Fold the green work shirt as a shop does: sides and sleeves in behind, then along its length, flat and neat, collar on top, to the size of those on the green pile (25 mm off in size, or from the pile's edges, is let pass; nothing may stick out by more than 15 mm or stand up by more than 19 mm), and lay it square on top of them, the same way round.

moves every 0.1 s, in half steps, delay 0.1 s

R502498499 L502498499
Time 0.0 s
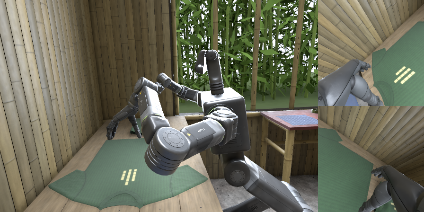C513 R480579558500600500401500515096t515488623i521606624m504606625r487607622l472604602e544562616 L462573444500600500599500485096t515512623i521394624m504394625r487393622l472396602e504557369

B497496504
B490485513
B481472525
B474461534
B472457537
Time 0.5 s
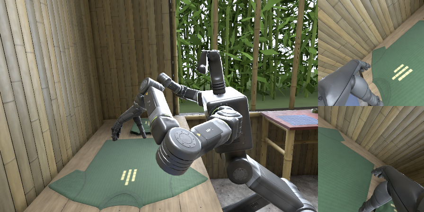C513 R482579559501600500401501510096t515488623i521606624m504606625r487607622l472604602e544562619 L470574444501600501599499490096t515512623i521394624m504394625r487393622l472396602e512556372

B473459534
B479468527
B489482516
hold
hold
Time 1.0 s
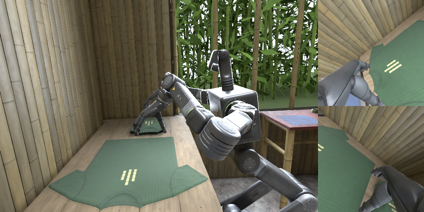C513 R489579566500600499400500501096t515488623i521606624m504606625r487607622l472604602e544562631 L488573450500600500600500499096t515512623i521394624m504394625r487393622l472396602e539557381

hold
hold
hold
hold
hold
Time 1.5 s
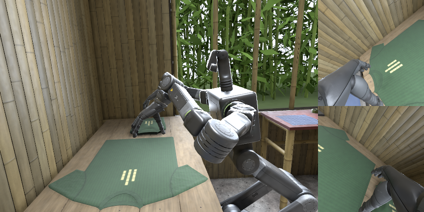C513 R488579565500600500400500501096t515488623i521606624m504606625r487607622l472604602e543562631 L487573449500600500600500499096t515512623i521394624m504394625r487393622l472396602e538557381

hold
hold
hold
E501498
E512484
E528463
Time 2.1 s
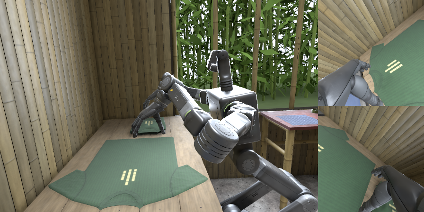C513 R488579565500600500400500501096t515488623i521606624m504606625r487607622l472604602e543562631 L487573449500600500600500499096t515512623i521394624m504394625r487393622l472396602e539557381

E540448
E537451
hold
hold
hold
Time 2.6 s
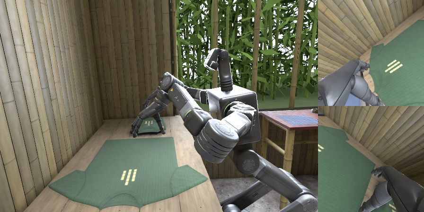C513 R488579565500600500400500501096t515488623i521606624m504606625r487607622l472604602e543562631 L487573449500600500600500499096t515512623i521394624m504394625r487393622l472396602e539557381

hold
hold
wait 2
R490500504t500502501i500499500m500499500r500498500l500498501 L490502494t500498500i500501500m500501500r500503500l500502501
R478504508t500511503i500495502m500497501r500495500l500497502 L478504490t500490503i500505502m500503501r500505500l500503502
R468508512t500504501i500496501m500495500 L468508484t500496501i500504501m500505500
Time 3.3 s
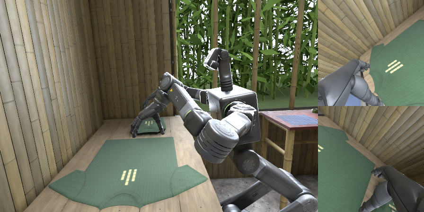C513 R486579566500600500400500501096t515489623i521605625m504606625r487605622l472603603e543562631 L485574448500600500600500499096t515511623i521395624m504394625r488395622l472397603e539557381

R464508514t500511502i500490502m500495500r500495500l500496502 L462512484t500488502i500507502m500503500r500505500l500504502
R458512518t500499499i500498500m500500499r500498500l500499500 L456514480t500500499i500502500m500500499r500502500l500501500
R454514520t500502500i500496500m500496500r500495500l500497501 L454518478t500498500i500504500m500504500r500505500l500503501
R448518520t500500499i500499499m500495500l500501500 L448520476m500505500l500499500
R444520521t500503499i500497499r500495500l500498502 L444524477i500503500m500505500r500505500l500502502
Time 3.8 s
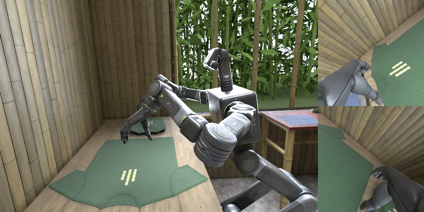C513 R475582570501600500400501501087t515496625i521597626m504600625r488598622l472599605e542564630 L474578444501600500600499499088t515504625i521403626m504399625r488402622l472401605e538560382

R440524523t500503500i500497500m500495500r500496500l500496502 L440528475i500503500m500505500r500504500l500504502
R438528521t500508501i500496501m500497500r500495500l501493503 L440532475t500498499i500503500m500505500r500505500l500507503
R438532521t501523500i500487501m500492500 L438536477i500503499m500505500l500504502
R438534521t500503500i500496500m500496500r500496500l500498501 L438538479t500495500i500503500m500505500r500505500l500503501e484512512
R438536521t500499499m500495500r500497500l499499500 L438542479i500504500m500505500e482512514
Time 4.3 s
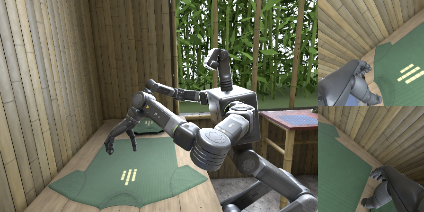C513 R459590575501600500400501501062t516512625i521587626m504591625r488592622l473591608e538567627 L457587437501600500600499499078t515501625i521408625m504407625r488408622l473409608e535564384

R440540519t499499499i500501499m500497500r500495500l499497501 L440544481t500497500i500505500m500505500r500505500l500503501e480514516
R442542517t500513499i500495500m500495500 L440546483t500497500m500505500
R442544513t500502500i500497500r500496500l500496500 L442548487t500495500i500504500m500505500r500505500l500505500
R444544513t500502500i500498500m500498500r500496500 L446548489t500494500i500501500m500501500l500504500
R448544508t500506499i500495499m500496499r500494500l500496500 L450552490t500490500i500507500m500503500r500505500l500505500
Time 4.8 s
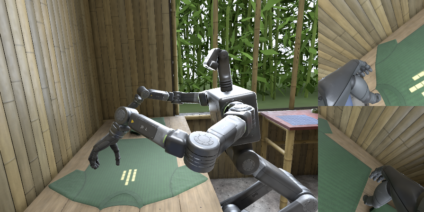C513 R443602580501600500400501501055t515515624i521584626m504586625r488586622l472586609e532571622 L441599433501600500600499499066t515495625i521414625m504415625r488415621l473414610e530568388

R454548508t500499500i500499500m500498500r500498500l500499500 L454552492t500501500i500502500r500502500l500501500
R456548508t500502500i500498500r500497500l500498500 L456554494t500498500i500505500m500505500r500502500l500502500
R460550508t500496500i500499500m500497500r500499500 L460554494t500497500m500501500r500501500
R464550506m500497500 L464554496t501478497i500511499m500505499
R468548504 L470550496t500501500i500501500m500501500
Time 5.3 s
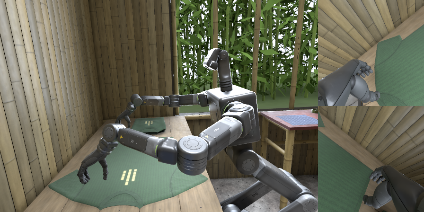C513 R430615582501600500400501501052t515515624i521581625m504582625r488581622l472583609e526576616 L429614431501600500600499499055t515488625i521419625m504418625r488418622l473417609e524573395

R472542502 L474546496t500498500i500501500m500502500
R476540502t500499500 L478542498t499508500i500495500m500499500e486512522
R480536502 L480540498
R484530500 L482532500t500502500
R488524500 L488526498
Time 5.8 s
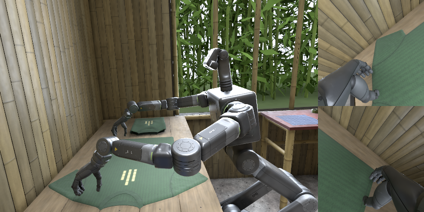C513 R423626583501600500400501501052t515513624i521581625m504581625r488581622l472583609e522580610 L422626430500600500600500499051t515486624i521420625m504420625r488419622l473417609e520578400

R494512500 L494514500
hold
R502498500
hold
R502498500
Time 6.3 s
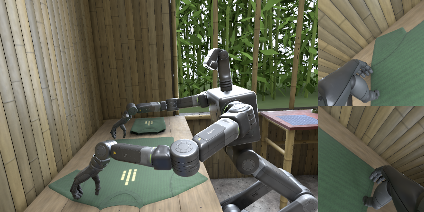C513 R422629583500600500400500501052t515513624i521581625m504581625r488581622l472583609e521581608 L421629430500600500600500499052t515486625i521419625m504420625r488419622l473417609e519579402

hold
R502494498 L504496500
L504494500
R504494500
R504496500 L502496500
hold
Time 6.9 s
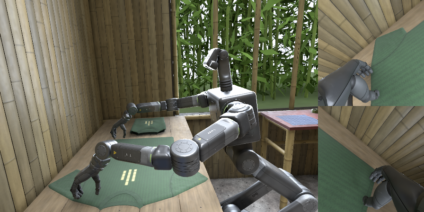C513 R422628583500600500400500501052t515513624i521581625m504581625r488581622l472583609e521581608 L421629430500600500600500499052t515486625i521419625m504420625r488419622l473417609e519579402

hold
R502500500 L502500502
R502504500 L502504502
R502508500 L502508502
R502510500 L502510502
R502510500 L502510502
R502510500 L502510502
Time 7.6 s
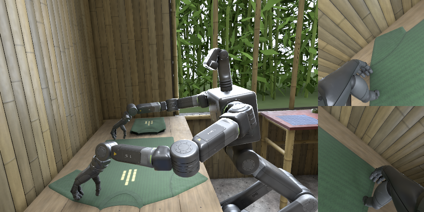C513 R422630583500600500400500501052t515513624i521581625m504581625r488581622l472583609e521582608 L421630430500600500600500499052t515486625i521419625m504420625r488419622l473417609e519580403

R502510500 L502510504
R502510498 L502510504
R502508498 L502508502
R502506500 L502506502
hold
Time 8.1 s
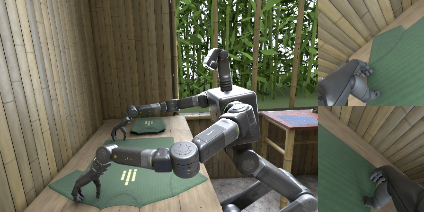C513 R422633583500600500400500501052t515513624i521581625m504581625r488581622l472583609e521583607 L421634431500600500600500499052t515486625i521419625m504420625r488419622l473417609e519582403

hold
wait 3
R504498500
hold
R502498502 Lt500501500
hold
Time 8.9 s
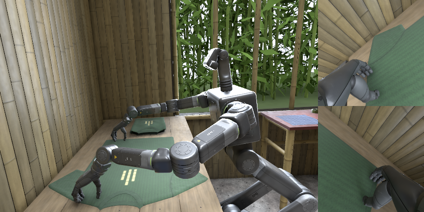C513 R422634583500600500400500501052t515513624i521581625m504581625r488581622l472583609e522583607 L421634431500600500600500499052t515486625i521419625m504420625r488419622l473417609e519582403

R502498500
hold
R502500500 L502500500
R502500500 Lt500500499
R502502500 L504502500
R502502500
R502502500 L502502500
Li500501501m500500501
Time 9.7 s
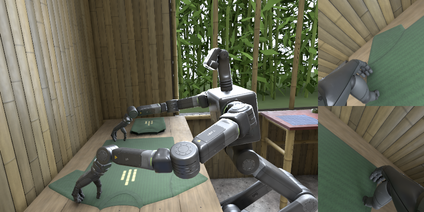C513 R422634583500600500400500501052t515513624i521581625m504580625r488581622l472583609e522584607 L421634431500600500600500499052t515487624i521419625m504419625r488419622l473417609e519582403

Lt500501501
Li501501501
Rt500500501i500499501m499500501
R502502500500500502500 L502504500500500502500m499500500
R504502500500500504500t500502500i500498500m500498500r500498500l500498500 L504504500500500504500t500498500i500502500m500502500r500502500l500502500
R504502500500500504500t501508499i500496499r500494500l500494500 Lt500493499i500504499r500507500l500506500
Rt501515498i500493499m500496499r500494500l500494500 Lt501486498i500507498m500504499l500506500
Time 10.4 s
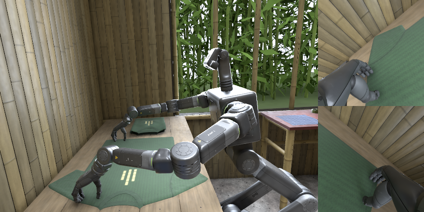C513 R422634583498600500400498501051t515513625i521580626m504580626r488581622l472583609e522584608 L421634431498600500600502499052t515487624i521420626m504420626r488419622l473418609e520582403

Rt501518497i500492499m500495499r500495500l500495500 Lt501483498i500509499m500505499r500506500l500505500
Rt501512498r500496500l500496500 Lt501489499i500505499r500504500l500504500
Rt500505500i500496500m500496500r500495500l500495500 Li500504500m500504500r500505500l500505500
Rt500499501r500494500l500495500 Lt500500501m500503500r500505500l500505500
Rt500497501i500499500l500496500 Lt500502501r500504500l500504500
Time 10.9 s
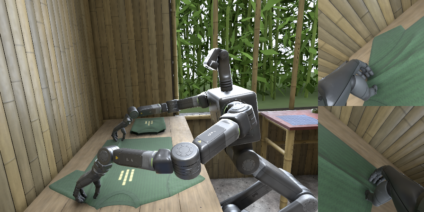C513 R422635583498600500400498501029t516529622i521571625m504574624r488573622l472574609e522584608 L421634431498600500600502499031t515473623i521429624m504426625r488428622l473426609e520582403

Rm500498500r500497500l500497500 Lr500503500l500503500
Rt500496501i500501500m500499500r499500500l501500500 Lt500503501i500499501r499500500l499500500
Rt499493501i500503500m500501500r500504500l500504500 Lt500506501i500497501m500498501r500496500l500496500
Rt499492502i500504501m500502501r500506500l500506500 Lt500507501i500496501r500493500l500493500
Rt499492501m500502501r500506500l500506500 Lt500508501i500496500
Rt500492501l500503500 Lt499508501m500499500
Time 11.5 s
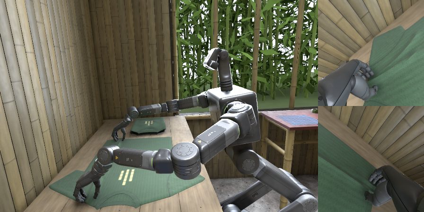C513 R422634583498600500400498501033t515525624i521572625m504573625r488572622l472574609e522584608 L421634431498600500600502499033t515475624i521428625m504427625r488428622l473426609e520582403

Rt500493501 Li500498500
Rt500494501 Lt499507501i500498500
Rt500499501i500499500m500499500r500497500l500497500 Lt500502500i500502500m500502500r500502500l500502500
Ri500498500r500498500l500498500 Lt500496500m500501500r500506500l500506500
Rt500504499i500497499r500495500l500495500 Lt501490498i500505499m500503499
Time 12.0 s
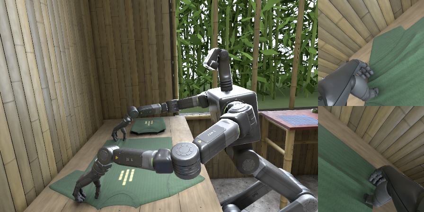C513 R422634583498600500400498501039t515520625i521574626m504574626r487575622l472576609e522584608 L421634431498600500600502499039t515480624i521425625m504426625r488426622l473424609e520582403

Rt501509498i500495499m500497499r500494500l500494500 Lt501485497i500507499m500503499
Rt501511498i500494499m500496499r500494500 Lt501484497i499507499m500504499r500502500l500502500
Rt501515497i500493499m500495499 Lt501485496i499508498m500505499r500502500l500502500
Rt501515496i500492498m500495499r500498500l500498500 Lt501491498i500506499r500503500l500503500
Rt500509498i500495499r500498500l500498500 Lt500499500i500503500m500503500r500504500l500504500
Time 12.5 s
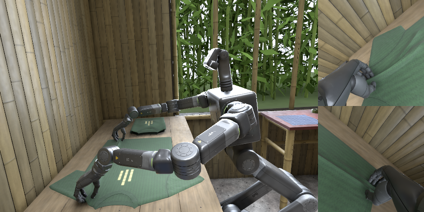C513 R422635583498600500400498501020t516532622i521566624m504569624r487567622l472569609e522584608 L421635431498600500600502499012t516461621i520435624m504432624r488432622l473430609e520583403

Rt500501500i500498500m500498500r500497500l500497500 Lt499505502i500499501
Rt499495502i500501501r500497500l500497500 Lt499507503r500503500l500503500
Rr500497500l500497500 Lm500500501
Rt500495502i500502501m500500501r500499500l501500500 Lt500505502i500498501r499500500l500500499
Rt499492502i500503501r500504500l501504500 Lt500506501r500498500l500498500
Rt499492502i500503501m500500501r500504500 Lt500507501r500497500l500496500
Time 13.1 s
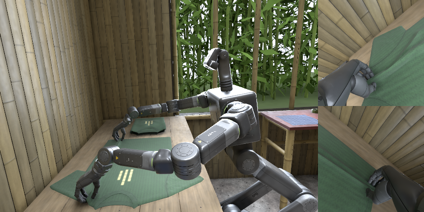C513 R422635583497600500400497501016t516534622i521564624m504566624r487563622l472565609e523584608 L421634431498600500600502499016t516465623i521436624m504434625r487437622l473435609e520583402

Rt499495502i500500501m500499501r500501500l500501500 Lt499505502i500500501m500502501r500499500l500499500
R502502500t500502500i500499500r500496500l500495500 Lt500499500m500501500r500503500l500503500
Rt501511498i500495499m500498499r500495500 Lt501491498i500503499m500502499
Rt502516495i500492497m500496498r500495500l500495500 Lt501484495i500507497m500504498r500504500l500505500
Rt501515495m500496498 L502502500i500507498l500503500
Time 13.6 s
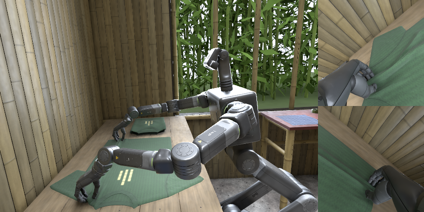C513 R422634583497600500400497501017t515532624i521564625m504565625r487563622l473564609e523584608 L421634431498600500600502499016t515467623i521436625m504435625r487437622l473435609e520582402

Rt501513495i500492498m500496499 L502500500t501484494i500509498m500505499
Rt501513495i499491498m500496499 Lt502484493i500509497m500505499r500501500
Rt503523488i499485495m500493498l500499500 Lt503480490i500512496m500506498r500502500l500501500
Rt504527485i499482493m500491497r500499500l500498500 Lt503476487i499515494m500507497l500502500
Rt504528484i499481492r500498500 Lt503475486i499516494m500508497r500502500
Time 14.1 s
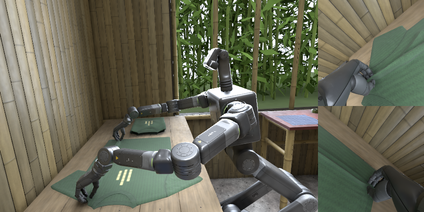C513 R422635583497600500400497501003t516543621i521560624m504561624r487560622l473562609e523584608 L421635431498600500600502499001t516456621i521440624m504439624r487440622l473438609e520583402

Rt504529483i499480492m501491497r500498500l500498500 Lt504472484i499518493m501508497r500502500
Rt505531481i500479491m501490496r500498500l500498500 Lt504470482i499520492m501509497l500501500
Ri501478491r500498500l500498500 Lt504469481i499521491m501510496r500502500l500502500
Rt505531481i499477491m501489496r500498500l500498500 Li499522491
Rt504531481r500498500l500498500 Lt505469480i500523491m500510496
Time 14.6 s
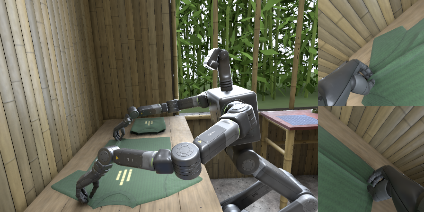C513 R422635583497600500400497501000t516545621i523560624m504559624r487557622l472559609e523584608 L421634431498600500600502499000t516455621i520439624m505441624r487442622l473440609e520583402

Ri491481492m500489496r500498500l500498500 Lr500501500l500501500
Rt504533480i490481492m500488495r500497500l500498500 Lt505468480m500510496r500501500l500501500
Ri492479490l500498500 Li500524490m500511496r500502500
Ri498475489 Ll500501500
Rm501487494r500498500l500498500 Lt505467479l500501500
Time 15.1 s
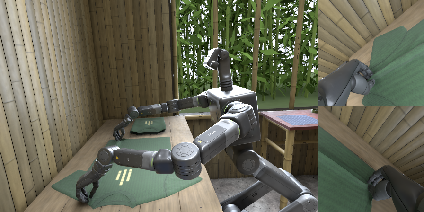C513 R422634583497600500400497501000t516547621i523559626m504559625r487554622l472556609e523584608 L421634431498600500600502499000t516455621i519439625m504442624r487444622l473442609e520583402

Rt505532480
Ri496475488 Ll500501500
Ri496474488m501487494
Rt506532479 Lt506467479
Li504525490r500501500
Rm501486494
Lm502511495
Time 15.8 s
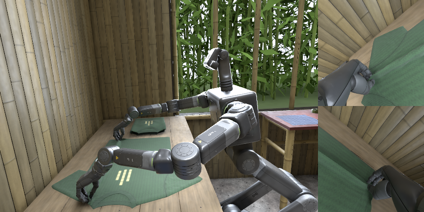C513 R422634583497600500400497501000t515548621i523559626m503558625r487552622l472554609e523584608 L421634431498600500600502499000t516455621i519439625m503442624r487446622l473444609e520583402

Rr500499500 Lt504466479l500501500
Rt506533479l500499500
R504496502 L504496500i498525489
R506488502 L506488500r500501500
R508478502i496473487 L508478500t503466478i498526488m500512494
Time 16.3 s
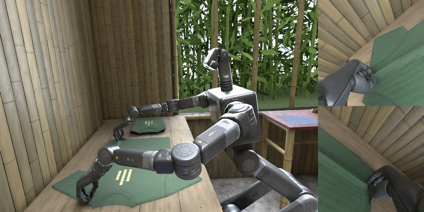C513 R422634583498600500400498501000t515548621i523560626m502558626r487552622l472553609e523584608 L421634431498600500600502499000t518455622i522439626m505442625r487446622l473445609e520582402

R510470502 L510468500
R514464502 L514464498
R516464502 L516464498
R518464502 L518464498
R520464500 L520464500e508478484
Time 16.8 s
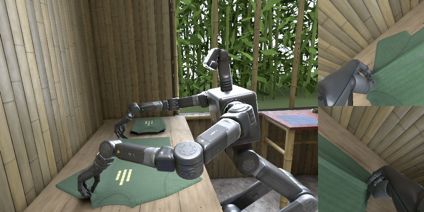C513 R425627583497600500400497501000t515548621i523560626m502558626r487551622l472553609e524581612 L424627431498600500600502499000t517455622i520439626m505442625r487447622l473445609e522580399

R522460500 L524460500e510478482
R526458500500500498500 L528458498
R532456500 L530458500
R534456500 L534456500
R538456500 L538456500500500498500
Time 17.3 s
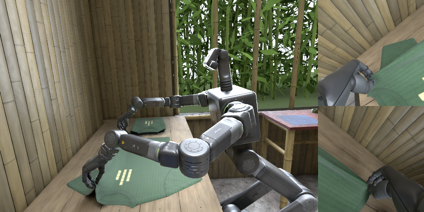C513 R432617583498600500400498501000t515548621i523560626m502558626r487551622l472553609e528578617 L430617431498600500600502499000t517455622i520439626m505442625r487447622l473445609e525575394

R542456500 L540454500
R544454500 L542454500
R544454500 L544454500
R544454500 L546454500
R546454500500500498500 L548454498
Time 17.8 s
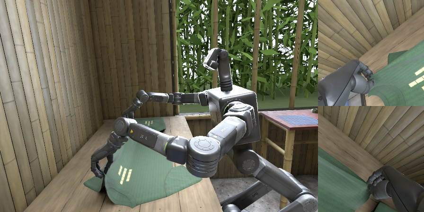C513 R442605583498600500400498501000t515548621i523560626m502558626r487551622l472553609e533574623 L441605431498600500600502499000t517455622i520439626m505442625r487447622l473445609e531572388

R546454500 L546454500500500498500
R546454500 L546454500
R546456502 L544456500
R546456502 L544456500
R544456500 L544458500
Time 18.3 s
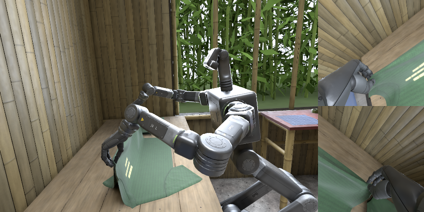C513 R454594583498600500400498501000t515548621i523560626m502558626r487551622l472553609e539569628 L452594431499600500600501499000t517455622i520439626m505442625r487447622l473445609e537568383

R544458500500500498500 L546458500e520478486
R544460500 L544458500
R542460500 L542460498
R540464500 L540464500500500498500
R538464500 L538466500
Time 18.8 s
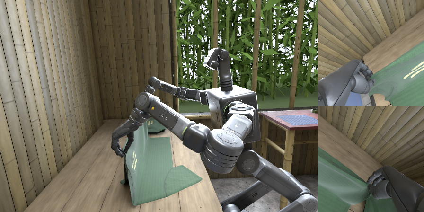C513 R465584583499600500400499501000t515548621i523560626m502558626r487551622l472553609e544566631 L463584430499600500600501499000t517455622i520439626m505442625r487447622l473445609e542563379

R538468500 L538468500
R536470500 L536470500
R534472500 L532472500
R530474500500500498500 L530476500
R528478502 L528478500
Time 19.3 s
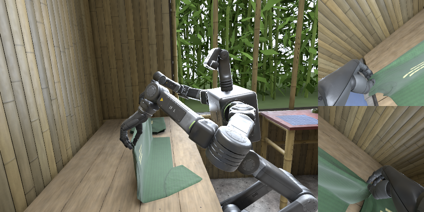C513 R474577583499600500400499501000t515548621i523560626m502558626r487551622l472553609e548563633 L472577430499600500600501499000t517455622i520439626m505442625r487447622l473445609e546561377

R524480502 L526480500
R522482500 L522482500
R518484500 L518484498
R512490500 L512490500
hold
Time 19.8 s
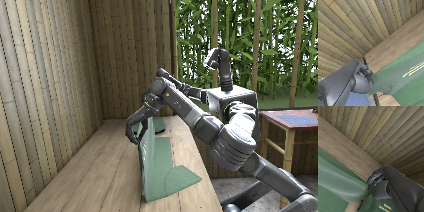C513 R479572583500600500400500501000t515548621i523560626m502558626r487551622l472553609e550561634 L478572430500600500600500499000t517455622i520439626m505442625r487447622l473445609e548559376

hold
hold
hold
hold
hold
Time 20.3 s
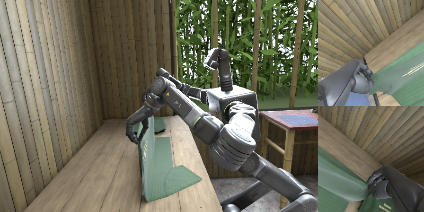C513 R479572583500600500400500501000t515548621i523560626m502558626r487551622l472553609e550561635 L478572430500600500600500499000t517455622i520439626m505442625r487447622l473445609e548559376

hold
hold
hold
hold
hold
hold
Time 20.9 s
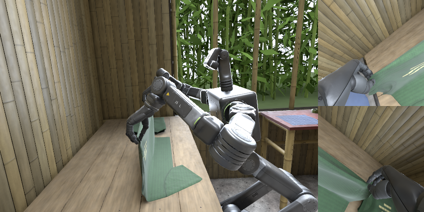C513 R479572583500600500400500501000t515548621i523560626m502558626r487551622l472553609e550561635 L478572430500600500600500499000t517455622i520439626m505442625r487447622l473445609e548559376

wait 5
R500504500 L500504500
R500512500 L500512500
R498518500 L498518498
R496518500 L496518498
R494518500 L494518500
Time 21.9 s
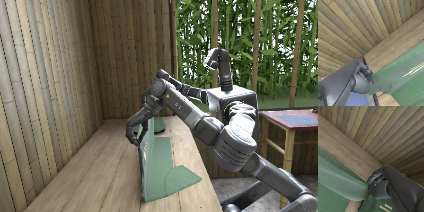C513 R479575583500600500400500501000t515548621i523560626m502558626r487551622l472553609e551562635 L477575430500600500600500499000t517455622i520439626m505442625r487447622l473445609e548560375

R490518502 L490518500
R486518502 L486520500
R480518500 L480520500
R474518500 L474518500
R468520500 L468518500
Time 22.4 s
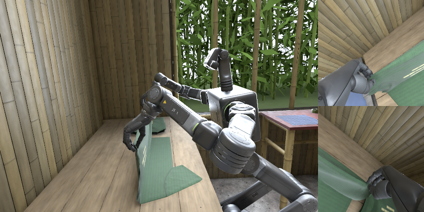C513 R475580583500600500400500501000t515548621i523560626m502558626r487551622l472553609e550564634 L474580430500600500600500499000t517455622i520439626m505442625r487447622l473445609e548562376

R468520500 L468520500
R468522500 L468520500
R468524500 L470524500e486502508
R468526500 L468526498
R466528500 L466528500
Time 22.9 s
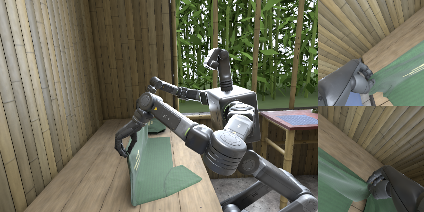C513 R466586583500600500400500501000t515548621i523560626m502558626r487551622l472553609e546566632 L465586431500600500600500499000t517455622i520439626m505442625r487447622l473445609e543564378

R466528500 L466530500
R466530500 L464530500
R464532500 L464530500
R464532500 L464532500
R462530500 L464532500
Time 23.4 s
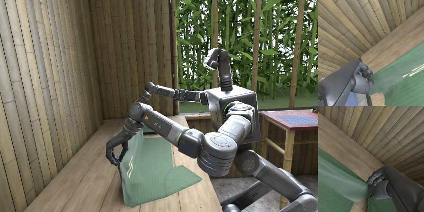C513 R457595583500600500400500501000t515548621i523560626m502558626r487551622l472553609e541569629 L455595431500600500600500499000t517455622i520439626m505442625r487447622l473445609e539567381

R462532500 L462532500
R462532500 L462532500
R462532502 L462532500
R464532500 L462532500
R464532500 L462530498
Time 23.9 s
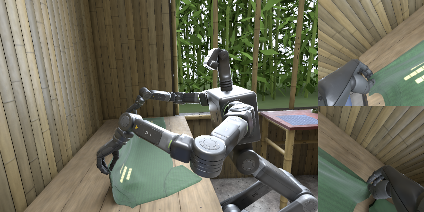C513 R446604583500600500400500501000t515548621i523560626m502558626r487551622l472553609e536573625 L445604431500600500600500499000t517455622i520439626m505442625r487447622l473445609e533570386

R462532500 L462530500
R460528500 L462530500
R462528500 L462530500
R462526500 L462526500e474504526
R462524500 L464524500
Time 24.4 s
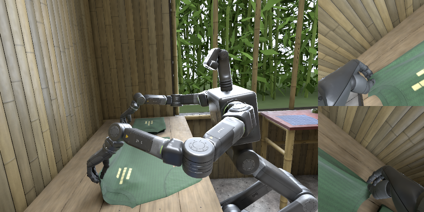C513 R436612583501600500400501501000t515548621i523560626m502558626r487551622l472553609e530576619 L434613431500600500600500499000t517455622i520439626m505442625r487447622l473445609e527574391

R464524500 L464522498
R466524500 L466524500
R468524500 L466524500
R470524500 L470524500
R472524500 L474524500
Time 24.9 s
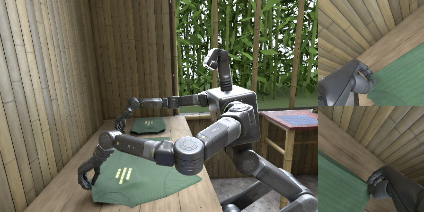C513 R426620583501600500400501501000t515548621i523560626m502558626r487551622l472553609e524578612 L424620431500600500600500499000t517455622i520439626m505442625r487447622l473445609e521576399

R474524500 L474524500
R476522500 L476522500
R478520500 L478520500
R480516500 L480516500
R482514500 L480514500
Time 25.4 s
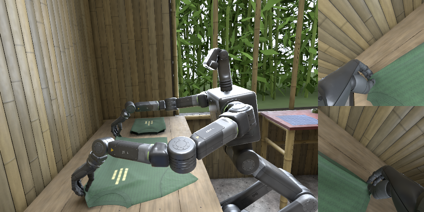C513 R419626583500600500400500501000t515548621i523560626m502558626r487551622l472553609e519580605 L417626431500600500600500499000t517455622i520439626m505442625r487447622l473445609e517578405

R484514500 L484514500
R486514500 L486512500
R488510500 L488510500
R490506500 L490508500
R494502500
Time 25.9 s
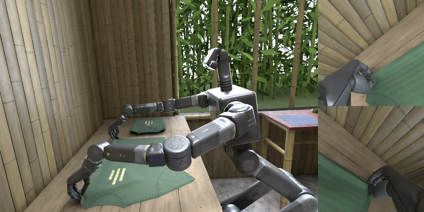C513 R414630583500600500400500501000t515548621i523560626m502558626r487551622l472553609e515581599 L413630431500600500600500499000t517455622i520439626m505442625r487447622l473445609e514579412

R500500500
hold
hold
hold
Rt505530481i496474489 L500498500t504468480i500525489m499511495
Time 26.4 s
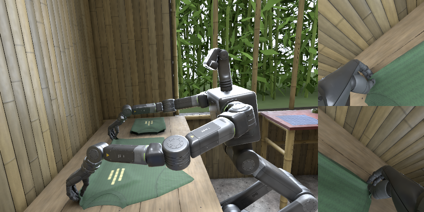C513 R413631583500600500400500501000t515548621i523560626m502558626r487551622l472553609e515581598 L412631431500600500600500499000t517455622i520439626m505442625r487447622l473445609e513580413

R502498500t503516491i497482493m502492496r500502500l500503500 Lt501481491i500518494m499507497r500498500l500498500
R500496500t501497501i498493498m502497499r500505500l500506500 L500496500t499500500i501508498m499503499r500496500l500496500
Rt500489503i498498499m502500500r500506500l500506500 Lt498509503i501504500m500500501r500496500l500496500
R502496500t500488503l500505500 Lt498509502r500497500l500497500
Rt500491502i498498499 Lt497508502
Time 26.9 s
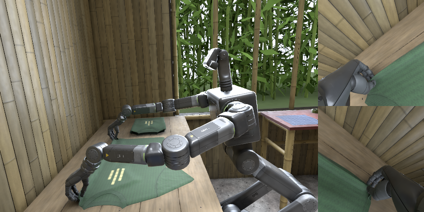C513 R412631583500600500400500501003t515540624i522558626m504557626r487556622l472558609e514581597 L411631431500600500600500499003t516460624i521442626m504442625r487443622l473441609e513580413

Rt500492501i499502500m500503500r500504500l500504500 Lt498509501i501498500m500497500r500496500l500496500
Rt500497500i500503500 L502496500t499504500
Lt500501500i500497500
hold
R502496500t500498500i500504500m500504500r500504500l500503500 Lt501502500i500496500m500497500r500497500l500497500
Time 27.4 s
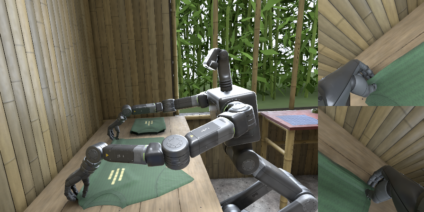C513 R413631583500600500400500501013t515533624i521560625m504560626r487561622l472563609e515581597 L411631431500600500600500499013t514468625i521440626m504439626r487439622l473437609e513579413

R500496500t500497500 L502496502
Rt500496500i500504500m500504500r500504500l500504500 L500496502t500503500i500497500m500497500r500497500l500497500
R500496498t500496500i500504500m500504500r500504500l500504500 L500496500t500504500i500496500m500496500r500496500l500496500
R500494498t500496500l500504500 L500496500
Rt500495500i500505500m500505500r500505500l501505500 L500494500t500506500i500494500m500494500r500494500l500494500
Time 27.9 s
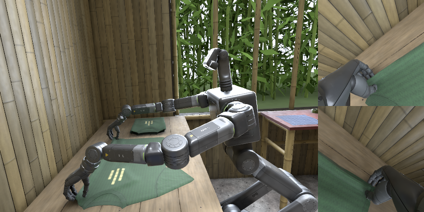C513 R412631583500600500400500501022t515528624i521565625m504566626r487566622l472568609e514580597 L411631431500600500600500499022t515471625i521435626m504435626r487434622l473432609e512579414

R502494500i500503500m500503500 Lt500503500i500498500m500498500r500497500l500498500
R502494500t500494500i500506500m500506500r500506500l500506500 L502494500t500506500i500494500m500494500r500494500l500494500
R500490500t500497500i500503500m500503500r500503500l500503500 L502490500t500502500i500498500m500498500r500498500l500498500
R502482500t500495500i500505500m500505500r500505500l500505500 L502482500t500506500i500494500m500494500r500495500l500494500
R504472500t500497500r500502500l500503500 L504474500t500502500i500498500m500498500r500498500l500498500
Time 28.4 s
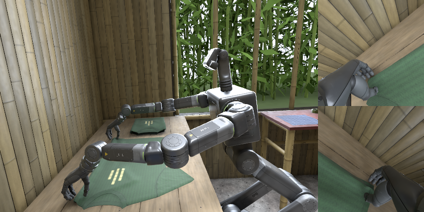C513 R411630583500600500400500501035t515522624i521572625m504572626r487573622l472574609e514580596 L410630431500600500600500499034t515477625i521429626m504429626r487428622l473426609e512579414

R504466502t500495500i500505500m500504500r500504500l500505500 L506468500t500505500i500495500m500495500r500495500l500495500
R506464502t500497500i500503500l500503500 L506464500t500502500i500498500m500498500r500498500l500498500
R508464500t500496500i500504500m500504500r500504500l500504500 L508464498t500505500i500495500m500495500r500495500l500495500
R514462500t500497500r500503500 L514462500t500503500i500498500m500498500r500498500l500498500
R526462500t500496500i500503500m500504500r500504500l500503500 L526460500t500505500i500496500m500496500r500496500l500496500e510482474
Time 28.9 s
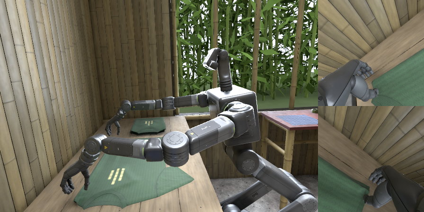C513 R412622584500600500400500501046t515516624i521578626m504578626r487578622l472580609e514577598 L411622431500600500600500499045t514483625i521423626m504423626r487422622l473420609e512576412

R540460498 L538458502
R552462496 L552460502
R560468495 L560470503
R562480497 L562480501
R562490499 L562490501
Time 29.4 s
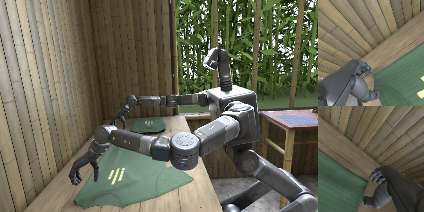C513 R424613583500600500400500501052t515513624i521580626m504581626r487581622l472583609e521575609 L423613431499600500600501499052t514487625i521420626m504420626r487420622l473417609e519573401

R564496499 L564496501
R566498499 L566498501
R568498499 L568500501e540496460
R570500499 L570500501
R570502499 L570500501
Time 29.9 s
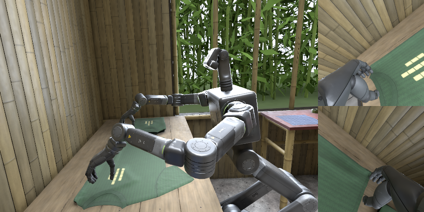C513 R441612583500600500400500501052t515513624i521580626m504581626r487581622l472583609e532575621 L439613431499600500600501499052t514487625i521420626m504420626r487420622l473417609e529573389

R568502499 L568502501
R566500499 L566502501
R562504499 L562504501
R558506499 L558506499
R554512499 L554512499
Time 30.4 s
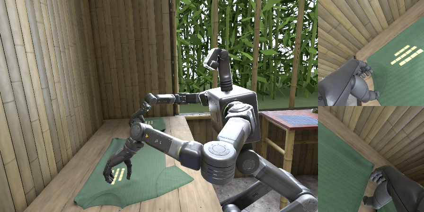C513 R457614582500600500400500501052t515513624i521580626m504581626r487581622l472583609e544575630 L456614432499600500600501499052t514487625i521420626m504420626r487420622l473417609e540573381

R550518500 L548516500
R544520500 L544520502
R540522500 L542524502
R538522500 L538524500
R532522500 L532520500
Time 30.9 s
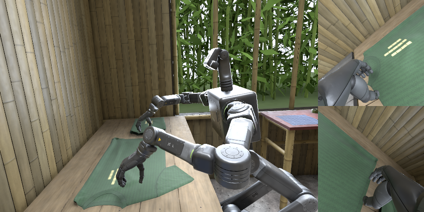C513 R469619582500600500400500501052t515513624i521580626m504581626r487581622l472583609e553575634 L468619432500600500600500499052t514487625i521420626m504420626r487420622l473417609e549574376

R528518500 L528518500
R524516500 L524516500
R518510500 L518512500
L510504500
hold
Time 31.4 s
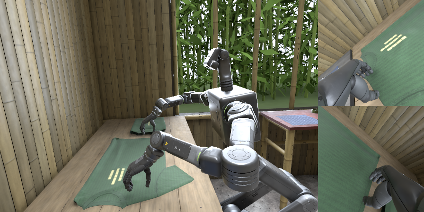C513 R475624582500600500400500501052t515513624i521580626m504581626r487581622l472583609e557575636 L474624432500600500600500499052t514487625i521420626m504420626r487420622l473417609e553574374

hold
R502502500 L502502500
R502506500 L502506500
R504510500 L504510500
R504512500500500502500 L504512500
R504514500 L504514498
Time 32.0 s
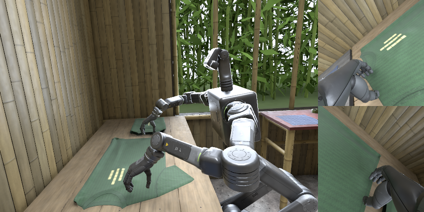C513 R475625582500600500400500501052t515513624i521580626m504581626r487581622l472583609e558575637 L474625432500600500600500499052t514487625i521420626m504420626r487420622l473417609e554575374

R504516500 L504516498500500502500
R504518500 L504518498e504498498
R504518500500500502500 L504518500
R504518500 L502516500500500502500
R504518500 L502518502
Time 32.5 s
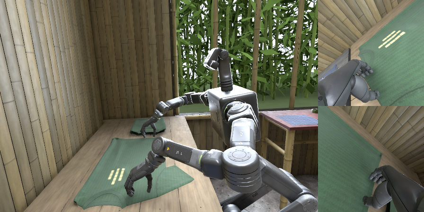C513 R476630582499600500400499501052t515513624i521580626m504581626r487581622l472583609e559577637 L474630431499600500600501499052t514487625i521420626m504420626r487420622l473417609e554575374

R502516500500500502500 L502516500
R500514500 L502514500
R500512500 L502510500500500502500
R502508500 L502508500
Lt501500500
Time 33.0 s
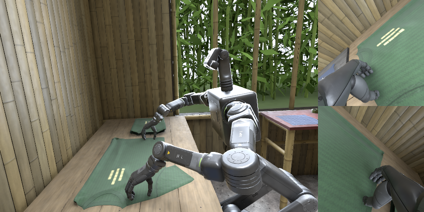C513 R476634582498600500400498501052t515513624i521580626m504581626r487581622l472583609e559578636 L474634432498600500600502499052t514487625i521420626m504420626r487420622l473417609e554577374

Rt501502500m500499500r500497500l500498500 Lt501498500i500501500m500501500r500503500l500503500
R500504500t501506500i500497500m500498500r500493500l500494500 L500504500t501493499i500503499m500502499r500506500l500507500
R498504500t501513499i500494499m500496499 L498504500t501487499i499506499m500504499
R496504500t502523496i500488498m500494498 L496504500t502477496i499511498m500506499
R494504500t503533491i499483497m500490498r500497500l500497500 L494502500t503469491i499516497m500509498r500503500l500502500
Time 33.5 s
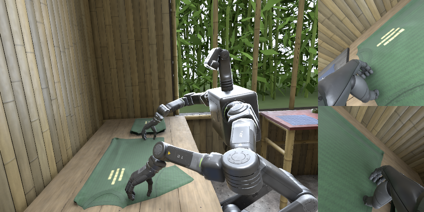C513 R476634582498600500400498501050t515514624i521579626m504580626r487577622l472579609e559578636 L474634432498600500600502499049t514485624i521422625m504421625r487423622l473422609e554577374

R494502500t503528491i499484497m500490498r500496500l500495500 L494502498t503473491i500516497m500510498r500505500l500504500
R496500500t501514496i500490498m500492499r500494500l500493500 L496500498t501487496i500510498m500508499r500507500l500506500
R498498500t499498502i500496500m500495500r500493500l500492500 L498498500t499503503i500503501r500507500l500507500
R498498500t499493504i500499501m500497501r500494500l500494500 L498498500t499507504i500501501m500503501r500506500l500506500
R496498500t498490504i500502501m500500501r500498500l500498500 L496498500t499509504i500498501m500500501r500502500l500502500
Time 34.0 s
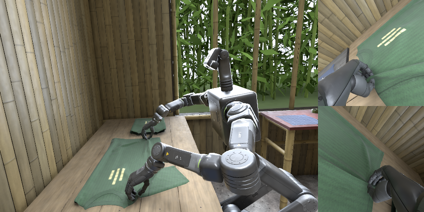C513 R474635582498600500400498501003t518547617i521562623m504568623r487569622l472571609e558579636 L473635432498600500600502499005t517455617i521438623m504432623r487431622l473429609e553577374

R496500500t498486504i500505501m500501501r500501500l500502500 L496500500t499512504i500495502r500499500l500499500
R496500500t498484504i501507501m500503501r500503500l500504500 L496500500t499513504i500493502m500498502r500497500l500497500
R496500502t499488504i500504502m500500502r500501500l500501500 L496500500t499509503i501495502m500500502r500499500l500499500
R496502502i500504501m500502501r500498500l500498500 L496500500t499506501
R498502500t500503500i500498500m500499500r500496500l500495500 L496502500t500501501i501500501m500502501r500503500l500503500
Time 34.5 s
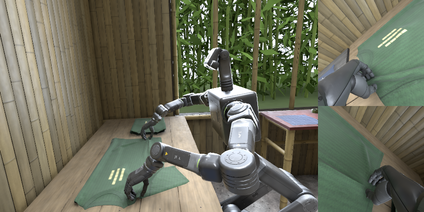C513 R473634582498600500400498501019t515533622i521566624m504567624r487567622l472570609e557579635 L472634432497600500600503499020t516469624i520435625m504433625r487433622l473430609e553577375

R498504500t501515496i500491498m500496499r500495500l500495500 L496502500t500496500i500502500m500501500r500506500l500507500
R496504500t502525491i500486496m500493498 L496502500t501488497i500505499m500502499
Rt504531485i499483494m500490496 L496504500t502478493i499510497m500505498r500505500l500505500
R496500500t503526486i499485494m500491496r500498500l501498500 L496502500t503473489i499513495m500507497
R496500500t503521489m501493498r500498500l501497500 L496500500t503476489i499513495m500507498
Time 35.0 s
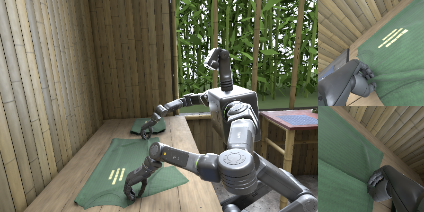C513 R472635582498600500400498501000t517546619i521560623m504562623r487562622l472564610e556579635 L470635432497600500600503499008t516461622i521440624m504437624r487439622l473437609e552578375

R496500500t503519489i500483493m501494498r500498500 L496500498t503475487i500515494m501508497r500502500l500502500
R496500500t503520488i500481493m501492498r500497500l500497500 L496500498t504472484i500518493m501508497
R496500500t503519489r500497500 L496500500r500502500l500502500
Rt502517491i499482494l500498500 Lt502475486i498517493r500502500l500502500
Rt501514493i499484494m500494498r500497500l500498500 Lt501478489i497516494m500507498r500502500l500502500
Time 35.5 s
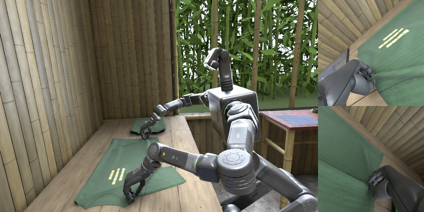C513 R471635582498600500400498501000t517551618i521560624m505559623r487559622l473561610e555580635 L469635432497600500600503499000t518456621i523440624m505440624r487441622l473440609e551578376

Rt501513493i499485494l500497500 Lt502476488i497517494m500508498
R500502500t501513494m500494498r500497500 Lt503475486i499519493m500508497l500501500
Rt502517491i498484494m500493498 L500502498t504471483i499521491m500510496r500502500l500502500
R500502500t504525484i498480491m500490496 Lt504468480i499523490m500511495
Rt504526483i498479491l500499500 L500502500t504467479
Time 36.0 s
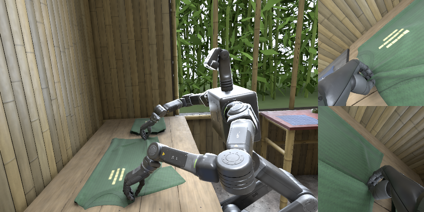C513 R470635582498600500400498501000t516550619i521557624m504557624r487555622l473557610e555580635 L469634432497600500600503499000t516456621i519440625m504441624r487444622l473443609e551578376

Rt505527482i499478490m501490495 Li501524489
Rr500499500l500499500 Lt504467479m501511495r500501499
Rl500498500 Li497524489l500501500
Rt505524484m500491496r500498500
hold
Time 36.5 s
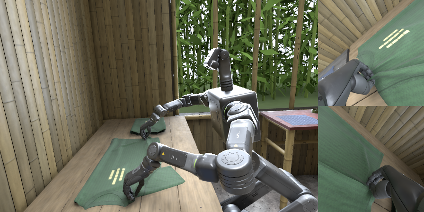C513 R470635583498600500400498501000t516555617i524554624m505554623r487553622l472555610e555580635 L469634432497600500600503499000t517455621i522440625m504442624r487446621l473444609e551578376

Rt499486507i497502501m499502502r500497500l500497500 L502502500
Rt500486508i497501502m500499502r500494500l500494500
hold
Rt501490506i499498501m500497501
Rt501492505i499496500m501496500
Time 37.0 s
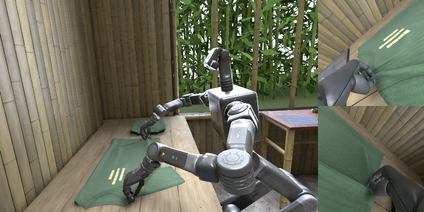C513 R470634582498600500400498501000t514555620i522553625m503553625r487547622l472549610e555580635 L469634432497600500600503499000t518455621i524440625m504442624r487446621l473444609e551578376

Ri499495499m501495500 Lr500501500
R500502502i499494499m501494500 L502500500
R500498502t502503498i498489496m501493497 L500496500
Rt504522488i496479491m501489494
Rt507535476i495471485m502484491
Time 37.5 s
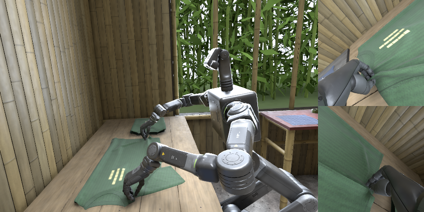C513 R470634582498600500400498501000t514555621i523553626m503551627r487547622l472549610e555580635 L468634431497600500600503499000t518455621i524440625m504442624r487446621l473444609e551578376

Rt507534477 L502498502m500512495
R502498500t507532478i495474486m503487492 L502498500
Rm502488493 Lt503466479
R502494500t508530479 Li496525489
R502490500
R502484500t507527481i496476487m502489493r500501500l500501500 Lt504466478r500501500l500501500
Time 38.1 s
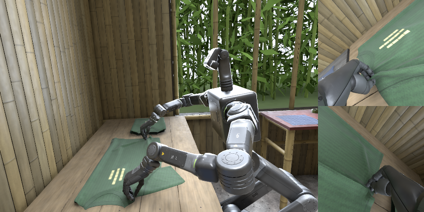C513 R470634583498600500400498501000t514560619i522550626m504547625r487547622l472549610e555580635 L468634432498600500600502499000t517455622i522440625m503442625r487447621l473444609e551578376

R502480498t504512492i497485493m501496496r500504500l500504500 Li499526488m501512495
R502478498t502493502i499496498m500501499
R502480498t502477505i499509501m500509501r500511501l500509500
R504484498t501481505i499503500m500506501r500505500l500505500 Lt505465478i499527488l500501500
R506488498t500476505i500509500m500510501r500508499l500509500
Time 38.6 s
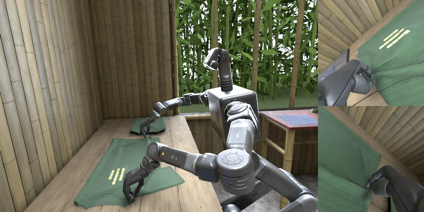C513 R470629582498600500400498501000t514557618i522551625m503549624r487554622l472555609e555578635 L468634431498600500600502499000t517455622i521440626m503443625r487447621l473445609e551578376

R506490498t500480506i501506501m499507502r500502499l500503500 Lm502512494r500501500
R504490498t499474506i502512502m499512502r500507500l500507500
R504492498t499477507i502510504m500510504r500502500l500502500
R504496498t498471506i501516504m500513503r500507500l500507500
R506498498t498475506i503512504m499510503r500501500l500502500
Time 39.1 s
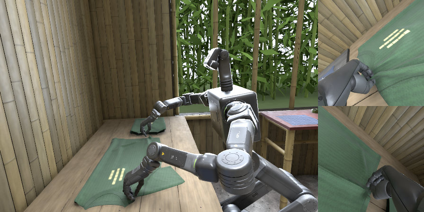C513 R471628582498600500400498501000t514555616i523551623m503552622r487561622l472563610e555578635 L468634431498600500600502499000t517455622i521440626m504443625r487448621l473446609e551578376

R506500498t498471506i501516503m499512503r500507500l500506500
R506500498t500483501i500512501m500513501r500510500l500510500
R504502498t501488501i498512500m501512501r500511500l500511500
R504502498i498507499m501509500
hold
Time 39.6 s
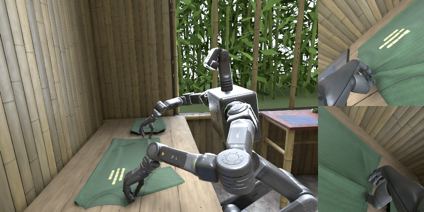C513 R472628581498600500400498501038t513520623i523574627m503572626r487573622l472575610e556578635 L468634431498600500600502499000t517455622i521440626m504443625r487448621l473446609e551578376

Rt501499501
Rt501500501
Ri499500500
Rt501502501i499499499
R502502500
R502506500500500502500i499499499m500499499r500499500l500499500
R502510500
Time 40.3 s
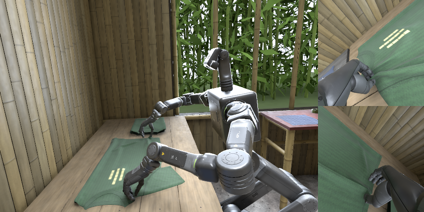C513 R472628581498600500400498501040t514519624i521574626m504574626r487574622l472577610e556578635 L468634431498600500600502499000t517455622i521440626m504443625r487448621l473446609e551578376

R502512500i500499500
R502514500
R502514500500500502500t501501499m500499500r500499500l501499500
R502514500
R502512502t500502500m500501501r500497500l500497500 L502498500
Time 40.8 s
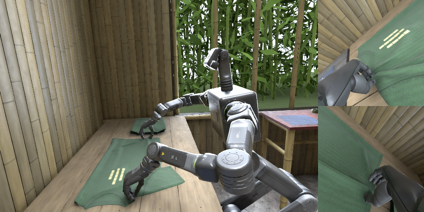C513 R472632581497600500400497501038t515520625i521573625m504573625r487574622l472576610e556579635 L468634431498600500600502499000t517455622i521440626m504443625r487448621l473446609e551578376

R502510502t500506499i500497499m501500500r500495500l500495500
R502506500t500499500i500499500r500499500l500499500
Rt500505500i500497500m500498500r500496500l500496500
Rt501508499i500496500m500497500
Rt501510498i500494499m500496499
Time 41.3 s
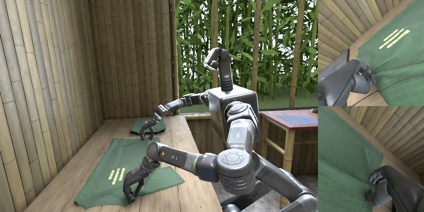C513 R472634581496600500400496501034t515523624i521571625m504572625r487570622l472572610e556580635 L468634431497600500600503499000t517455622i521440626m504443625r487448621l473446609e551578376

Rt501515497i499492499m500495499r500497500l500497500
Rt500508498i500495499l500497500
Rt500501500i500498500r500497500l500497500
Rt500496501m500498500r500497500l500496500
Rm500499501l500498500
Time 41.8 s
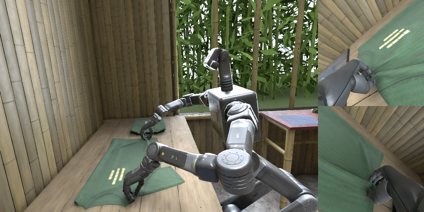C513 R472635581496600500400496501014t516536621i521563624m504567624r487565622l472567610e556580635 L468634431498600500600502499000t517455622i521440626m504443625r487448621l473446609e551578376

R502500500t500495502i500502501m500500501r500501500l500501500
Rt499492502i500503501r500504500l500505500
Rt499492503i500504501
Rt499496501i500501500r500499500l500499500
R500502500t500504500i500497500m500499500r500495500l500495500
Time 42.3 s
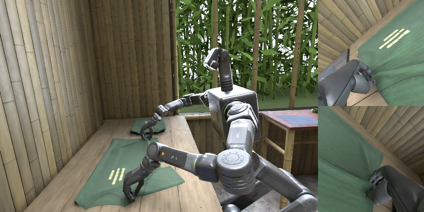C513 R472634581496600500400496501020t515531623i521566625m504566625r487566622l472568610e556580635 L468634431498600500600502499000t517455622i521440626m504443625r487448621l473446609e551578376

Rt501511497i500493498m500497499
Rt501512497i500493498m500496499
Rt501511497i500494498m500496499r500498500l501498500
Rt501509497i500494499m500497499
Rt501509497i499493499m500497500r500498500l500498500
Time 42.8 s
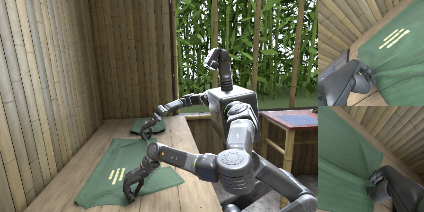C513 R471635581496600500400496501006t516540621i521560624m504563624r487561622l472563610e556580635 L468634431498600500600502499000t517455622i521440626m504443625r487448621l473446609e551578376

Rt501514495i499491498m500495499r500498500l500498500
Rt502515494i499490497m500495499r500498500l500498500
Rt502517492i500488496m500494498r500497500l500497500
Rt502518491i500487495m500494498
Rt503519491i500486495m500493498r500498500l500498500
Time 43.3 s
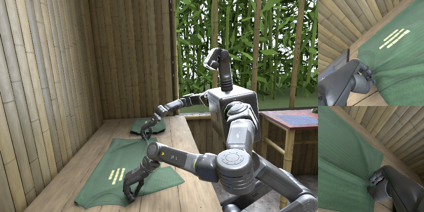C513 R471635581496600500400496501001t516543621i521559624m504560624r487558622l472560610e556580635 L468634431498600500600502499000t517455622i521440626m504443625r487448621l473446609e551578376

R500500500t503522489i499484494
Rt504528484i498481492m501491496r500499500l500498500
Rt503527484r500498500
Rt504529483i499479491m501490496
Rt506532481i502477491
Rt506532480i503477490m500489496
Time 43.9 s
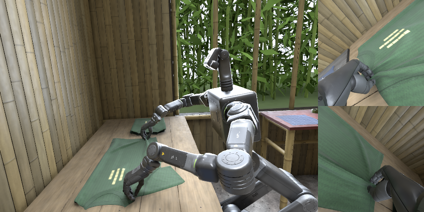C513 R471635581496600500400496501000t514544621i517559624m504558624r487555622l472557610e556580635 L468634431498600500600502499000t517455622i521440626m504443625r487448621l473446609e551578376

Rt507533480i504476490r500499500l500499500
Rt506534479m501488495l500498500
Rt506534479i501475489r500498500
hold
hold
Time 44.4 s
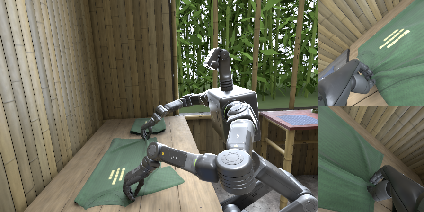C513 R471635581496600500400496501000t515544622i519559625m504558625r487554622l472555610e556580635 L468634431498600500600502499000t517455622i521440626m504443625r487448621l473446609e551578376

R502502500500500500500l500499500
Rt504535478m500488494r500499500
Ri497475488
hold
Ri497474488
R500498500m501489495 L500494500
R496492500500500500500 L500488500
R492484502500500502500l500499500 L498480500500500502500
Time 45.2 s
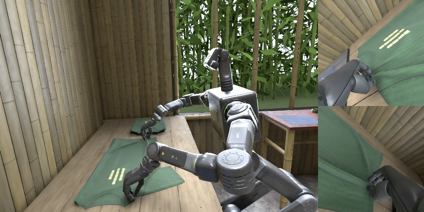C513 R471634581496600500400496501000t518544622i522559626m504556624r487552622l472554610e556580635 L468634431498600500600502499000t517455622i521440626m504443625r487448621l473446609e551578376

R492478502r500499500 L498476498
R492476502500500502500 L498474498500500502500
R492474500500500502500t504536478 L496472498500500502500
R490472500500500502500 L494470500500500504500
R488470502500500502500i497473488 L494468500
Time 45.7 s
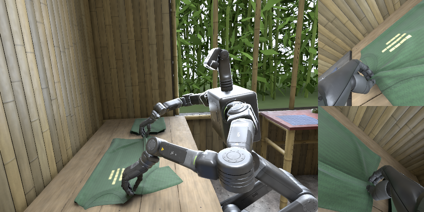C513 R468629582494600500400494501000t518544622i522559626m504556625r487551622l472553610e555579635 L467628431496600500600504499000t517455622i521440626m504443625r487448621l473446609e551576375

R486468502500500504500m501488494 L492466498500500502500
R486466502 L490462500500500504500
R486462500500500504500t504536477l500499500 L490462500
R484460500r500499500 L488462500500500504500
R484458498500500504500 L484458500
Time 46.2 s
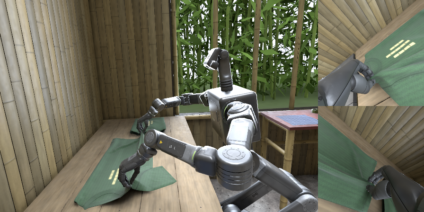C513 R464621582492600500400492501000t518544622i523559626m505556625r487551622l472552610e553577634 L464619431493600500600507499000t517455622i521440626m504443625r487448621l473446609e550574376

R482458500 L480456500500500504500
R482458500500500504500 L480458500500500504500
R480456500500500504500 L478456500500500504500
R478454500500500504500 L476456500500500504500
R476454500500500504500 L474456500500500504500
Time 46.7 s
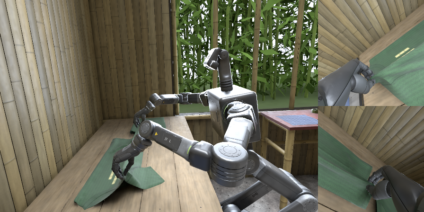C513 R459610582489599500401489501000t518544622i523559626m505556625r487550622l472552610e549576633 L458608431490599500599510499000t517455622i521440626m504443625r487448621l473446609e546573377

R474458500500500504500i496472487 L472458500500500504500e478486510
R470458500500500504500 L468454500500500506500
R468458500500500504500 L468458500500500506500
R466456500500500506500 L468458498500498506500
R466458500 L466460500
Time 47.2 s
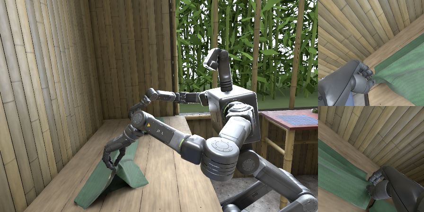C513 R452601582486599500401486501000t518544622i522559626m505556625r487550622l472552610e543574630 L451599431486599501599514499000t517455622i521440626m504443625r487448621l473446609e541570380

R466460500500500506500 L464460500500500506500
R464462500 L464462500
R462462500500500506500 L462462500500500506500
R462464500 L462462500498500506500
R462466500500500504500 L462466500
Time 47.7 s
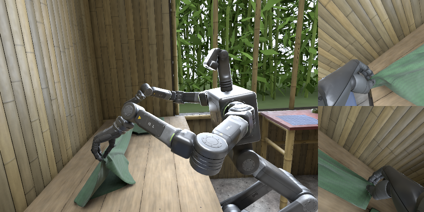C513 R441590582481598500402481501000t518544622i522559626m505556625r487550622l472552610e536572626 L440588431482598501598518499000t517455622i521440626m504443625r487448621l473446609e534568384

R462468500500500504500m500487494 L460468500500500504500
R462470500500500506500 L460472500500500506500
R464472500500500506500 L462472500500500506500
R464474500 L464472500e476484524
R464476502500500504500 L464476500500500504500e476484524
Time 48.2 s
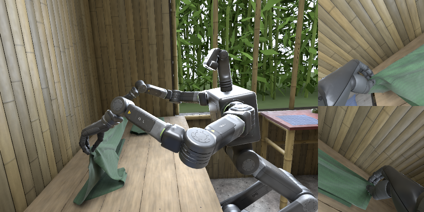C513 R430583582478598500402478501000t518544622i522559626m505555625r487550622l472552610e529569620 L429581431478598500598522499000t517455622i521440626m504443625r487448621l473446609e527565390

R464480500500500504500 L464480500500500506500
R466482500502500504500 L466484500
R468484500502502504500 L466484500500498504500
R468488500500502504500 L468486500500500504500
R470490500500500504500 L470490500500500504500
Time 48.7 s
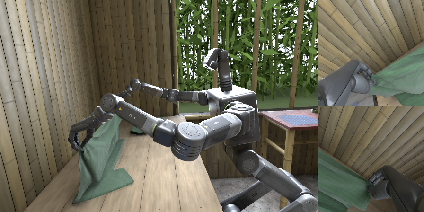C513 R420579582476597501403476501000t518544622i522559626m505555625r487550622l472552610e523566614 L419577432476597500597524499000t517455622i521440626m504443625r487448621l473446609e521562397

R472490500500500504500 L472492500500500504500
R476492500 L474492500
R478494500500500502500 L478492498
R480494500500500502500 L480494500500500504500
R482494500500500504500 L482496500
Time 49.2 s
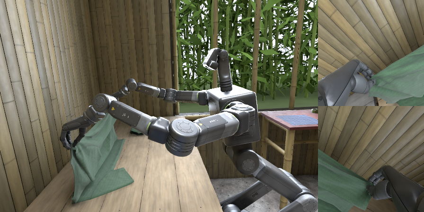C513 R413577582474596500404474501000t518544622i522559627m505555625r487550622l472552610e519564608 L411575432474597500597526499000t517455622i521440626m504443625r487448621l473446609e517561402

R484496500 L484496500
hold
R498496500 L498496500
R502496500
hold
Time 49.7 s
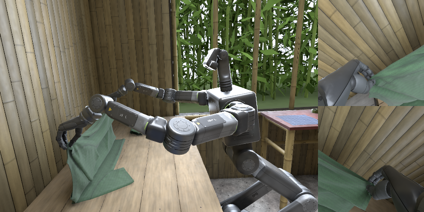C513 R409577582472596500404472501000t518544622i522559627m505555625r487550622l472552610e517564606 L408575432473596500596527499000t517455622i521440626m504443625r487448621l473446609e515561405

hold
R500502502 L500502498
R496508504500500498500 L496508498
R496512502 L496512496500500498500
R498514502 L498514496
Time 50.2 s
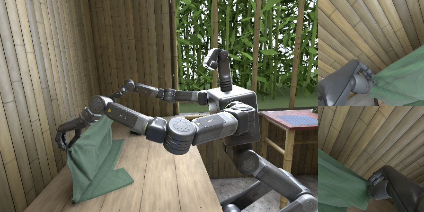C513 R409578583473596500404473501000t518544622i522559627m505555625r487550622l472552610e517564605 L408576431472596500596528499000t517455622i521440626m504443625r487448621l473446609e515561405

R502516502500500498500 L502516496
R506518502 L508518500500500498500
R512518500500500498500 L512520500
R516518502500500498500 L516520500500500498500
R520518500500500498500 L520518500500500498500
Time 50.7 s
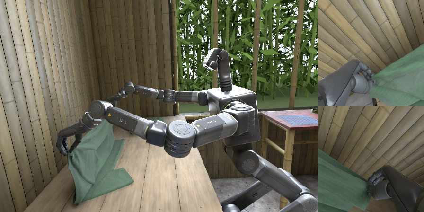C513 R409583583475597500403475501000t518544622i522559627m505555625r487550622l472552610e517566606 L408582431474597500597526499000t517455622i521440626m504443625r487448621l473446609e515563405

R522518500500500496500 L526516500500500496500
R528516500 L530516498e514506480
R530516500500500498500t504537476 L530518500500500496500e516504480
R532520502500500496500 L532520500
R530520500 L532522500500500496500
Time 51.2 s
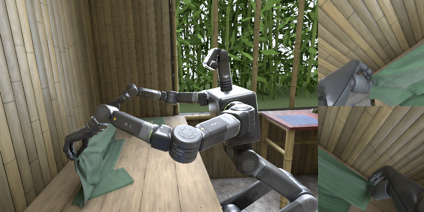C513 R416589583477597500403477501000t518544622i522559626m505555625r487550622l472552610e521569610 L415587431477597500597523499000t517455622i521440626m504443625r487448621l473446609e519566400

R530524500500500496500 L530524500500500496500
R530526500500500496500 L530524500500500496500
R530526500500500496500 L532528500500500496500
R530528500500500496500 L532528498500500496500
R530528500500500496500 L532528500500500496500
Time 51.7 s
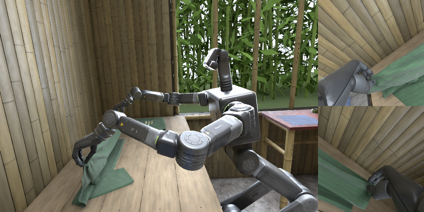C513 R423596583480598501402480501000t518544622i522559626m505555625r487550622l472552610e526572616 L423594431480598500598520499000t517455622i521440626m504443625r487448621l473446609e524569394

R532530500500500494500 L532528500500500494500
R532528500500500494500 L532530500
R532528500 L532530500500500496500
R532530500500500496500 L534530500500500496500
R532530500500500496500 L536530500500500494500
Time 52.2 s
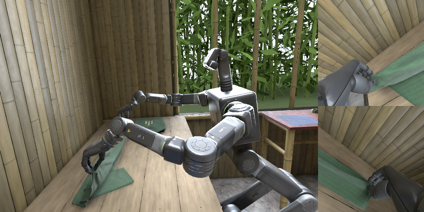C513 R431604583484599501401484501000t518544622i522559626m505555625r487550622l472552610e531575620 L431603431484599500599516499000t517455622i521440626m504443625r487448621l473446609e529573390

R534530500500500494500 L536530500
R534528500 L534530500500500496500
R534528500498500494500 L534530500500500496500
R534526500 L536528498500500494500
R536526500500500496500 L536528500500500494500e518500486
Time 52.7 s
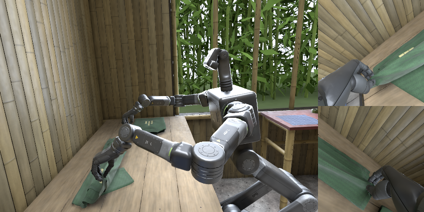C513 R439612583488599500401488501000t518544622i522559626m505555625r487550622l472552610e536578624 L440611431488599500599512499000t517455622i521440626m504443625r487448621l473446609e534575386

R536524500500500496500 L536526500500500494500
R536524500500500494500 L536524500
R534524500500500494500 L534524500500500496500
R534522500 L534524500500500496500
R534522500500500496500 L534522500500500496500
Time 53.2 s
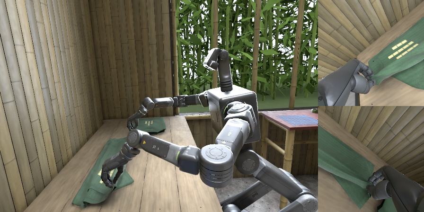C513 R448619583492600500400492501000t518544622i522559626m505555625r487550622l472552610e541580627 L448618431492600500600508499000t517455622i521440626m504443625r487448621l473446609e539576382

R532520500500500496500 L534520500500500496500
R532518500500500496500 L532518500500500496500
R530516500500498496500 L532518498500500496500
R530516500500498496500 L530518500500500496500
R530514500500500496500 L528516500500500496500
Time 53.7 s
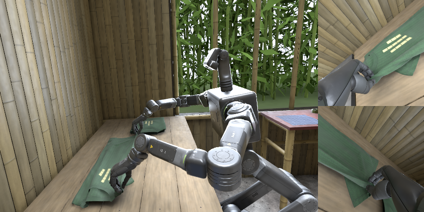C513 R456624583495600500400495501000t518544622i522559626m505555625r487550622l472552610e546580630 L456624430495600500600505499000t517455622i521440626m504443625r487448621l473446609e544577379

R528514500500500496500 L528514500500500496500
R526512502 L528512500
R524510500500500498500 L526512500500500498500
R524510500500500496500 L524512500500500498500
R522508500 L522510500500500498500
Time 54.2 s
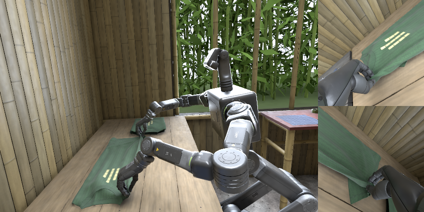C513 R463628583498600500400498501000t518544622i522559626m505555625r487550622l472552610e550580632 L464628430498600500600502499000t517455622i521440626m504443625r487448621l473446609e548578377

R520508500 L520508500500500498500
R518506500500500498500 L518506500500500498500
R516506500 L516506500500500498500
R514504502 L514506500500500498500
hold
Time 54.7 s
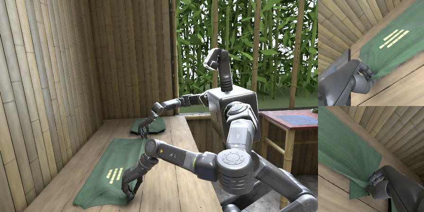C513 R468631583500600500400500501000t518544622i522559626m505555625r487550622l472552610e553580634 L468631430500600500600500499000t517455622i521440626m504443625r487448621l473446609e551578376

R504500500 L504498500
hold
hold
hold
R498494500500500502500 L498494500
R494490500500500506500 L496490500500500502500
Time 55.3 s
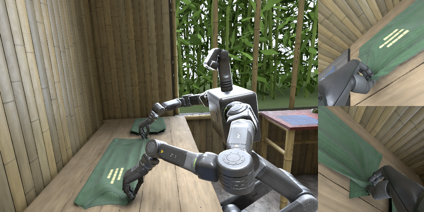C513 R468631583500600500400500501000t518544622i522559626m505555625r487550622l472552610e554580634 L469631430500600500600500499000t517455622i521440626m504443625r487448621l473446609e551578376

R492486500500500508500 L492486500
R492484500500500510500 L490484500500500504500
R488482500500500512500 L486482500500500504500
R486482500500500512500 L486480500500500504500
R482480500500500514500 L484478500500500506500
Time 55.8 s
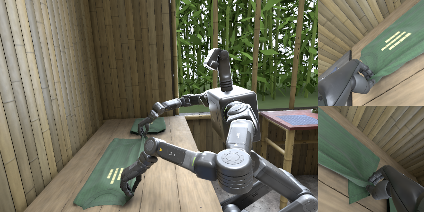C513 R465628583493600500400493501000t518544622i522559626m505555625r487550622l472552610e554580634 L466628430498600500600502499000t517455622i521440626m504443625r487448621l473446609e550578376

R482480500500500516500 L482478500500500506500
R480478500500500518500 L478476500500500506500
R480478502500500518500 L478476500500500506500e488492504
R478478500500500518500 L478476500500500506500
R478476500500500520500 L476476500500500506500
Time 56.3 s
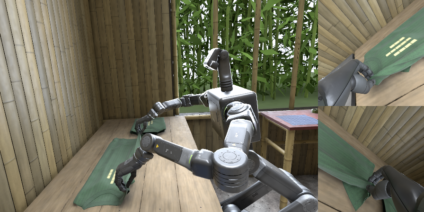C513 R459623583479598500402479500000t518544622i522559627m505555625r487550622l472552610e554580634 L460623431493600500600507499000t517455622i521440626m504443625r487448621l473446609e548577377

R476476500500500520500 L474476500500500508500
R478476500500500520500 L474476498500498508500
R478478500500500518500 L476476498500498506500
R478480500500500518500 L476478500500500506500
R476482500500502518500 L476482500500500506500
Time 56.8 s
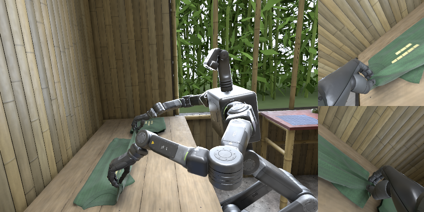C513 R453618583464593500407464500000t518545622i522559627m505555625r487550622l472552610e554582634 L454618430488599500599512500000t517455622i521440626m504443625r487448621l473446609e544576379

R478482500500500518500 L478484500500500506500
R480484500500500516500 L478484500500500506500
R480486496500500514500e496526490 L480484500500500506500
R480484488500498512500e498566474 L482486500
R486488496500498510500e508604458 L486488500500500504500
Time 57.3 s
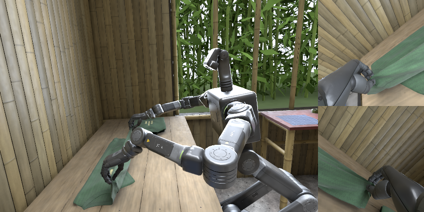C513 R446614582450586501414450501000t518545622i522559627m505555626r487550622l472552610e553585632 L447613431483598500598517499000t517455622i521440626m504443625r487448621l473446609e541576381

R490494504500500510500e514614448 L488490500
R492496510500502508500e512600446 L490492500500500504500
R496494508500502506500e506562460 L494494500
Re502528482
hold
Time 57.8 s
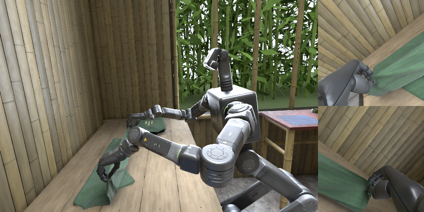C513 R443612582444583500417444500000t518545622i522559627m505555626r487550622l472552610e555609621 L443612431480598500598520499000t517455622i521440626m504443625r487448621l473446609e540576382

hold
L502496500
hold
hold
hold
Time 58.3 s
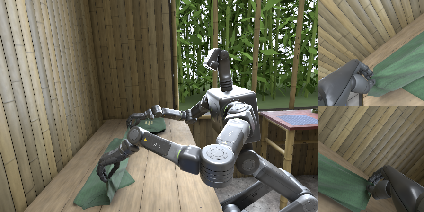C513 R443612583443582500418443500000t518545622i522559627m505555626r487550622l472552610e556610621 L443612431480598500598520499000t517455622i521440626m504443625r487448621l473446609e540576382

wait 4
R506498502500494500500 L506498500
R510500502500488502500 L510500500
R516502504500482504500 L514502500
R518504502498478504500 L518502500
R520504502498472504500 L520504500
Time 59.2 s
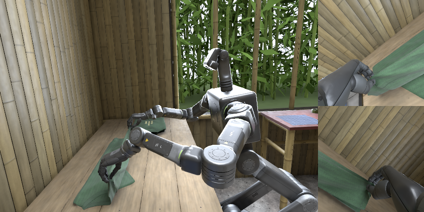C513 R444613583442581495419442493000t518545622i522559627m505555626r487550622l472552610e558607624 L445612431480598500598520499000t517455622i521440626m504443625r487448621l473446609e541576381

R520506502498468504500 L522506500
R522506504500470506500i497471486 L522508500
R522508504498474506500 L522510500
R522512502498480506500l501499500 L522512500
R522514502498488506500 L524514500
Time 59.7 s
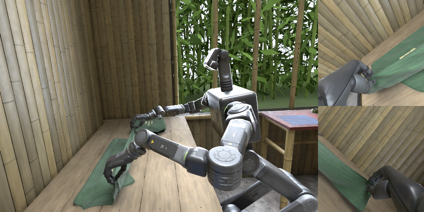C513 R449615583442579480426438474000t518545622i521559627m505555625r487550622l472552610e565595633 L450615431480598500598520499000t517455622i521440626m504443625r487448621l473446609e544577379

R524518502498492506500 L524514500
R524516500496494506500 L524516500
R522514500498494504500 L522514498
R522514500 L522514500
R520512500 L520512500
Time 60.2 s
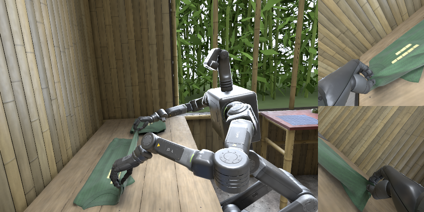C513 R455619583440575474431434470000t518545622i521560627m505555625r487550622l473551610e570591636 L456619430480598500598520499000t517455622i521440626m504443625r487448621l473446609e548577377

R518512500500500498500 L518512500
R516510498 L518510498
R516508500 L516508500
R514506500 L514506500
R510502500 L510504500
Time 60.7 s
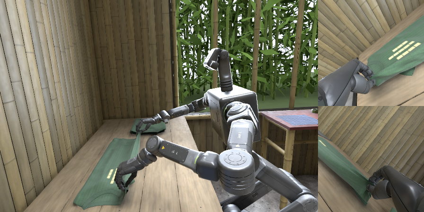C513 R459623583440576474430435470000t518545622i521560627m505555625r487550622l473551610e574592636 L460622431480598500598520499000t517455622i521440626m504443625r487448621l473446609e551578375

R506502498502498498500 L506502498
hold
R502496500500500500500
R502498500
R502498500
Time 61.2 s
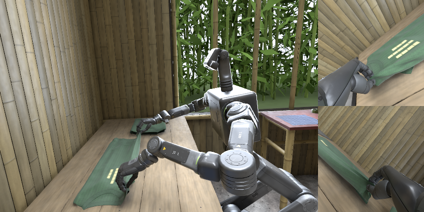C513 R460623583441576474430436469000t518545622i521560627m505555625r487550622l473551610e574592636 L461623430480598500598520499000t517455622i521440626m504443625r487448621l473446609e552578375

hold
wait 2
R506502500 L506502500
R510504500 L510506500
R512506500500500498500 L512508500
R510506500502500498500 L512506500
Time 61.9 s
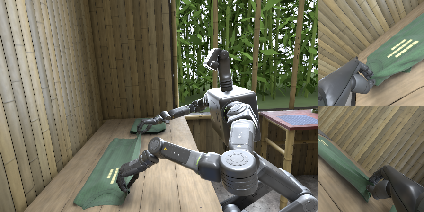C513 R461624583441577474430436469000t518545622i521560627m505555625r487550622l473551610e575592636 L462624430480598500598520499000t517455622i521440626m504443625r487448621l473446609e553578375

R510508500502500498500 L510506500
R510508498502500498500 L510508500
R510506498502500496500 L510508500
R510504500502500496500 L510506500
R508504500502502494500 L510506498500500498500e504492498
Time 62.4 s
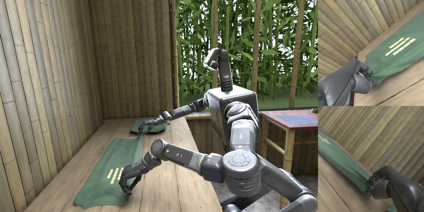C513 R463627583443579476428438468000t518545622i521560627m505555625r487550622l473551610e577593636 L464626431480598500598520499000t517455622i521440626m504443625r487448621l473446609e554578374

R508506500502502492500 L510506498
R508506498504504490500 L508506498500500498500
R508506498506508488500 L510508500500500496500
R508504498506510486500 L508506500500500496500
R506502498506510484500 L508504500500500496500
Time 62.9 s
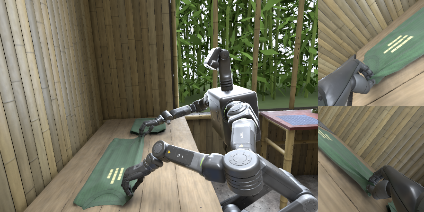C513 R465629583449584481422446470000t518545622i521559627m505555625r487550622l473551610e577593636 L467629430482598500598518499000t517455622i521440626m504443625r487448621l473446609e555578374

R504500498506510484500 L506504500500500496500
R504502498506510484500 L506504500500500496500
R504502498506510484500 L506502500500500496500
R504500498504510484500 L506502500
R502500498504510484500 L504500500500500498500
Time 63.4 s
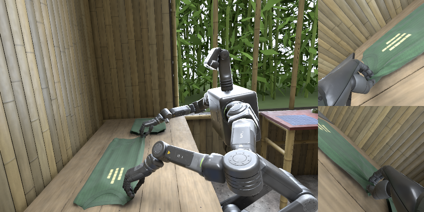C513 R466630583461591489412459475000t518545622i521559627m505555625r487550622l473551610e574595635 L468630430486599500599514499000t517455622i521440626m504443625r487448621l473446609e555578374

R502500498504510484500 L504502500500500498500
R502500498504512484500 L504500500500500496500
R502498500504512484500
R502500500504510484500 L504500498500500498500
R502500500504510484500 L504500498500500498500
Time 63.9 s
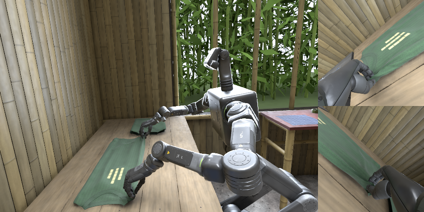C513 R467631583472596495406472482000t518545622i521559627m505555625r487550622l473551610e569597633 L469631431488599500599512499000t517455622i521440626m504443625r487448621l473446609e555578374

R500498498502512484500
R500496498502512484500 L502498500500500498500
R500498500502508488500
hold
hold
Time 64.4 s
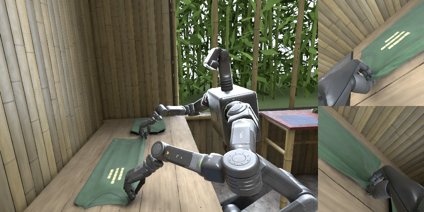C513 R467631583486599499401485491000t518545622i521559627m505555625r487550622l473551610e563599630 L469631430490599500599510499000t517455622i521440626m504443625r487448621l473446609e555578374

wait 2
R504498500t503533480i498473488m500489494l500501500 L504498500t504468481i498525489m500512495
R506498500500502498500t500518492i499483493m500494497r500504500l499504500 L508498500500500498500t501483492i499516494m500506497r500497500l500497500
R508496500t498496500i499496497m500502499r500508500l500506500 L508498500t498504500i499504498m500500499r500492500l500494500
R508496500500502496500t497491502i499498499m500502500l499507500 L508496500500500498500t497509502i498501499m500499500l500494500
R508496500500502496500t497484502i500503499m500508500r500509500l500508500e498506498 L508496500t497515502i499496499m500494500r500491500l500493500
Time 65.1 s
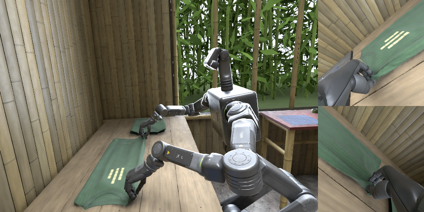C513 R468631583486599499401486492000t518545622i522560627m504555625r487551622l472553610e563599630 L470631430491600500600509499000t517456622i522441626m504442625r487447621l473445609e555577374

R508496500500502496500t497488502i500501499m500505500r500504500 L508496500500500498500i500497500m500497500r500497500
R508496500500502496500t499489500i500506499m500508500r500508500l500507500 L508496500t499511501i500492501m500493500r500493500l500492500
R508494500500502496500t500498500i500502500m500501500r500503500l500504500 L508496500500500498500t500502500i500497500m500498500r500498500l500496500
R508496500500502496500t501496500i500507501m500506501r500507500l500508500 L510496500t501505500i500493500m500493500r500493500l500492500
R508498500502502496500t501499500i500504500m500503500r500503500l500505500 L510496502500500496500t501500500i500498500m500498500r500498500l500497500
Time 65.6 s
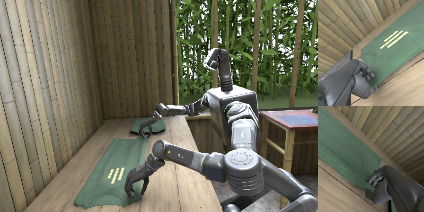C513 R470631583490600499401490494021t514528624i521563625m504564625r487564622l472565610e562599630 L472631430492600500600508499022t514473625i521435625m504435625r487435621l473434609e556577374

R508496500502502496500t500493500i500508500m500508500r500508500l500509500 L508496500t500506500i500493500m500493500r500493500l500493500
R508496498500504496500t500499500i500501500m500501500r500502500l500501500 L508496500500500498500t500502500i500498500m500498500r500498500l500498500
R508494500500504496500t500494500i500505500m500505500r500506500l500505500 L508494500500500498500t500507500i500493500m500493500r501493500l500493500
R508494500500504496500t500498500i500502500m500502500r500502500l500502500 L508494500500500496500t500502500i500499500m500499500r501498500l500498500
R508490500500502496500t500493500i500507500m500507500r500507500l500508500 L506490500500500496500t500507500i500494500m500494500r500494500l500494500
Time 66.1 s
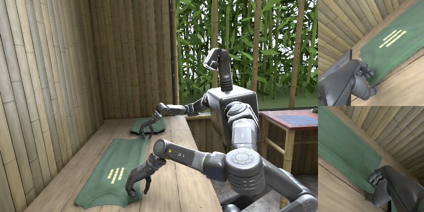C513 R472630583494600500400494496030t515524624i521569625m504570626r487570622l472572610e561599630 L474630430495600500600505499033t515477624i521429625m504429625r487429621l473427609e556576373

R508486500500504494500t500498500i500502500m500502500r500501500l500502500 L506484500500500496500t500502500i500499500m500499500r500498500l500499500
R506478500500504494500t500494500i500506500m500506500r500506500l501506499 L508478500500500496500t500506500i500494500m500494500r500494500l500495500
R506474498500504496500t500498500i500501500m500501500r500501500l501501499 L508474500500500496500t500502500i500498500m500498500r500498500l500498500
R506470498500504496500t500494500i500506500m500505500r500506500l500505500 L506472502500500496500t500505500i500495500m500495500r500495500l500495500
R506468498i500504500 L504468502
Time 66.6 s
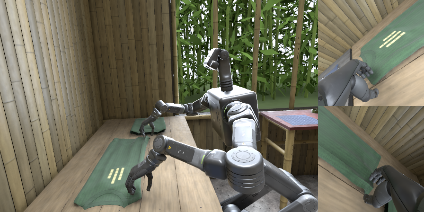C513 R473626583498600500400498500044t515517624i521577625m504577625r487577622l473579609e559598630 L475626430499600500600501499046t515483624i521423625m504423625r488422621l473420609e556575373

R506468498l500503500 L502468504
R508468498 L502468504
R508466494m500501500 L502466506
R506464492 L502462506
R506462490 L500462508
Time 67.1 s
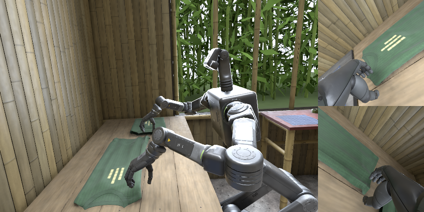C513 R475618582500600500400500501052t515513624i521580625m504580626r487581622l473583609e557595630 L476618431500600500600500499052t514486624i521420625m504420625r488419621l473417609e555573373

R506460488 L500460510e488488504
R506458486 L500458514e486488504
R508456484 L500456514e482488506
R508454482 L500454516
R506456484 L500456514
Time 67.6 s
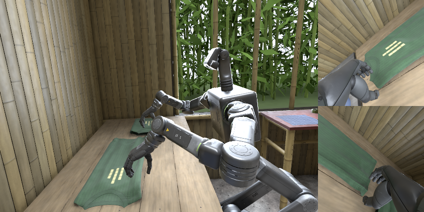C513 R476608578500600500400500501052t515513624i521580625m504580626r487581622l473583609e552593629 L475608434500600500600500499052t515486624i521420625m504420625r488419621l473417609e552571374

R504470490 L500470510
L502488504
hold
R502498500
hold
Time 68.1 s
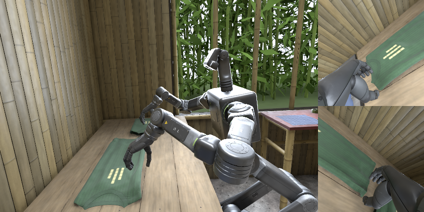C513 R476603576500600500400500501052t515513624i521580625m504580626r487581622l473583609e548592627 L475602436500600500600500499052t515486624i521420625m504420625r488419621l473417609e549570375

Rt516506501i500511500m500504501r500501500
Rt542529493i502529495m500519503r500511500l499504499
Rt553552477i504548484m500546496r498533497l495515496
Rt538568460i505549475m500561481r496551485l491526489
Rt505565454i503530481r496546480l490531482
Rt485545468i502513489m501523485r498526484l493522484
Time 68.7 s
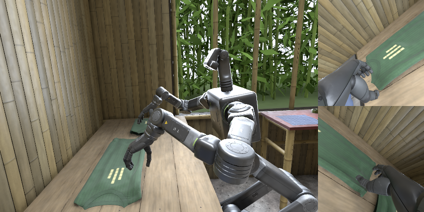C513 R476603576500600500400500501051t571560605i525627612m504625623r485613619l468597605e548592627 L475603436500600500600500499052t515486624i521420625m504420625r488419621l473417609e549570375

Rt484522485i501505494m501510491r499511491
Rt493506496i501505494m500507493r499507494l498506494
Rt496501501m500505494r499505495l499504495 Lt501500500i500499500
Ri500502498r500504496 Lt516494501i501489500m500495501r500499500
Lt542471493i502468494m500480502r499488501l499496499
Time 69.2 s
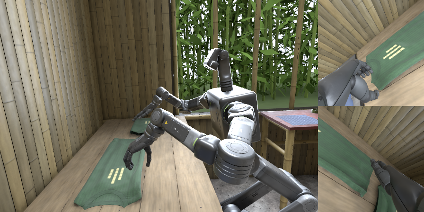C513 R476603576500600500400500501029t557603574i527643597m504652603r482643599l460621587e548592627 L475603436500600500600500499052t515486624i521420625m504420625r488419621l473417609e549570375

Rt499501500r500501499 Lt553448477i504454485m500457497r498473499l495484495
Lt538432460i505451474m500440482r496454489l491473488
Lt505435454i504468478m501454480r496450477l490469481
Rt501500500 Lt486457470m501476485r497470483l493478483
Rt501500500 Lt483478485i501494494m501490491r499488491l496488489
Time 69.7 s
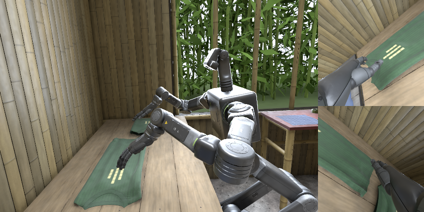C513 R476603576500600500400500501029t556604575i527643597m504653602r482645598l460622585e548592627 L475603436500600500600500499042t574418589i526363603m504359614r484373613l465392599e549570375

Lt491493496m500493493r499493493l498493493
R502502502t498501500 L504502504500502502500t495498500m500494494
R510524504498492508500t499500500 L510524524500508510500
R518546508496484518500e578512531 L518546546502516518500
R524556510496480524500t501500500 L525556558504520522500t500500499
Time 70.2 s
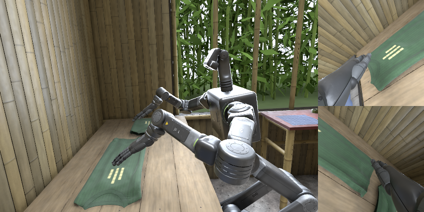C513 R477605576498600500400498499029t555604574i527643597m504653602r482645598l460622585e551592629 L475604438497600500600503497030t555396575i527356597m505347602r482355598l460377585e550570375

R522556510496480524500t501500500 L525556558504520522500
R520554510496480522500 L521556554504520520500
R518552508496482520500t499500500 L518554550504520520500
R516550506496482518500t501500500 L518550544504518518500
R516548506496484516500t499500500 L516548542504514516500t500499500
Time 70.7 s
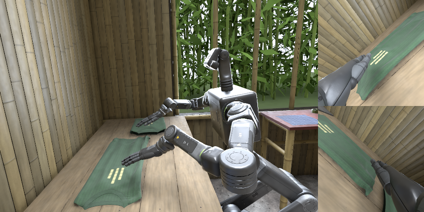C513 R481618579480598495403480483030t556604574i527643597m504653602r482645598l460622585e574589637 L480618451481598505596520481030t555396574i527356597m505347602r482355598l460377585e553578375

R514544506498486514500 L514546536504512514500
R512542504498488514500 L512544530504512514500
R510542504498490512500 L510542526502510512500
R508540504498492508500 L508538520502508508500t501501500
R506536502498496506500 L506536514502506506500e502518506
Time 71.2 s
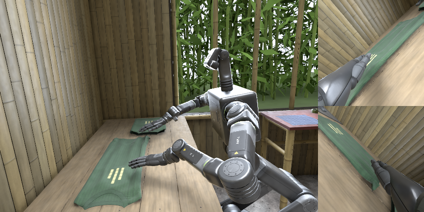C513 R484631580467594489411466471029t555604574i527643597m504653602r482645598l460622585e583583640 L483631462468594511589534470029t556396574i527356597m505347602r482355598l460377585e554586377

R504532500498498504500 L502534508t500500501e500514506
R502532500 L502532504
R500532500 L500530500
R500530500 L500530498
R500528500 L500530498
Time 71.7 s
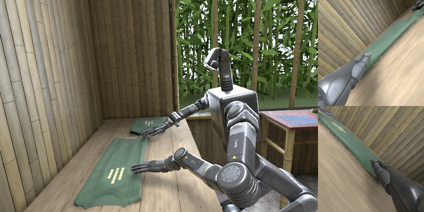C513 R485640580465593487412463469029t555604574i527643597m504653602r482645598l460622585e586589638 L484639464465593513587537468030t556396575i527356597m505347602r482355598l460377585e554591378

R500526498 L502526500
R500522498 L500522500
R500516500 L500516500
R500510500 L500510498
hold
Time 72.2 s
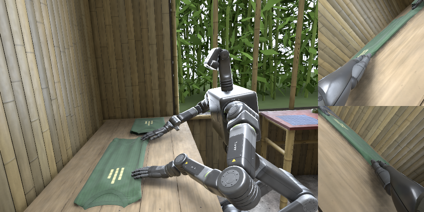C513 R485647580465593487412463469029t555604574i527643597m504653602r482645598l460622585e587594636 L484647464466593513587537468030t555396575i527356597m505347602r482355598l460377585e555594379

hold
L500500500
hold
hold
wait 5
R500488500 L500488498
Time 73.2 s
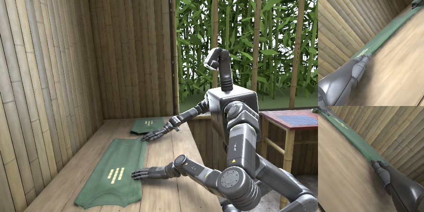C513 R485648580465593487412463469030t555604574i527644597m504653602r482645598l460622585e587595636 L484648464465593513587537468030t555396575i527356597m505347602r482355598l460377585e555595380

R500478498 L500476498
R500472498 L500470500
R500472500 L500474500
R500474500 L500476500
R500478498 L500478500
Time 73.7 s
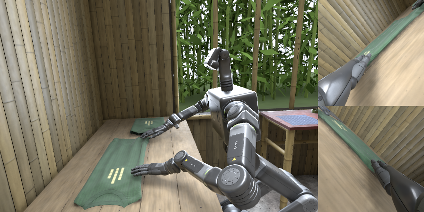C513 R485642580465593488412463469030t555604574i527644597m504653602r482645598l460622585e586591637 L484642464466593513587537468030t555396575i527356597m505347602r482355598l460377585e555593379

R500480494500498500500 L500480506
R500480486 L500482516
R500482476502498498500 L500484532500502500500e472508514
R500484464502496498500 L500486546e462516524
R500486454500494498500 L501486560500502500500e454526536
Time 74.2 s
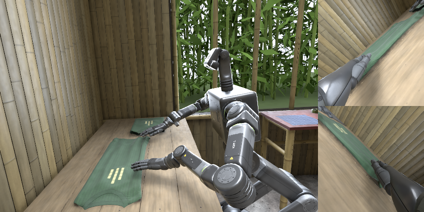C513 R485638577466593488413464468030t555604574i527644597m504653602r482645598l460622585e584590638 L484638469466593513587537467030t555396575i527356597m505347602r482355598l460377585e552592380

R500486448500494500500 L501486570500504500500e450532546
R501486440500494500500 L503490580e445538557
R501488438500494498500 L503492580e447538563
R500492460500496498500 L500494552500502502500
hold
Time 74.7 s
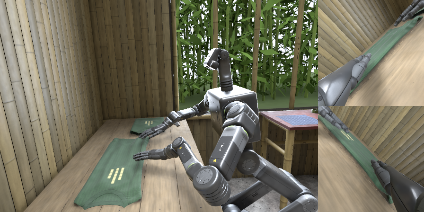C513 R484635564467594486414465464030t555604574i527644597m504653602r482645598l460622585e578599633 L484636486466593514586537465030t555396575i527356597m505347602r482355598l460377585e539601393

hold
hold
hold
R504516504500500502500 L504514504
R506532508 L506528508
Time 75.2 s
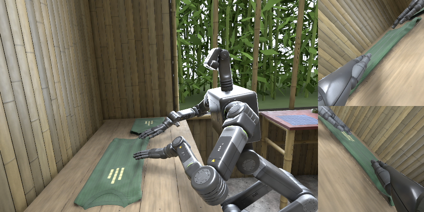C513 R484635562468594486414465463030t555604574i527644597m504653602r482645598l460622585e577601633 L484635488465593514586537465030t555396575i527356597m505347602r482355598l460377585e537602395

R508538510500500502500 L508534510
R506532508 L506532508
R504528506498500502500 L506530506
R504526502 L504526504
R502524500 L502522502
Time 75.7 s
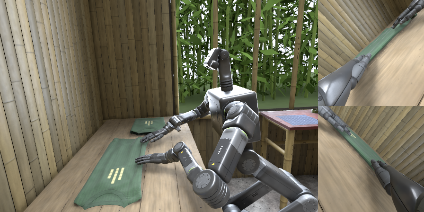C513 R486644564466593485415463463030t555604574i527644597m504653602r482645598l460622585e581602632 L485644491465593514586537465030t555396575i527356597m505347602r482355598l460377585e539607397

R502520500 L502520500
R500518500 L500518498
R500516500 L500516498e500500500
R500514500 L500514498
R502510498 L500510498
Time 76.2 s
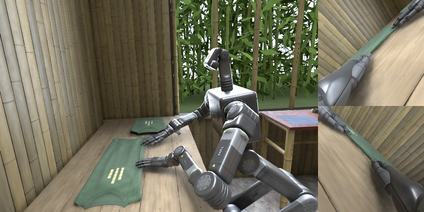C513 R486649564466593485415463463030t555604574i527644597m504653601r482645597l460623585e583605630 L485649491465593514586538465030t555396575i527356596m505347602r482355598l460377585e540609398

Li499502501
Rm500499502 Li499502502
Rr500499501
Ri500498502m500498503 Li500502502m500501501l500501500
Rr500498502 Li500503503m500501502r501501501
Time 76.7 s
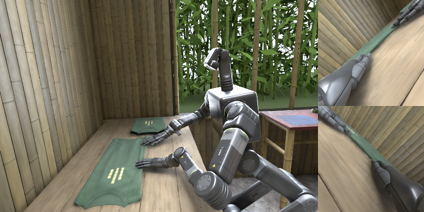C513 R486650564465593485415462463031t555604574i527645596m504655600r482646596l460623585e583606630 L485650491464592514585538465031t555396575i527355595m504346601r482355597l460377585e541609398

hold
Ri500498502m501497503 Lm500502502
Li499502503m500501500
Ri500498503 Lm500501500l500500501
Rm501498503 Lm500502501
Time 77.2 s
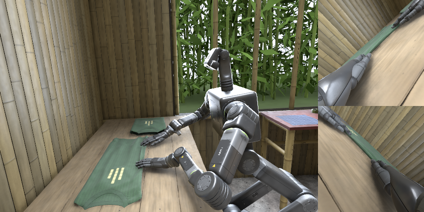C513 R486650564465592485415462463030t555604574i527644596m504654601r482645597l460623585e583606630 L485650491464592514585538465030t555396575i527356596m504346601r483355597l460377585e541609398

Li499503504m500502502
R502502500i501498502m501497504
Rr500498502 Lm500501502
R502496500i501498502 L502496498i500503503
R502486500e498496504 L502486498m500501502
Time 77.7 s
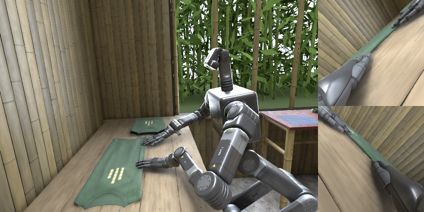C513 R486650564465592485415462463030t555604574i527644597m504654602r482645597l460623585e583606630 L485650491464592514585538465030t555396575i526356597m504347601r483355597l460377585e541609398

R500476500i500498502 L500476498
R500470498r500500501 L500470500
R500468500i499501499m500499500r500501499 L500468500i500501500m500499499
R502470498m499501498r500501499 L502472500i500499498
R502472502i500502498m499502497 L502472502i500498497
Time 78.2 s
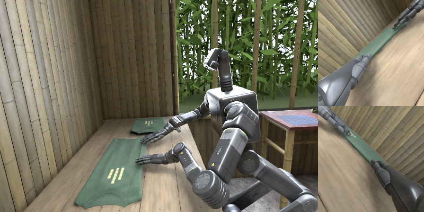C513 R486644564466593485415463463028t555604574i527642598m505651605r482644599l460623585e582604632 L485644491465593514586537465028t555396575i526359599m504347603r483355598l460377585e539607397

R502472508 L502472508i500498498
R504474518 L504474520500502498500
R508474528502502500500 L508476534e472500528
R510476538 L510476548i500499500e464504542
R512476548500504498500 L513476558500502500500
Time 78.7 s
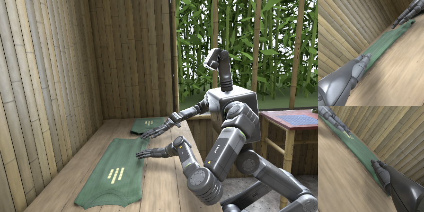C513 R487637569466593486414463464029t555604574i527644597m504653602r482644598l460623585e583596635 L486637496466593514586537464030t555396575i527357597m504347602r483355598l460377585e535606400

R512480548 L511480558500504498500
R512484538500502498500 L510484548
R508488530502502498500 L508488536498502500500r499500500
R508488528 L508488532500502500500
R508490524 L506490530500502500500
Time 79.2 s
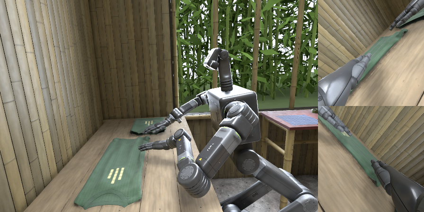C513 R489633580467594487413465466029t555604574i527644597m504653602r482644598l460623585e586578641 L489633509467593514585536462030t555396575i527356597m504347602r482355598l460377585e527609413

R506494514 L504494518
hold
hold
hold
hold
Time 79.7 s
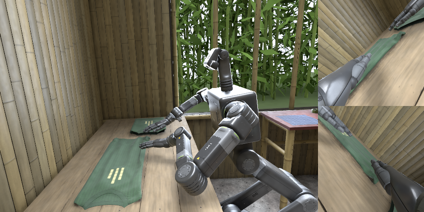C513 R490632583467594487413465466029t555604574i527644597m504653602r482644598l460623585e587572642 L489632513468594514585535461030t555396575i527356597m504347602r482355598l460377585e526610417

hold
R502498496
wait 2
R500502500
R496516502500502502500e500516498
R492532506e506542494
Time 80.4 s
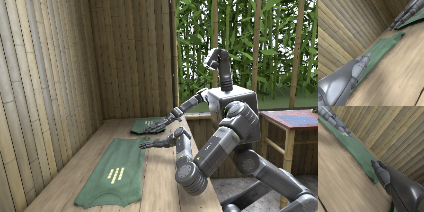C513 R490633582467594487413465466029t555604574i527644597m504653602r482644598l460623585e587572642 L489632513468594514585535461030t555396575i527356597m504347602r482355598l460377585e526610417

R488538506498500502500e510558490
R490538504e508556488
R494532502500500502500
R496530500
R498526500
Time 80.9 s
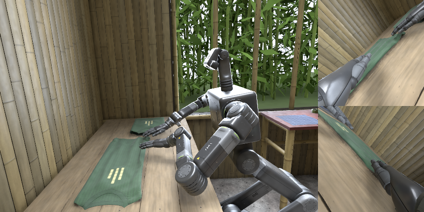C513 R488642584466593487413463466029t555604574i527644597m504653602r482644598l460623585e588584640 L489633513468594514585535461030t555396575i527356597m504347602r482355598l460377585e526610417

R500524500
R502524498
R502522498
R500516498
R500510498
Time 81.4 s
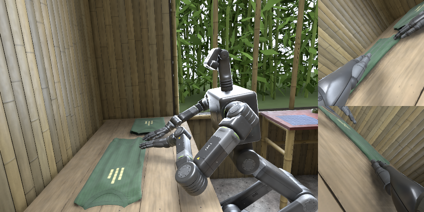C513 R488649584465593487413463466030t555604574i527644597m504653602r482645598l460623585e589590638 L489632513468594514585535461030t555396575i527356597m504347602r482355598l460377585e526610417

Rm500500501
hold
R502502500
Ri499499501m501498502
hold
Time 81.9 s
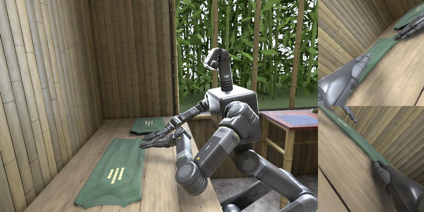C513 R487650584465593487414462466031t555604574i527644596m504655601r482645597l460623585e589592637 L490632513468594514585535461030t555396575i527356597m504347602r482355598l460377585e526610417

hold
Ri500498501m500498502r500499502
Ri500498502
R502492500m500497503r500498502 L500490498
R502478500r500499501 L498478496500502498500
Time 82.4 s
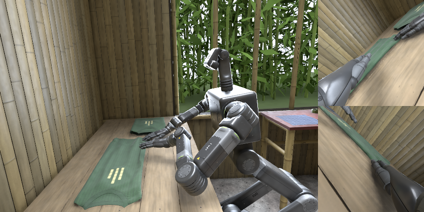C513 R487650584464592487414462466030t555604574i527643596m504654601r482646597l460623585e589592637 L490632513468594514585535461030t555396575i527356597m504347602r482355598l460377585e526610417

R502466498 L496468492500504498500e486476492
R502458498i500501500m500500501r499500500 L494468486498504496500
R502456498i500501499m500501499 L492468482498504496500
R500454498r500499500 L490468480498506496500
R500454496i500501498m500501499r501500500 L488468476498508496500
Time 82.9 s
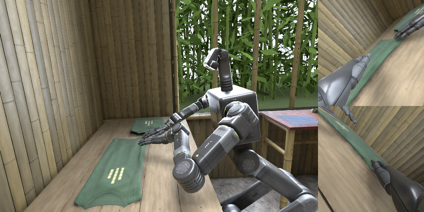C513 R488642584465593487413463466029t555604574i527644597m504653603r482645598l460623585e588585639 L488626510470594514585533459030t555396575i527356597m504347602r482355598l460377585e523605415

R498452494500500498500i500502497m500501499 L484468468498508494500
R496452492e486464506 L478468456496510494500
R492446488502502496500e482464506 L471468444494514492500
R490444484504502492500e478476504 L465468432494516490500
R488444482504502490500 L461468424492518490500
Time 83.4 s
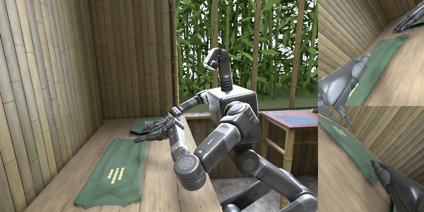C513 R487630583467594487413465467029t555604574i526641600m504653602r483645598l460623585e585575642 L483618501477596513582527450030t555396575i527356597m504347602r482355598l460377585e524595405

R488444480504502490500 L457468416492520490500
R486444478504502490500 L455468414492520490500
R486444474504504490500 L455468412492520488500
R484446472504504490500 L457470414492520488500
R484446474504502488500 L459474416494520490500
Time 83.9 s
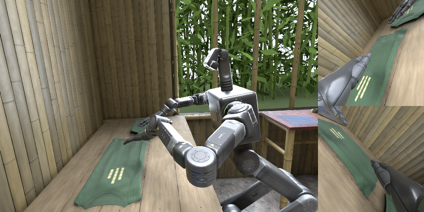C513 R484618579475596491409473468029t555604574i526641600m504653602r483645598l460623585e578582640 L473611482486599509575517436030t555396575i527356597m504347602r482355598l460377585e530581390

R484450476504502488500 L461478422494520492500e512470484
R486452476504502490500 L465480430492516492500
R490456478504502492500 L471482442492514494500
R490462480502502494500 L480486454494512494500
R492466482502504496500 L484488464496508496500
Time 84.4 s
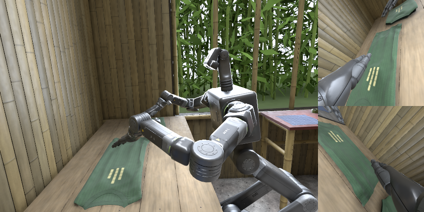C513 R479604572485599495406484469029t555604574i526641600m504653602r483645598l460623585e561590634 L463605461497600504564505423030t555396575i527356597m504347602r482355598l460377585e533574387

R492470482502502496500 L486490470496506498500
R492472484502502496500 L488490474496506498500
R494474484502502496500 L490492478498506498500
R494476484502502496500 L492494480498504498500
R496482488 L496496486498504500500
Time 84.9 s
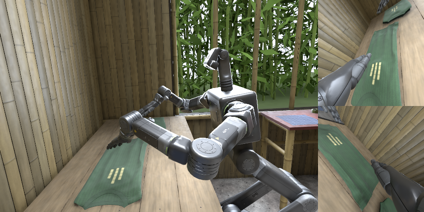C513 R477597567489599497405489471029t555604574i526641600m504653602r483645598l460623585e550591629 L458603453500600501559501419030t555396575i527356597m504347602r482355598l460377585e532573387

R498490494 L498496494498502500500
L502498500
hold
hold
hold
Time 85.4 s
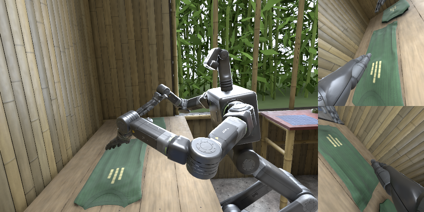C513 R476595566490599497405490471029t555604574i526641600m504653602r483645598l460623585e546590627 L458603451500600500557500418030t555396575i527356597m504347602r482355598l460377585e531573387

hold
R502498502
hold
R502498502
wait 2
Rt501500500i500499500
Rt511492504i499495505m500498502
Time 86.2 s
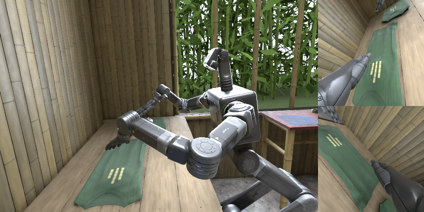C513 R476595566490599497405490471029t555604574i526641600m504653602r483645598l460623585e546590627 L458603451500600500557500418030t555396575i527356597m504347602r482355598l460377585e531573387

Rt523467520i497485513m500487511r501494505l500499502
Rt514437538i496479516m500470519r502484514l503494508
Rt481414545i496474516m500467518r503477517l507488513
Rt442413531i498481510m500467512r504473517l510486513
Rt445442513r503477511l508491508
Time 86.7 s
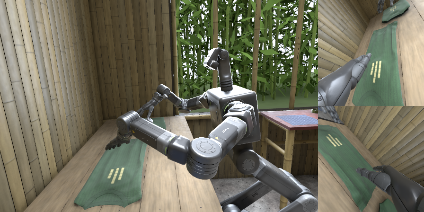C513 R476595566490599497405490471050t577562601i523621617m504633617r484635607l462620589e546590627 L458603451500600500557500418030t555396575i527356597m504347602r482355598l460377585e531573387

Rt465469499l504494504
Rt486489497l502496503
hold
Lt511508504i499505505m500502502
Lt523533520i497516515m500513511r501505505l501501501
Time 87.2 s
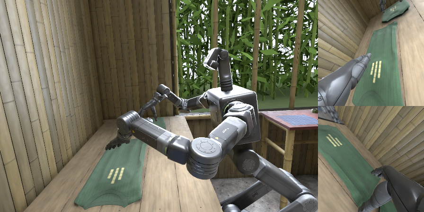C513 R476595566490599497405490471096t516488623i521604625m504607625r488608621l471604602e546590627 L458603451500600500557500418030t555396575i527356597m504347602r482355598l460377585e531573387

Lt514563538i496529523m500527519r503513512l503504505
Lt480586545i496530520m500540519r504523517l507511512
Lt442587531i497520512m499531513r504531518l509513512
Lt445557513i498512506m499518505r503524512l508513511
Lt465531499m500508501r502515506l505508506
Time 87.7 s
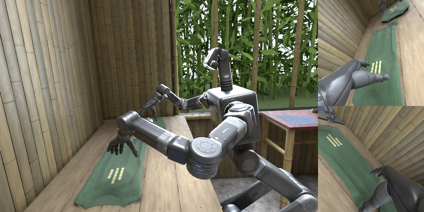C513 R476595566490599497405490471096t515488623i521604625m504607625r488608621l472605602e546590627 L458603451500600500557500418080t552482624i522389622m504385624r486378615l467387596e531573387

Lt487511497
hold
hold
R504490500e504484504 L502488500e498504504
R504472500e510452512 L502470500500500502500e498506514
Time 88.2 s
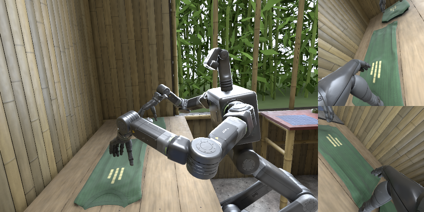C513 R476595566490599497405490471096t515488623i521604625m504607625r488608621l472605602e546590627 L458603451500600500557500418096t516512623i521394624m504393625r488393621l472395602e531573387

R504452500500500502500e516426514 L504452500e500500522
R504444502e516420510 L504444500e500490526
R504446500e512428504 L502446500e498486528
R500454500e510436502 L500456500e498486528
R498466500e512444502 L498468500e500486526
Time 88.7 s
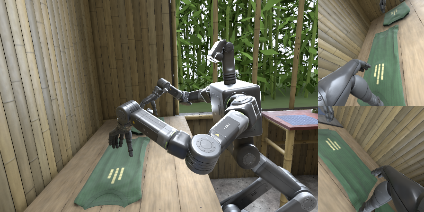C513 R477584566489599498405489471096t515488623i521604625m504607625r488607621l472605602e549574629 L458591451499600500557501418096t516512623i521394624m504393625r488393621l472395602e531571392

R498484500500500498500e512460502 Le502498522
Re506482502 L502498500
hold
hold
L502494498500500500500
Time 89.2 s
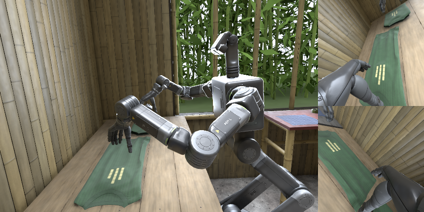C513 R476581566491600498405491471096t515488623i521604625m504607625r488607621l472605602e551565630 L458588451500600500557500418096t516512623i521394624m504393625r488393621l472395602e532571397

hold
L502496500 B501500496
B503502486
B505503471
B507505456
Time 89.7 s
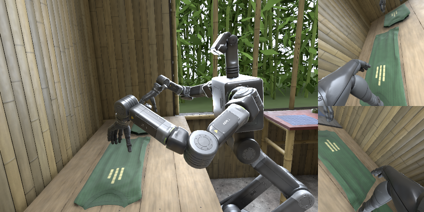C513 R477580567491600498405490472096t515488623i521604625m504607625r488607621l472605602e553565630 L457588452500600500557500418096t516512623i521394624m504393625r488393621l472395602e529571398

B510506444
B512507436
B513507430
B513508425
B513508425
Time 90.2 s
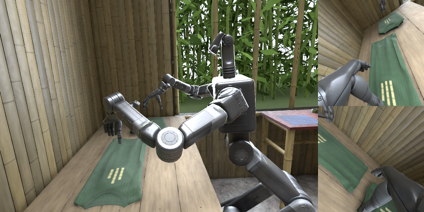C513 R487580589490600500401490493096t515488623i521604625m504607625r488607621l472605602e574565634 L443588481500600500538500407096t516512623i521394624m504393625r488393621l472395602e503571411

B513507428
B512506435
B510506443
B508505454
B506503467
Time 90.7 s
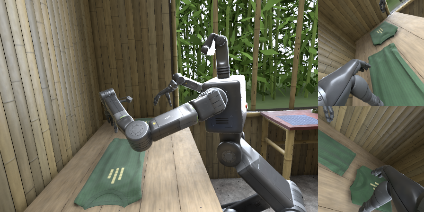C513 R504580611491600502402490518096t515488623i521604625m504607625r488607621l472605602e601565633 L435588517500600500514500401096t516512623i521394624m504393625r488393621l472395602e476571435

B503502483
hold
hold
hold
hold
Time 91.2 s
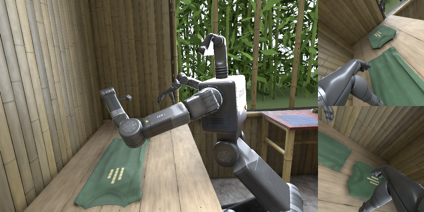C513 R510580615491600503403490524096t515488623i521604625m504607625r488607621l472605602e607565631 L435588526500600500507500400096t516512623i521394624m504393625r488393621l472395602e471570441

hold
E502500
E518499
E543498
E564496
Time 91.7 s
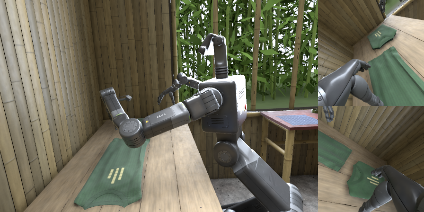C513 R510580615491600503403490524096t515488623i521604625m504607625r488607621l472605602e607565631 L435588526500600500507500400096t516512623i521394624m504393625r488393621l472395602e471571441

E566496
E547497
hold
hold
hold
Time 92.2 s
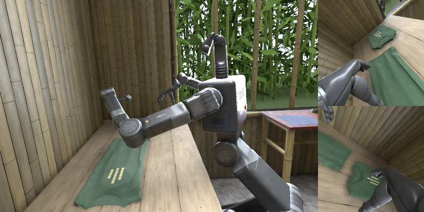C513 R510580615491600503403490524096t515488623i521604625m504607625r488607621l472605602e607565631 L435588526500600500507500400096t516512623i521394624m504393625r488393621l472395602e471571441

hold
hold
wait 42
L483510484500502500500t499498501i500503501m500503500r500503500l500502501
L467522469500504500500t499495501i500505501
L459530461502504500500i500505501m500505500r500505500l500503502
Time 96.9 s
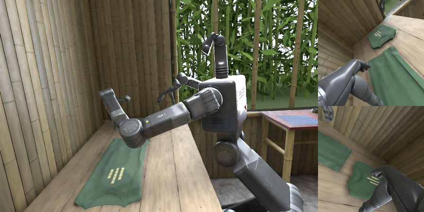C513 R510580615491600503403490524096t515488623i521604625m504607625r488607621l472605602e607565631 L433589524500600500507500400096t515511623i521395624m504395625r488395621l472396603e471571441

L460530463502504500500t500491502i500508501r500506500l500504502
L463528466500504500500t500498500i500503500r500502500l500499500
L466526471500504502500t500497500i500504500m500505500r500505500l500502501
L470526472m500505500
L473528474502502500500i500505500m500505500r500505500l500506503
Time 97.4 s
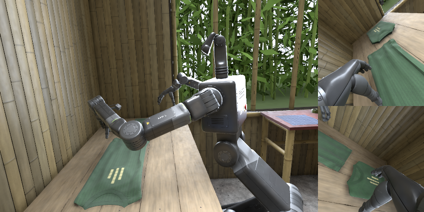C513 R510580615491600503403490524096t515488623i521604625m504607625r488607621l472605602e607565631 L423597516500600501503501400088t515505624i521404625m504401625r488402621l472399604e472572439

L476526477502504500500m500505500r500504500l500506503
L479528481t500498499i500505500m500505500r500505500l501506503
L482528484t500496500m500505500r500505500l501502501
L486526487500502502500t500495500i500504500m500505500r500505500l500504501
L489524488t500495500l500503501
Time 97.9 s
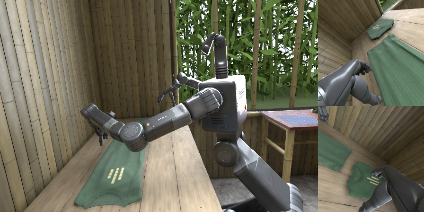C513 R510580615491600503403490524096t515488623i521604625m504607625r488607621l472605602e607565631 L416605511500600502501502400076t515500625i521410625m504409625r488409621l473406607e472574439

L489526488t500496500i500503500m500504500r500503500l500503501
L491526490500502500500t500496500l500502501
L492526492t500494500i500504500r500502500l500503501
L495524495502500500500t501482500i500510500m500505500
L497522497t500498500i500501500m500501500
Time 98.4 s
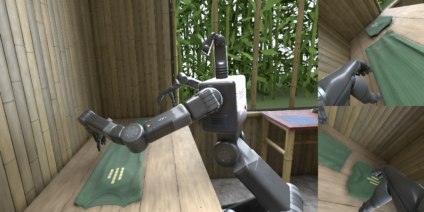C513 R510580615491600503403490524096t515488623i521604625m504607625r488607621l472605602e607565631 L413612508500600502499502400064t515493625i521415625m504413625r488413621l472411609e473576440

L501514496t500502500
L501504498
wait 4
L502496500
hold
L504496499
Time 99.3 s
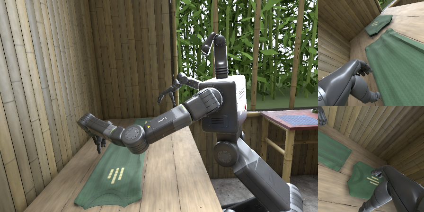C513 R510580615491600503403490524096t515488623i521604625m504607625r488607621l472605602e607565631 L413615508500600503500503400062t515492625i521415625m504414625r488413621l472412609e473577440

hold
L502498500
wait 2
R500498498498502500500
R497500495494504501500
R494502491490506501500
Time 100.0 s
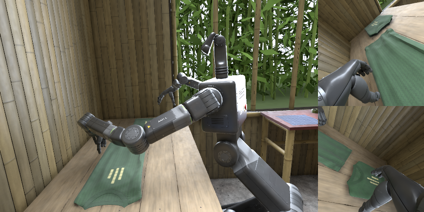C513 R510580615491600502404490524096t515488623i521604625m504607625r488607621l472605602e607565631 L413615508500600503500503400062t515492625i521415625m504414625r488413621l472412609e473577440

R491502488486508502500
R488502485482512501500e485502500
R483504482478514502500e485502500
R480504478473516501500e481504499
R477506473469520500500e474506496
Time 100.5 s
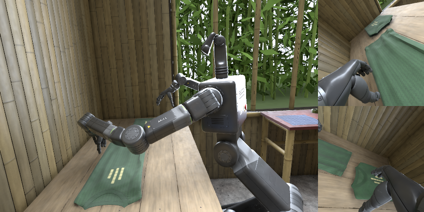C513 R506581612490599489406494534096t515488623i521604625m504607625r488607621l472605602e604566631 L413615508500600503500503400062t515492625i521415625m504414625r488413621l472412609e473577440

R472506472467524498500e472508497
R469506469465526499500e468508496
R467506467460528498500e468508496
R463504462456530497500e466508494
R461504460453534493500e461508491
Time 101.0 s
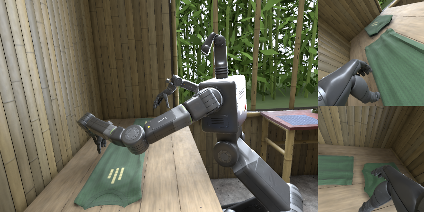C513 R499583604486593465414506551096t515488623i521604625m504607625r488607621l472605602e597568630 L413615508500600503500503400062t515492625i521415625m504414625r488413621l472412609e473577440

R461504458452536491500e458508490
R458506457451538488500e456508489
R457506453449540486500e453508487
R455506454449542484500e453506485
R455508452448544480500e452506483
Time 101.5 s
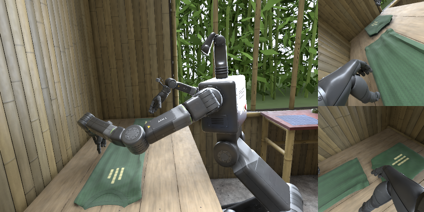C513 R488584592477572435435538566096t515488623i521604625m504607625r488607621l472605602e586570628 L413615508500600503500503400062t515492625i521415625m504414625r488413621l472412609e473577440

R453508452447546476500e448504480
R454508450448548474500e447504478
R454510450449550472500e449502478
R458512449450550467500e448500476
R458514447449552463500e446500473
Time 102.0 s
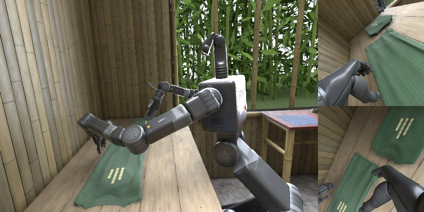C513 R474586578456542421478581555096t515488623i521604625m504607625r488607621l472605602e573571623 L413615508500600503500503400062t515492625i521415625m504414625r488413621l472412609e473577440

R461514446453552462500e447498470
R465518445457554459500e448498468
R470520446458554457500e450496467
R472522445460554455500e450496465
R475522442461554452500e449494463
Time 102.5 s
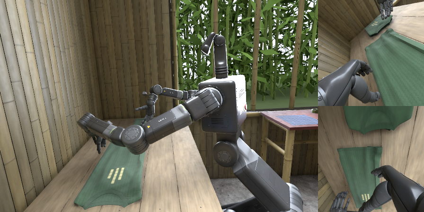C513 R463590565435531431523595520096t515488623i521604625m504607625r488607621l472605602e560571615 L413615508500600503500503400062t515492625i521415625m504414625r488413621l472412609e473577440

R481520443465552451500e451492461
R486520444469552450500e455492460
R490522443473552449500e457490459
R493520442475552451500e459490459
R497518441477550450500e461490458
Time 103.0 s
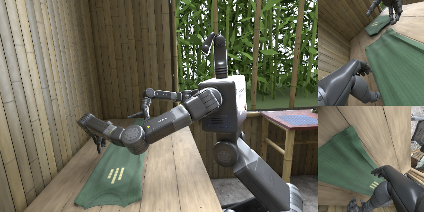C513 R457597551423544455560575471096t515488623i521604625m504607625r488607621l472605602e547569605 L413615508500600503500503400062t515492625i521415625m504414625r488413621l472412609e473577440

R504518441479550450500e462490456
R506516443483550451500e466490457
R507510445486548452500e468488456
R509510446486544454500e471490458
R511508448489544455500e473490459
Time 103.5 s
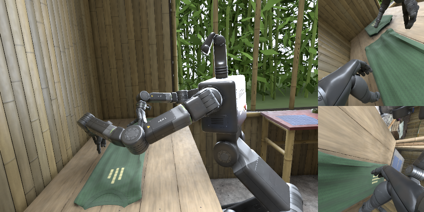C513 R457603535436574480561534429096t515488623i521604625m504607625r488607621l472605602e538566594 L413615508500600503500503400062t515492625i521415625m504414625r488413621l472412609e473577440

R514506449491542457500e476490461
R512504451492540461500e476490461
R513502453493538463500e480490464
R513502455495536464500e482490463
R512500460496532468500e483490465
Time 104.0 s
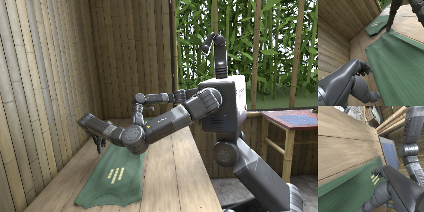C513 R460606522462592492538508408096t515488623i521604625m504607625r488607621l472605602e532563585 L413615508500600503500503400062t515492625i521415625m504414625r488413621l472412609e473577440

R511498462496528470500
R512496466497528474500
R511498470500526475500
R510498473499522480500
R509496477498518482500
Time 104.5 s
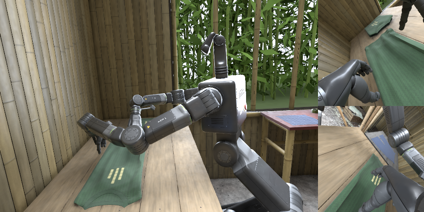C513 R463607513487599497513499401096t515488623i521604625m504607625r488607621l472605602e529561577 L413615508500600503500503400062t515492625i521415625m504414625r488413621l472412609e473577440

R510496481498514486500
R507496486501512489500
R505498488500508492500
R504498493499506494500
hold
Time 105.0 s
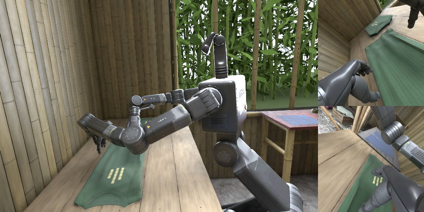C513 R465606508499600497500497400096t515488623i521604625m504607625r488607621l472605602e528560573 L413615508500600503500503400062t515492625i521415625m504414625r488413621l472412609e473577440

hold
hold
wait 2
R504496501
R505496503
hold
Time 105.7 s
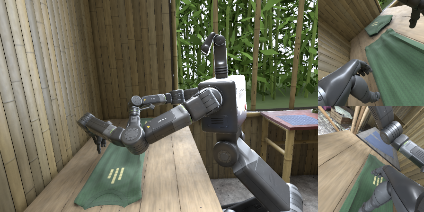C513 R465606507500600497499497400096t515488623i521604625m504607625r488607621l472605602e528561573 L413615508500600503500503400062t515492625i521415625m504414625r488413621l472412609e473577440

hold
hold
R504516499t500503501i500499500m500496500r500496500l500498501e497494497 L502506501
R504532499t500507502i500496501m500497500r500493500l500496503e497496497 L502518501
R502542501t500502501i500498501r500498500l500499501 L504524501
R500538502t500505501i500499500m500495500r500495500l500498501 L504522501
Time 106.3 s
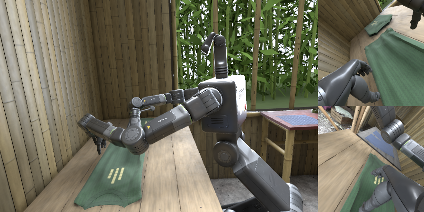C513 R465610508500600497499497400096t515490624i521600626m504604625r488603621l472603603e528560574 L413617508500600503500503400062t515492625i521415625m504414625r488413621l472412609e474578440

R502538501t500504500i500501499r500495500l500496502 L502518501
R504536501502500501500i500498499m500495500l500497502 L502518500
R504534499i500498498m500495500r500495500l500495503 L502518500
R502530500t500504500i500498498m500495500r500494500l500498501 L502518500
R502530501t500507499i500506498m500495500l501496502 L502518501
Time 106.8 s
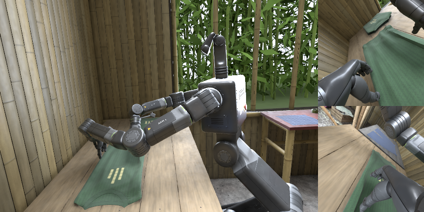C513 R465619508500600498499498400086t515495624i521594628m504599625r488597621l472599605e528565572 L413622508500600503500503400062t515492625i521415625m504414625r488413621l472412609e474580441

R502528501t500507499i500511499m499495500r500494500 L502516501
R504524501t500503500m499495500r500495500l500497501 L504514501
R504520499t500505500m500495500r500495500l500496501 L504514499
R502518500i500501500m500495500l500497501 L502514500
R502518501m500495500r500498500l500496501 L502512501
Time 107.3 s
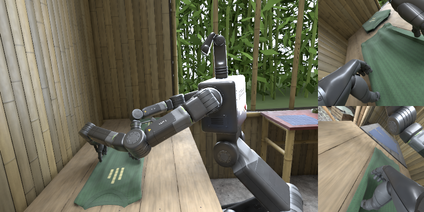C513 R465628508500600498499498400078t515504625i521603625m504590625r488588621l472593608e529568570 L413628508500600503500503400062t515492625i521415625m504414625r488413621l472412609e475582442

R502516501t500506500i500493502m500498500r500502500l500500501 L502512501
R504512501t501520499i500485503m500495500 L502510501
R504510499t500501500i500496500m500499500r500499500l500498501 L502510500
R502510501t500496500i500496499 L504508499
R502510500i500496498 L504508499
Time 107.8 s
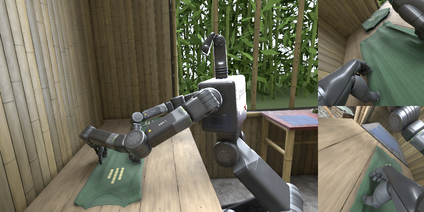C513 R465632508500600498499498400055t516518624i521593627m504584625r488588621l472591609e529571569 L413632508500600503500503400062t515492625i521415625m504414625r488413621l472412609e476583443

R502508500i500491499m500501500 L502508501
R504506501t500512499i500498501m500496500r500499500 L502508501
R503506503t501527495i500493501m500491499r500498500l500498500 L502506501
Rt502528495i500492501m500491499 L502506500
Rt501515497i500494499r500496500l500496499
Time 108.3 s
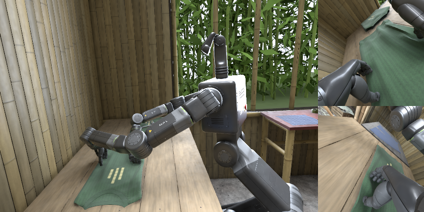C513 R465634508500600498499498400058t515513624i521589626m504583625r488586621l472588610e529571568 L413634508500600503500503400063t515492625i521415625m504414625r488413621l472412609e476584443

Rt500501501i500496499m500495500r500493500l500494499 Lm499500500
Rt499495502i500498499m500496500r500492500l500493500
R503502503t499495502m500496500r500493500l500494500
Rt500495502m500497500l500497500 Lt500499500i500501500r499505500l500504500
Rt500491502i500497500m500500501r500499500 L504504499t500489500i500506500m500503500r499507500l500506500
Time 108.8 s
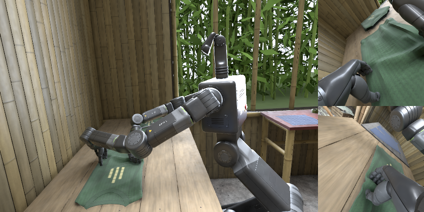C513 R465634507500600497499497400032t516532622i521583625m504575625r488577621l472579609e529572568 L413634508500600503500503400063t515492625i521415625m504414625r488413621l472412609e476584444

Rt500487502i500495500m500502501r500502500l500502500 Lt501479498i500511500m500506500
Rt499486502i501494500m500503500 Lt501473496i500514499m500508499l500503500
Rt499487501i501495500m500503500 Lt501480497m500508499r500505500l500505500
Rt499488501i500496500m500503500 Lt500492499i500508499m500508500r500509500l500509500
Rt499489501i500497500m500503501 Lt500501501m500506501r500510500l500510500
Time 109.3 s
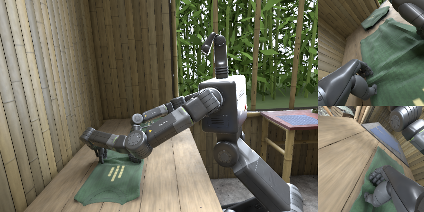C513 R465634507500600497499497400039t515523624i521578625m504575625r488577621l472579609e529572568 L413634508500600503500503400030t516470622i521427625m504422624r487421621l472419610e476584443

Rt500490501i500497500 Lt500504501i500503500m500505500r500508500l500507500
Lt500504501i501500500m500502500r500503500l500503500
Lt499509501i500495501m500498500r500496500l500495500
Ri500499500 Lt499514502i500490501m500493501r500489500l500490500
Lt499515502i500489501m500492501r500488500l500488500
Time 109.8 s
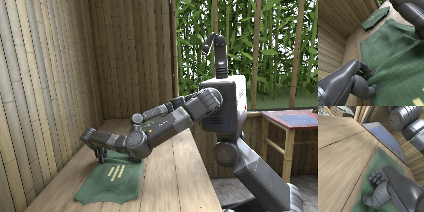C513 R465634507500600498499498400046t515515624i521575625m504577626r488577621l472579609e529572568 L413634508500600503500503400029t516472623i521430625m504427625r487430621l472428610e476584443

Rt500496501 Lt500515501i500491500m500493500
Ri500500499 Lt500513501i500494500m500495500
Rt501497501 Lt500511500
Rt501498500 Li501500500m501498500
Ri500501501m501501500 Lt500497500i500501500m501500500r500505500l500504500
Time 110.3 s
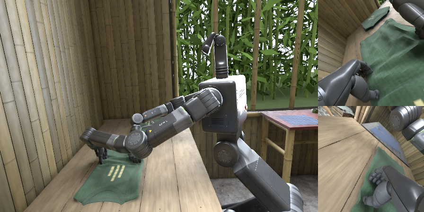C513 R465634507500600498499498400047t515515625i521576625m504577626r488577621l472579609e529572568 L413634508500600503500503400055t515488625i521417626m504417625r487418621l472416610e476584444

Lt501485499i500506500m500503500
Rt500498500 Lt502473496i499512499m500507499
R503506503t500499500m500500499 Lt503463490i499517497m500510498
Lt503470491i500516497m500511498r500504500l500505500
Lt501488496i500510498m500508499r500507500l500508500
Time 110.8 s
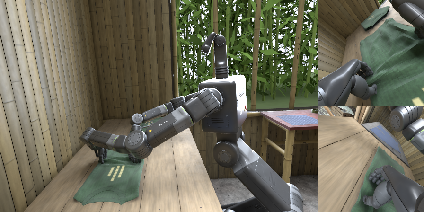C513 R465634507500600498499498400047t515515624i521576626m505577625r488577621l472579609e529572568 L413634508500600503500503400025t516466621i520428625m504423624r487423621l472420610e476584443

Rt501500500m499500500 Lt499504503i500504500r500509500l500509500
Rt500502500i500498500m499498501r500498500l500498500 Lt499507504i500502500m500503501l500506500
Rt500506499i500496499m500500501r500494500l500495500 Lt499510504i500499501m500500501r500502500l500502500
Rt501518497i500490498m500496499l500495500 Lt499516504i500495501m500497501r500496500l500496500
Rt502529493i499485496m500493498l500496500 L502500500t499519503i500492501m500495501r500493500l501493500
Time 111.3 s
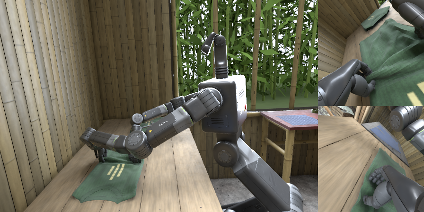C513 R465634508500600498499498400045t515516624i521575626m504577625r488575621l472577609e529571568 L413634508500600503500503400013t516461621i521434624m504431624r487432621l472430610e476584443

Rt502525494i499487497r500497500l500497500 Lt499518502i500492501m500495501
Rt501511498i500492499m500495500r500496500l500495500 Lt499515502i500493501m500496501
Rt500498502i500496501r500495500l500494500 Lt499512501m500497501
Rt499494503i500498501m500499501r500495500l500494500 Lt500509501i500497501
Rt499494502r500496500 Lt500502500i500501500m500502500r500502500
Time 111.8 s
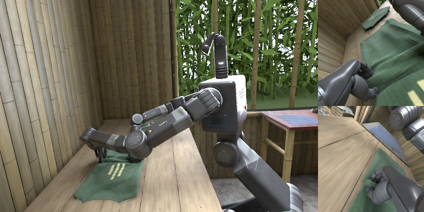C513 R465634507500600497499497400012t516539620i521564624m504569624r488568621l472569609e529572568 L413634508500600503500503400040t515480624i521425625m504425625r487425622l473423610e476584443

Rt499493502i500501500m500501501r500499500l501500500 Lt501492499i500504499r500505500l500505500
Rt499489502i501505501m500503501r500504500l500505500 Lt502481497i500509498m500505499
Rt500487502i501508501m500504501r500508500l500508500 Lt503472493i500513497m500506498
Rt500488502i500508501l500507500 Lt502477494i500511498m500506498r500502500l500503499
Rt500489502i500507501m500503501 Lt501491498i500506499m500504499r500504500l500504500
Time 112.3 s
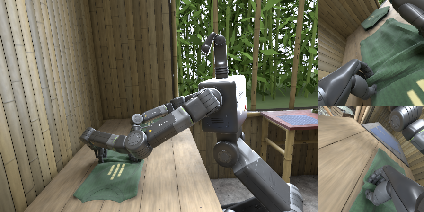C513 R465634507500600497499497400024t515530623i521567625m504570625r488569621l472571609e529572568 L413634508500600503500503400021t516467622i521432624m504429624r487430622l473428610e476584443

Rt500492502i500503501m500500501r500499500l500499500 Lt500501501i500502500l500504500
Rt500496501m500501500 Lt499506503i500500501m500501501r500502500l500501500
Rt500504500i500497500m500499500r500494500l500494500 Lt499512503i500497501m500499501r500498500l500498500
Rt500509498i500494498m500497499 Lt499515504i500495502m500498502r500496500l500496500
Rt500510498 Lt499514503i500494501m500497501
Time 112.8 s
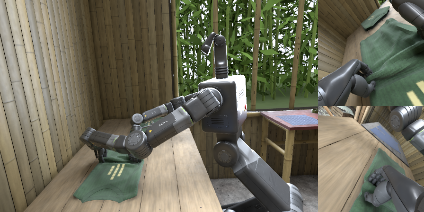C513 R465634507500600498499498400032t515525624i521572626m504572625r488570621l472572609e529572568 L413634508500600503500503400014t516463622i521436624m504432624r487433622l473431609e476584443

Rt500507499i500496499r500498500 Lt499512502i500494501
Rt500502500i500499500l500499500 Lt499510502m500498501
Rt500501500i500498500r500499500 Lt500504501i500500501m500501500r500502500l500502500
Rt501507498i500495499m500497499r500499500l500498500 Lt501495500i500503500r500506500l500505500
Rt501508498m500497500r500499500 Lt501487497i500507499m500503499
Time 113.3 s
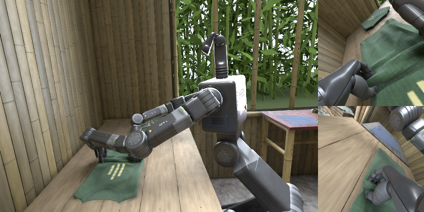C513 R465634508500600498499498400021t515533623i521567624m504569624r488566621l472568609e529572568 L413634508500600503500503400031t515476624i521430625m504430625r487430622l473428609e476584444

Rr500499500 Lt502481495i500509497m500505498l500504500
Rt501506499i500495499m500498500r500498500l500499500 Lt502483495i500509498m500505499r500502500
Rt501510497i500492499m500496500l500498500 Lt502486495i500508498m500505499l500502500
Rt501513495i499490498m500495499r500498500 Lt501487495i500509498m500504499r500502500l500502500
Rt502518492i499487496m500493498r500498500l500498500 Lt502482492i499512496m500506498r500503500l500503500
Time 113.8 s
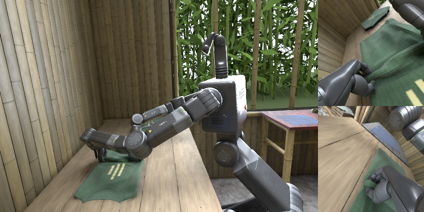C513 R465634507500600497499497400010t516540621i521563624m504565624r488564622l472566609e529572568 L413634508500600503500503400007t516459620i521438624m504435624r487436622l472434609e476584443

Rt503521490i499485495m501493498r500497500l500498500 Lt503479490i499514495m500507498
Rt503522490i500485495m501493498l500498500 Lt503476488i499516494m500508498r500502500l500502500
Rt504527486i499482493m501491497r500497500l500498500 Lt504474485i500518493m500509497r500502500l500502500
Rt504530483i499479492m500490497r500497500l500498500 L502500500498500500500t505471483i500520492m501510497l500502500
Rt504530482m500489496r500496500l501498500 Lt505470483i499521492m501511497r500502500l500502500
Rt505531481i500477491l501498500 Lt504470482m501511496
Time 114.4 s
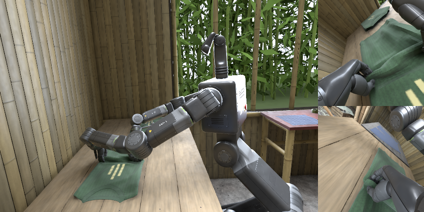C513 R465634507500600497499497400005t516543621i520562624m505562624r488562622l472562609e529572568 L413634508500600503500503400004t516457620i521438624m504437624r487439622l472438609e476584443

Rt505532481m501488496r500496499l500498500 Lt504469481i498523491m500512495r501503500l500502500
Ri499477490l500498500 Lm500512495l500502500
Rt504533480i496477490m500488495r500496499l500498500
Rt504534480m500487495 Lt502467480m500513495r500503499l500502500
Ri493478491r500495499 Li489520492
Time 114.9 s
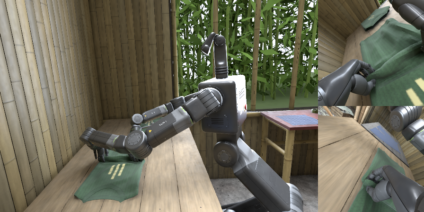C513 R465634507500600497499497400004t518542621i527560625m505562625r488560622l472559609e529572568 L413634508500600503500503400003t519457621i530440625m504438625r488441622l472441609e476584443

Rl500499500
Rt504534479i494477490 Li491522491
Rt503536478i490479491m500486494r501491496l500498500 Lt506467480i498525489m501513495r500502500l500501500
Ri492478490 Lm501513495
Rt506535479i498475489
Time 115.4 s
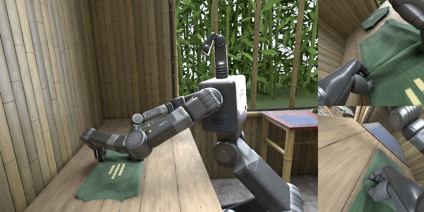C513 R465634507500600497499497400003t516542622i524560625m505561625r487559623l472558609e529572568 L413634508500600503499503400002t514456621i516438625m503439625r487444621l472442609e476584443

Lt505466479m501514494r500502500
Rr501495498 Li495525489
Ll501501500
R503500503m500487494 L504500499
R505496503502500500500t505536478 L503494497
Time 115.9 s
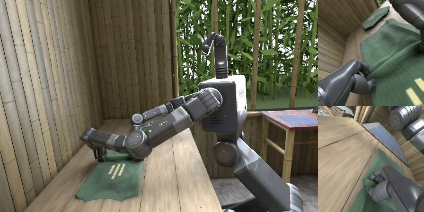C513 R465634507500600497499497400003t517542622i523560626m505560625r488556621l472556609e529572568 L413634508500600503500503400002t517456621i523439626m505439625r487445622l472444609e476584443

R505492503504500499500 L501490496496500501500
R504486501 L500484494i496526488
R506480499 L500478494496500501500
R506478500502500501500 L500476494
R504476501 L502476493
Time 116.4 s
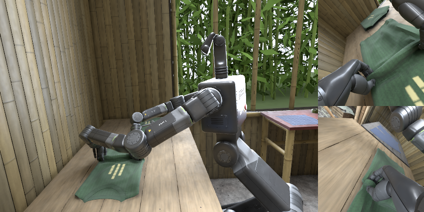C513 R466631507500600499499499400003t517543622i523561626m505560625r488556621l472556609e529570569 L413631506500600500499500400002t518456622i524439626m505439625r487445622l473444609e475583442

R502474501 L502476491e494484491
R503472497 L502472491e494484491
R505470495 L502470491e496486491
R504468493 L504468491e496490491
R504464491 L503462487
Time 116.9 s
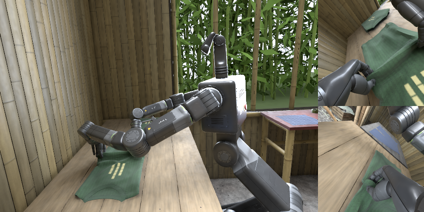C513 R466626507500600500499500400003t517543622i523561626m505560625r488556621l472556609e529567571 L413626504500600500499500400002t518456622i525439626m505439625r487445622l473444609e475580440

R503460487 L502458485
R502456485 L502456485
R504454484 L505454486
R504454484 L504452484
R504454484 L503452487
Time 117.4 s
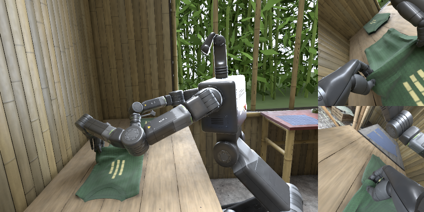C513 R466614503500600500499500400003t517543622i523561626m505560625r488556621l472556609e527561571 L413614500500600500500500400002t518456622i525439626m505439625r487445622l473444609e474576436

R505452486 L503452489
R503452489 L504452491
R504452491 L505454495
R505454495 L505454497
R505454497 L505454497
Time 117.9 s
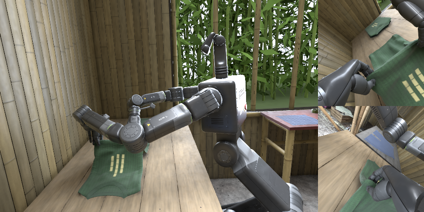C513 R466603500500600500499500400003t517543622i523561626m505560625r488556621l472556609e526555570 L413603498500600500499500400002t518456622i525439626m505439625r487445622l473444609e473572433

R506456499 L505452497
R508454498 L508454498
R510452498e498462500 L510452498
R510452498e500458500 L510452498
R510452499 L510450498
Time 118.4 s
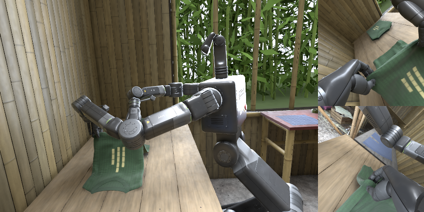C513 R467591499500600500499500400003t517543622i523561626m505560625r488556621l472556609e526548570 L414592497500600500500500400002t518456622i525439626m505439625r487445622l473444609e472568433

R512452499 L512450499
R514454498 L512454499
R514452498 L512454499
R513454501e504460501 L515454500
R513456501 L515454500
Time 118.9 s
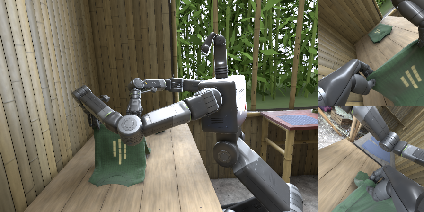C513 R470580499500600500499500400003t517543622i523561626m505560625r488556621l472556609e526540572 L417580496500600500499500400002t518456622i525439626m505439625r487445622l473444609e471563433

R515458502 L515456500
R519456501 L517456502
R521454503 L519456503
R523454502e508468506 L521454503e497478497
R524456504e510460506 L526454504
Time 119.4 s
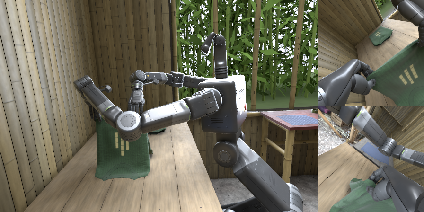C513 R474569499500600500499500400003t517543622i523561626m505560625r488556621l472556609e528531574 L420569497500600500499500400002t518456622i525439626m505439625r487445622l473444609e470559433

R526456506e512460507 L528454505e500488498
R528458505 L528456505e497486503
R529460507 L527460508
R528460505e513470509 L529462507
R528466505e517462508 L528466505
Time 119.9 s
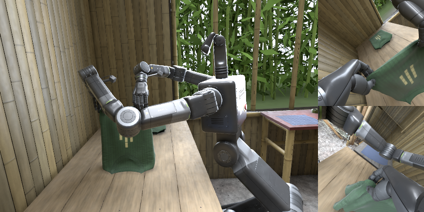C513 R480558500500600500499500400003t517543622i523561626m505560625r488556621l472556609e531522577 L426558498500600500499500400002t518456622i525439626m505439625r487445622l473444609e470555432

R528470505 L528468503
R526474506 L526472504
R524478504 L524478504
R521480503 L522480505
R521482503 L521482503
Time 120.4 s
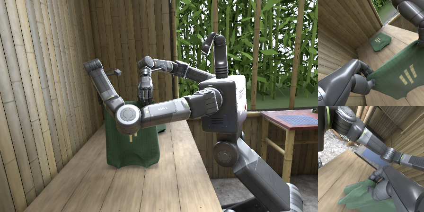C513 R486552501500600500499500400003t517543622i523561626m505560625r488556621l472556609e535515581 L432552499500600500499500400002t518456622i525439626m505439625r487445622l473444609e470553432

R521482503 L521482503
R521484503 L521484503
R521486503e511480503 L521484503
R521486503e513476503 L521486503
R521486503e513478503 L519486503
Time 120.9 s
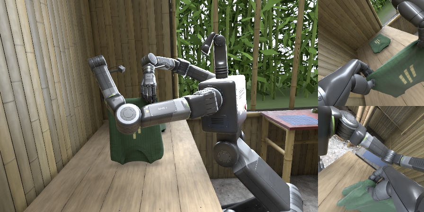C513 R490548502500600500499500400003t517543622i523561626m505560625r488556621l472556609e538512583 L437548499500600500499500400002t518456622i525439626m505439625r487445622l473444609e470552432

R519490503e511484503 L519488501
R519492503e507490504 L519490503
R519492503 L519490501
R519492501 L519494501
R513496501
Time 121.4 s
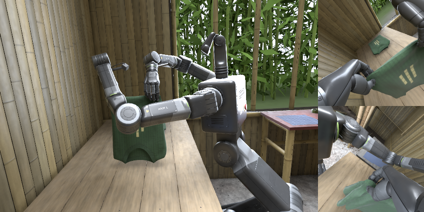C513 R494547502500600500499500400003t517543622i523561626m505560625r488556621l472556609e541508585 L441546500500600501499501400002t518456622i525439626m505439625r487445622l473444609e470551431

L506496500
L502496501
hold
R504498501
hold
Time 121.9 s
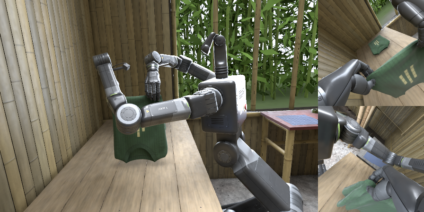C513 R495546502500600500499500400003t517543622i523561626m505560625r488556621l472556609e542508586 L442546500500600500499500400002t518456622i525439626m505439625r487445622l473444609e470552431

L504496501
L506496500
hold
hold
hold
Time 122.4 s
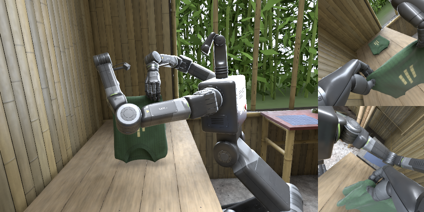C513 R495546502500600500499500400003t517543622i523561626m505560625r488556621l472556609e542508586 L443546500500600500499500400002t518456622i525439626m505439625r487445622l473444609e470552431

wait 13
R505502503 L503504503
R505508505 L503510505
R504514507 L504512507
R504514507 L504512507
R504514507 L504514507
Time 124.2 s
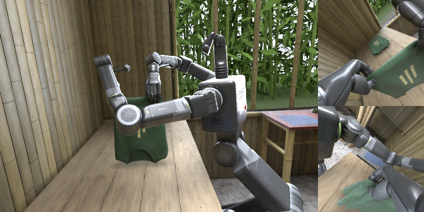C513 R496548503500600500499500400003t517543622i523561626m505560625r488556621l472556609e542509587 L443548501500600500499500400002t518456622i525439626m505439625r487445622l473444609e470553431

R504514507 L504514507
R504516509 L504514509
R503518512 L505516511
R503518512 L505518511
R503518512 L503518512
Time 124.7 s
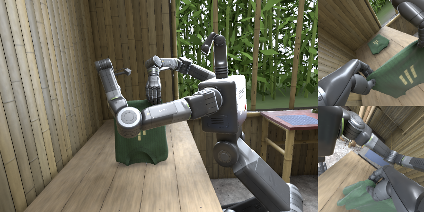C513 R496553505500600500499500400003t517543622i523561626m505560625r488556621l472556609e542511589 L443553503500600500499500400002t518456622i525439626m505439625r487445622l473444609e470555430

R505518513 L503518514
R504518516 L504518516
R504518517 L504516516
R504516517 L504514517
R503512520 L503510522
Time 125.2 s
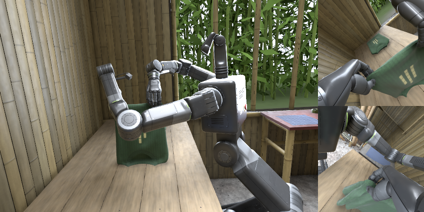C513 R496558508500600500499500400003t517543622i523561626m505560625r488556621l472556609e542513593 L443558506500600500499500400002t518456622i525439626m505439625r487445622l473444609e471558431

R504508524 L504510526
R503508528 L503508528
R504508532 L504508530
R504506530 L504504530
R503504528 L503504528
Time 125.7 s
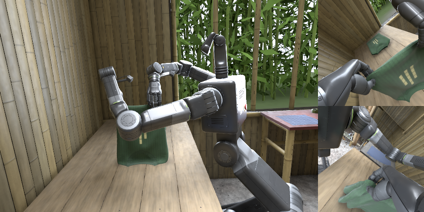C513 R496562515500600500499500400003t517543622i523561626m505560625r488556621l472556609e544516597 L443562513500600500499500400002t518456622i525439626m505439625r487445622l473444609e470560435

R504504524 L504502524
R503504522 L503502522
R502502518 L502500518
R502500516 L502500518
R504500516 L504500516
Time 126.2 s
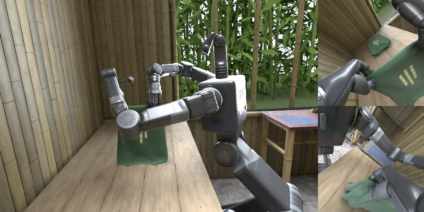C513 R496563521500600500499500400003t517543622i523561626m505560625r488556621l472556609e547518601 L443563519500600500499500400002t518456622i525439626m505439625r487445622l473444609e469560440

R503500514 L503500514
R504498509
hold
hold
hold
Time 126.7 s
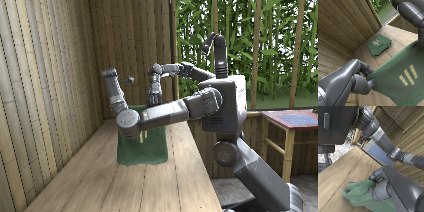C513 R496564524500600500499500400003t517543622i523561626m505560625r488556621l472556609e548518603 L443563521500600500499500400002t518456622i525439626m505439625r487445622l473444609e468560441

hold
hold
hold
hold
hold
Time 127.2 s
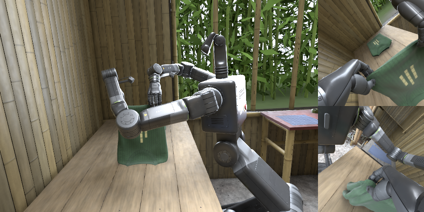C513 R496564523500600500499500400003t517543622i523561626m505560625r488556621l472556609e548518603 L443563521500600500499500400002t518456622i525439626m505439625r487445622l473444609e468560441

hold
hold
hold
B502497500
B506490500
B511481500
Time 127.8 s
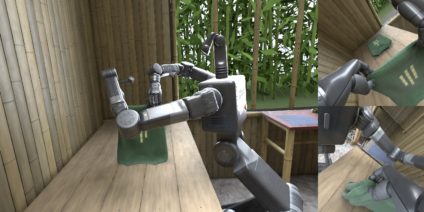C513 R496563524500600500499500400003t517543622i523561626m505560625r488556621l472556609e548518603 L443563521500600501499501400002t518456622i525439626m505439625r487445622l473444609e468560442

B516472500
B521464499
B526457499
B529451499
B532446500
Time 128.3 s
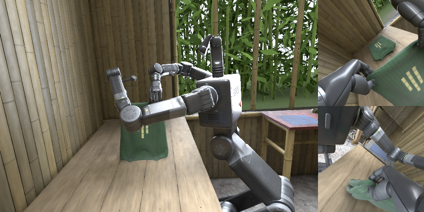C513 R497563545500600500499500400003t517543622i523561626m505560625r488556621l472556609e549518622 L444563543500600500499500400002t518456622i525439626m505439625r487445622l473444609e468560461

R502498500 B534442500
B536440500
B535440499
B535441499
B534443499
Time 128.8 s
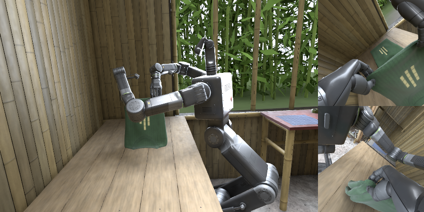C513 R497564581500600500499500400003t517543622i523561626m505560625r488556621l472556609e549518656 L444564579500600500499500400002t518456622i525439626m505439625r487445622l473444609e469560495

B532446500
B528452500
B525457500
B521465499
B516473499
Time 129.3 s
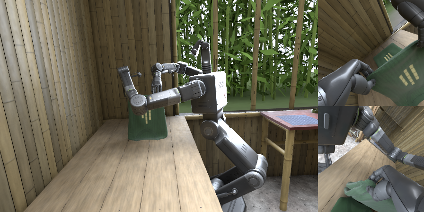C513 R498564610500600500499500400003t517543622i523561626m505560625r488556621l472556609e549518688 L445564607500600500499500400002t518456622i525439626m505439625r487445622l473444609e469560527

B511481500
B505490500
hold
hold
hold
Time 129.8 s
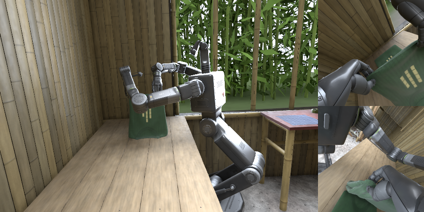C513 R498563619500600500499500400003t517543622i523561626m505560625r488556621l472556609e550518698 L445563617500600500499500400002t518456622i525439626m505439625r487445622l473444609e470560537

hold
hold
hold
hold
L504496499
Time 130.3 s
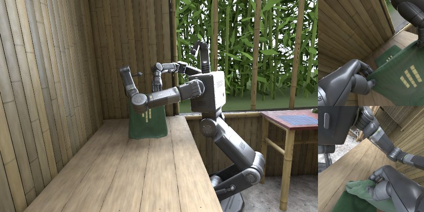C513 R498564619500600500498500400003t517543622i523561626m505560625r488556621l472556609e550518698 L445564617500600500499500400002t518456622i525439626m505439625r487445622l473444609e469560537

hold
hold
hold
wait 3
R503504510 L503504510
R503512520 L501512518
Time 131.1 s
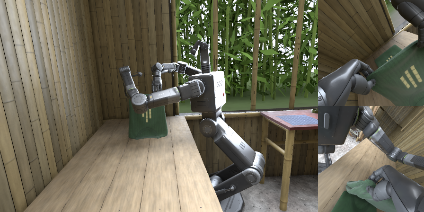C513 R498564619500600500499500400003t517543622i523561626m505560625r488556621l472556609e550518698 L445563617500600500499500400002t518456622i525439626m505439625r487445622l473444609e469560537

R503516526 L500516525
R501516527 L501516527
R502516524 L503516526
R502518524 L503518526
R503518526 L502518524
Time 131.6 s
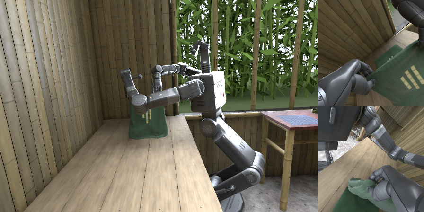C513 R498568625500600500498500400003t517543622i523561626m505560625r488556621l472556609e552521701 L445568624500600500499500400002t518456622i525439626m505439625r487445622l473444609e469562541

R503520528 L501518527
R502520531 L502520531
R502522532 L502522532
R502522532 L504524532
R503524534 L502524532500498500500
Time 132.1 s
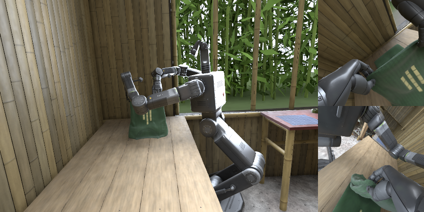C513 R498574633500600500499500400003t517543622i523561626m505560625r488556621l472556609e554525705 L444574631500600500499500400002t518456622i525439626m505439625r487445622l473444609e469564546

R503526534 L503524534
R501526537 L503526536
R503528536 L501526537
R503528536 L501526537
R501528537 L503528536
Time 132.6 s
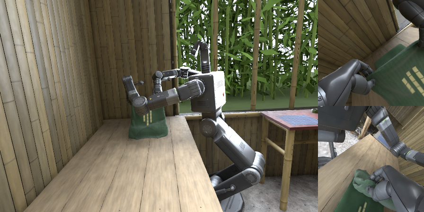C513 R498581641500600500499500400003t517543622i523561626m505560625r488556621l472556609e558530710 L444581639500600500500500400002t518456622i525439626m505439625r487445622l473444609e470567552

R501526537 L503528534
R501526535 L503526534
R503526534 L501524535
R502526532 L503524534
R502524532 L502524532
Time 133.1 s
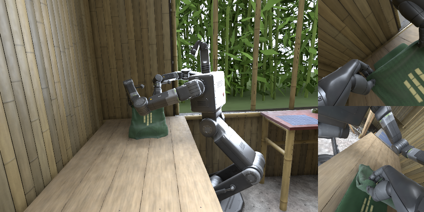C513 R497589651500600500499500400003t517543622i523561626m505560625r488556621l472556609e561535713 L444589649500600500500500400002t518456622i525439626m505439625r487445622l473444609e471570560

R501524529 L503522528
R501522529 L501522529
R503520528 L501522529
R503520528 L503522526
R501520527 L502518524
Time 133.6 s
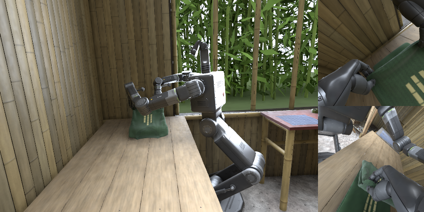C513 R497595659500600500499500400003t517543622i523561626m505560625r488556621l472556609e564539716 L444595657500600500499500400002t518456622i525439626m505439625r487445622l473444609e472572566

R500520525 L503518526
R502518524 L500518525
R502518524 L502518524
R502518524 L502518522
R501516520 L502516522
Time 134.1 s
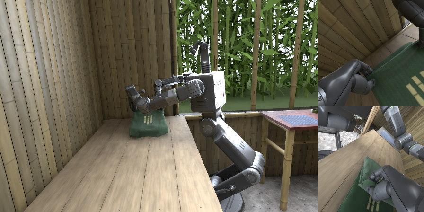C513 R497602666500600500499500400003t517542622i523561626m505560625r488556621l472556609e565542717 L444602664500600500500500400002t518456622i525439626m505439625r487445622l473444609e474573572

R502510514 L502510514
hold
hold
hold
hold
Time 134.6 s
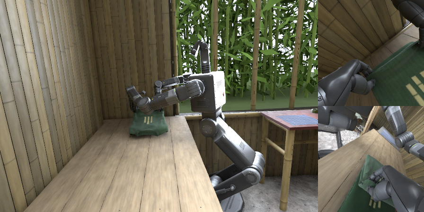C513 R497604669500600500499500400003t517542622i523561626m505560625r488556621l472556609e566544717 L444604667500600500500500400002t518456622i525439626m505439625r487445622l473444609e475573575

hold
R499498498 L499498498
R499498496 L499498496
hold
hold
hold
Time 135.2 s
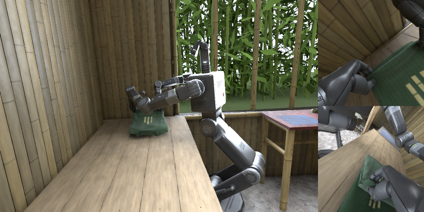C513 R497604668500600500499500400003t517543622i523561626m505560625r488556621l472556609e566544717 L444604666500600500500500400002t518456622i525439626m505439625r487445622l473444609e475573575

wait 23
R503506510 L502508508
R501516520 L501516518
R502522524 L502522524
R502522524 L502520524
R502520522 L502520522
R500518523 L502518522
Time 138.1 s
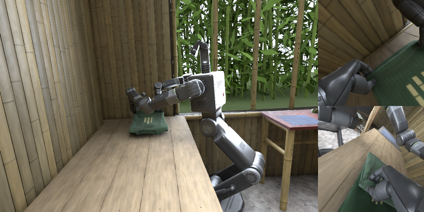C513 R497608673500600500499500400003t517542622i523561626m505560625r488556621l472556609e567546718 L444608671500600500500500400002t518456622i525439626m505439625r487445622l473444609e477573580

R501518520 L501516520
R501518520 L501516520
R501516520 L501516520
R501516520 L503516520
R501514518 L501514518
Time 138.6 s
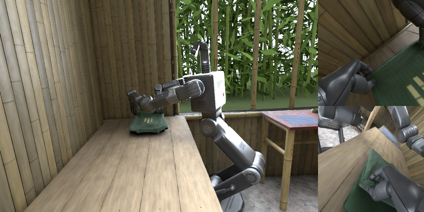C513 R497613679500600500499500400003t517542622i523561626m505560625r488556621l472556609e567549718 L444613677500600500500500400002t518456622i525439626m505439625r487445622l473444609e480573586

R503514518 L501512518
R500512516 L500510516
R502510514 L502510514
R501508512 L504510514
R501508512 L503508512
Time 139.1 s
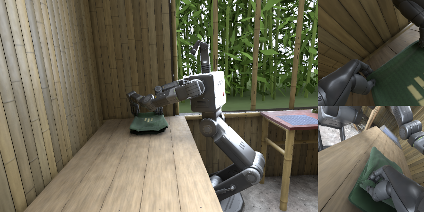C513 R497617684500600500499500400003t517542622i523561626m505560625r488556621l472556609e568552718 L444617682500600500500500400002t518456622i525439626m505439625r487445622l473444609e483571593

R501508510 L501506510
R501506510 L500506508
R500504508 L502504508
R502504506 L502502508
R501502504
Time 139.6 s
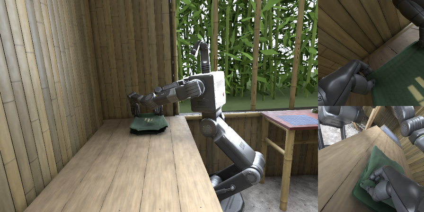C513 R497620687500600500499500400003t517542622i523561626m505560625r488556621l472556609e568553718 L444620685500600500500500400002t518456621i525439626m505439625r487445622l473444609e485570597

hold
hold
hold
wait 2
L503498495
hold
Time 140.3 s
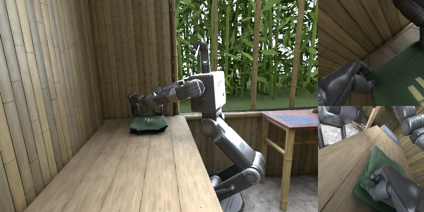C513 R497620688500600500499500400003t517542622i523561626m505560625r488556621l472556609e568553718 L444620686500600500500500400002t518456621i525439626m505439625r487445622l473444609e486569599

hold
L501496498
hold
Li495525489m500514494
R502498499t503527486i496480492m500489496r500497499l500501500 L502498499t502475487i495521492m500511496r500500499l500499500e499486504
R501498502t500507497i497491497m499496498r500502500l500505500 Lt499495498i496509497m500505498r500496499l499495500e498484507
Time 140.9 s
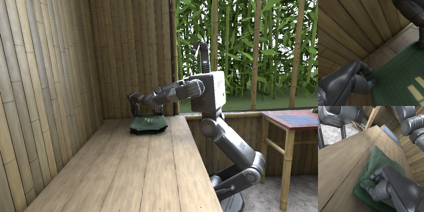C513 R497620688500600500499500400003t517542622i523561626m505560625r488556621l472556609e568553718 L444620686500600500500500400002t517456621i524439626m505439625r487445622l473444609e486569598

R501498504t499492502i499499499m499500500r500505500l500507500 L500496500t498510502i498501499m500500499r500494500l500494500
Rt500491502i501500500r500505500 L502496501t499511503m499500500l500494500
R502498499500498500500t500487502i501505500m500505500r500508500l500507500 L502496501t499515503i501496500m499495500r500493500l500492500
R502496501t500492501i500503500m500503500r500503500l500503500 L502498499i501497500m500497500r500497500l500496500
Rt500491500i500506500m500506500r500506500l500506500 L502498499t500508500i500494500m500494500r500494500l500493500
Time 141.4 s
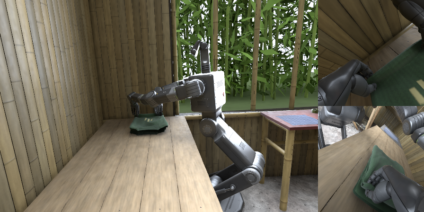C513 R497620689500600500499500400014t515532624i521562626m504562625r487562622l472564609e568553718 L444620687500600500500500400014t515468625i521438625m504439625r487438622l473437609e486567600

R500496500t500499500i500502500m500501500r500501500l500502500 L502496499t500500499i500499500m500499500r500499500l500499500e503486510
R500498500t500496500i500506500m500505500r500506500l500506500 L502496499t500503499i500495500m500494500r500494500l500494500e501486510
R501498502t499500500i500502500m500502500r500502500l500503500 L501496498t500501500i500498500m500498500r500497500l500498500e501490510
R501496502t500495500i500506500m500506500r500506500l500506500 L504496499t500506500i500494500m500494500r500493500l500493500e503492510
Rt500499500i500501500m500502500r500501500l500502500 L502494499t500502500i500498500m500498500r500498500l500498500e505490511
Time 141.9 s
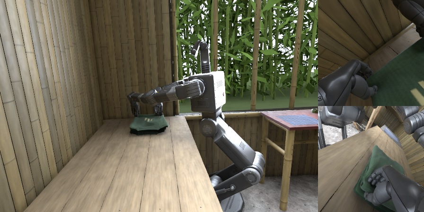C513 R497620690500600500499500400029t515525625i521569625m504568625r487569622l472571609e568553718 L444620687500600500500500400028t515475624i521432625m504432625r487432622l472429610e486565601

R502494499t500494500i500506500m500506500r500506500l500506500 L502494499t500506500i500494500m500494500r500494500l500494500e505490511
Rt500499500i500501500m500502500r500501500l500501500 Lt500501500i500498500m500498500r500498500l500498500e502494508
R500494500t500493500i500506500m500507500r500507500l500506500 L503494497t500506500i500494500m500494500r500493500l500494500
R499494498t500499500i500501500m500501500r500501500l500501500 L503494495t500502500i500498500m500498500r500498500l500498500
R499488498t500495500i500505500m500505500r500505500l500505500 L501488496t500505500i500495500m500495500r500495500l500495500
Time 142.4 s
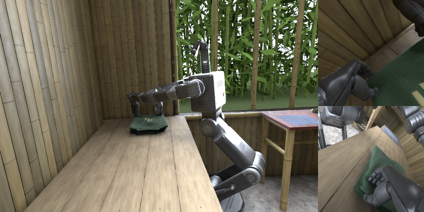C513 R497619690500600500499500400038t515520625i521573625m504574625r487574622l472576610e568553718 L444620688500600500500500400039t515480624i521426625m504426625r487425622l472424610e487563602

R501484496t500499500i500501500m500501500r500501500l500501500 L503484495t500502500i500499500m500499500r500499500l500499500
R501476498t500496500i500504500m500504500r500504500l500504500 L503476495t500504500i500497500m500497500r500497500l500497500e490482494
R503472495t500498500i500501500m500501500r500501500l500501500 L502470493t500502500e487478491
R501464496t500497500i500503500m500503500r500503500l500503500 L500462494t501503500i500497500m500497500r500497500l500497500e487478491
R502462493t500498500 L504462493
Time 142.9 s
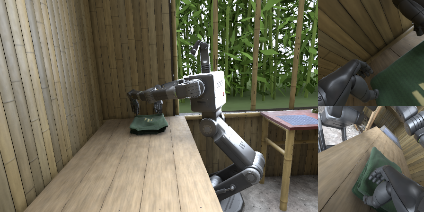C513 R497615690500600500499500400048t515516625i521578626m504579626r487579622l472581610e568551718 L443615688500600500500500400048t514485624i521422625m504422625r487421622l472419610e484560600

R501462489500502500500 L505462486500498500500
R504464483500504500500 L505462478500494500500
R505462478500506500500 L507464471500490500500
R504462476 L508462467500490500500
R507464478500504500500 L510464466500492500500
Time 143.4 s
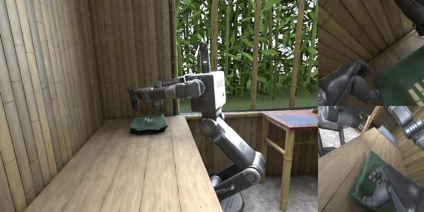C513 R498605687500600500496500400051t515514625i521580626m504580626r487581622l472583610e570546720 L444605684500600500505500400052t515487624i521420625m504420625r487419622l472417610e478557591

R506466476500504500500 L509464464500492500500
R508468475500506500500 L508468461499490498500
R508466473500506500500 L509468456499490498500
R509468473500506500500 L510468452500492500500e481482443
R509468473500504500500 L512468449500492500500e483480442
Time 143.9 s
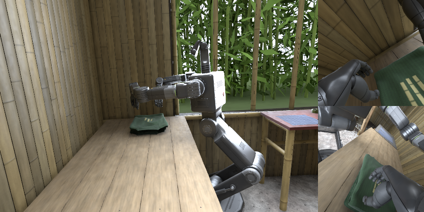C513 R499597681500600500492500400051t515514625i521580626m504580626r487581622l472583610e572542721 L447597674500600500513500401052t515487624i521420625m504420625r487419622l472417610e471554577

R511468472500504500500 L513468445500492500500e484482440
R513470470500506500500e507478502 L514468443500492500500e488484439
R515470469500506500500 L512468437499492498500e490486437
R516470467500506500500 L514468434499492498500e494486436
R516472467500506500500 L515472430500492500500e496488429
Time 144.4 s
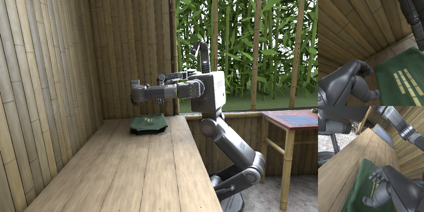C513 R502589674500600500487500401051t515514625i521580626m504580626r487581622l472583610e575537721 L450589659500600500520500402052t515487624i521420625m504420625r487419622l472417610e467549561

R514472467500506500500 L515472432500494500500
R511482479 L509484454499496498500
hold
L502498499
hold
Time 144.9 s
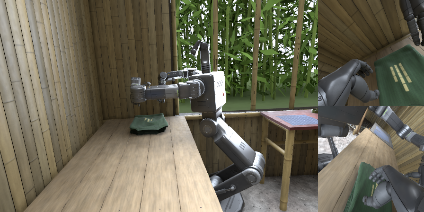C513 R504585668500600500484500401051t515514625i521580626m504580626r487581622l472583610e576534721 L452585648500600500524500403052t515487624i521420625m504420625r487419622l472417610e467547548

hold
hold
R503498497
L502498501
L502498501
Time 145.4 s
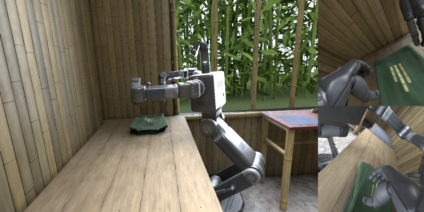C513 R505585668500600500484500401051t515514625i521580626m504580626r487581622l472583610e576534721 L452585648500600500524500403052t515487624i521420625m504420625r487419622l472417610e467547548

R502498499
hold
hold
L510500466507500502500
L518502435514498505500
L524506417518498506500
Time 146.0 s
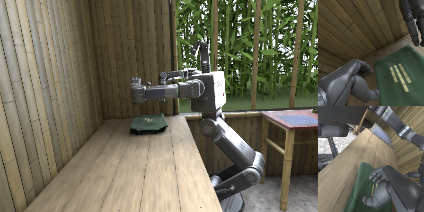C513 R505585668500600500484500401051t515514625i521580626m504580626r487581622l472583610e576534721 L452585647500600501524501403052t515487624i521420625m504420625r487419622l472417610e467547545

L525508421519500503500
L524512426517500504500
L523516428517498504500
L522516434517498504500
L522518434517500504500
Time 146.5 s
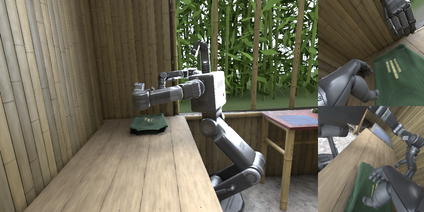C513 R505585668500600500484500401051t515514625i521580626m504580626r487581622l472583610e576534721 L458588628495598518525519405052t515487624i521420625m504420625r487419622l472417610e474552518

L523518438517500504500
L524520440517500504500
L523520444517498504500
L524522448517498504500
L524524450516500506500
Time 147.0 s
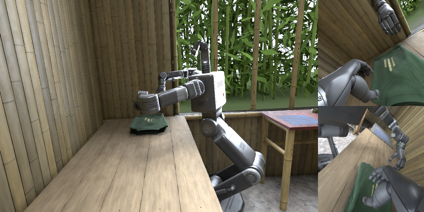C513 R505585668500600500484500401051t515514625i521580626m504580626r487581622l472583610e576534721 L463593613492594532524533409052t515487624i521420625m504420625r487419622l472417610e488553497

L523526453516500506500
L523528455517498504500
L524530459517498504500
L521526468513500503500
L513518478509502502500
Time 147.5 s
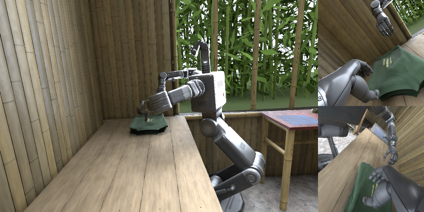C513 R505585668500600500484500401051t515514625i521580626m504580626r487581622l472583610e576534721 L469600600486587548524550417052t515487624i521420625m504420625r487419622l472417610e501549485

L508516483507500502500
L509514487507500502500
L512516484507498502500e511498493
L517526477511498503500
L521538470516498504500
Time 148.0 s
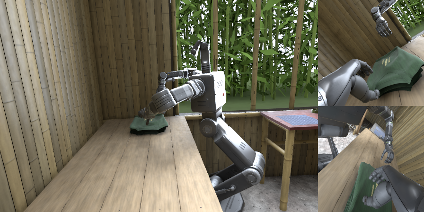C513 R505585668500600500484500401051t515514625i521580626m504580626r487581622l472583610e576534721 L471605595485583554523556420052t515487624i521420625m504420625r487419622l472417610e505547483

L524544467517500504500
L524548467516500506500
L523550471516500506500
L521548476516498504500
L515530486511498501500
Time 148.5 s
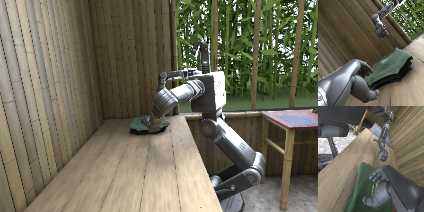C513 R505585668500600500484500401051t515514625i521580626m504580626r487581622l472583610e576534721 L476615588481574564521567429052t515487624i521420625m504420625r487419622l472417610e505548482

L507508496504500501500
hold
L501498502
hold
Lt515494501i500489500m500496501
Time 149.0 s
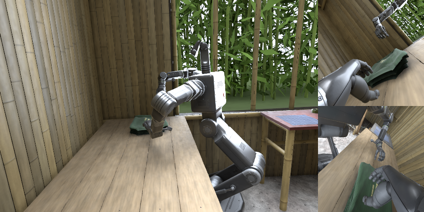C513 R505585668500600500484500401051t515514625i521580626m504580626r487581622l472583610e576534721 L478620585479569569520572434052t515487624i521420625m504420625r487419622l472417610e504550483

Lt542471493i502471495m500480502r500489500l499497499
Lt553448477i504452483m500457497r498467497l496488496
Lt538432460i505451474m501440482r496448485l491471486
Lt504435455i503470481r496454480l490469482
Lt486457470m501476485r498474484l493475482
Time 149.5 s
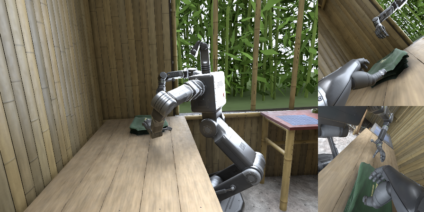C513 R505585668500600500484500401051t515514625i521580626m504580626r487581622l472583610e576534721 L478620585479570569520572433050t571440605i525374612m504377623r485387619l468404605e504550483

Lt483478484i501493493m500490491r499490492l496487488
Lt492493496m500492492r499493493l498493493
L503498503498502501500t496497499
L515500519494512500500r500496496
L527502534489522499500r500498498l500500499
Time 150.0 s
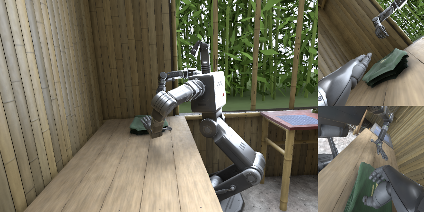C513 R505585668500600500484500401051t515514625i521580626m504580626r487581622l472583610e576534721 L478620585480570569520572433030t557397574i527357597m504348603r482357599l460377585e504550483

L532504543485526500500l500499499
L530504542485526500500l500500499
L529504538485526498500
L528506536485524498500l500501501
L526508535485520500500
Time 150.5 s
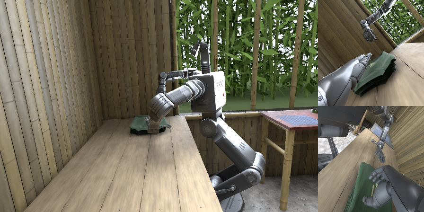C513 R505585668500600500484500401051t515514625i521580626m504580626r487581622l472583610e576534721 L485622594493577564506564424030t556396574i527356597m504347602r482355597l460377585e500554486

L523508531485518500500
L520508530487514499500
L517508527487512499500
L516508523487508499500
L512508522488506501500
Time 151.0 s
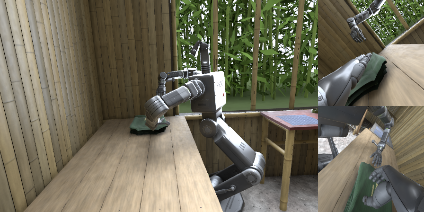C513 R505585668500600500484500401051t515514625i521580626m504580626r487581622l472583610e576534721 L491625602504585553493553415030t556396574i527356597m504347602r482355597l460377585e494557492

L509510518488504501500
L506510517486502502500
L506512517486500502500
L506514515486500502500
L505514513486500502500
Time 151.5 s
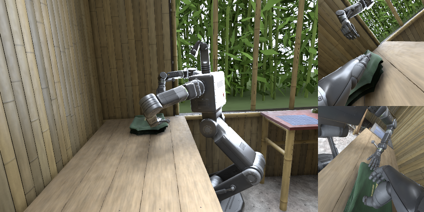C513 R505585668500600500484500401051t515514625i521580626m504580626r487581622l472583610e576534721 L493628606505590543490543410030t556396574i527356597m504347602r482355597l460377585e486555499

L503514510488500503500
L504514507492500502500
L503512505494498502500
L502510501
L502508501
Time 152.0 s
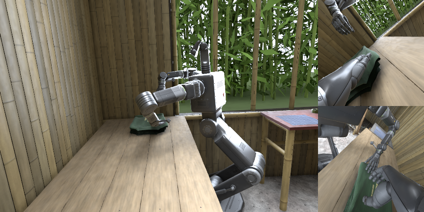C513 R504585668500600500484500401051t515514625i521580626m504580626r487581622l472583610e576534721 L493633609503594534490534406030t556396574i527356597m504347602r482355597l460377585e481553506

L502508499
L502508499
L502508499
L502508499
L502508499
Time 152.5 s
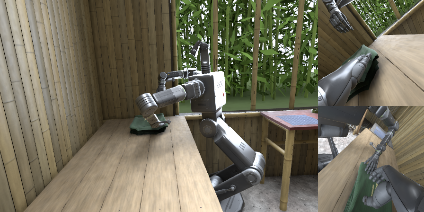C513 R505585668500600500484500401051t515514625i521580626m504580626r487581622l472583610e576534721 L493635609503594533490533406030t556396574i527356597m504347602r482355597l460377585e481556506

hold
L502502499
hold
hold
hold
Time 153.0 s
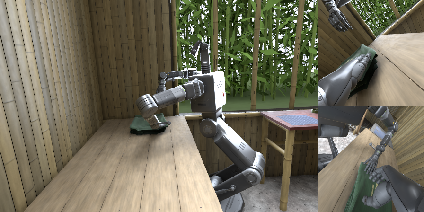C513 R505585668500600500484500401051t515514625i521580626m504580626r487581622l472583610e576534721 L493637609503594533490534406030t556396574i527356596m505346601r482355597l460377585e481557506

hold
Li500501501
L501500502
hold
L502500501m499501501
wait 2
L502500499m500501502
L502502499
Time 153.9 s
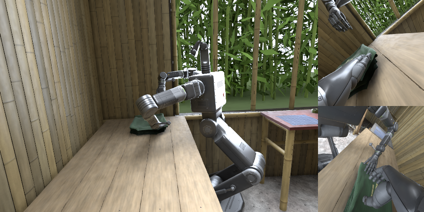C513 R505585668500600500484500401051t515514625i521580626m504580626r487581622l472583610e576534721 L493637609503594534490534406030t556396574i527357597m504346601r482355597l460377585e481557506

L500504500
hold
L502504499i499501501m499501501
L502504499
hold
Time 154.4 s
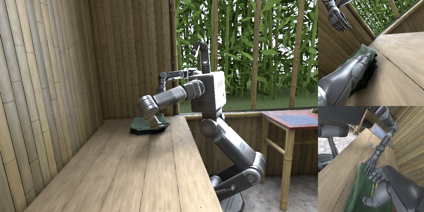C513 R505585668500600500484500401051t515514625i521580626m504580626r487581622l472583610e576534721 L493638609503594534490534407030t556396574i527356596m505346601r482355597l460377585e482558506

Li500501502m499502502
Lm499503502
hold
Li500502502m500503503
hold
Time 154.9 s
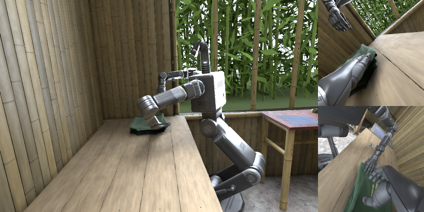C513 R505585668500600500484500401051t515514625i521580626m504580626r487581622l472583610e576534721 L493638609503594534490534407030t556396574i527356596m504346601r482355597l460377585e482559506

L500502500i500502502
L498502501
L496502501m500503503
L496502499m499503504
L494502500
L494502500i499502502
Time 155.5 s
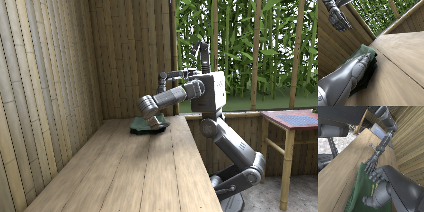C513 R505585668500600500484500401051t515514625i521580626m504580626r487581622l472583610e576534721 L493638609503594534490535407030t556396574i527356596m505347601r482355597l460377585e482558506

L494502500
hold
L494502502
L494502502
L494502500i498502502m498503503
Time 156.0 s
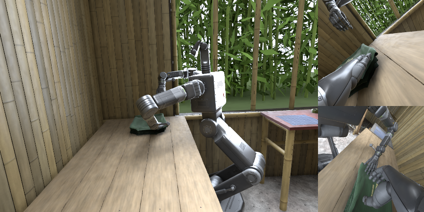C513 R505585668500600500484500401051t515514625i521580626m504580626r487581622l472583610e576534721 L492638609503594534489535407030t556396574i527357597m505347602r482355597l460377585e481558506

L496502499
L496502499
Li499501502
Lm498502503
Lm497502503
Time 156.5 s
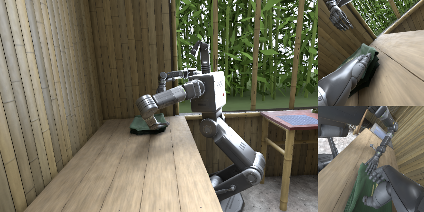C513 R505585668500600500484500401051t515514625i521580626m504580626r487581622l472583610e576534721 L491638609503594534489535407029t556396574i526357597m505347602r482355597l460377585e481558507

hold
hold
L496502501i500501501m498502502
L494502500
L492502500
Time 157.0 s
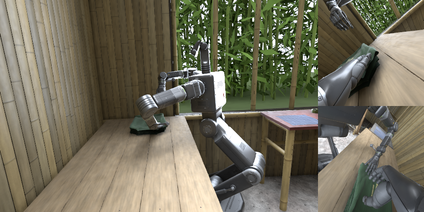C513 R505585668500600500484500401051t515514625i521580626m504580626r487581622l472583610e576534721 L490638609503594534489535407030t556396574i527357597m504347602r482355597l460377585e481558507

Lm498503502
L496502501
L496502501i499502501m499503502
L496500501
L498498501498500499500
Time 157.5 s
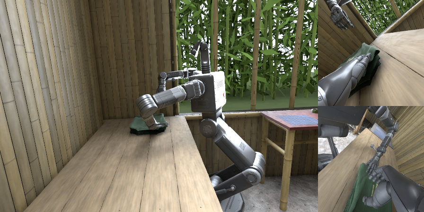C513 R505585668500600500484500401051t515514625i521580626m504580626r487581622l472583610e576534721 L489638609503594534490534407029t556396574i527357597m504347602r482355597l460377585e481557507

L500494500m499502503
L500492500
L500490500m500501502
L500486500i499501502
L502484501i500500501
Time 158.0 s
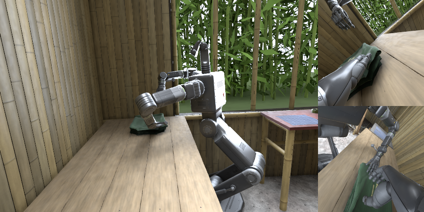C513 R505585668500600500484500401051t515514625i521580626m504580626r487581622l472583610e576534721 L488636609504594534490534406028t556396574i526358598m503348604r482355597l460377585e480555507

L503482503i500499499m501499499
L505478505m501498498
L506474509i501499499
L507470511502500499500
L507468511
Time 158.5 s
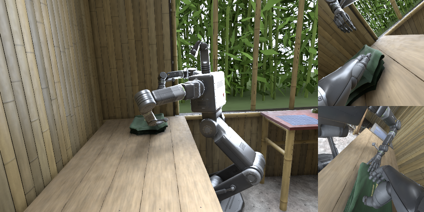C513 R504585668500600500484500401051t515514625i521580626m504580626r487581622l472583610e576534721 L489631611504594533490534406029t556396574i527357597m504347602r482355597l460377585e479551508

L509466512502500501500
L509466512
L506476509
hold
hold
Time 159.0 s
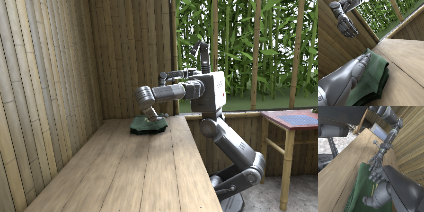C513 R505585668500600500484500401051t515514625i521580626m504580626r487581622l472583610e576534721 L490624613504594535490535407029t556396574i527357597m504347602r482355597l460377585e479546509

hold
L504498532502500499500
L508498562
L509500576502500499500
L509498574
L508498570504500499500
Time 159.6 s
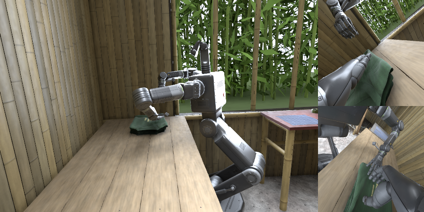C513 R505585668500600500484500401051t515514625i521580626m504580626r487581622l472583610e576534721 L491625621504593535490536407029t556396574i527357597m504347602r482355597l460377585e474549518

L509498566
L508500562
L507500560502500501500
L507500558
L506500556
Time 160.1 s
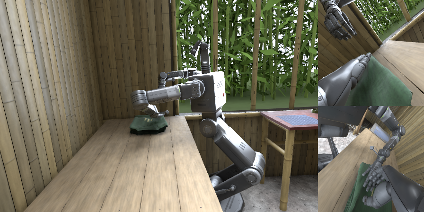C513 R505585668500600500484500401051t515514625i521580626m504580626r487581622l472583610e576534721 L493625641505593537490537408029t556396574i527357597m504347602r482355597l460377585e469554534

L508500554502500501500
L507502550
L506500548
L505500544502498499500
L507502542
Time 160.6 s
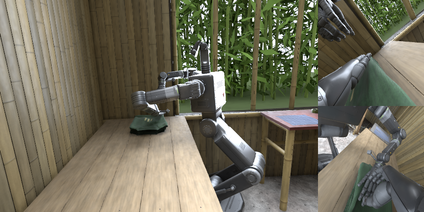C513 R505585668500600500484500401051t515514625i521580626m504580626r487581622l472583610e576534721 L494626655504592538490538408029t556396574i527357597m504347602r482355597l460377585e468557547

L506504540
L506504540
L506508540
L508514537e505510542
L506518531
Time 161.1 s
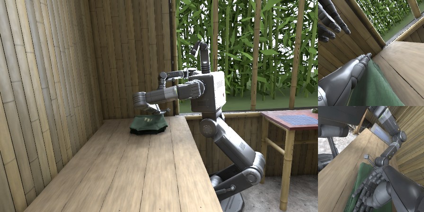C513 R505585668500600500484500401051t515514625i521580626m504580626r487581622l472583610e576534722 L496627666504592538491539408029t556396574i527357597m504347602r482355597l460377585e468560557

L505518526
L505518517
L503518510
L501520502
L500520500
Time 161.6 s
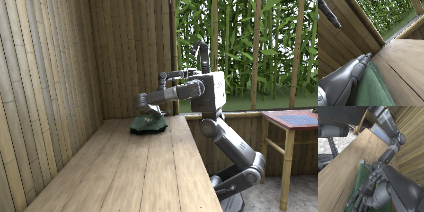C513 R505585668500600500484500401051t515514625i521580626m504580626r487581622l472583610e576534722 L497633672504592538490539408029t556396574i527357597m504347602r482355597l460377585e470564564

L502520499
L502518499
L500516500
L500512500
L499510498r500501501
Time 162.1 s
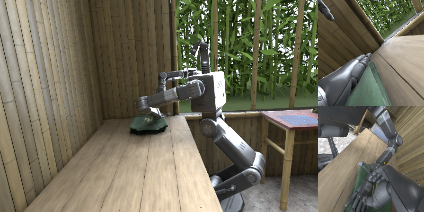C513 R505585668500600500484500401051t515514625i521580626m504580626r487581622l472583610e576534722 L497638673504592539490539408030t556396574i527357597m505346602r482354596l460377585e471569564

L499510498
L499512496t499500500
L499510498i499500500r499502502
L499510496
L499510496r499503503
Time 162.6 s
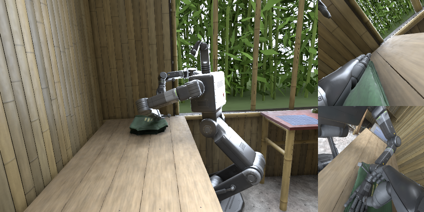C513 R505585668500600500484500401051t515514625i521580626m504580626r487581622l472583610e576534722 L497640673504592539490540409030t555396574i527356596m505346601r483354596l460377585e472572564

Ll501501500
Li500501502m500502502l501501501
L499508496t501500500r498503503
hold
Li499502502
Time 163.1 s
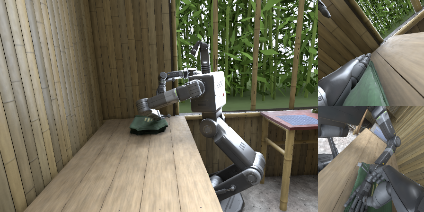C513 R505585668500600500484500401051t515514625i521580626m504580626r487581622l472583610e576534721 L497640673504592540490540409030t555396574i527355596m504346601r483355596l460377584e472572564

Lr499502504
Lm499502502
Li500502501r499503504
L499508496t499500501
Lm500502502r499502502
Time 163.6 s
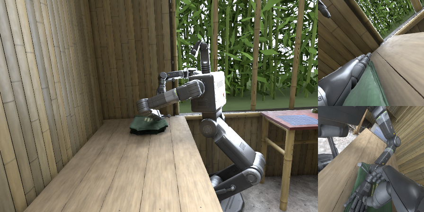C513 R505585668500600500484500401051t515514625i521580626m504580626r487581622l472583610e576534721 L497640673504592540490540409030t556396574i526356596m504347601r482354597l460377585e472573564

Li500502502r499503503l500501502
L499504496t501500500
L499500496
L499494496m500501502r499503503l499500500
L498488494t499500500i500501502l499499499
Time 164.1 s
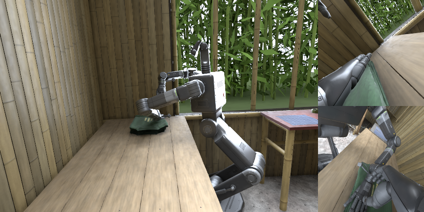C513 R505585668500600500484500401051t515514625i521580626m504580626r487581622l472583610e576534721 L497640673504592540490540409030t557397575i527357597m504347602r482355598l460377586e472572564

L498480494i500501502l499499498
L501476496t498499500i500500501
L501474498i500499499m500499499r500500499
L501474498r501498498l500499499
L500478494t500500499
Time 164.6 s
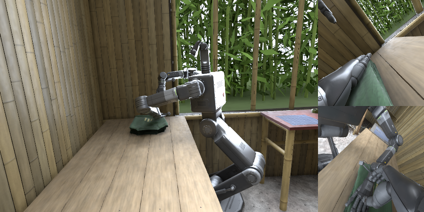C513 R505585668500600500484500401051t515514625i521580626m504580626r487581622l472583610e576534722 L496635672504592539491539408029t556396575i527358598m504348603r481358600l460378587e470567564

L499480488t501500500r501498498l500498498
L495482481m500500499l500498498
L492482475
L492482469t499500500
L488484464t499500500
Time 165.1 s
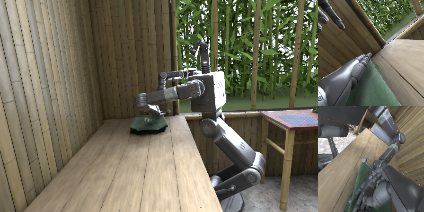C513 R505585668500600500484500401051t515514625i521580626m504580626r487581622l472583610e576534722 L495631669504592539491539408029t556396574i527357597m504347602r482355597l460376585e469563560

L487484458
L486484454
L483486451
L483486451
L489490466
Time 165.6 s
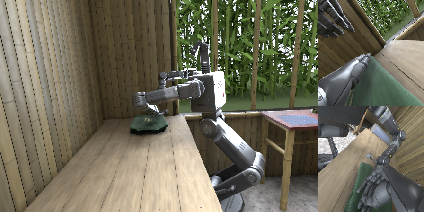C513 R505585668500600500484500401051t515514625i521580626m504580626r487581622l472583610e576534722 L492627658504592539491539408029t555396574i527357597m504347602r482355597l460376585e468559549

hold
R502498499 L501500498
hold
hold
hold
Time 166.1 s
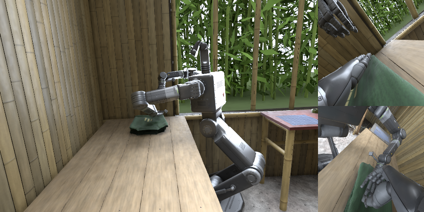C513 R505585668500600500484500401051t515514625i521580626m504580626r487581622l472583610e576534722 L490626654504592539490539408029t555396574i527357597m504347602r482355597l460376585e468557545

hold
L499498498
hold
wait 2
L486498518498498501500
L469498539498494501500
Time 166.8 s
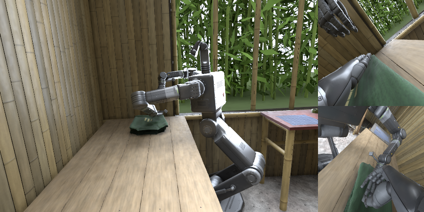C513 R505585668500600500484500401051t515514625i521580626m504580626r487581622l472583610e576534722 L490626654504592539491539408029t555396574i527357597m504347602r482355597l460376585e468557545

L463500549498492501500
L466502546498492501500
L469504539498492501500
L472504534
L477506529500494500500
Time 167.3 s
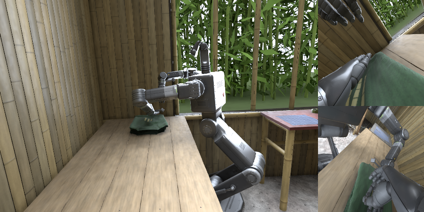C513 R505585668500600500484500401051t515514625i521580626m504580626r487581622l472583610e576534722 L481627665502593537496537407029t555396574i527357597m504347602r483355597l460376585e467555556

L480506526
L484510519499496502500
L487510514
L490512509
L493514506
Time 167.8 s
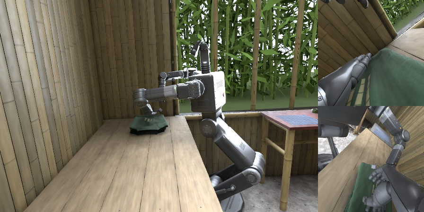C513 R505585668500600500484500401051t515514625i521580626m504580626r487581622l472583610e576534722 L476630671500593536499536407029t555396574i527357597m504347602r483355597l460376585e468556563

L495518503
L497522503
L499522502
L501520502
L500516500
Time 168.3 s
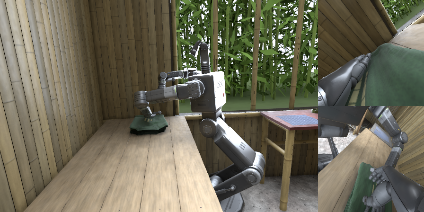C513 R505585668500600500484500401051t515514625i521580626m504580626r487581622l472583610e576534722 L474635672500593536499536407029t555396574i527357597m504347602r483355597l460376585e469560565

L499514498
L499514498
L499514498
L501512498
L501508498r500502502
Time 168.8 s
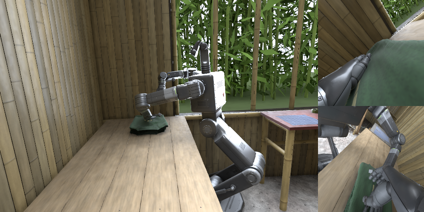C513 R505585668500600500484500401051t515514625i521580626m504580626r487581622l472583610e576534722 L474639673500593536499536407030t555396574i527357597m504346601r483354596l460376585e470564565

Lr500502503l500499499
Lr500503504
L501504498498500499500m500500501r500503505l500500499
Lr500504505
Ll500501500
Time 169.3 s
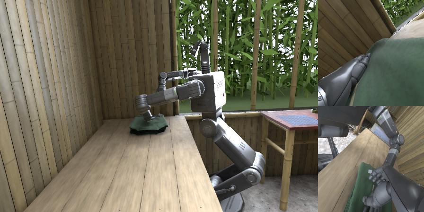C513 R505585668500600500484500401051t515514625i521580626m504580626r487581622l472583610e576534722 L474640673500593537499537407030t555396574i527356596m504346601r483353595l460375583e470566565

Lr499504504l500502502
L501500498i500501501m501501501r499504505
L501494498r499505505l500502502
L499484498l500502502
L499476496r500504504
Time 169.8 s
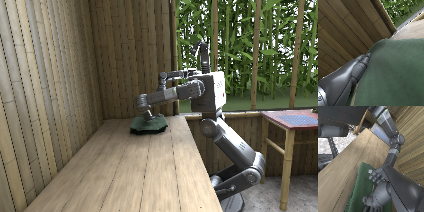C513 R505585668500600500484500401051t515514625i521580626m504580626r487581622l472583610e576534722 L474639673500593537499537407030t555396574i527357597m505347602r482355597l460377585e470565565

L499470498l500500501
L499468498m499500500r501500500
L498468499r501497497l500499499
L496472499
L489478499500498500500
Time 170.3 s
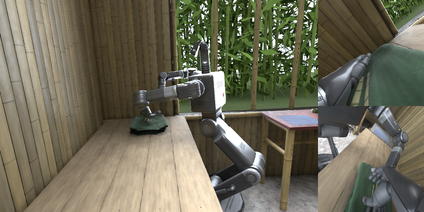C513 R505585668500600500484500401051t515514625i521580626m504580626r487581622l472583610e576534722 L473633672500593536499536407029t555396574i527357597m504347602r482358600l460378586e469558565

L483482496r500499499
L470486495500496500500
L459486494500494500500
L457490495500494500500
L458492497500496500500
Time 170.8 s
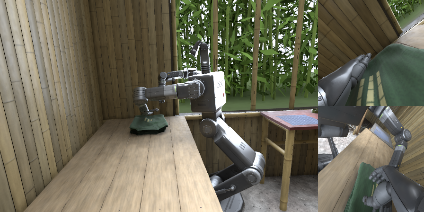C513 R505585668500600500484500401051t515514625i521580626m504580626r487581622l472583610e576534722 L468629672500593536501536407029t555396574i527357597m504347602r483355598l460377585e468553565

L460498498500496500500
L460500498500494500500
L461502500500494500500
L463504499501494502500
L471508499
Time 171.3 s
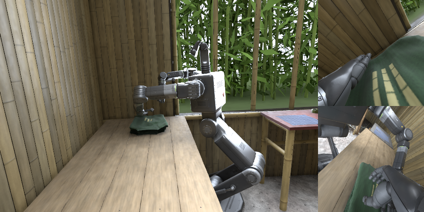C513 R505585668500600500484500401051t515514625i521580626m504580626r487581622l472583610e576534722 L456628672498593536506536407029t555396574i527357597m504347602r483355597l460377585e468551567

L479510499500496500500
L487512499
L494514500
L498518499
L499520498
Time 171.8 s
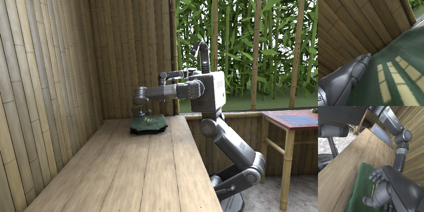C513 R505585668500600500484500401051t515514625i521580626m504580626r487581622l472583610e576534722 L450632672497593536509536407029t555396574i527357597m504347602r483355598l460377585e469554568

L499520498
L500516500
L502514499
L502512499
L501510498
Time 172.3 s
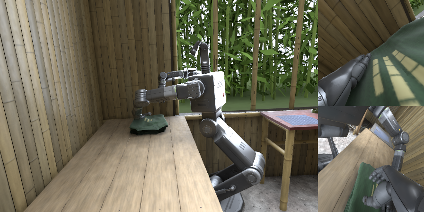C513 R505585668500600500484500401051t515514625i521580626m504580626r487581622l472583610e576534722 L450637672497593536509536407029t555396574i527357597m504347602r483355597l460377585e470559569

L501510498
L501512498
L501512498i500500501m500501501
L501510498m500502502
L501510496i500502503r500502502
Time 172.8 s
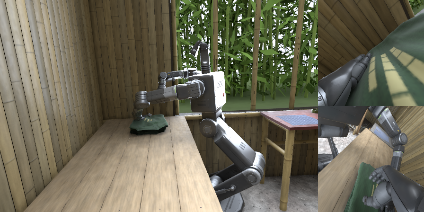C513 R505585668500600500484500401051t515514625i521580626m504580626r487581622l472583610e576534722 L450639672497593536508537407031t555396574i527355595m504345600r483354596l460377585e470562569

Li500501502m500503503
Lr499503503
Lm499503504r499504504
Lm499503504
Lt501500500i500502501
L501500496m499504504r500504504
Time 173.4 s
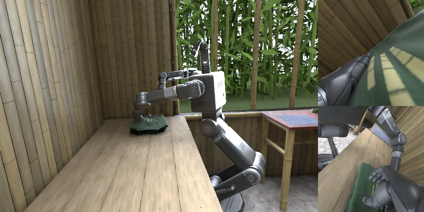C513 R505585668500600500484500401051t515514625i521580626m504580626r487581622l472583610e576534722 L450639672497593537508538408031t555396574i527355595m505346601r482354596l460377585e470563569

L501490496m499504504
L499482496i501501499
L499476496i501501499r499502503
L501472496t499500500i501499496
L503472497i500498496m500499500r500499499
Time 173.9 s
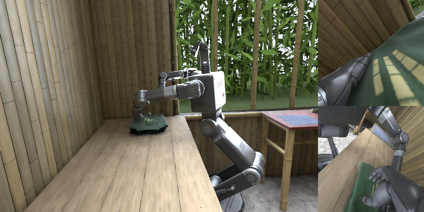C513 R505585668500600500484500401051t515514625i521580626m504580626r487581622l472583610e576534722 L450636672497593536509536407027t556396574i527359600m504349604r482358600l460377585e470559569

L502472499i500497496m500498498r500498498
L500474500i500499500r501497497
L501474496m500499498
L504474491
L504472483502500499500
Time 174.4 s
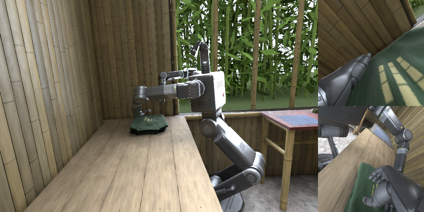C513 R505585668500600500484500401051t515514625i521580626m504580626r487581622l472583610e576534722 L450629671497593536509536407030t555396574i527356597m504347602r483355597l460377585e469553568

L506472474
L507472463502500501500
L509474456502500501500
L508474452
L509474448504500499500
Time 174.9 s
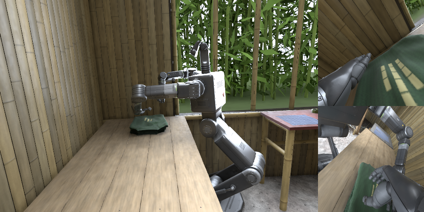C513 R505585668500600500484500401051t515514625i521580626m504580626r487581622l472583610e576534722 L451624664496593537509538408030t555396574i527356597m504347602r483355597l460377585e467549558

L510478442504498499500
L511482439504498501500
L511482439504500501500
L512486437504500501500
L512486441504500499500
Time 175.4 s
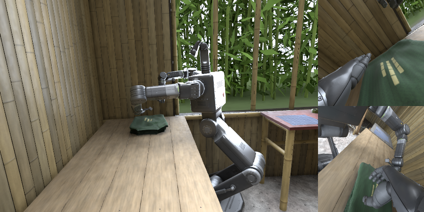C513 R505585668500600500484500401051t515514625i521580626m504580626r487581622l472583610e576534722 L454618648495591541509541409030t555396574i527356597m504347602r483355597l460377585e468547541

L512492443504498499500
L512494443504498501500
L512498441506498500500
L510498442506500500500
L511500439506498500500
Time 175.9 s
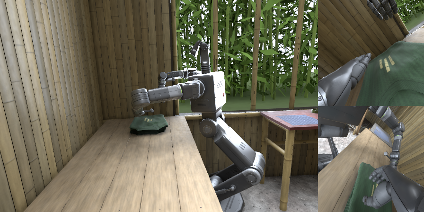C513 R505585668500600500484500401051t515514625i521580626m504580626r487581622l472583610e576534722 L456616633494589545511546412030t555396574i527356597m504347602r483355597l460377585e472550523

L512500437508498500500
L511500433511498501500
L511500433511498501500
L514498434511496501500
L513498439511496501500
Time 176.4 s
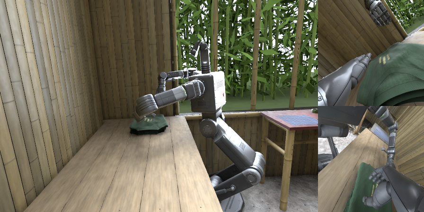C513 R505585668500600500484500401051t515514625i521580626m504580626r487581622l472583610e576534722 L459617616492585552512553416030t555396574i527356597m504347602r483355597l460377585e482556505

L511500439509496502500
L512500441509498502500
L513500445509498502500
L512500451508498500500
L511502454508498500500
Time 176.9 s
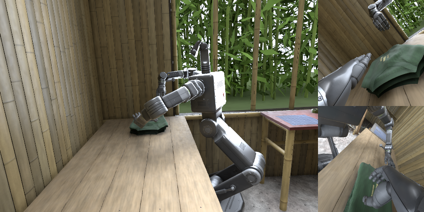C513 R505585668500600500484500401051t515514625i521580626m504580626r487581622l472583610e576534721 L461617603490580559513559421030t555396574i527356597m504347602r483355597l460377585e494557492

L511502456509498502500
L509504456509498502500
L508506459509498502500
L508508461509498502500
L511510462506498500500
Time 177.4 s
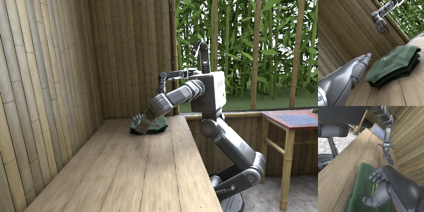C513 R505585668500600500484500401051t515514625i521580626m504580626r487581622l472583610e576534721 L463618590487575565514566427030t555396574i527356597m504347602r483355597l460377585e500553486

L509510464506498500500
L508510467509498502500
L508512469509498502500
L507508480
L504502493
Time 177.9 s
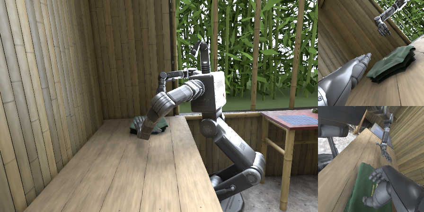C513 R505585668500600500484500401051t515514625i521580626m504580626r487581622l472583610e576534721 L465621581485570570515572432030t555396574i527356597m504347602r483355597l460377585e502551484

L502498499
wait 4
L503498503
hold
hold
hold
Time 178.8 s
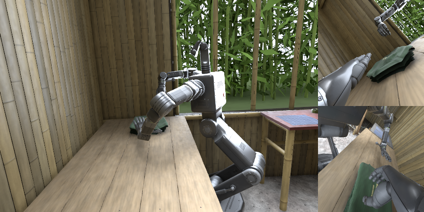C513 R505585668500600500484500401051t515514625i521580626m504580626r487581622l472583610e576534721 L465621581485570570515572432030t555396574i527356597m504347602r483355597l460377585e502551484

L496490517496500499500
L491482536492500500500
L489480546489502499500
L489484546489502499500
L489484544489502499500
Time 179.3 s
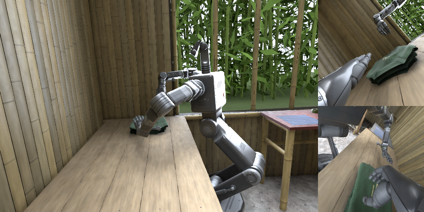C513 R505585668500600500484500401051t515514625i521580626m504580626r487581622l472583610e576534721 L463619586486573567515568428030t555396574i527356597m504347602r483355597l460377585e501552485

L489486544489502499500
L487486545489502499500
L487488547489502499500
L487490547491502498500
L487490547491502498500
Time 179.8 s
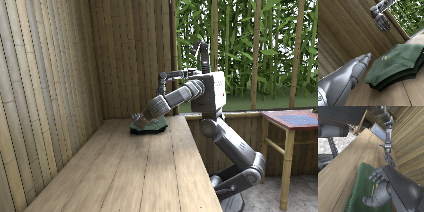C513 R505585668500600500484500401051t515514625i521580626m504580626r487581622l472583610e576534721 L460616598489580559515560422030t555396574i527356597m504347602r483355597l460377585e496556489

L486492549491502498500
L486494549491500498500
L488496551493500498500
L487496553493502498500
L485500555493502498500
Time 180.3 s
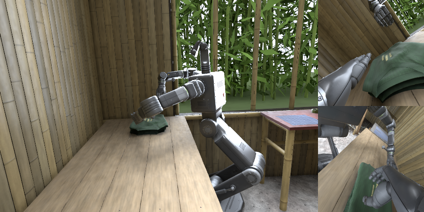C513 R504585668500600500484500401051t515514625i521580626m504580626r487581622l472583610e576534721 L456616610491584553515554417030t555396574i527356597m504347602r483355597l460377585e487557498

L484500558492502500500
L487504559493502498500
L485504562493502498500
L484506564493502498500
L484506564493502498500
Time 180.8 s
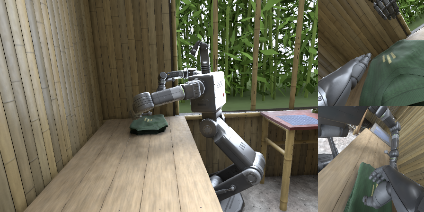C513 R505585668500600500484500401051t515514625i521580626m504580626r487581622l472583610e576534721 L452617625494588548514548414030t555396574i527356597m504347602r483355597l460377585e476553514

L485508562493502498500
L487508559494502500500
L486508557496502499500
L487510553495502497500
L488512549
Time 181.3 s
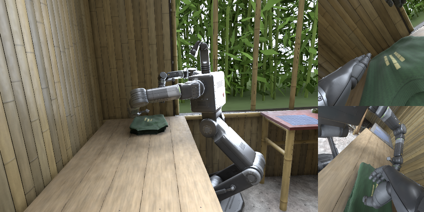C513 R505585668500600500484500401051t515514625i521580626m504580626r487581622l472583610e576534722 L447620641497590543513543411030t555396574i527356597m504347602r483355597l460377585e469551533

L489510546496500499500
L490512540496500499500
L491510536
L493514529498500499500
L494514526498502499500
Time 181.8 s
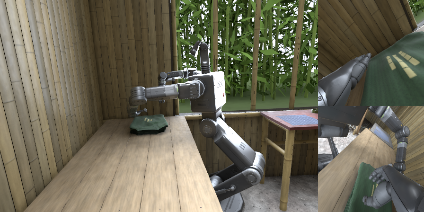C513 R505585668500600500484500401051t515514625i521580626m504580626r487581622l472583610e576534722 L444623652499592540513539409030t555396574i527356597m504347602r483355597l460377585e467551547

L494516524
L497520521498500499500
L498520515e503524520
L499518511e504524514
L499522502
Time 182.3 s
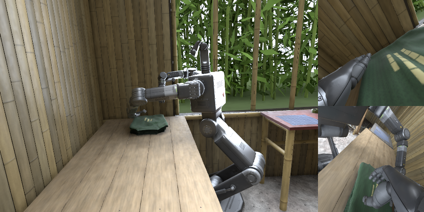C513 R505585668500600500484500401051t515514625i521580626m504580626r487581622l472583610e576534722 L442628659501593538513537408030t555396574i527356597m504347602r483355597l460377585e467554556

L500522500
L501524498
L502520501
L502520499
L502516499
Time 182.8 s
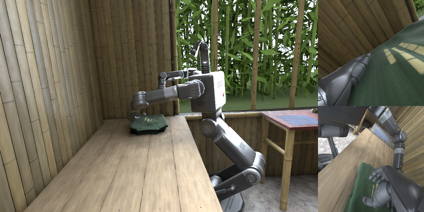C513 R505585668500600500484500401051t515514625i521580626m504580626r487581622l472583610e576534722 L442635659501593538513537408030t555396574i527356597m504347602r483355597l460377585e468560557

L502512499
L502510499
L504508499
L504508499i499500500
L504508499
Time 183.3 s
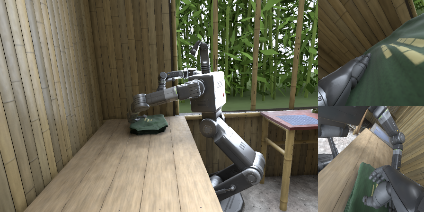C513 R505585668500600500484500401051t515514625i521580626m504580626r487581622l472583610e576534722 L442639659501593538513537408030t555396574i527356596m504347602r483355597l460377585e469563558

L506508498i500501501
L506506498i500502502
L508506498i500503503
L508506498i500504503m501500501
L508506498i501504504
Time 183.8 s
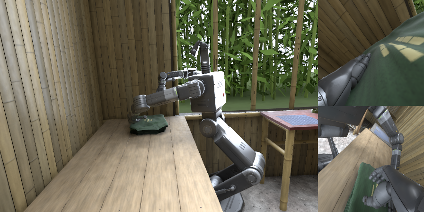C513 R505585668500600500484500401051t515514625i521580626m504580626r487581622l472583610e576534722 L443640659501592539514538409031t555396574i526354594m504347601r483355597l460377585e469565557

Lt501500501i501505505
L508504498
Li501505506
Li502505507
Li502506507
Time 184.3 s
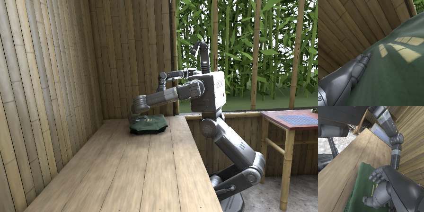C513 R505585668500600500484500401051t515514625i521580626m504580626r487581622l472583610e576534722 L443640659501592539514538409031t555396574i526355594m504346601r483355597l460377585e469565557

L506504498i502506507
L506494498t501500500i502506507m502501501
L506482498i502506507
L504474499m501502501
L502470499
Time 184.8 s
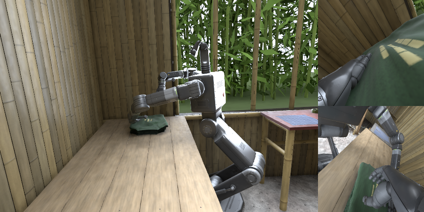C513 R505585668500600500484500401051t515514625i521580626m504580626r487581622l472583610e576534722 L443639659501592539514538409030t556396574i527357597m505346602r483355597l460377585e469564556

L502470499m499500500
L501470498t499500500i499498497m499499499
L501474498i499496495
L499478498i499496495
L498480492
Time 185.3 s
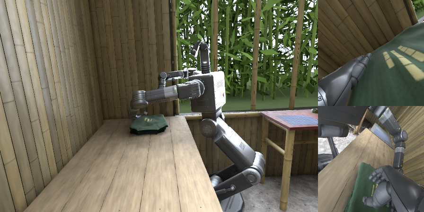C513 R505585668500600500484500401051t515514625i521580626m504580626r487581622l472583610e576534722 L444632659501593538513537408028t555396574i527359600m504347602r483355597l460377585e468557556

L498480484
L496482470i500499500
L495484458
L494486446
L495486441501500502500
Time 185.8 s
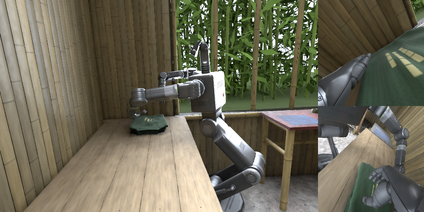C513 R505585668500600500484500401051t515514625i521580626m504580626r487581622l472583610e576534722 L442628654501593538513537408030t555396574i527356596m504347602r483355597l460377585e467553550

L496490443i500500499
L496494445
L497498449498500501500i499500500
L498500451498498501500
L502502452i500500501
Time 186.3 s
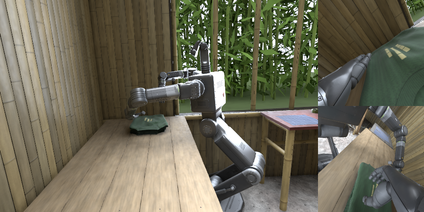C513 R505585668500600500484500401051t515514625i521580626m504580626r487581622l472583610e576534722 L441626639499593538513537408030t555396574i527356596m504347602r483355597l460377585e468551537

L501506450500498500500
L502508454500498500500
L502510458500496500500
L502510467
L500512475
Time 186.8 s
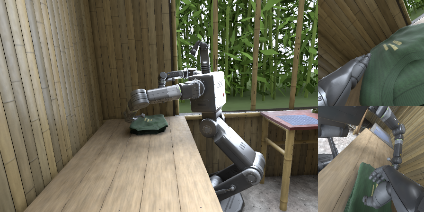C513 R505585668500600500484500401051t515514625i521580626m504580626r487581622l472583610e576534722 L441628627499593537515537408030t555396574i527356597m504347602r483355597l460377585e471552527

L501512487
L500518494
L501520496
L503522497
L503520497
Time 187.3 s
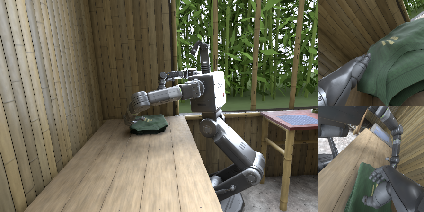C513 R505585668500600500484500401051t515514625i521580626m504580626r487581622l472583610e576534722 L440633623498593537516537408030t555396574i527356597m504347602r483355597l460377585e472555525

L502518499
L502514499
L502510501
L502510501
L502508499
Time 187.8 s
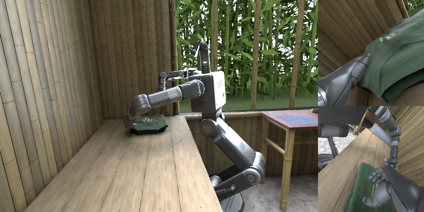C513 R505585668500600500484500401051t515514625i521580626m504580626r487581622l472583610e576534722 L441637623498593537516537408030t555396574i527356597m504347602r483355597l460377585e472559525

L502506499
L504506499i500501500
Li500501500
L504504501
Li500501499
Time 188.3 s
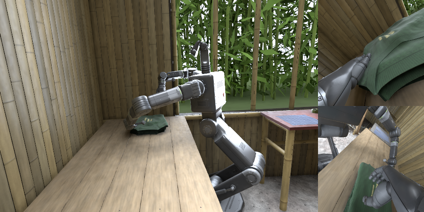C513 R505585668500600500484500401051t515514625i521580626m504580626r487581622l472583610e576534722 L441639623498593538516538409030t555396574i527356596m504347602r483355597l460377585e473561525

L506504498i500501499
L506506498i501501498
L508506500i501500497
L508504500i501501497
L510502499i501501500
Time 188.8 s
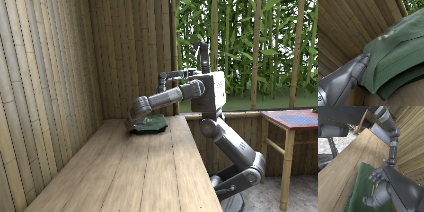C513 R505585668500600500484500401051t515514625i521580626m504580626r487581622l472583610e576534721 L441640623498592538516538409031t555396574i526354593m504347602r483355597l460377585e473562525

L510502499499500502500t501500500i501502502
L510502499
L510502499i501502504
L510500499i501503505
L510500499
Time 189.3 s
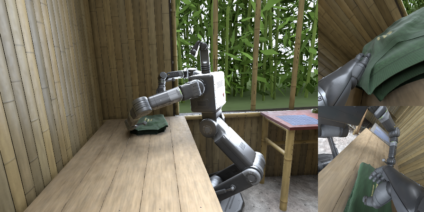C513 R505585668500600500484500401051t515514625i521580626m504580626r487581622l472583610e576534722 L443640623498592538516538409030t555395574i526354591m504347602r483355597l460377585e473563524

L511502501t502501501i502504506
L511502501i502504506
Lt502501501i502505507
Lt503501500i502505507
Li502506507
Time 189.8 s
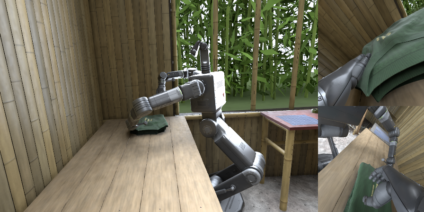C513 R505585668500600500484500401051t515514625i521580626m504580626r487581622l472583610e576534722 L444640623498592538516538409030t556396574i526355594m504347602r483355597l460377585e474563523

hold
Lt502501500
Lt500500501i502506506
L504504499t499500501
L504502499i502506507
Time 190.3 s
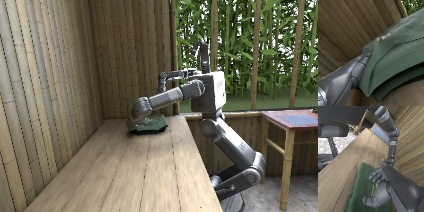C513 R505585668500600500484500401051t515514625i521580626m504580626r487581622l472583610e576534721 L444640623498592539516539409031t558397574i527356596m504347602r483355597l460377585e474563523

L504498499t499500500i502506507
L504490499t499500500
L504482499i502506506
L502474501
L502468501
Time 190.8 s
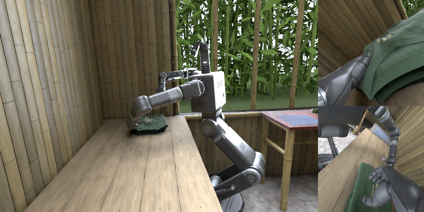C513 R505585668500600500484500401051t515514625i521580626m504580626r487581622l472583610e576534722 L444638623498592538516538409028t556397575i528360600m504347602r483355597l460377585e473561523

L502464499t500499500i500501501
L502466499i499497497
L503468497i498495495
L506470490502500499500
L510470481505498503500
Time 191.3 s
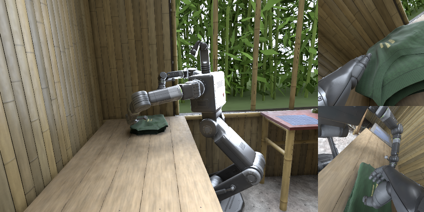C513 R505585668500600500484500401051t515514625i521580626m504580626r487581622l472583610e576534722 L444630623497593538516538409029t556396574i527358599m504347602r483355597l460377585e473554522

L515470469507498504500i500499499
L520470458511498503500
L522472451514498505500
L525476446516498504500
L527478443516498504500
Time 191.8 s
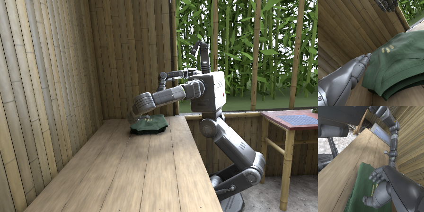C513 R505585668500600500484500401051t515514625i521580626m504580626r487581622l472583610e576534722 L448622613493589546516546413030t556396574i527356597m504347602r483355597l460377585e479554509

L527482445514498505500
L526486448514498505500
L525492452514498505500
L524498457511498503500
L523500461511498503500
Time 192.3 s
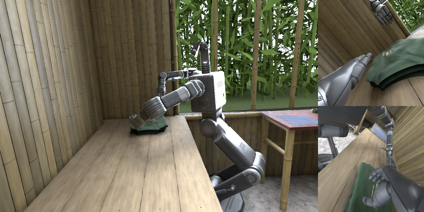C513 R505585668500600500484500401051t515514625i521580626m504580626r487581622l472583610e576534721 L454619601489582556516557419030t556396574i527356597m504347602r483355597l460377585e492558493

L523500461511500503500
L523502461511500501500
L523502461511498501500
L523502463511498501500
L525502462511500503500
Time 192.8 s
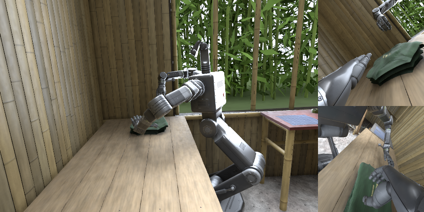C513 R505585668500600500484500401051t515514625i521580626m504580626r487581622l472583610e576534721 L460619589486576564516566426030t556396574i527356597m504347602r483355597l460377585e499555487

L525504462511500503500
L525506462511500501500
L519506470506500500500
hold
hold
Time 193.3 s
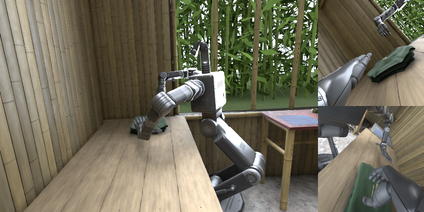C513 R505585668500600500484500401051t515514625i521580626m504580626r487581622l472583610e576534721 L465621581485570570515572432030t556396574i527356597m504347602r483355597l460377585e502551484

L502498501500500500500
L502498501
hold
L499494511498500499500
L493486529492500500500
L491482544489502499500
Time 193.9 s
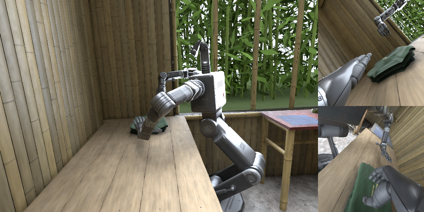C513 R505585668500600500484500401051t515514625i521580626m504580626r487581622l472583610e576534721 L465620582485571569515571431030t556396574i527356597m504347602r483355597l460377585e502551484

L490482550487502499500
L488484549487502497500
L487484547487502497500
L487484545489502499500
L489488544489502499500
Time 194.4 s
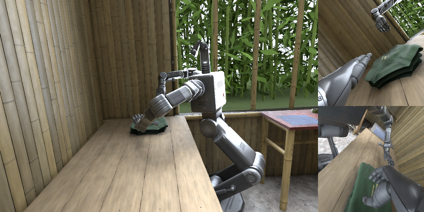C513 R505585668500600500484500401051t515514625i521580626m504580626r487581622l472583610e576534721 L461617594488578561515562423030t556396574i527356597m504347602r483355597l460377585e499554487

L489490546489502499500
L487490547489502499500
L485492547489502499500
L485494545491502498500
L485496545491504496500
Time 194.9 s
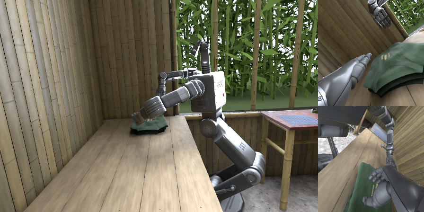C513 R505585668500600500484500401051t515514625i521580626m504580626r487581622l472583610e576534721 L457616605490584554514554417030t556396574i527356597m504347602r483355597l460377585e492557493

L487498545491504496500
L485498545489502499500
L485502547489502499500
L483504548491504496500
L482508548491504496500
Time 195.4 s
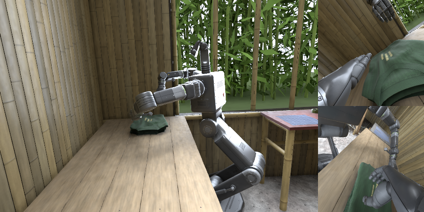C513 R504585668500600500484500401051t515514625i521580626m504580626r487581622l472583610e576534721 L454616616494588547513547413030t556396574i527356597m504347602r483355597l460377585e481552506

L482508548491504498500
L483510546491504498500
L484512543491504498500
L486512541491502498500
L489512538493502498500
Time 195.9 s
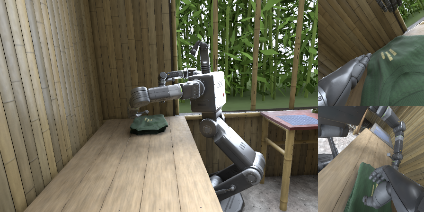C513 R505585668500600500484500401051t515514625i521580626m504580626r487581622l472583610e576534721 L448620629499592539511539408030t556396574i527356597m504347602r483355597l460377585e472548522

L491512536495502497500
L492514531495502497500
L495516528495502497500
L496516526497502497500
L496516526497500497500
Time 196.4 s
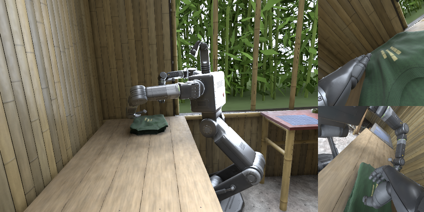C513 R505585668500600500484500401051t515514625i521580626m504580626r487581622l472583610e576534722 L446624636502594535510534407030t556396574i527356597m504347602r483355597l460377585e468547535

L497516521
L500518515499500498500
L500520508
L501520502
L502520499
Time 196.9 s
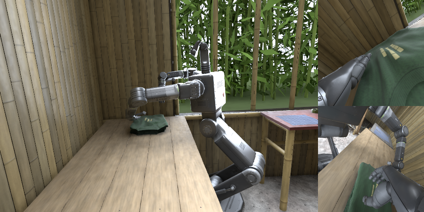C513 R505585668500600500484500401051t515514625i521580626m504580626r487581622l472583610e576534722 L445630641505594533511533406030t556396574i527356597m504347602r483355597l460377585e468551541

L502522499
L502520499
L502520499
L502516499
L502514499
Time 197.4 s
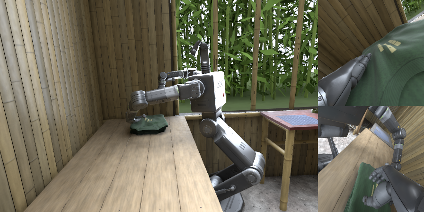C513 R505585668500600500484500401051t515514625i521580626m504580626r487581622l472583610e576534722 L445636641504594533511533406030t556396574i527356597m504347602r483355597l460377585e468556542

L502510499
L502510499
L502510499
L502510499
L504510499i499502501
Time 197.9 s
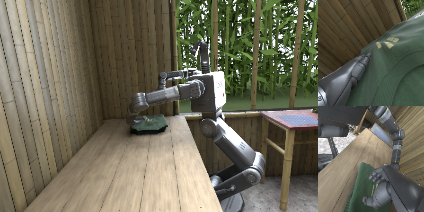C513 R505585668500600500484500401051t515514625i521580626m504580626r487581622l472583610e576534722 L445638641504594534511533406031t556396574i527355595m504346601r483355597l460377585e468559543

L504510499i499502502m501501502
Li499503503m501502503
Li499504504m501503504
Li499505505
Li499505506m501504505
hold
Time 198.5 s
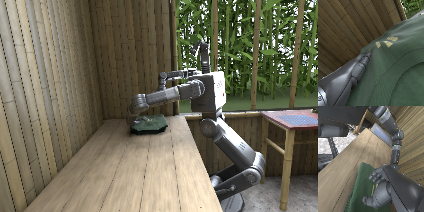C513 R505585668500600500484500401051t515514625i521580626m504580626r487581622l472583610e576534722 L445639642504594535511534407031t556396574i527355594m504345601r483355597l460377585e469561542

Li499505506
Li499505506m502504504
L503504497i499505507m502504504
L503498497
L503490497i499506507m502504504
L504480499494500502500
L504470499i499504504
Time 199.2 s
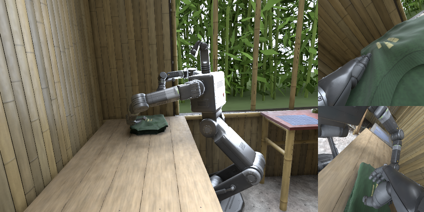C513 R505585668500600500484500401051t515514625i521580626m504580626r487581622l472583610e576534722 L445638641504594535511534407029t556396574i527357598m504348603r483355597l460377585e468560542

L504464499i499502501m501501501
L504464499499500502500i500499499m500499499
L504468499i501496496m499497498
L508474500i501496496m499497497
L513478501501502502500
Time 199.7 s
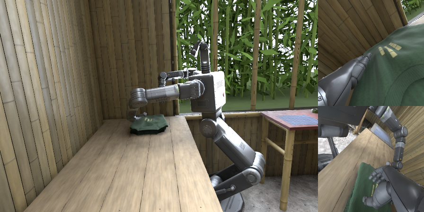C513 R505585668500600500484500401051t515514625i521580626m504580626r487581622l472583610e576534722 L446631641503594533511533406028t556396574i526359600m505348604r483355597l460377585e468552541

L523482502m499498498
L534484504499504502500m500497497
L545486505499506502500
L553486505499508502500m500498497
L557488506501508502500m500499499
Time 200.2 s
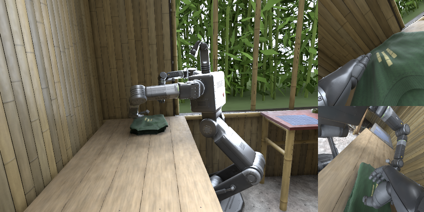C513 R505585668500600500484500401051t515514625i521580626m504580626r487581622l472583610e576534722 L451626642502595533508532406030t556396574i527357597m504346602r483355597l460377585e468547540

L562488507501508502500m500501500
L559492505501508502500
L557492506501506502500m500501501
L555496504501506502500
L553498505501506502500
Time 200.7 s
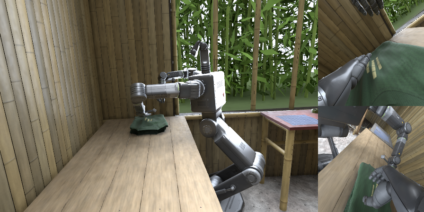C513 R505585668500600500484500401051t515514625i521580626m504580626r487581622l472583610e576534722 L467624644502595533501533405030t556396574i527357597m505347601r483355597l460377585e468544540

L553502505501506502500
L555504504500508500500
L557506504500508500500
L555506506501506502500
L551508505501506502500
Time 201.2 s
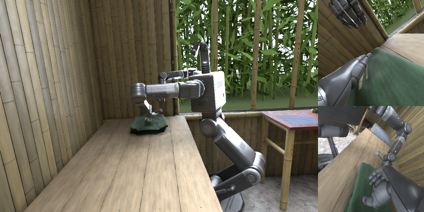C513 R505585668500600500484500401051t515514625i521580626m504580626r487581622l472583610e576534722 L481625645503595533495533406030t556396574i527357597m505346602r483355597l460377585e467545542

L547508504501506502500
L540510502e498504517
L532510502500504500500e498502517
L521512501e500512506
L514516498
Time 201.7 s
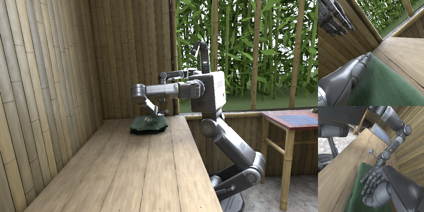C513 R505585668500600500484500401051t515514625i521580626m504580626r487581622l472583610e576534722 L492628646503594533490533406030t556396574i527357597m505346602r483355597l460377585e467547546

L508518498
L506520498
L506520498
L504520499
L504518499
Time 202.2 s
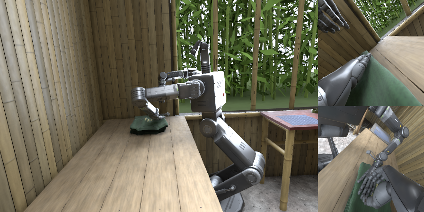C513 R505585668500600500484500401051t515514625i521580626m504580626r487581622l472583610e576534721 L494633646504595532490533406030t556396574i527357597m505346602r483355597l460377585e467552547

L502514499
L502512499
L502510499
L502510499
L502508499m500501501
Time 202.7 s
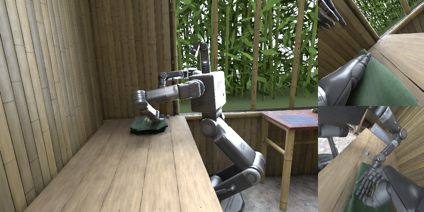C513 R505585668500600500484500401051t515514625i521580626m504580626r487581622l472583610e576534721 L494637646504594533490533406030t556396574i527356597m505346601r483355597l460377585e468557546

L502506499
L502506499m500502502r499501501
hold
L504506499i500502501m500503503
L506506498i500502502
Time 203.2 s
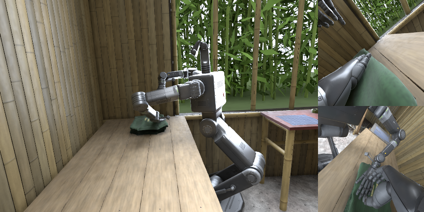C513 R505585668500600500484500401051t515514625i521580626m504580626r487581622l472583610e576534721 L494638646504594534490534407031t556396574i527355596m504345600r482354597l460377585e468559545

L508504498m500503504r500502501
L510504497i501502502
L510506497i501503503m501504505r500502502
L512506499t499500500
L514506498
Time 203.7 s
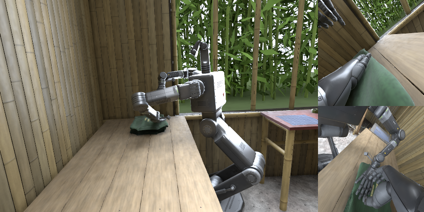C513 R505585668500600500484500401051t515514625i521580626m504580626r487581622l472583610e576534721 L495638646504594534490534407030t556396574i526356596m503345601r482355596l460377585e468559545

L514506498r501501502
L512506497m503504505
Lt501501500m504505505r502501502
Lr502502502
Lt502501500i502502503
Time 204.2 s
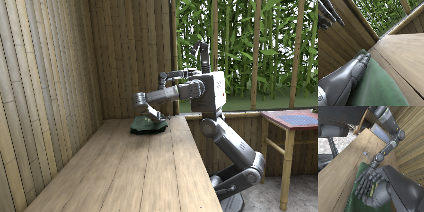C513 R505585668500600500484500401051t515514625i521580626m504580626r487581622l472583610e576534721 L496638646503594534491535407030t554396574i526357596m503346601r481355597l460377585e468560546

Lt501500500m504505505
L508504498m504505506
L507496496
L505486497
L503480497r501501502
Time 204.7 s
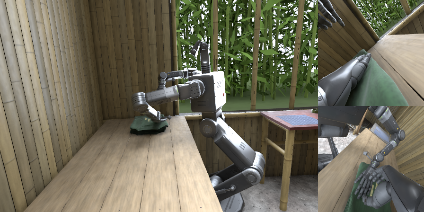C513 R505585668500600500484500401051t515514625i521580626m504580626r487581622l472583610e576534721 L496638646504594534491534407029t555396574i527357598m504347602r483355598l460377585e468559546

L504476499r500500501
L502474499i499499499r499499499
L500476500i499498498m499499499
L500476500m498497496r499499498
L498478499m498496496r500499499
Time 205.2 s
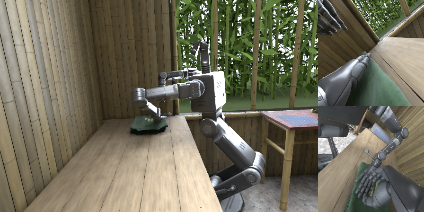C513 R505585668500600500484500401051t515514625i521580626m504580626r487581622l472583610e576534721 L497632646504594533490533406027t556396574i527357598m507351606r482356598l460377585e467552547

L491480498m498497497
L481480497500498500500
L468480496500496500500
L457480495500494500500
L450484492500494500500
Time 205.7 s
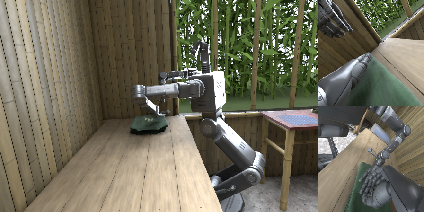C513 R505585668500600500484500401051t515514625i521580626m504580626r487581622l472583610e576534721 L494628646504595532490533406030t556396574i527356597m504346602r482355597l460377585e467547545

L450488492500494500500
L449496493500494500500
L449500493500494500500
L446504491500494500500
L449506493501494502500
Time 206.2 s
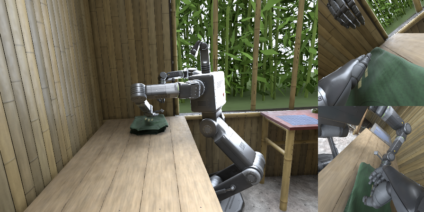C513 R505585668500600500484500401051t515514625i521580626m504580626r487581622l472583610e576534721 L481626644502595533496533406030t556396574i527356597m504346602r482355597l460377585e468545541

L457508495
L470510495502498499500
L483512496502498499500
L493516498
L498518501
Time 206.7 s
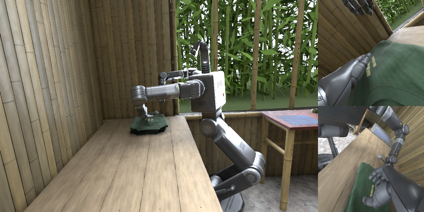C513 R505585668500600500484500401051t515514625i521580626m504580626r487581622l472583610e576534721 L469628643501594533499533406030t556396574i527356597m504346602r482355597l460377585e468549539

L500520500
L500520500
L502520499
L502516499
L502512499
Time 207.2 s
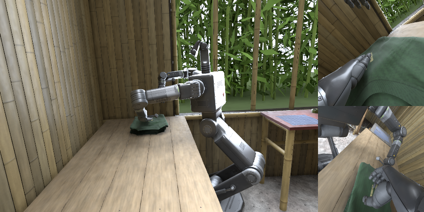C513 R505585668500600500484500401051t515514625i521580626m504580626r487581622l472583610e576534721 L468634643501594533499533406030t556396574i527356597m504346602r482355597l460377585e468554539

L502512499
L502512499
L502512499
L502510499r500501500
L502510499
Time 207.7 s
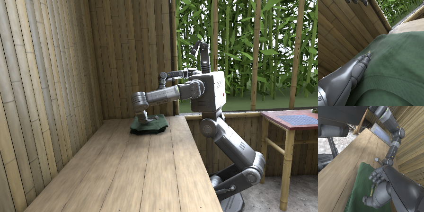C513 R505585668500600500484500401051t515514625i521580626m504580626r487581622l472583610e576534721 L468637643500594534499534406030t556396574i527356597m504346602r483354596l460377585e469558539

L502510499r500502502
Lm501502501
Lm501503502r500503504
Lm501503503r500504504
Lr500504505
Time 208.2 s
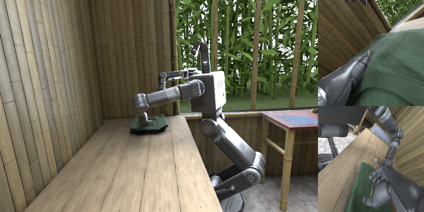C513 R505585668500600500484500401051t515514625i521580626m504580626r487581622l472583610e576534721 L468639643500594535499535406031t555396574i527356597m504345600r482353595l460377585e469560538

Li499501500m500503504r500504505
hold
Lr500505505
hold
L501504498t500500501m501503504r499505505
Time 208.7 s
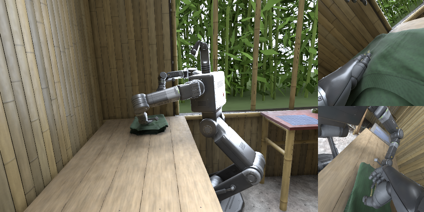C513 R505585668500600500484500401051t515514625i521580626m504580626r487581622l472583610e576534721 L468638643500594535499535406030t555396574i526357596m504346601r483354596l460377585e469560538

L501498498
L503490497i500500501r499505506
L501482498m500503503
L501472498t501500500
L502464499
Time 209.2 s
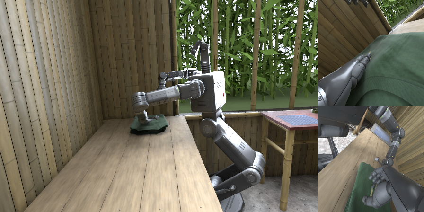C513 R505585668500600500484500401051t515514625i521580626m504580626r487581622l472583610e576534721 L468636643500594534499534406029t556396575i526357597m505349604r482358600l460377585e469558538

L502464499m500498498r501500500
L502466499r501497497
L501470498m500498498r501496496
L502474491500498500500t499499500m500499499
L501474479502498499500
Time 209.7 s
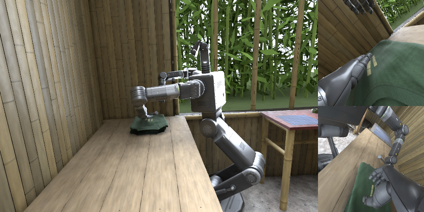C513 R505585668500600500484500401051t515514625i521580626m504580626r487581622l472583610e576534721 L468628643500594534499534406030t557397575i526357597m505347603r483356599l460377585e468549539

L500474467506496500500
L499476457509496502500t498499500
L499478447511494501500t500500499
L497478441512494499500t501500500
L497480435512494499500
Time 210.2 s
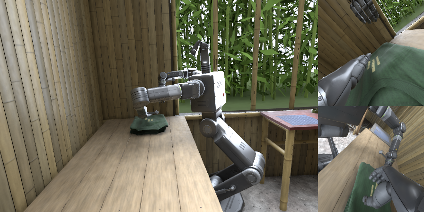C513 R505585668500600500484500401051t515514625i521580626m504580626r487581622l472583610e576534721 L468622632498592540503540408029t556396574i526357597m505347602r483355598l460377585e471549526

L499482432513494501500t499500500
L499486434513494501500
L498490436513492501500
L499492440513494501500t501500500
L499496442513494501500
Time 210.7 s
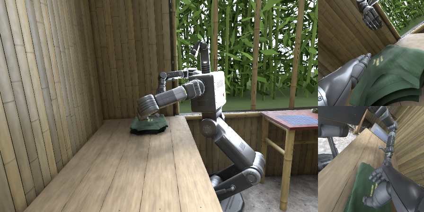C513 R505585668500600500484500401051t515514625i521580626m504580626r487581622l472583610e576534721 L467618616495586550508550414029t555396574i526357597m505347602r483355598l460377585e483556504

L500498446511494501500
L499500449511496501500
L500500451511496501500e544510462
L500502451511494501500e540502465
L502502452511496501500e532490471
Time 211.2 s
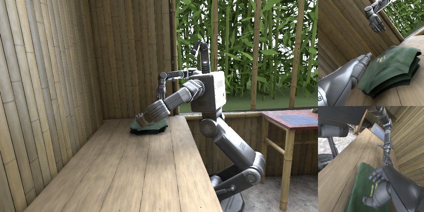C513 R505585668500600500484500401051t515514625i521580626m504580626r487581622l472583610e576534721 L466618602492581558511559420029t556396574i526357597m505347602r483355598l460377585e496561491

L500502452511496501500e525482477
L500504452511496501500
L500506451511494501500
L500506451511494503500
L500508452511496503500
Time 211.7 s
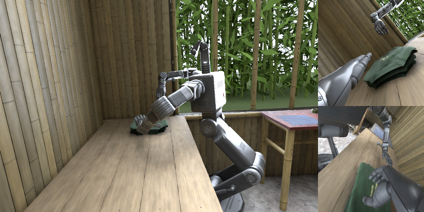C513 R505585668500600500484500401051t515514625i521580626m504580626r487581622l472583610e576534721 L465619589488574566514567427029t556396574i526357597m505347602r483355598l460377585e502557485

L501510454509496502500
L501510463507496502500
L501504479
hold
hold
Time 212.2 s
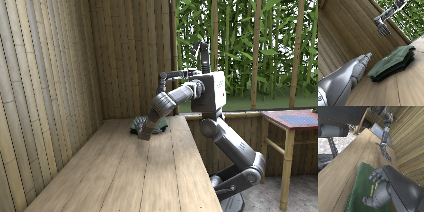C513 R505585668500600500484500401051t515514625i521580626m504580626r487581622l472583610e576534721 L465621580484570570515572432029t556396574i526357597m505347602r483355598l460377585e503552484

hold
hold
R507492496t500498500i500502500m500501500r500502500l500502500 L503492497
R512486491m500502500 L504484491500498500500
R514482490500498500500t500495500i500505500m500505500r500505500l500505500 L505480486
R514482490t500498500i500502500m500502500r500502500l501501500 L505480486500498500500
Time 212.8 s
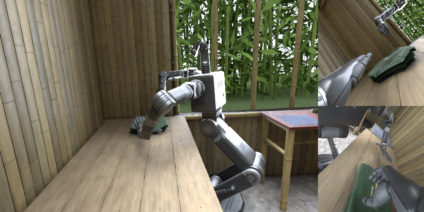C513 R506584667500600500484500401054t515513625i521581626m504581626r487582622l472584610e577533722 L465620580484570570515572432029t556396574i526357597m505347602r483355598l460377585e503549484

R515484488t500494500i500506500m501506500r500506500l501503500 L503482487500498500500
R513484488t501497500i500502500m501502500r500502500 L503482487500498500500
R514484490500498500500t501493500i500506500m500506500r500506500l500506498 L503482487500498500500
R514482490t500497500i500503500m500502500r500502500l500503499 L503480487500498500500
R514482490t500494500i499507500m500506500r500506500l500506498 L503480487500498500500
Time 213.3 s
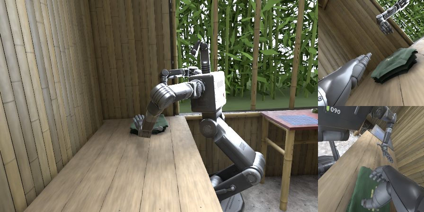C513 R509579664500600500486500401068t515505625i522588626m504588626r487589622l473590609e578531722 L465615575483570570517572432029t556396574i526357597m505347602r483355598l460377585e503541484

R513482488500498500500t500497500i499503500m500503500r500503500l500503499 L503480487500498500500
R513484488t500494500i500506500m500506500r500506500l500505498 L503480487500498500500
R513484488i500503500l500503499 L503480489500498500500
R514484490498498501500t500494500i500506500m500506500r500506500l500505498 L503480487500498500500
R514482490i500503500l500503499 L503482487500498500500
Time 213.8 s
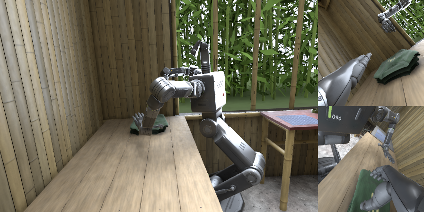C513 R512575660500600500487500401082t515498625i521595626m504595626r487596622l472597606e579529722 L466610572482570569518572433029t556396574i526357597m505347602r483355598l460377585e503534485

R514482490t500495500i500505500m500505500r500505500l500504498 L503480487500498500500
R513484488m500504500r500504500 L503480487500498500500
R513484488500498500500t500496499i500505499m500505500r500505500l500504498 L503482487500498500500
R514484490t500497499m500504500 L503482487
R514484490t500495499i500504499m500505500r500505500l499503498 L503482487500498500500
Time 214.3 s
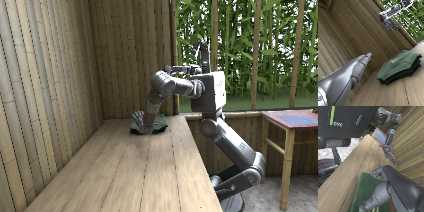C513 R515571657500600500488500401096t515492624i521602625m504602626r487603622l472602604e580527722 L466606568480570569519572433029t556396574i526357597m505347602r483355598l460377585e504527486

R512484491500498500500 L503482489
R509488494 L503488495500498500500
L502494499
hold
hold
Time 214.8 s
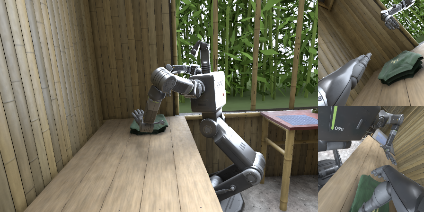C513 R517569655500600500489500401096t515488623i521605625m504606626r487607622l472601604e581526721 L466603566479570569521572434029t556396574i526357597m505347602r483355598l460377585e505522487

hold
hold
R499500504
R500500506
hold
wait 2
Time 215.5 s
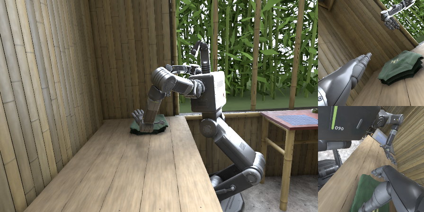C513 R517569656500600500489500401096t515488623i521605625m504606626r487607622l472601604e581526722 L466603566479570569521572433029t556396574i526357597m505347602r483355598l460377585e505522487

hold
hold
hold
hold
hold
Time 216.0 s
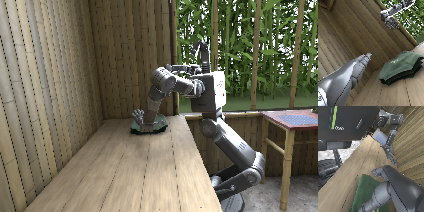C513 R517569656500600500489500401096t515488623i521605625m504606626r487607622l472601604e581526722 L466603566479570569521572434029t556396574i526357597m505347602r483355598l460377585e505522487

hold
hold
hold
hold
hold
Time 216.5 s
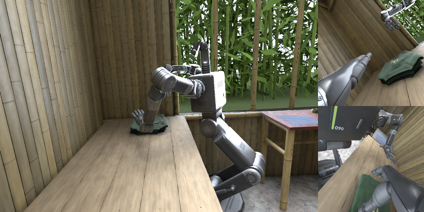C513 R517569656500600500489500401096t515488623i521605625m504606626r487607622l472601604e581526722 L466603566479570569521572434029t556396574i526357597m505347602r483355598l460377585e505522487

done
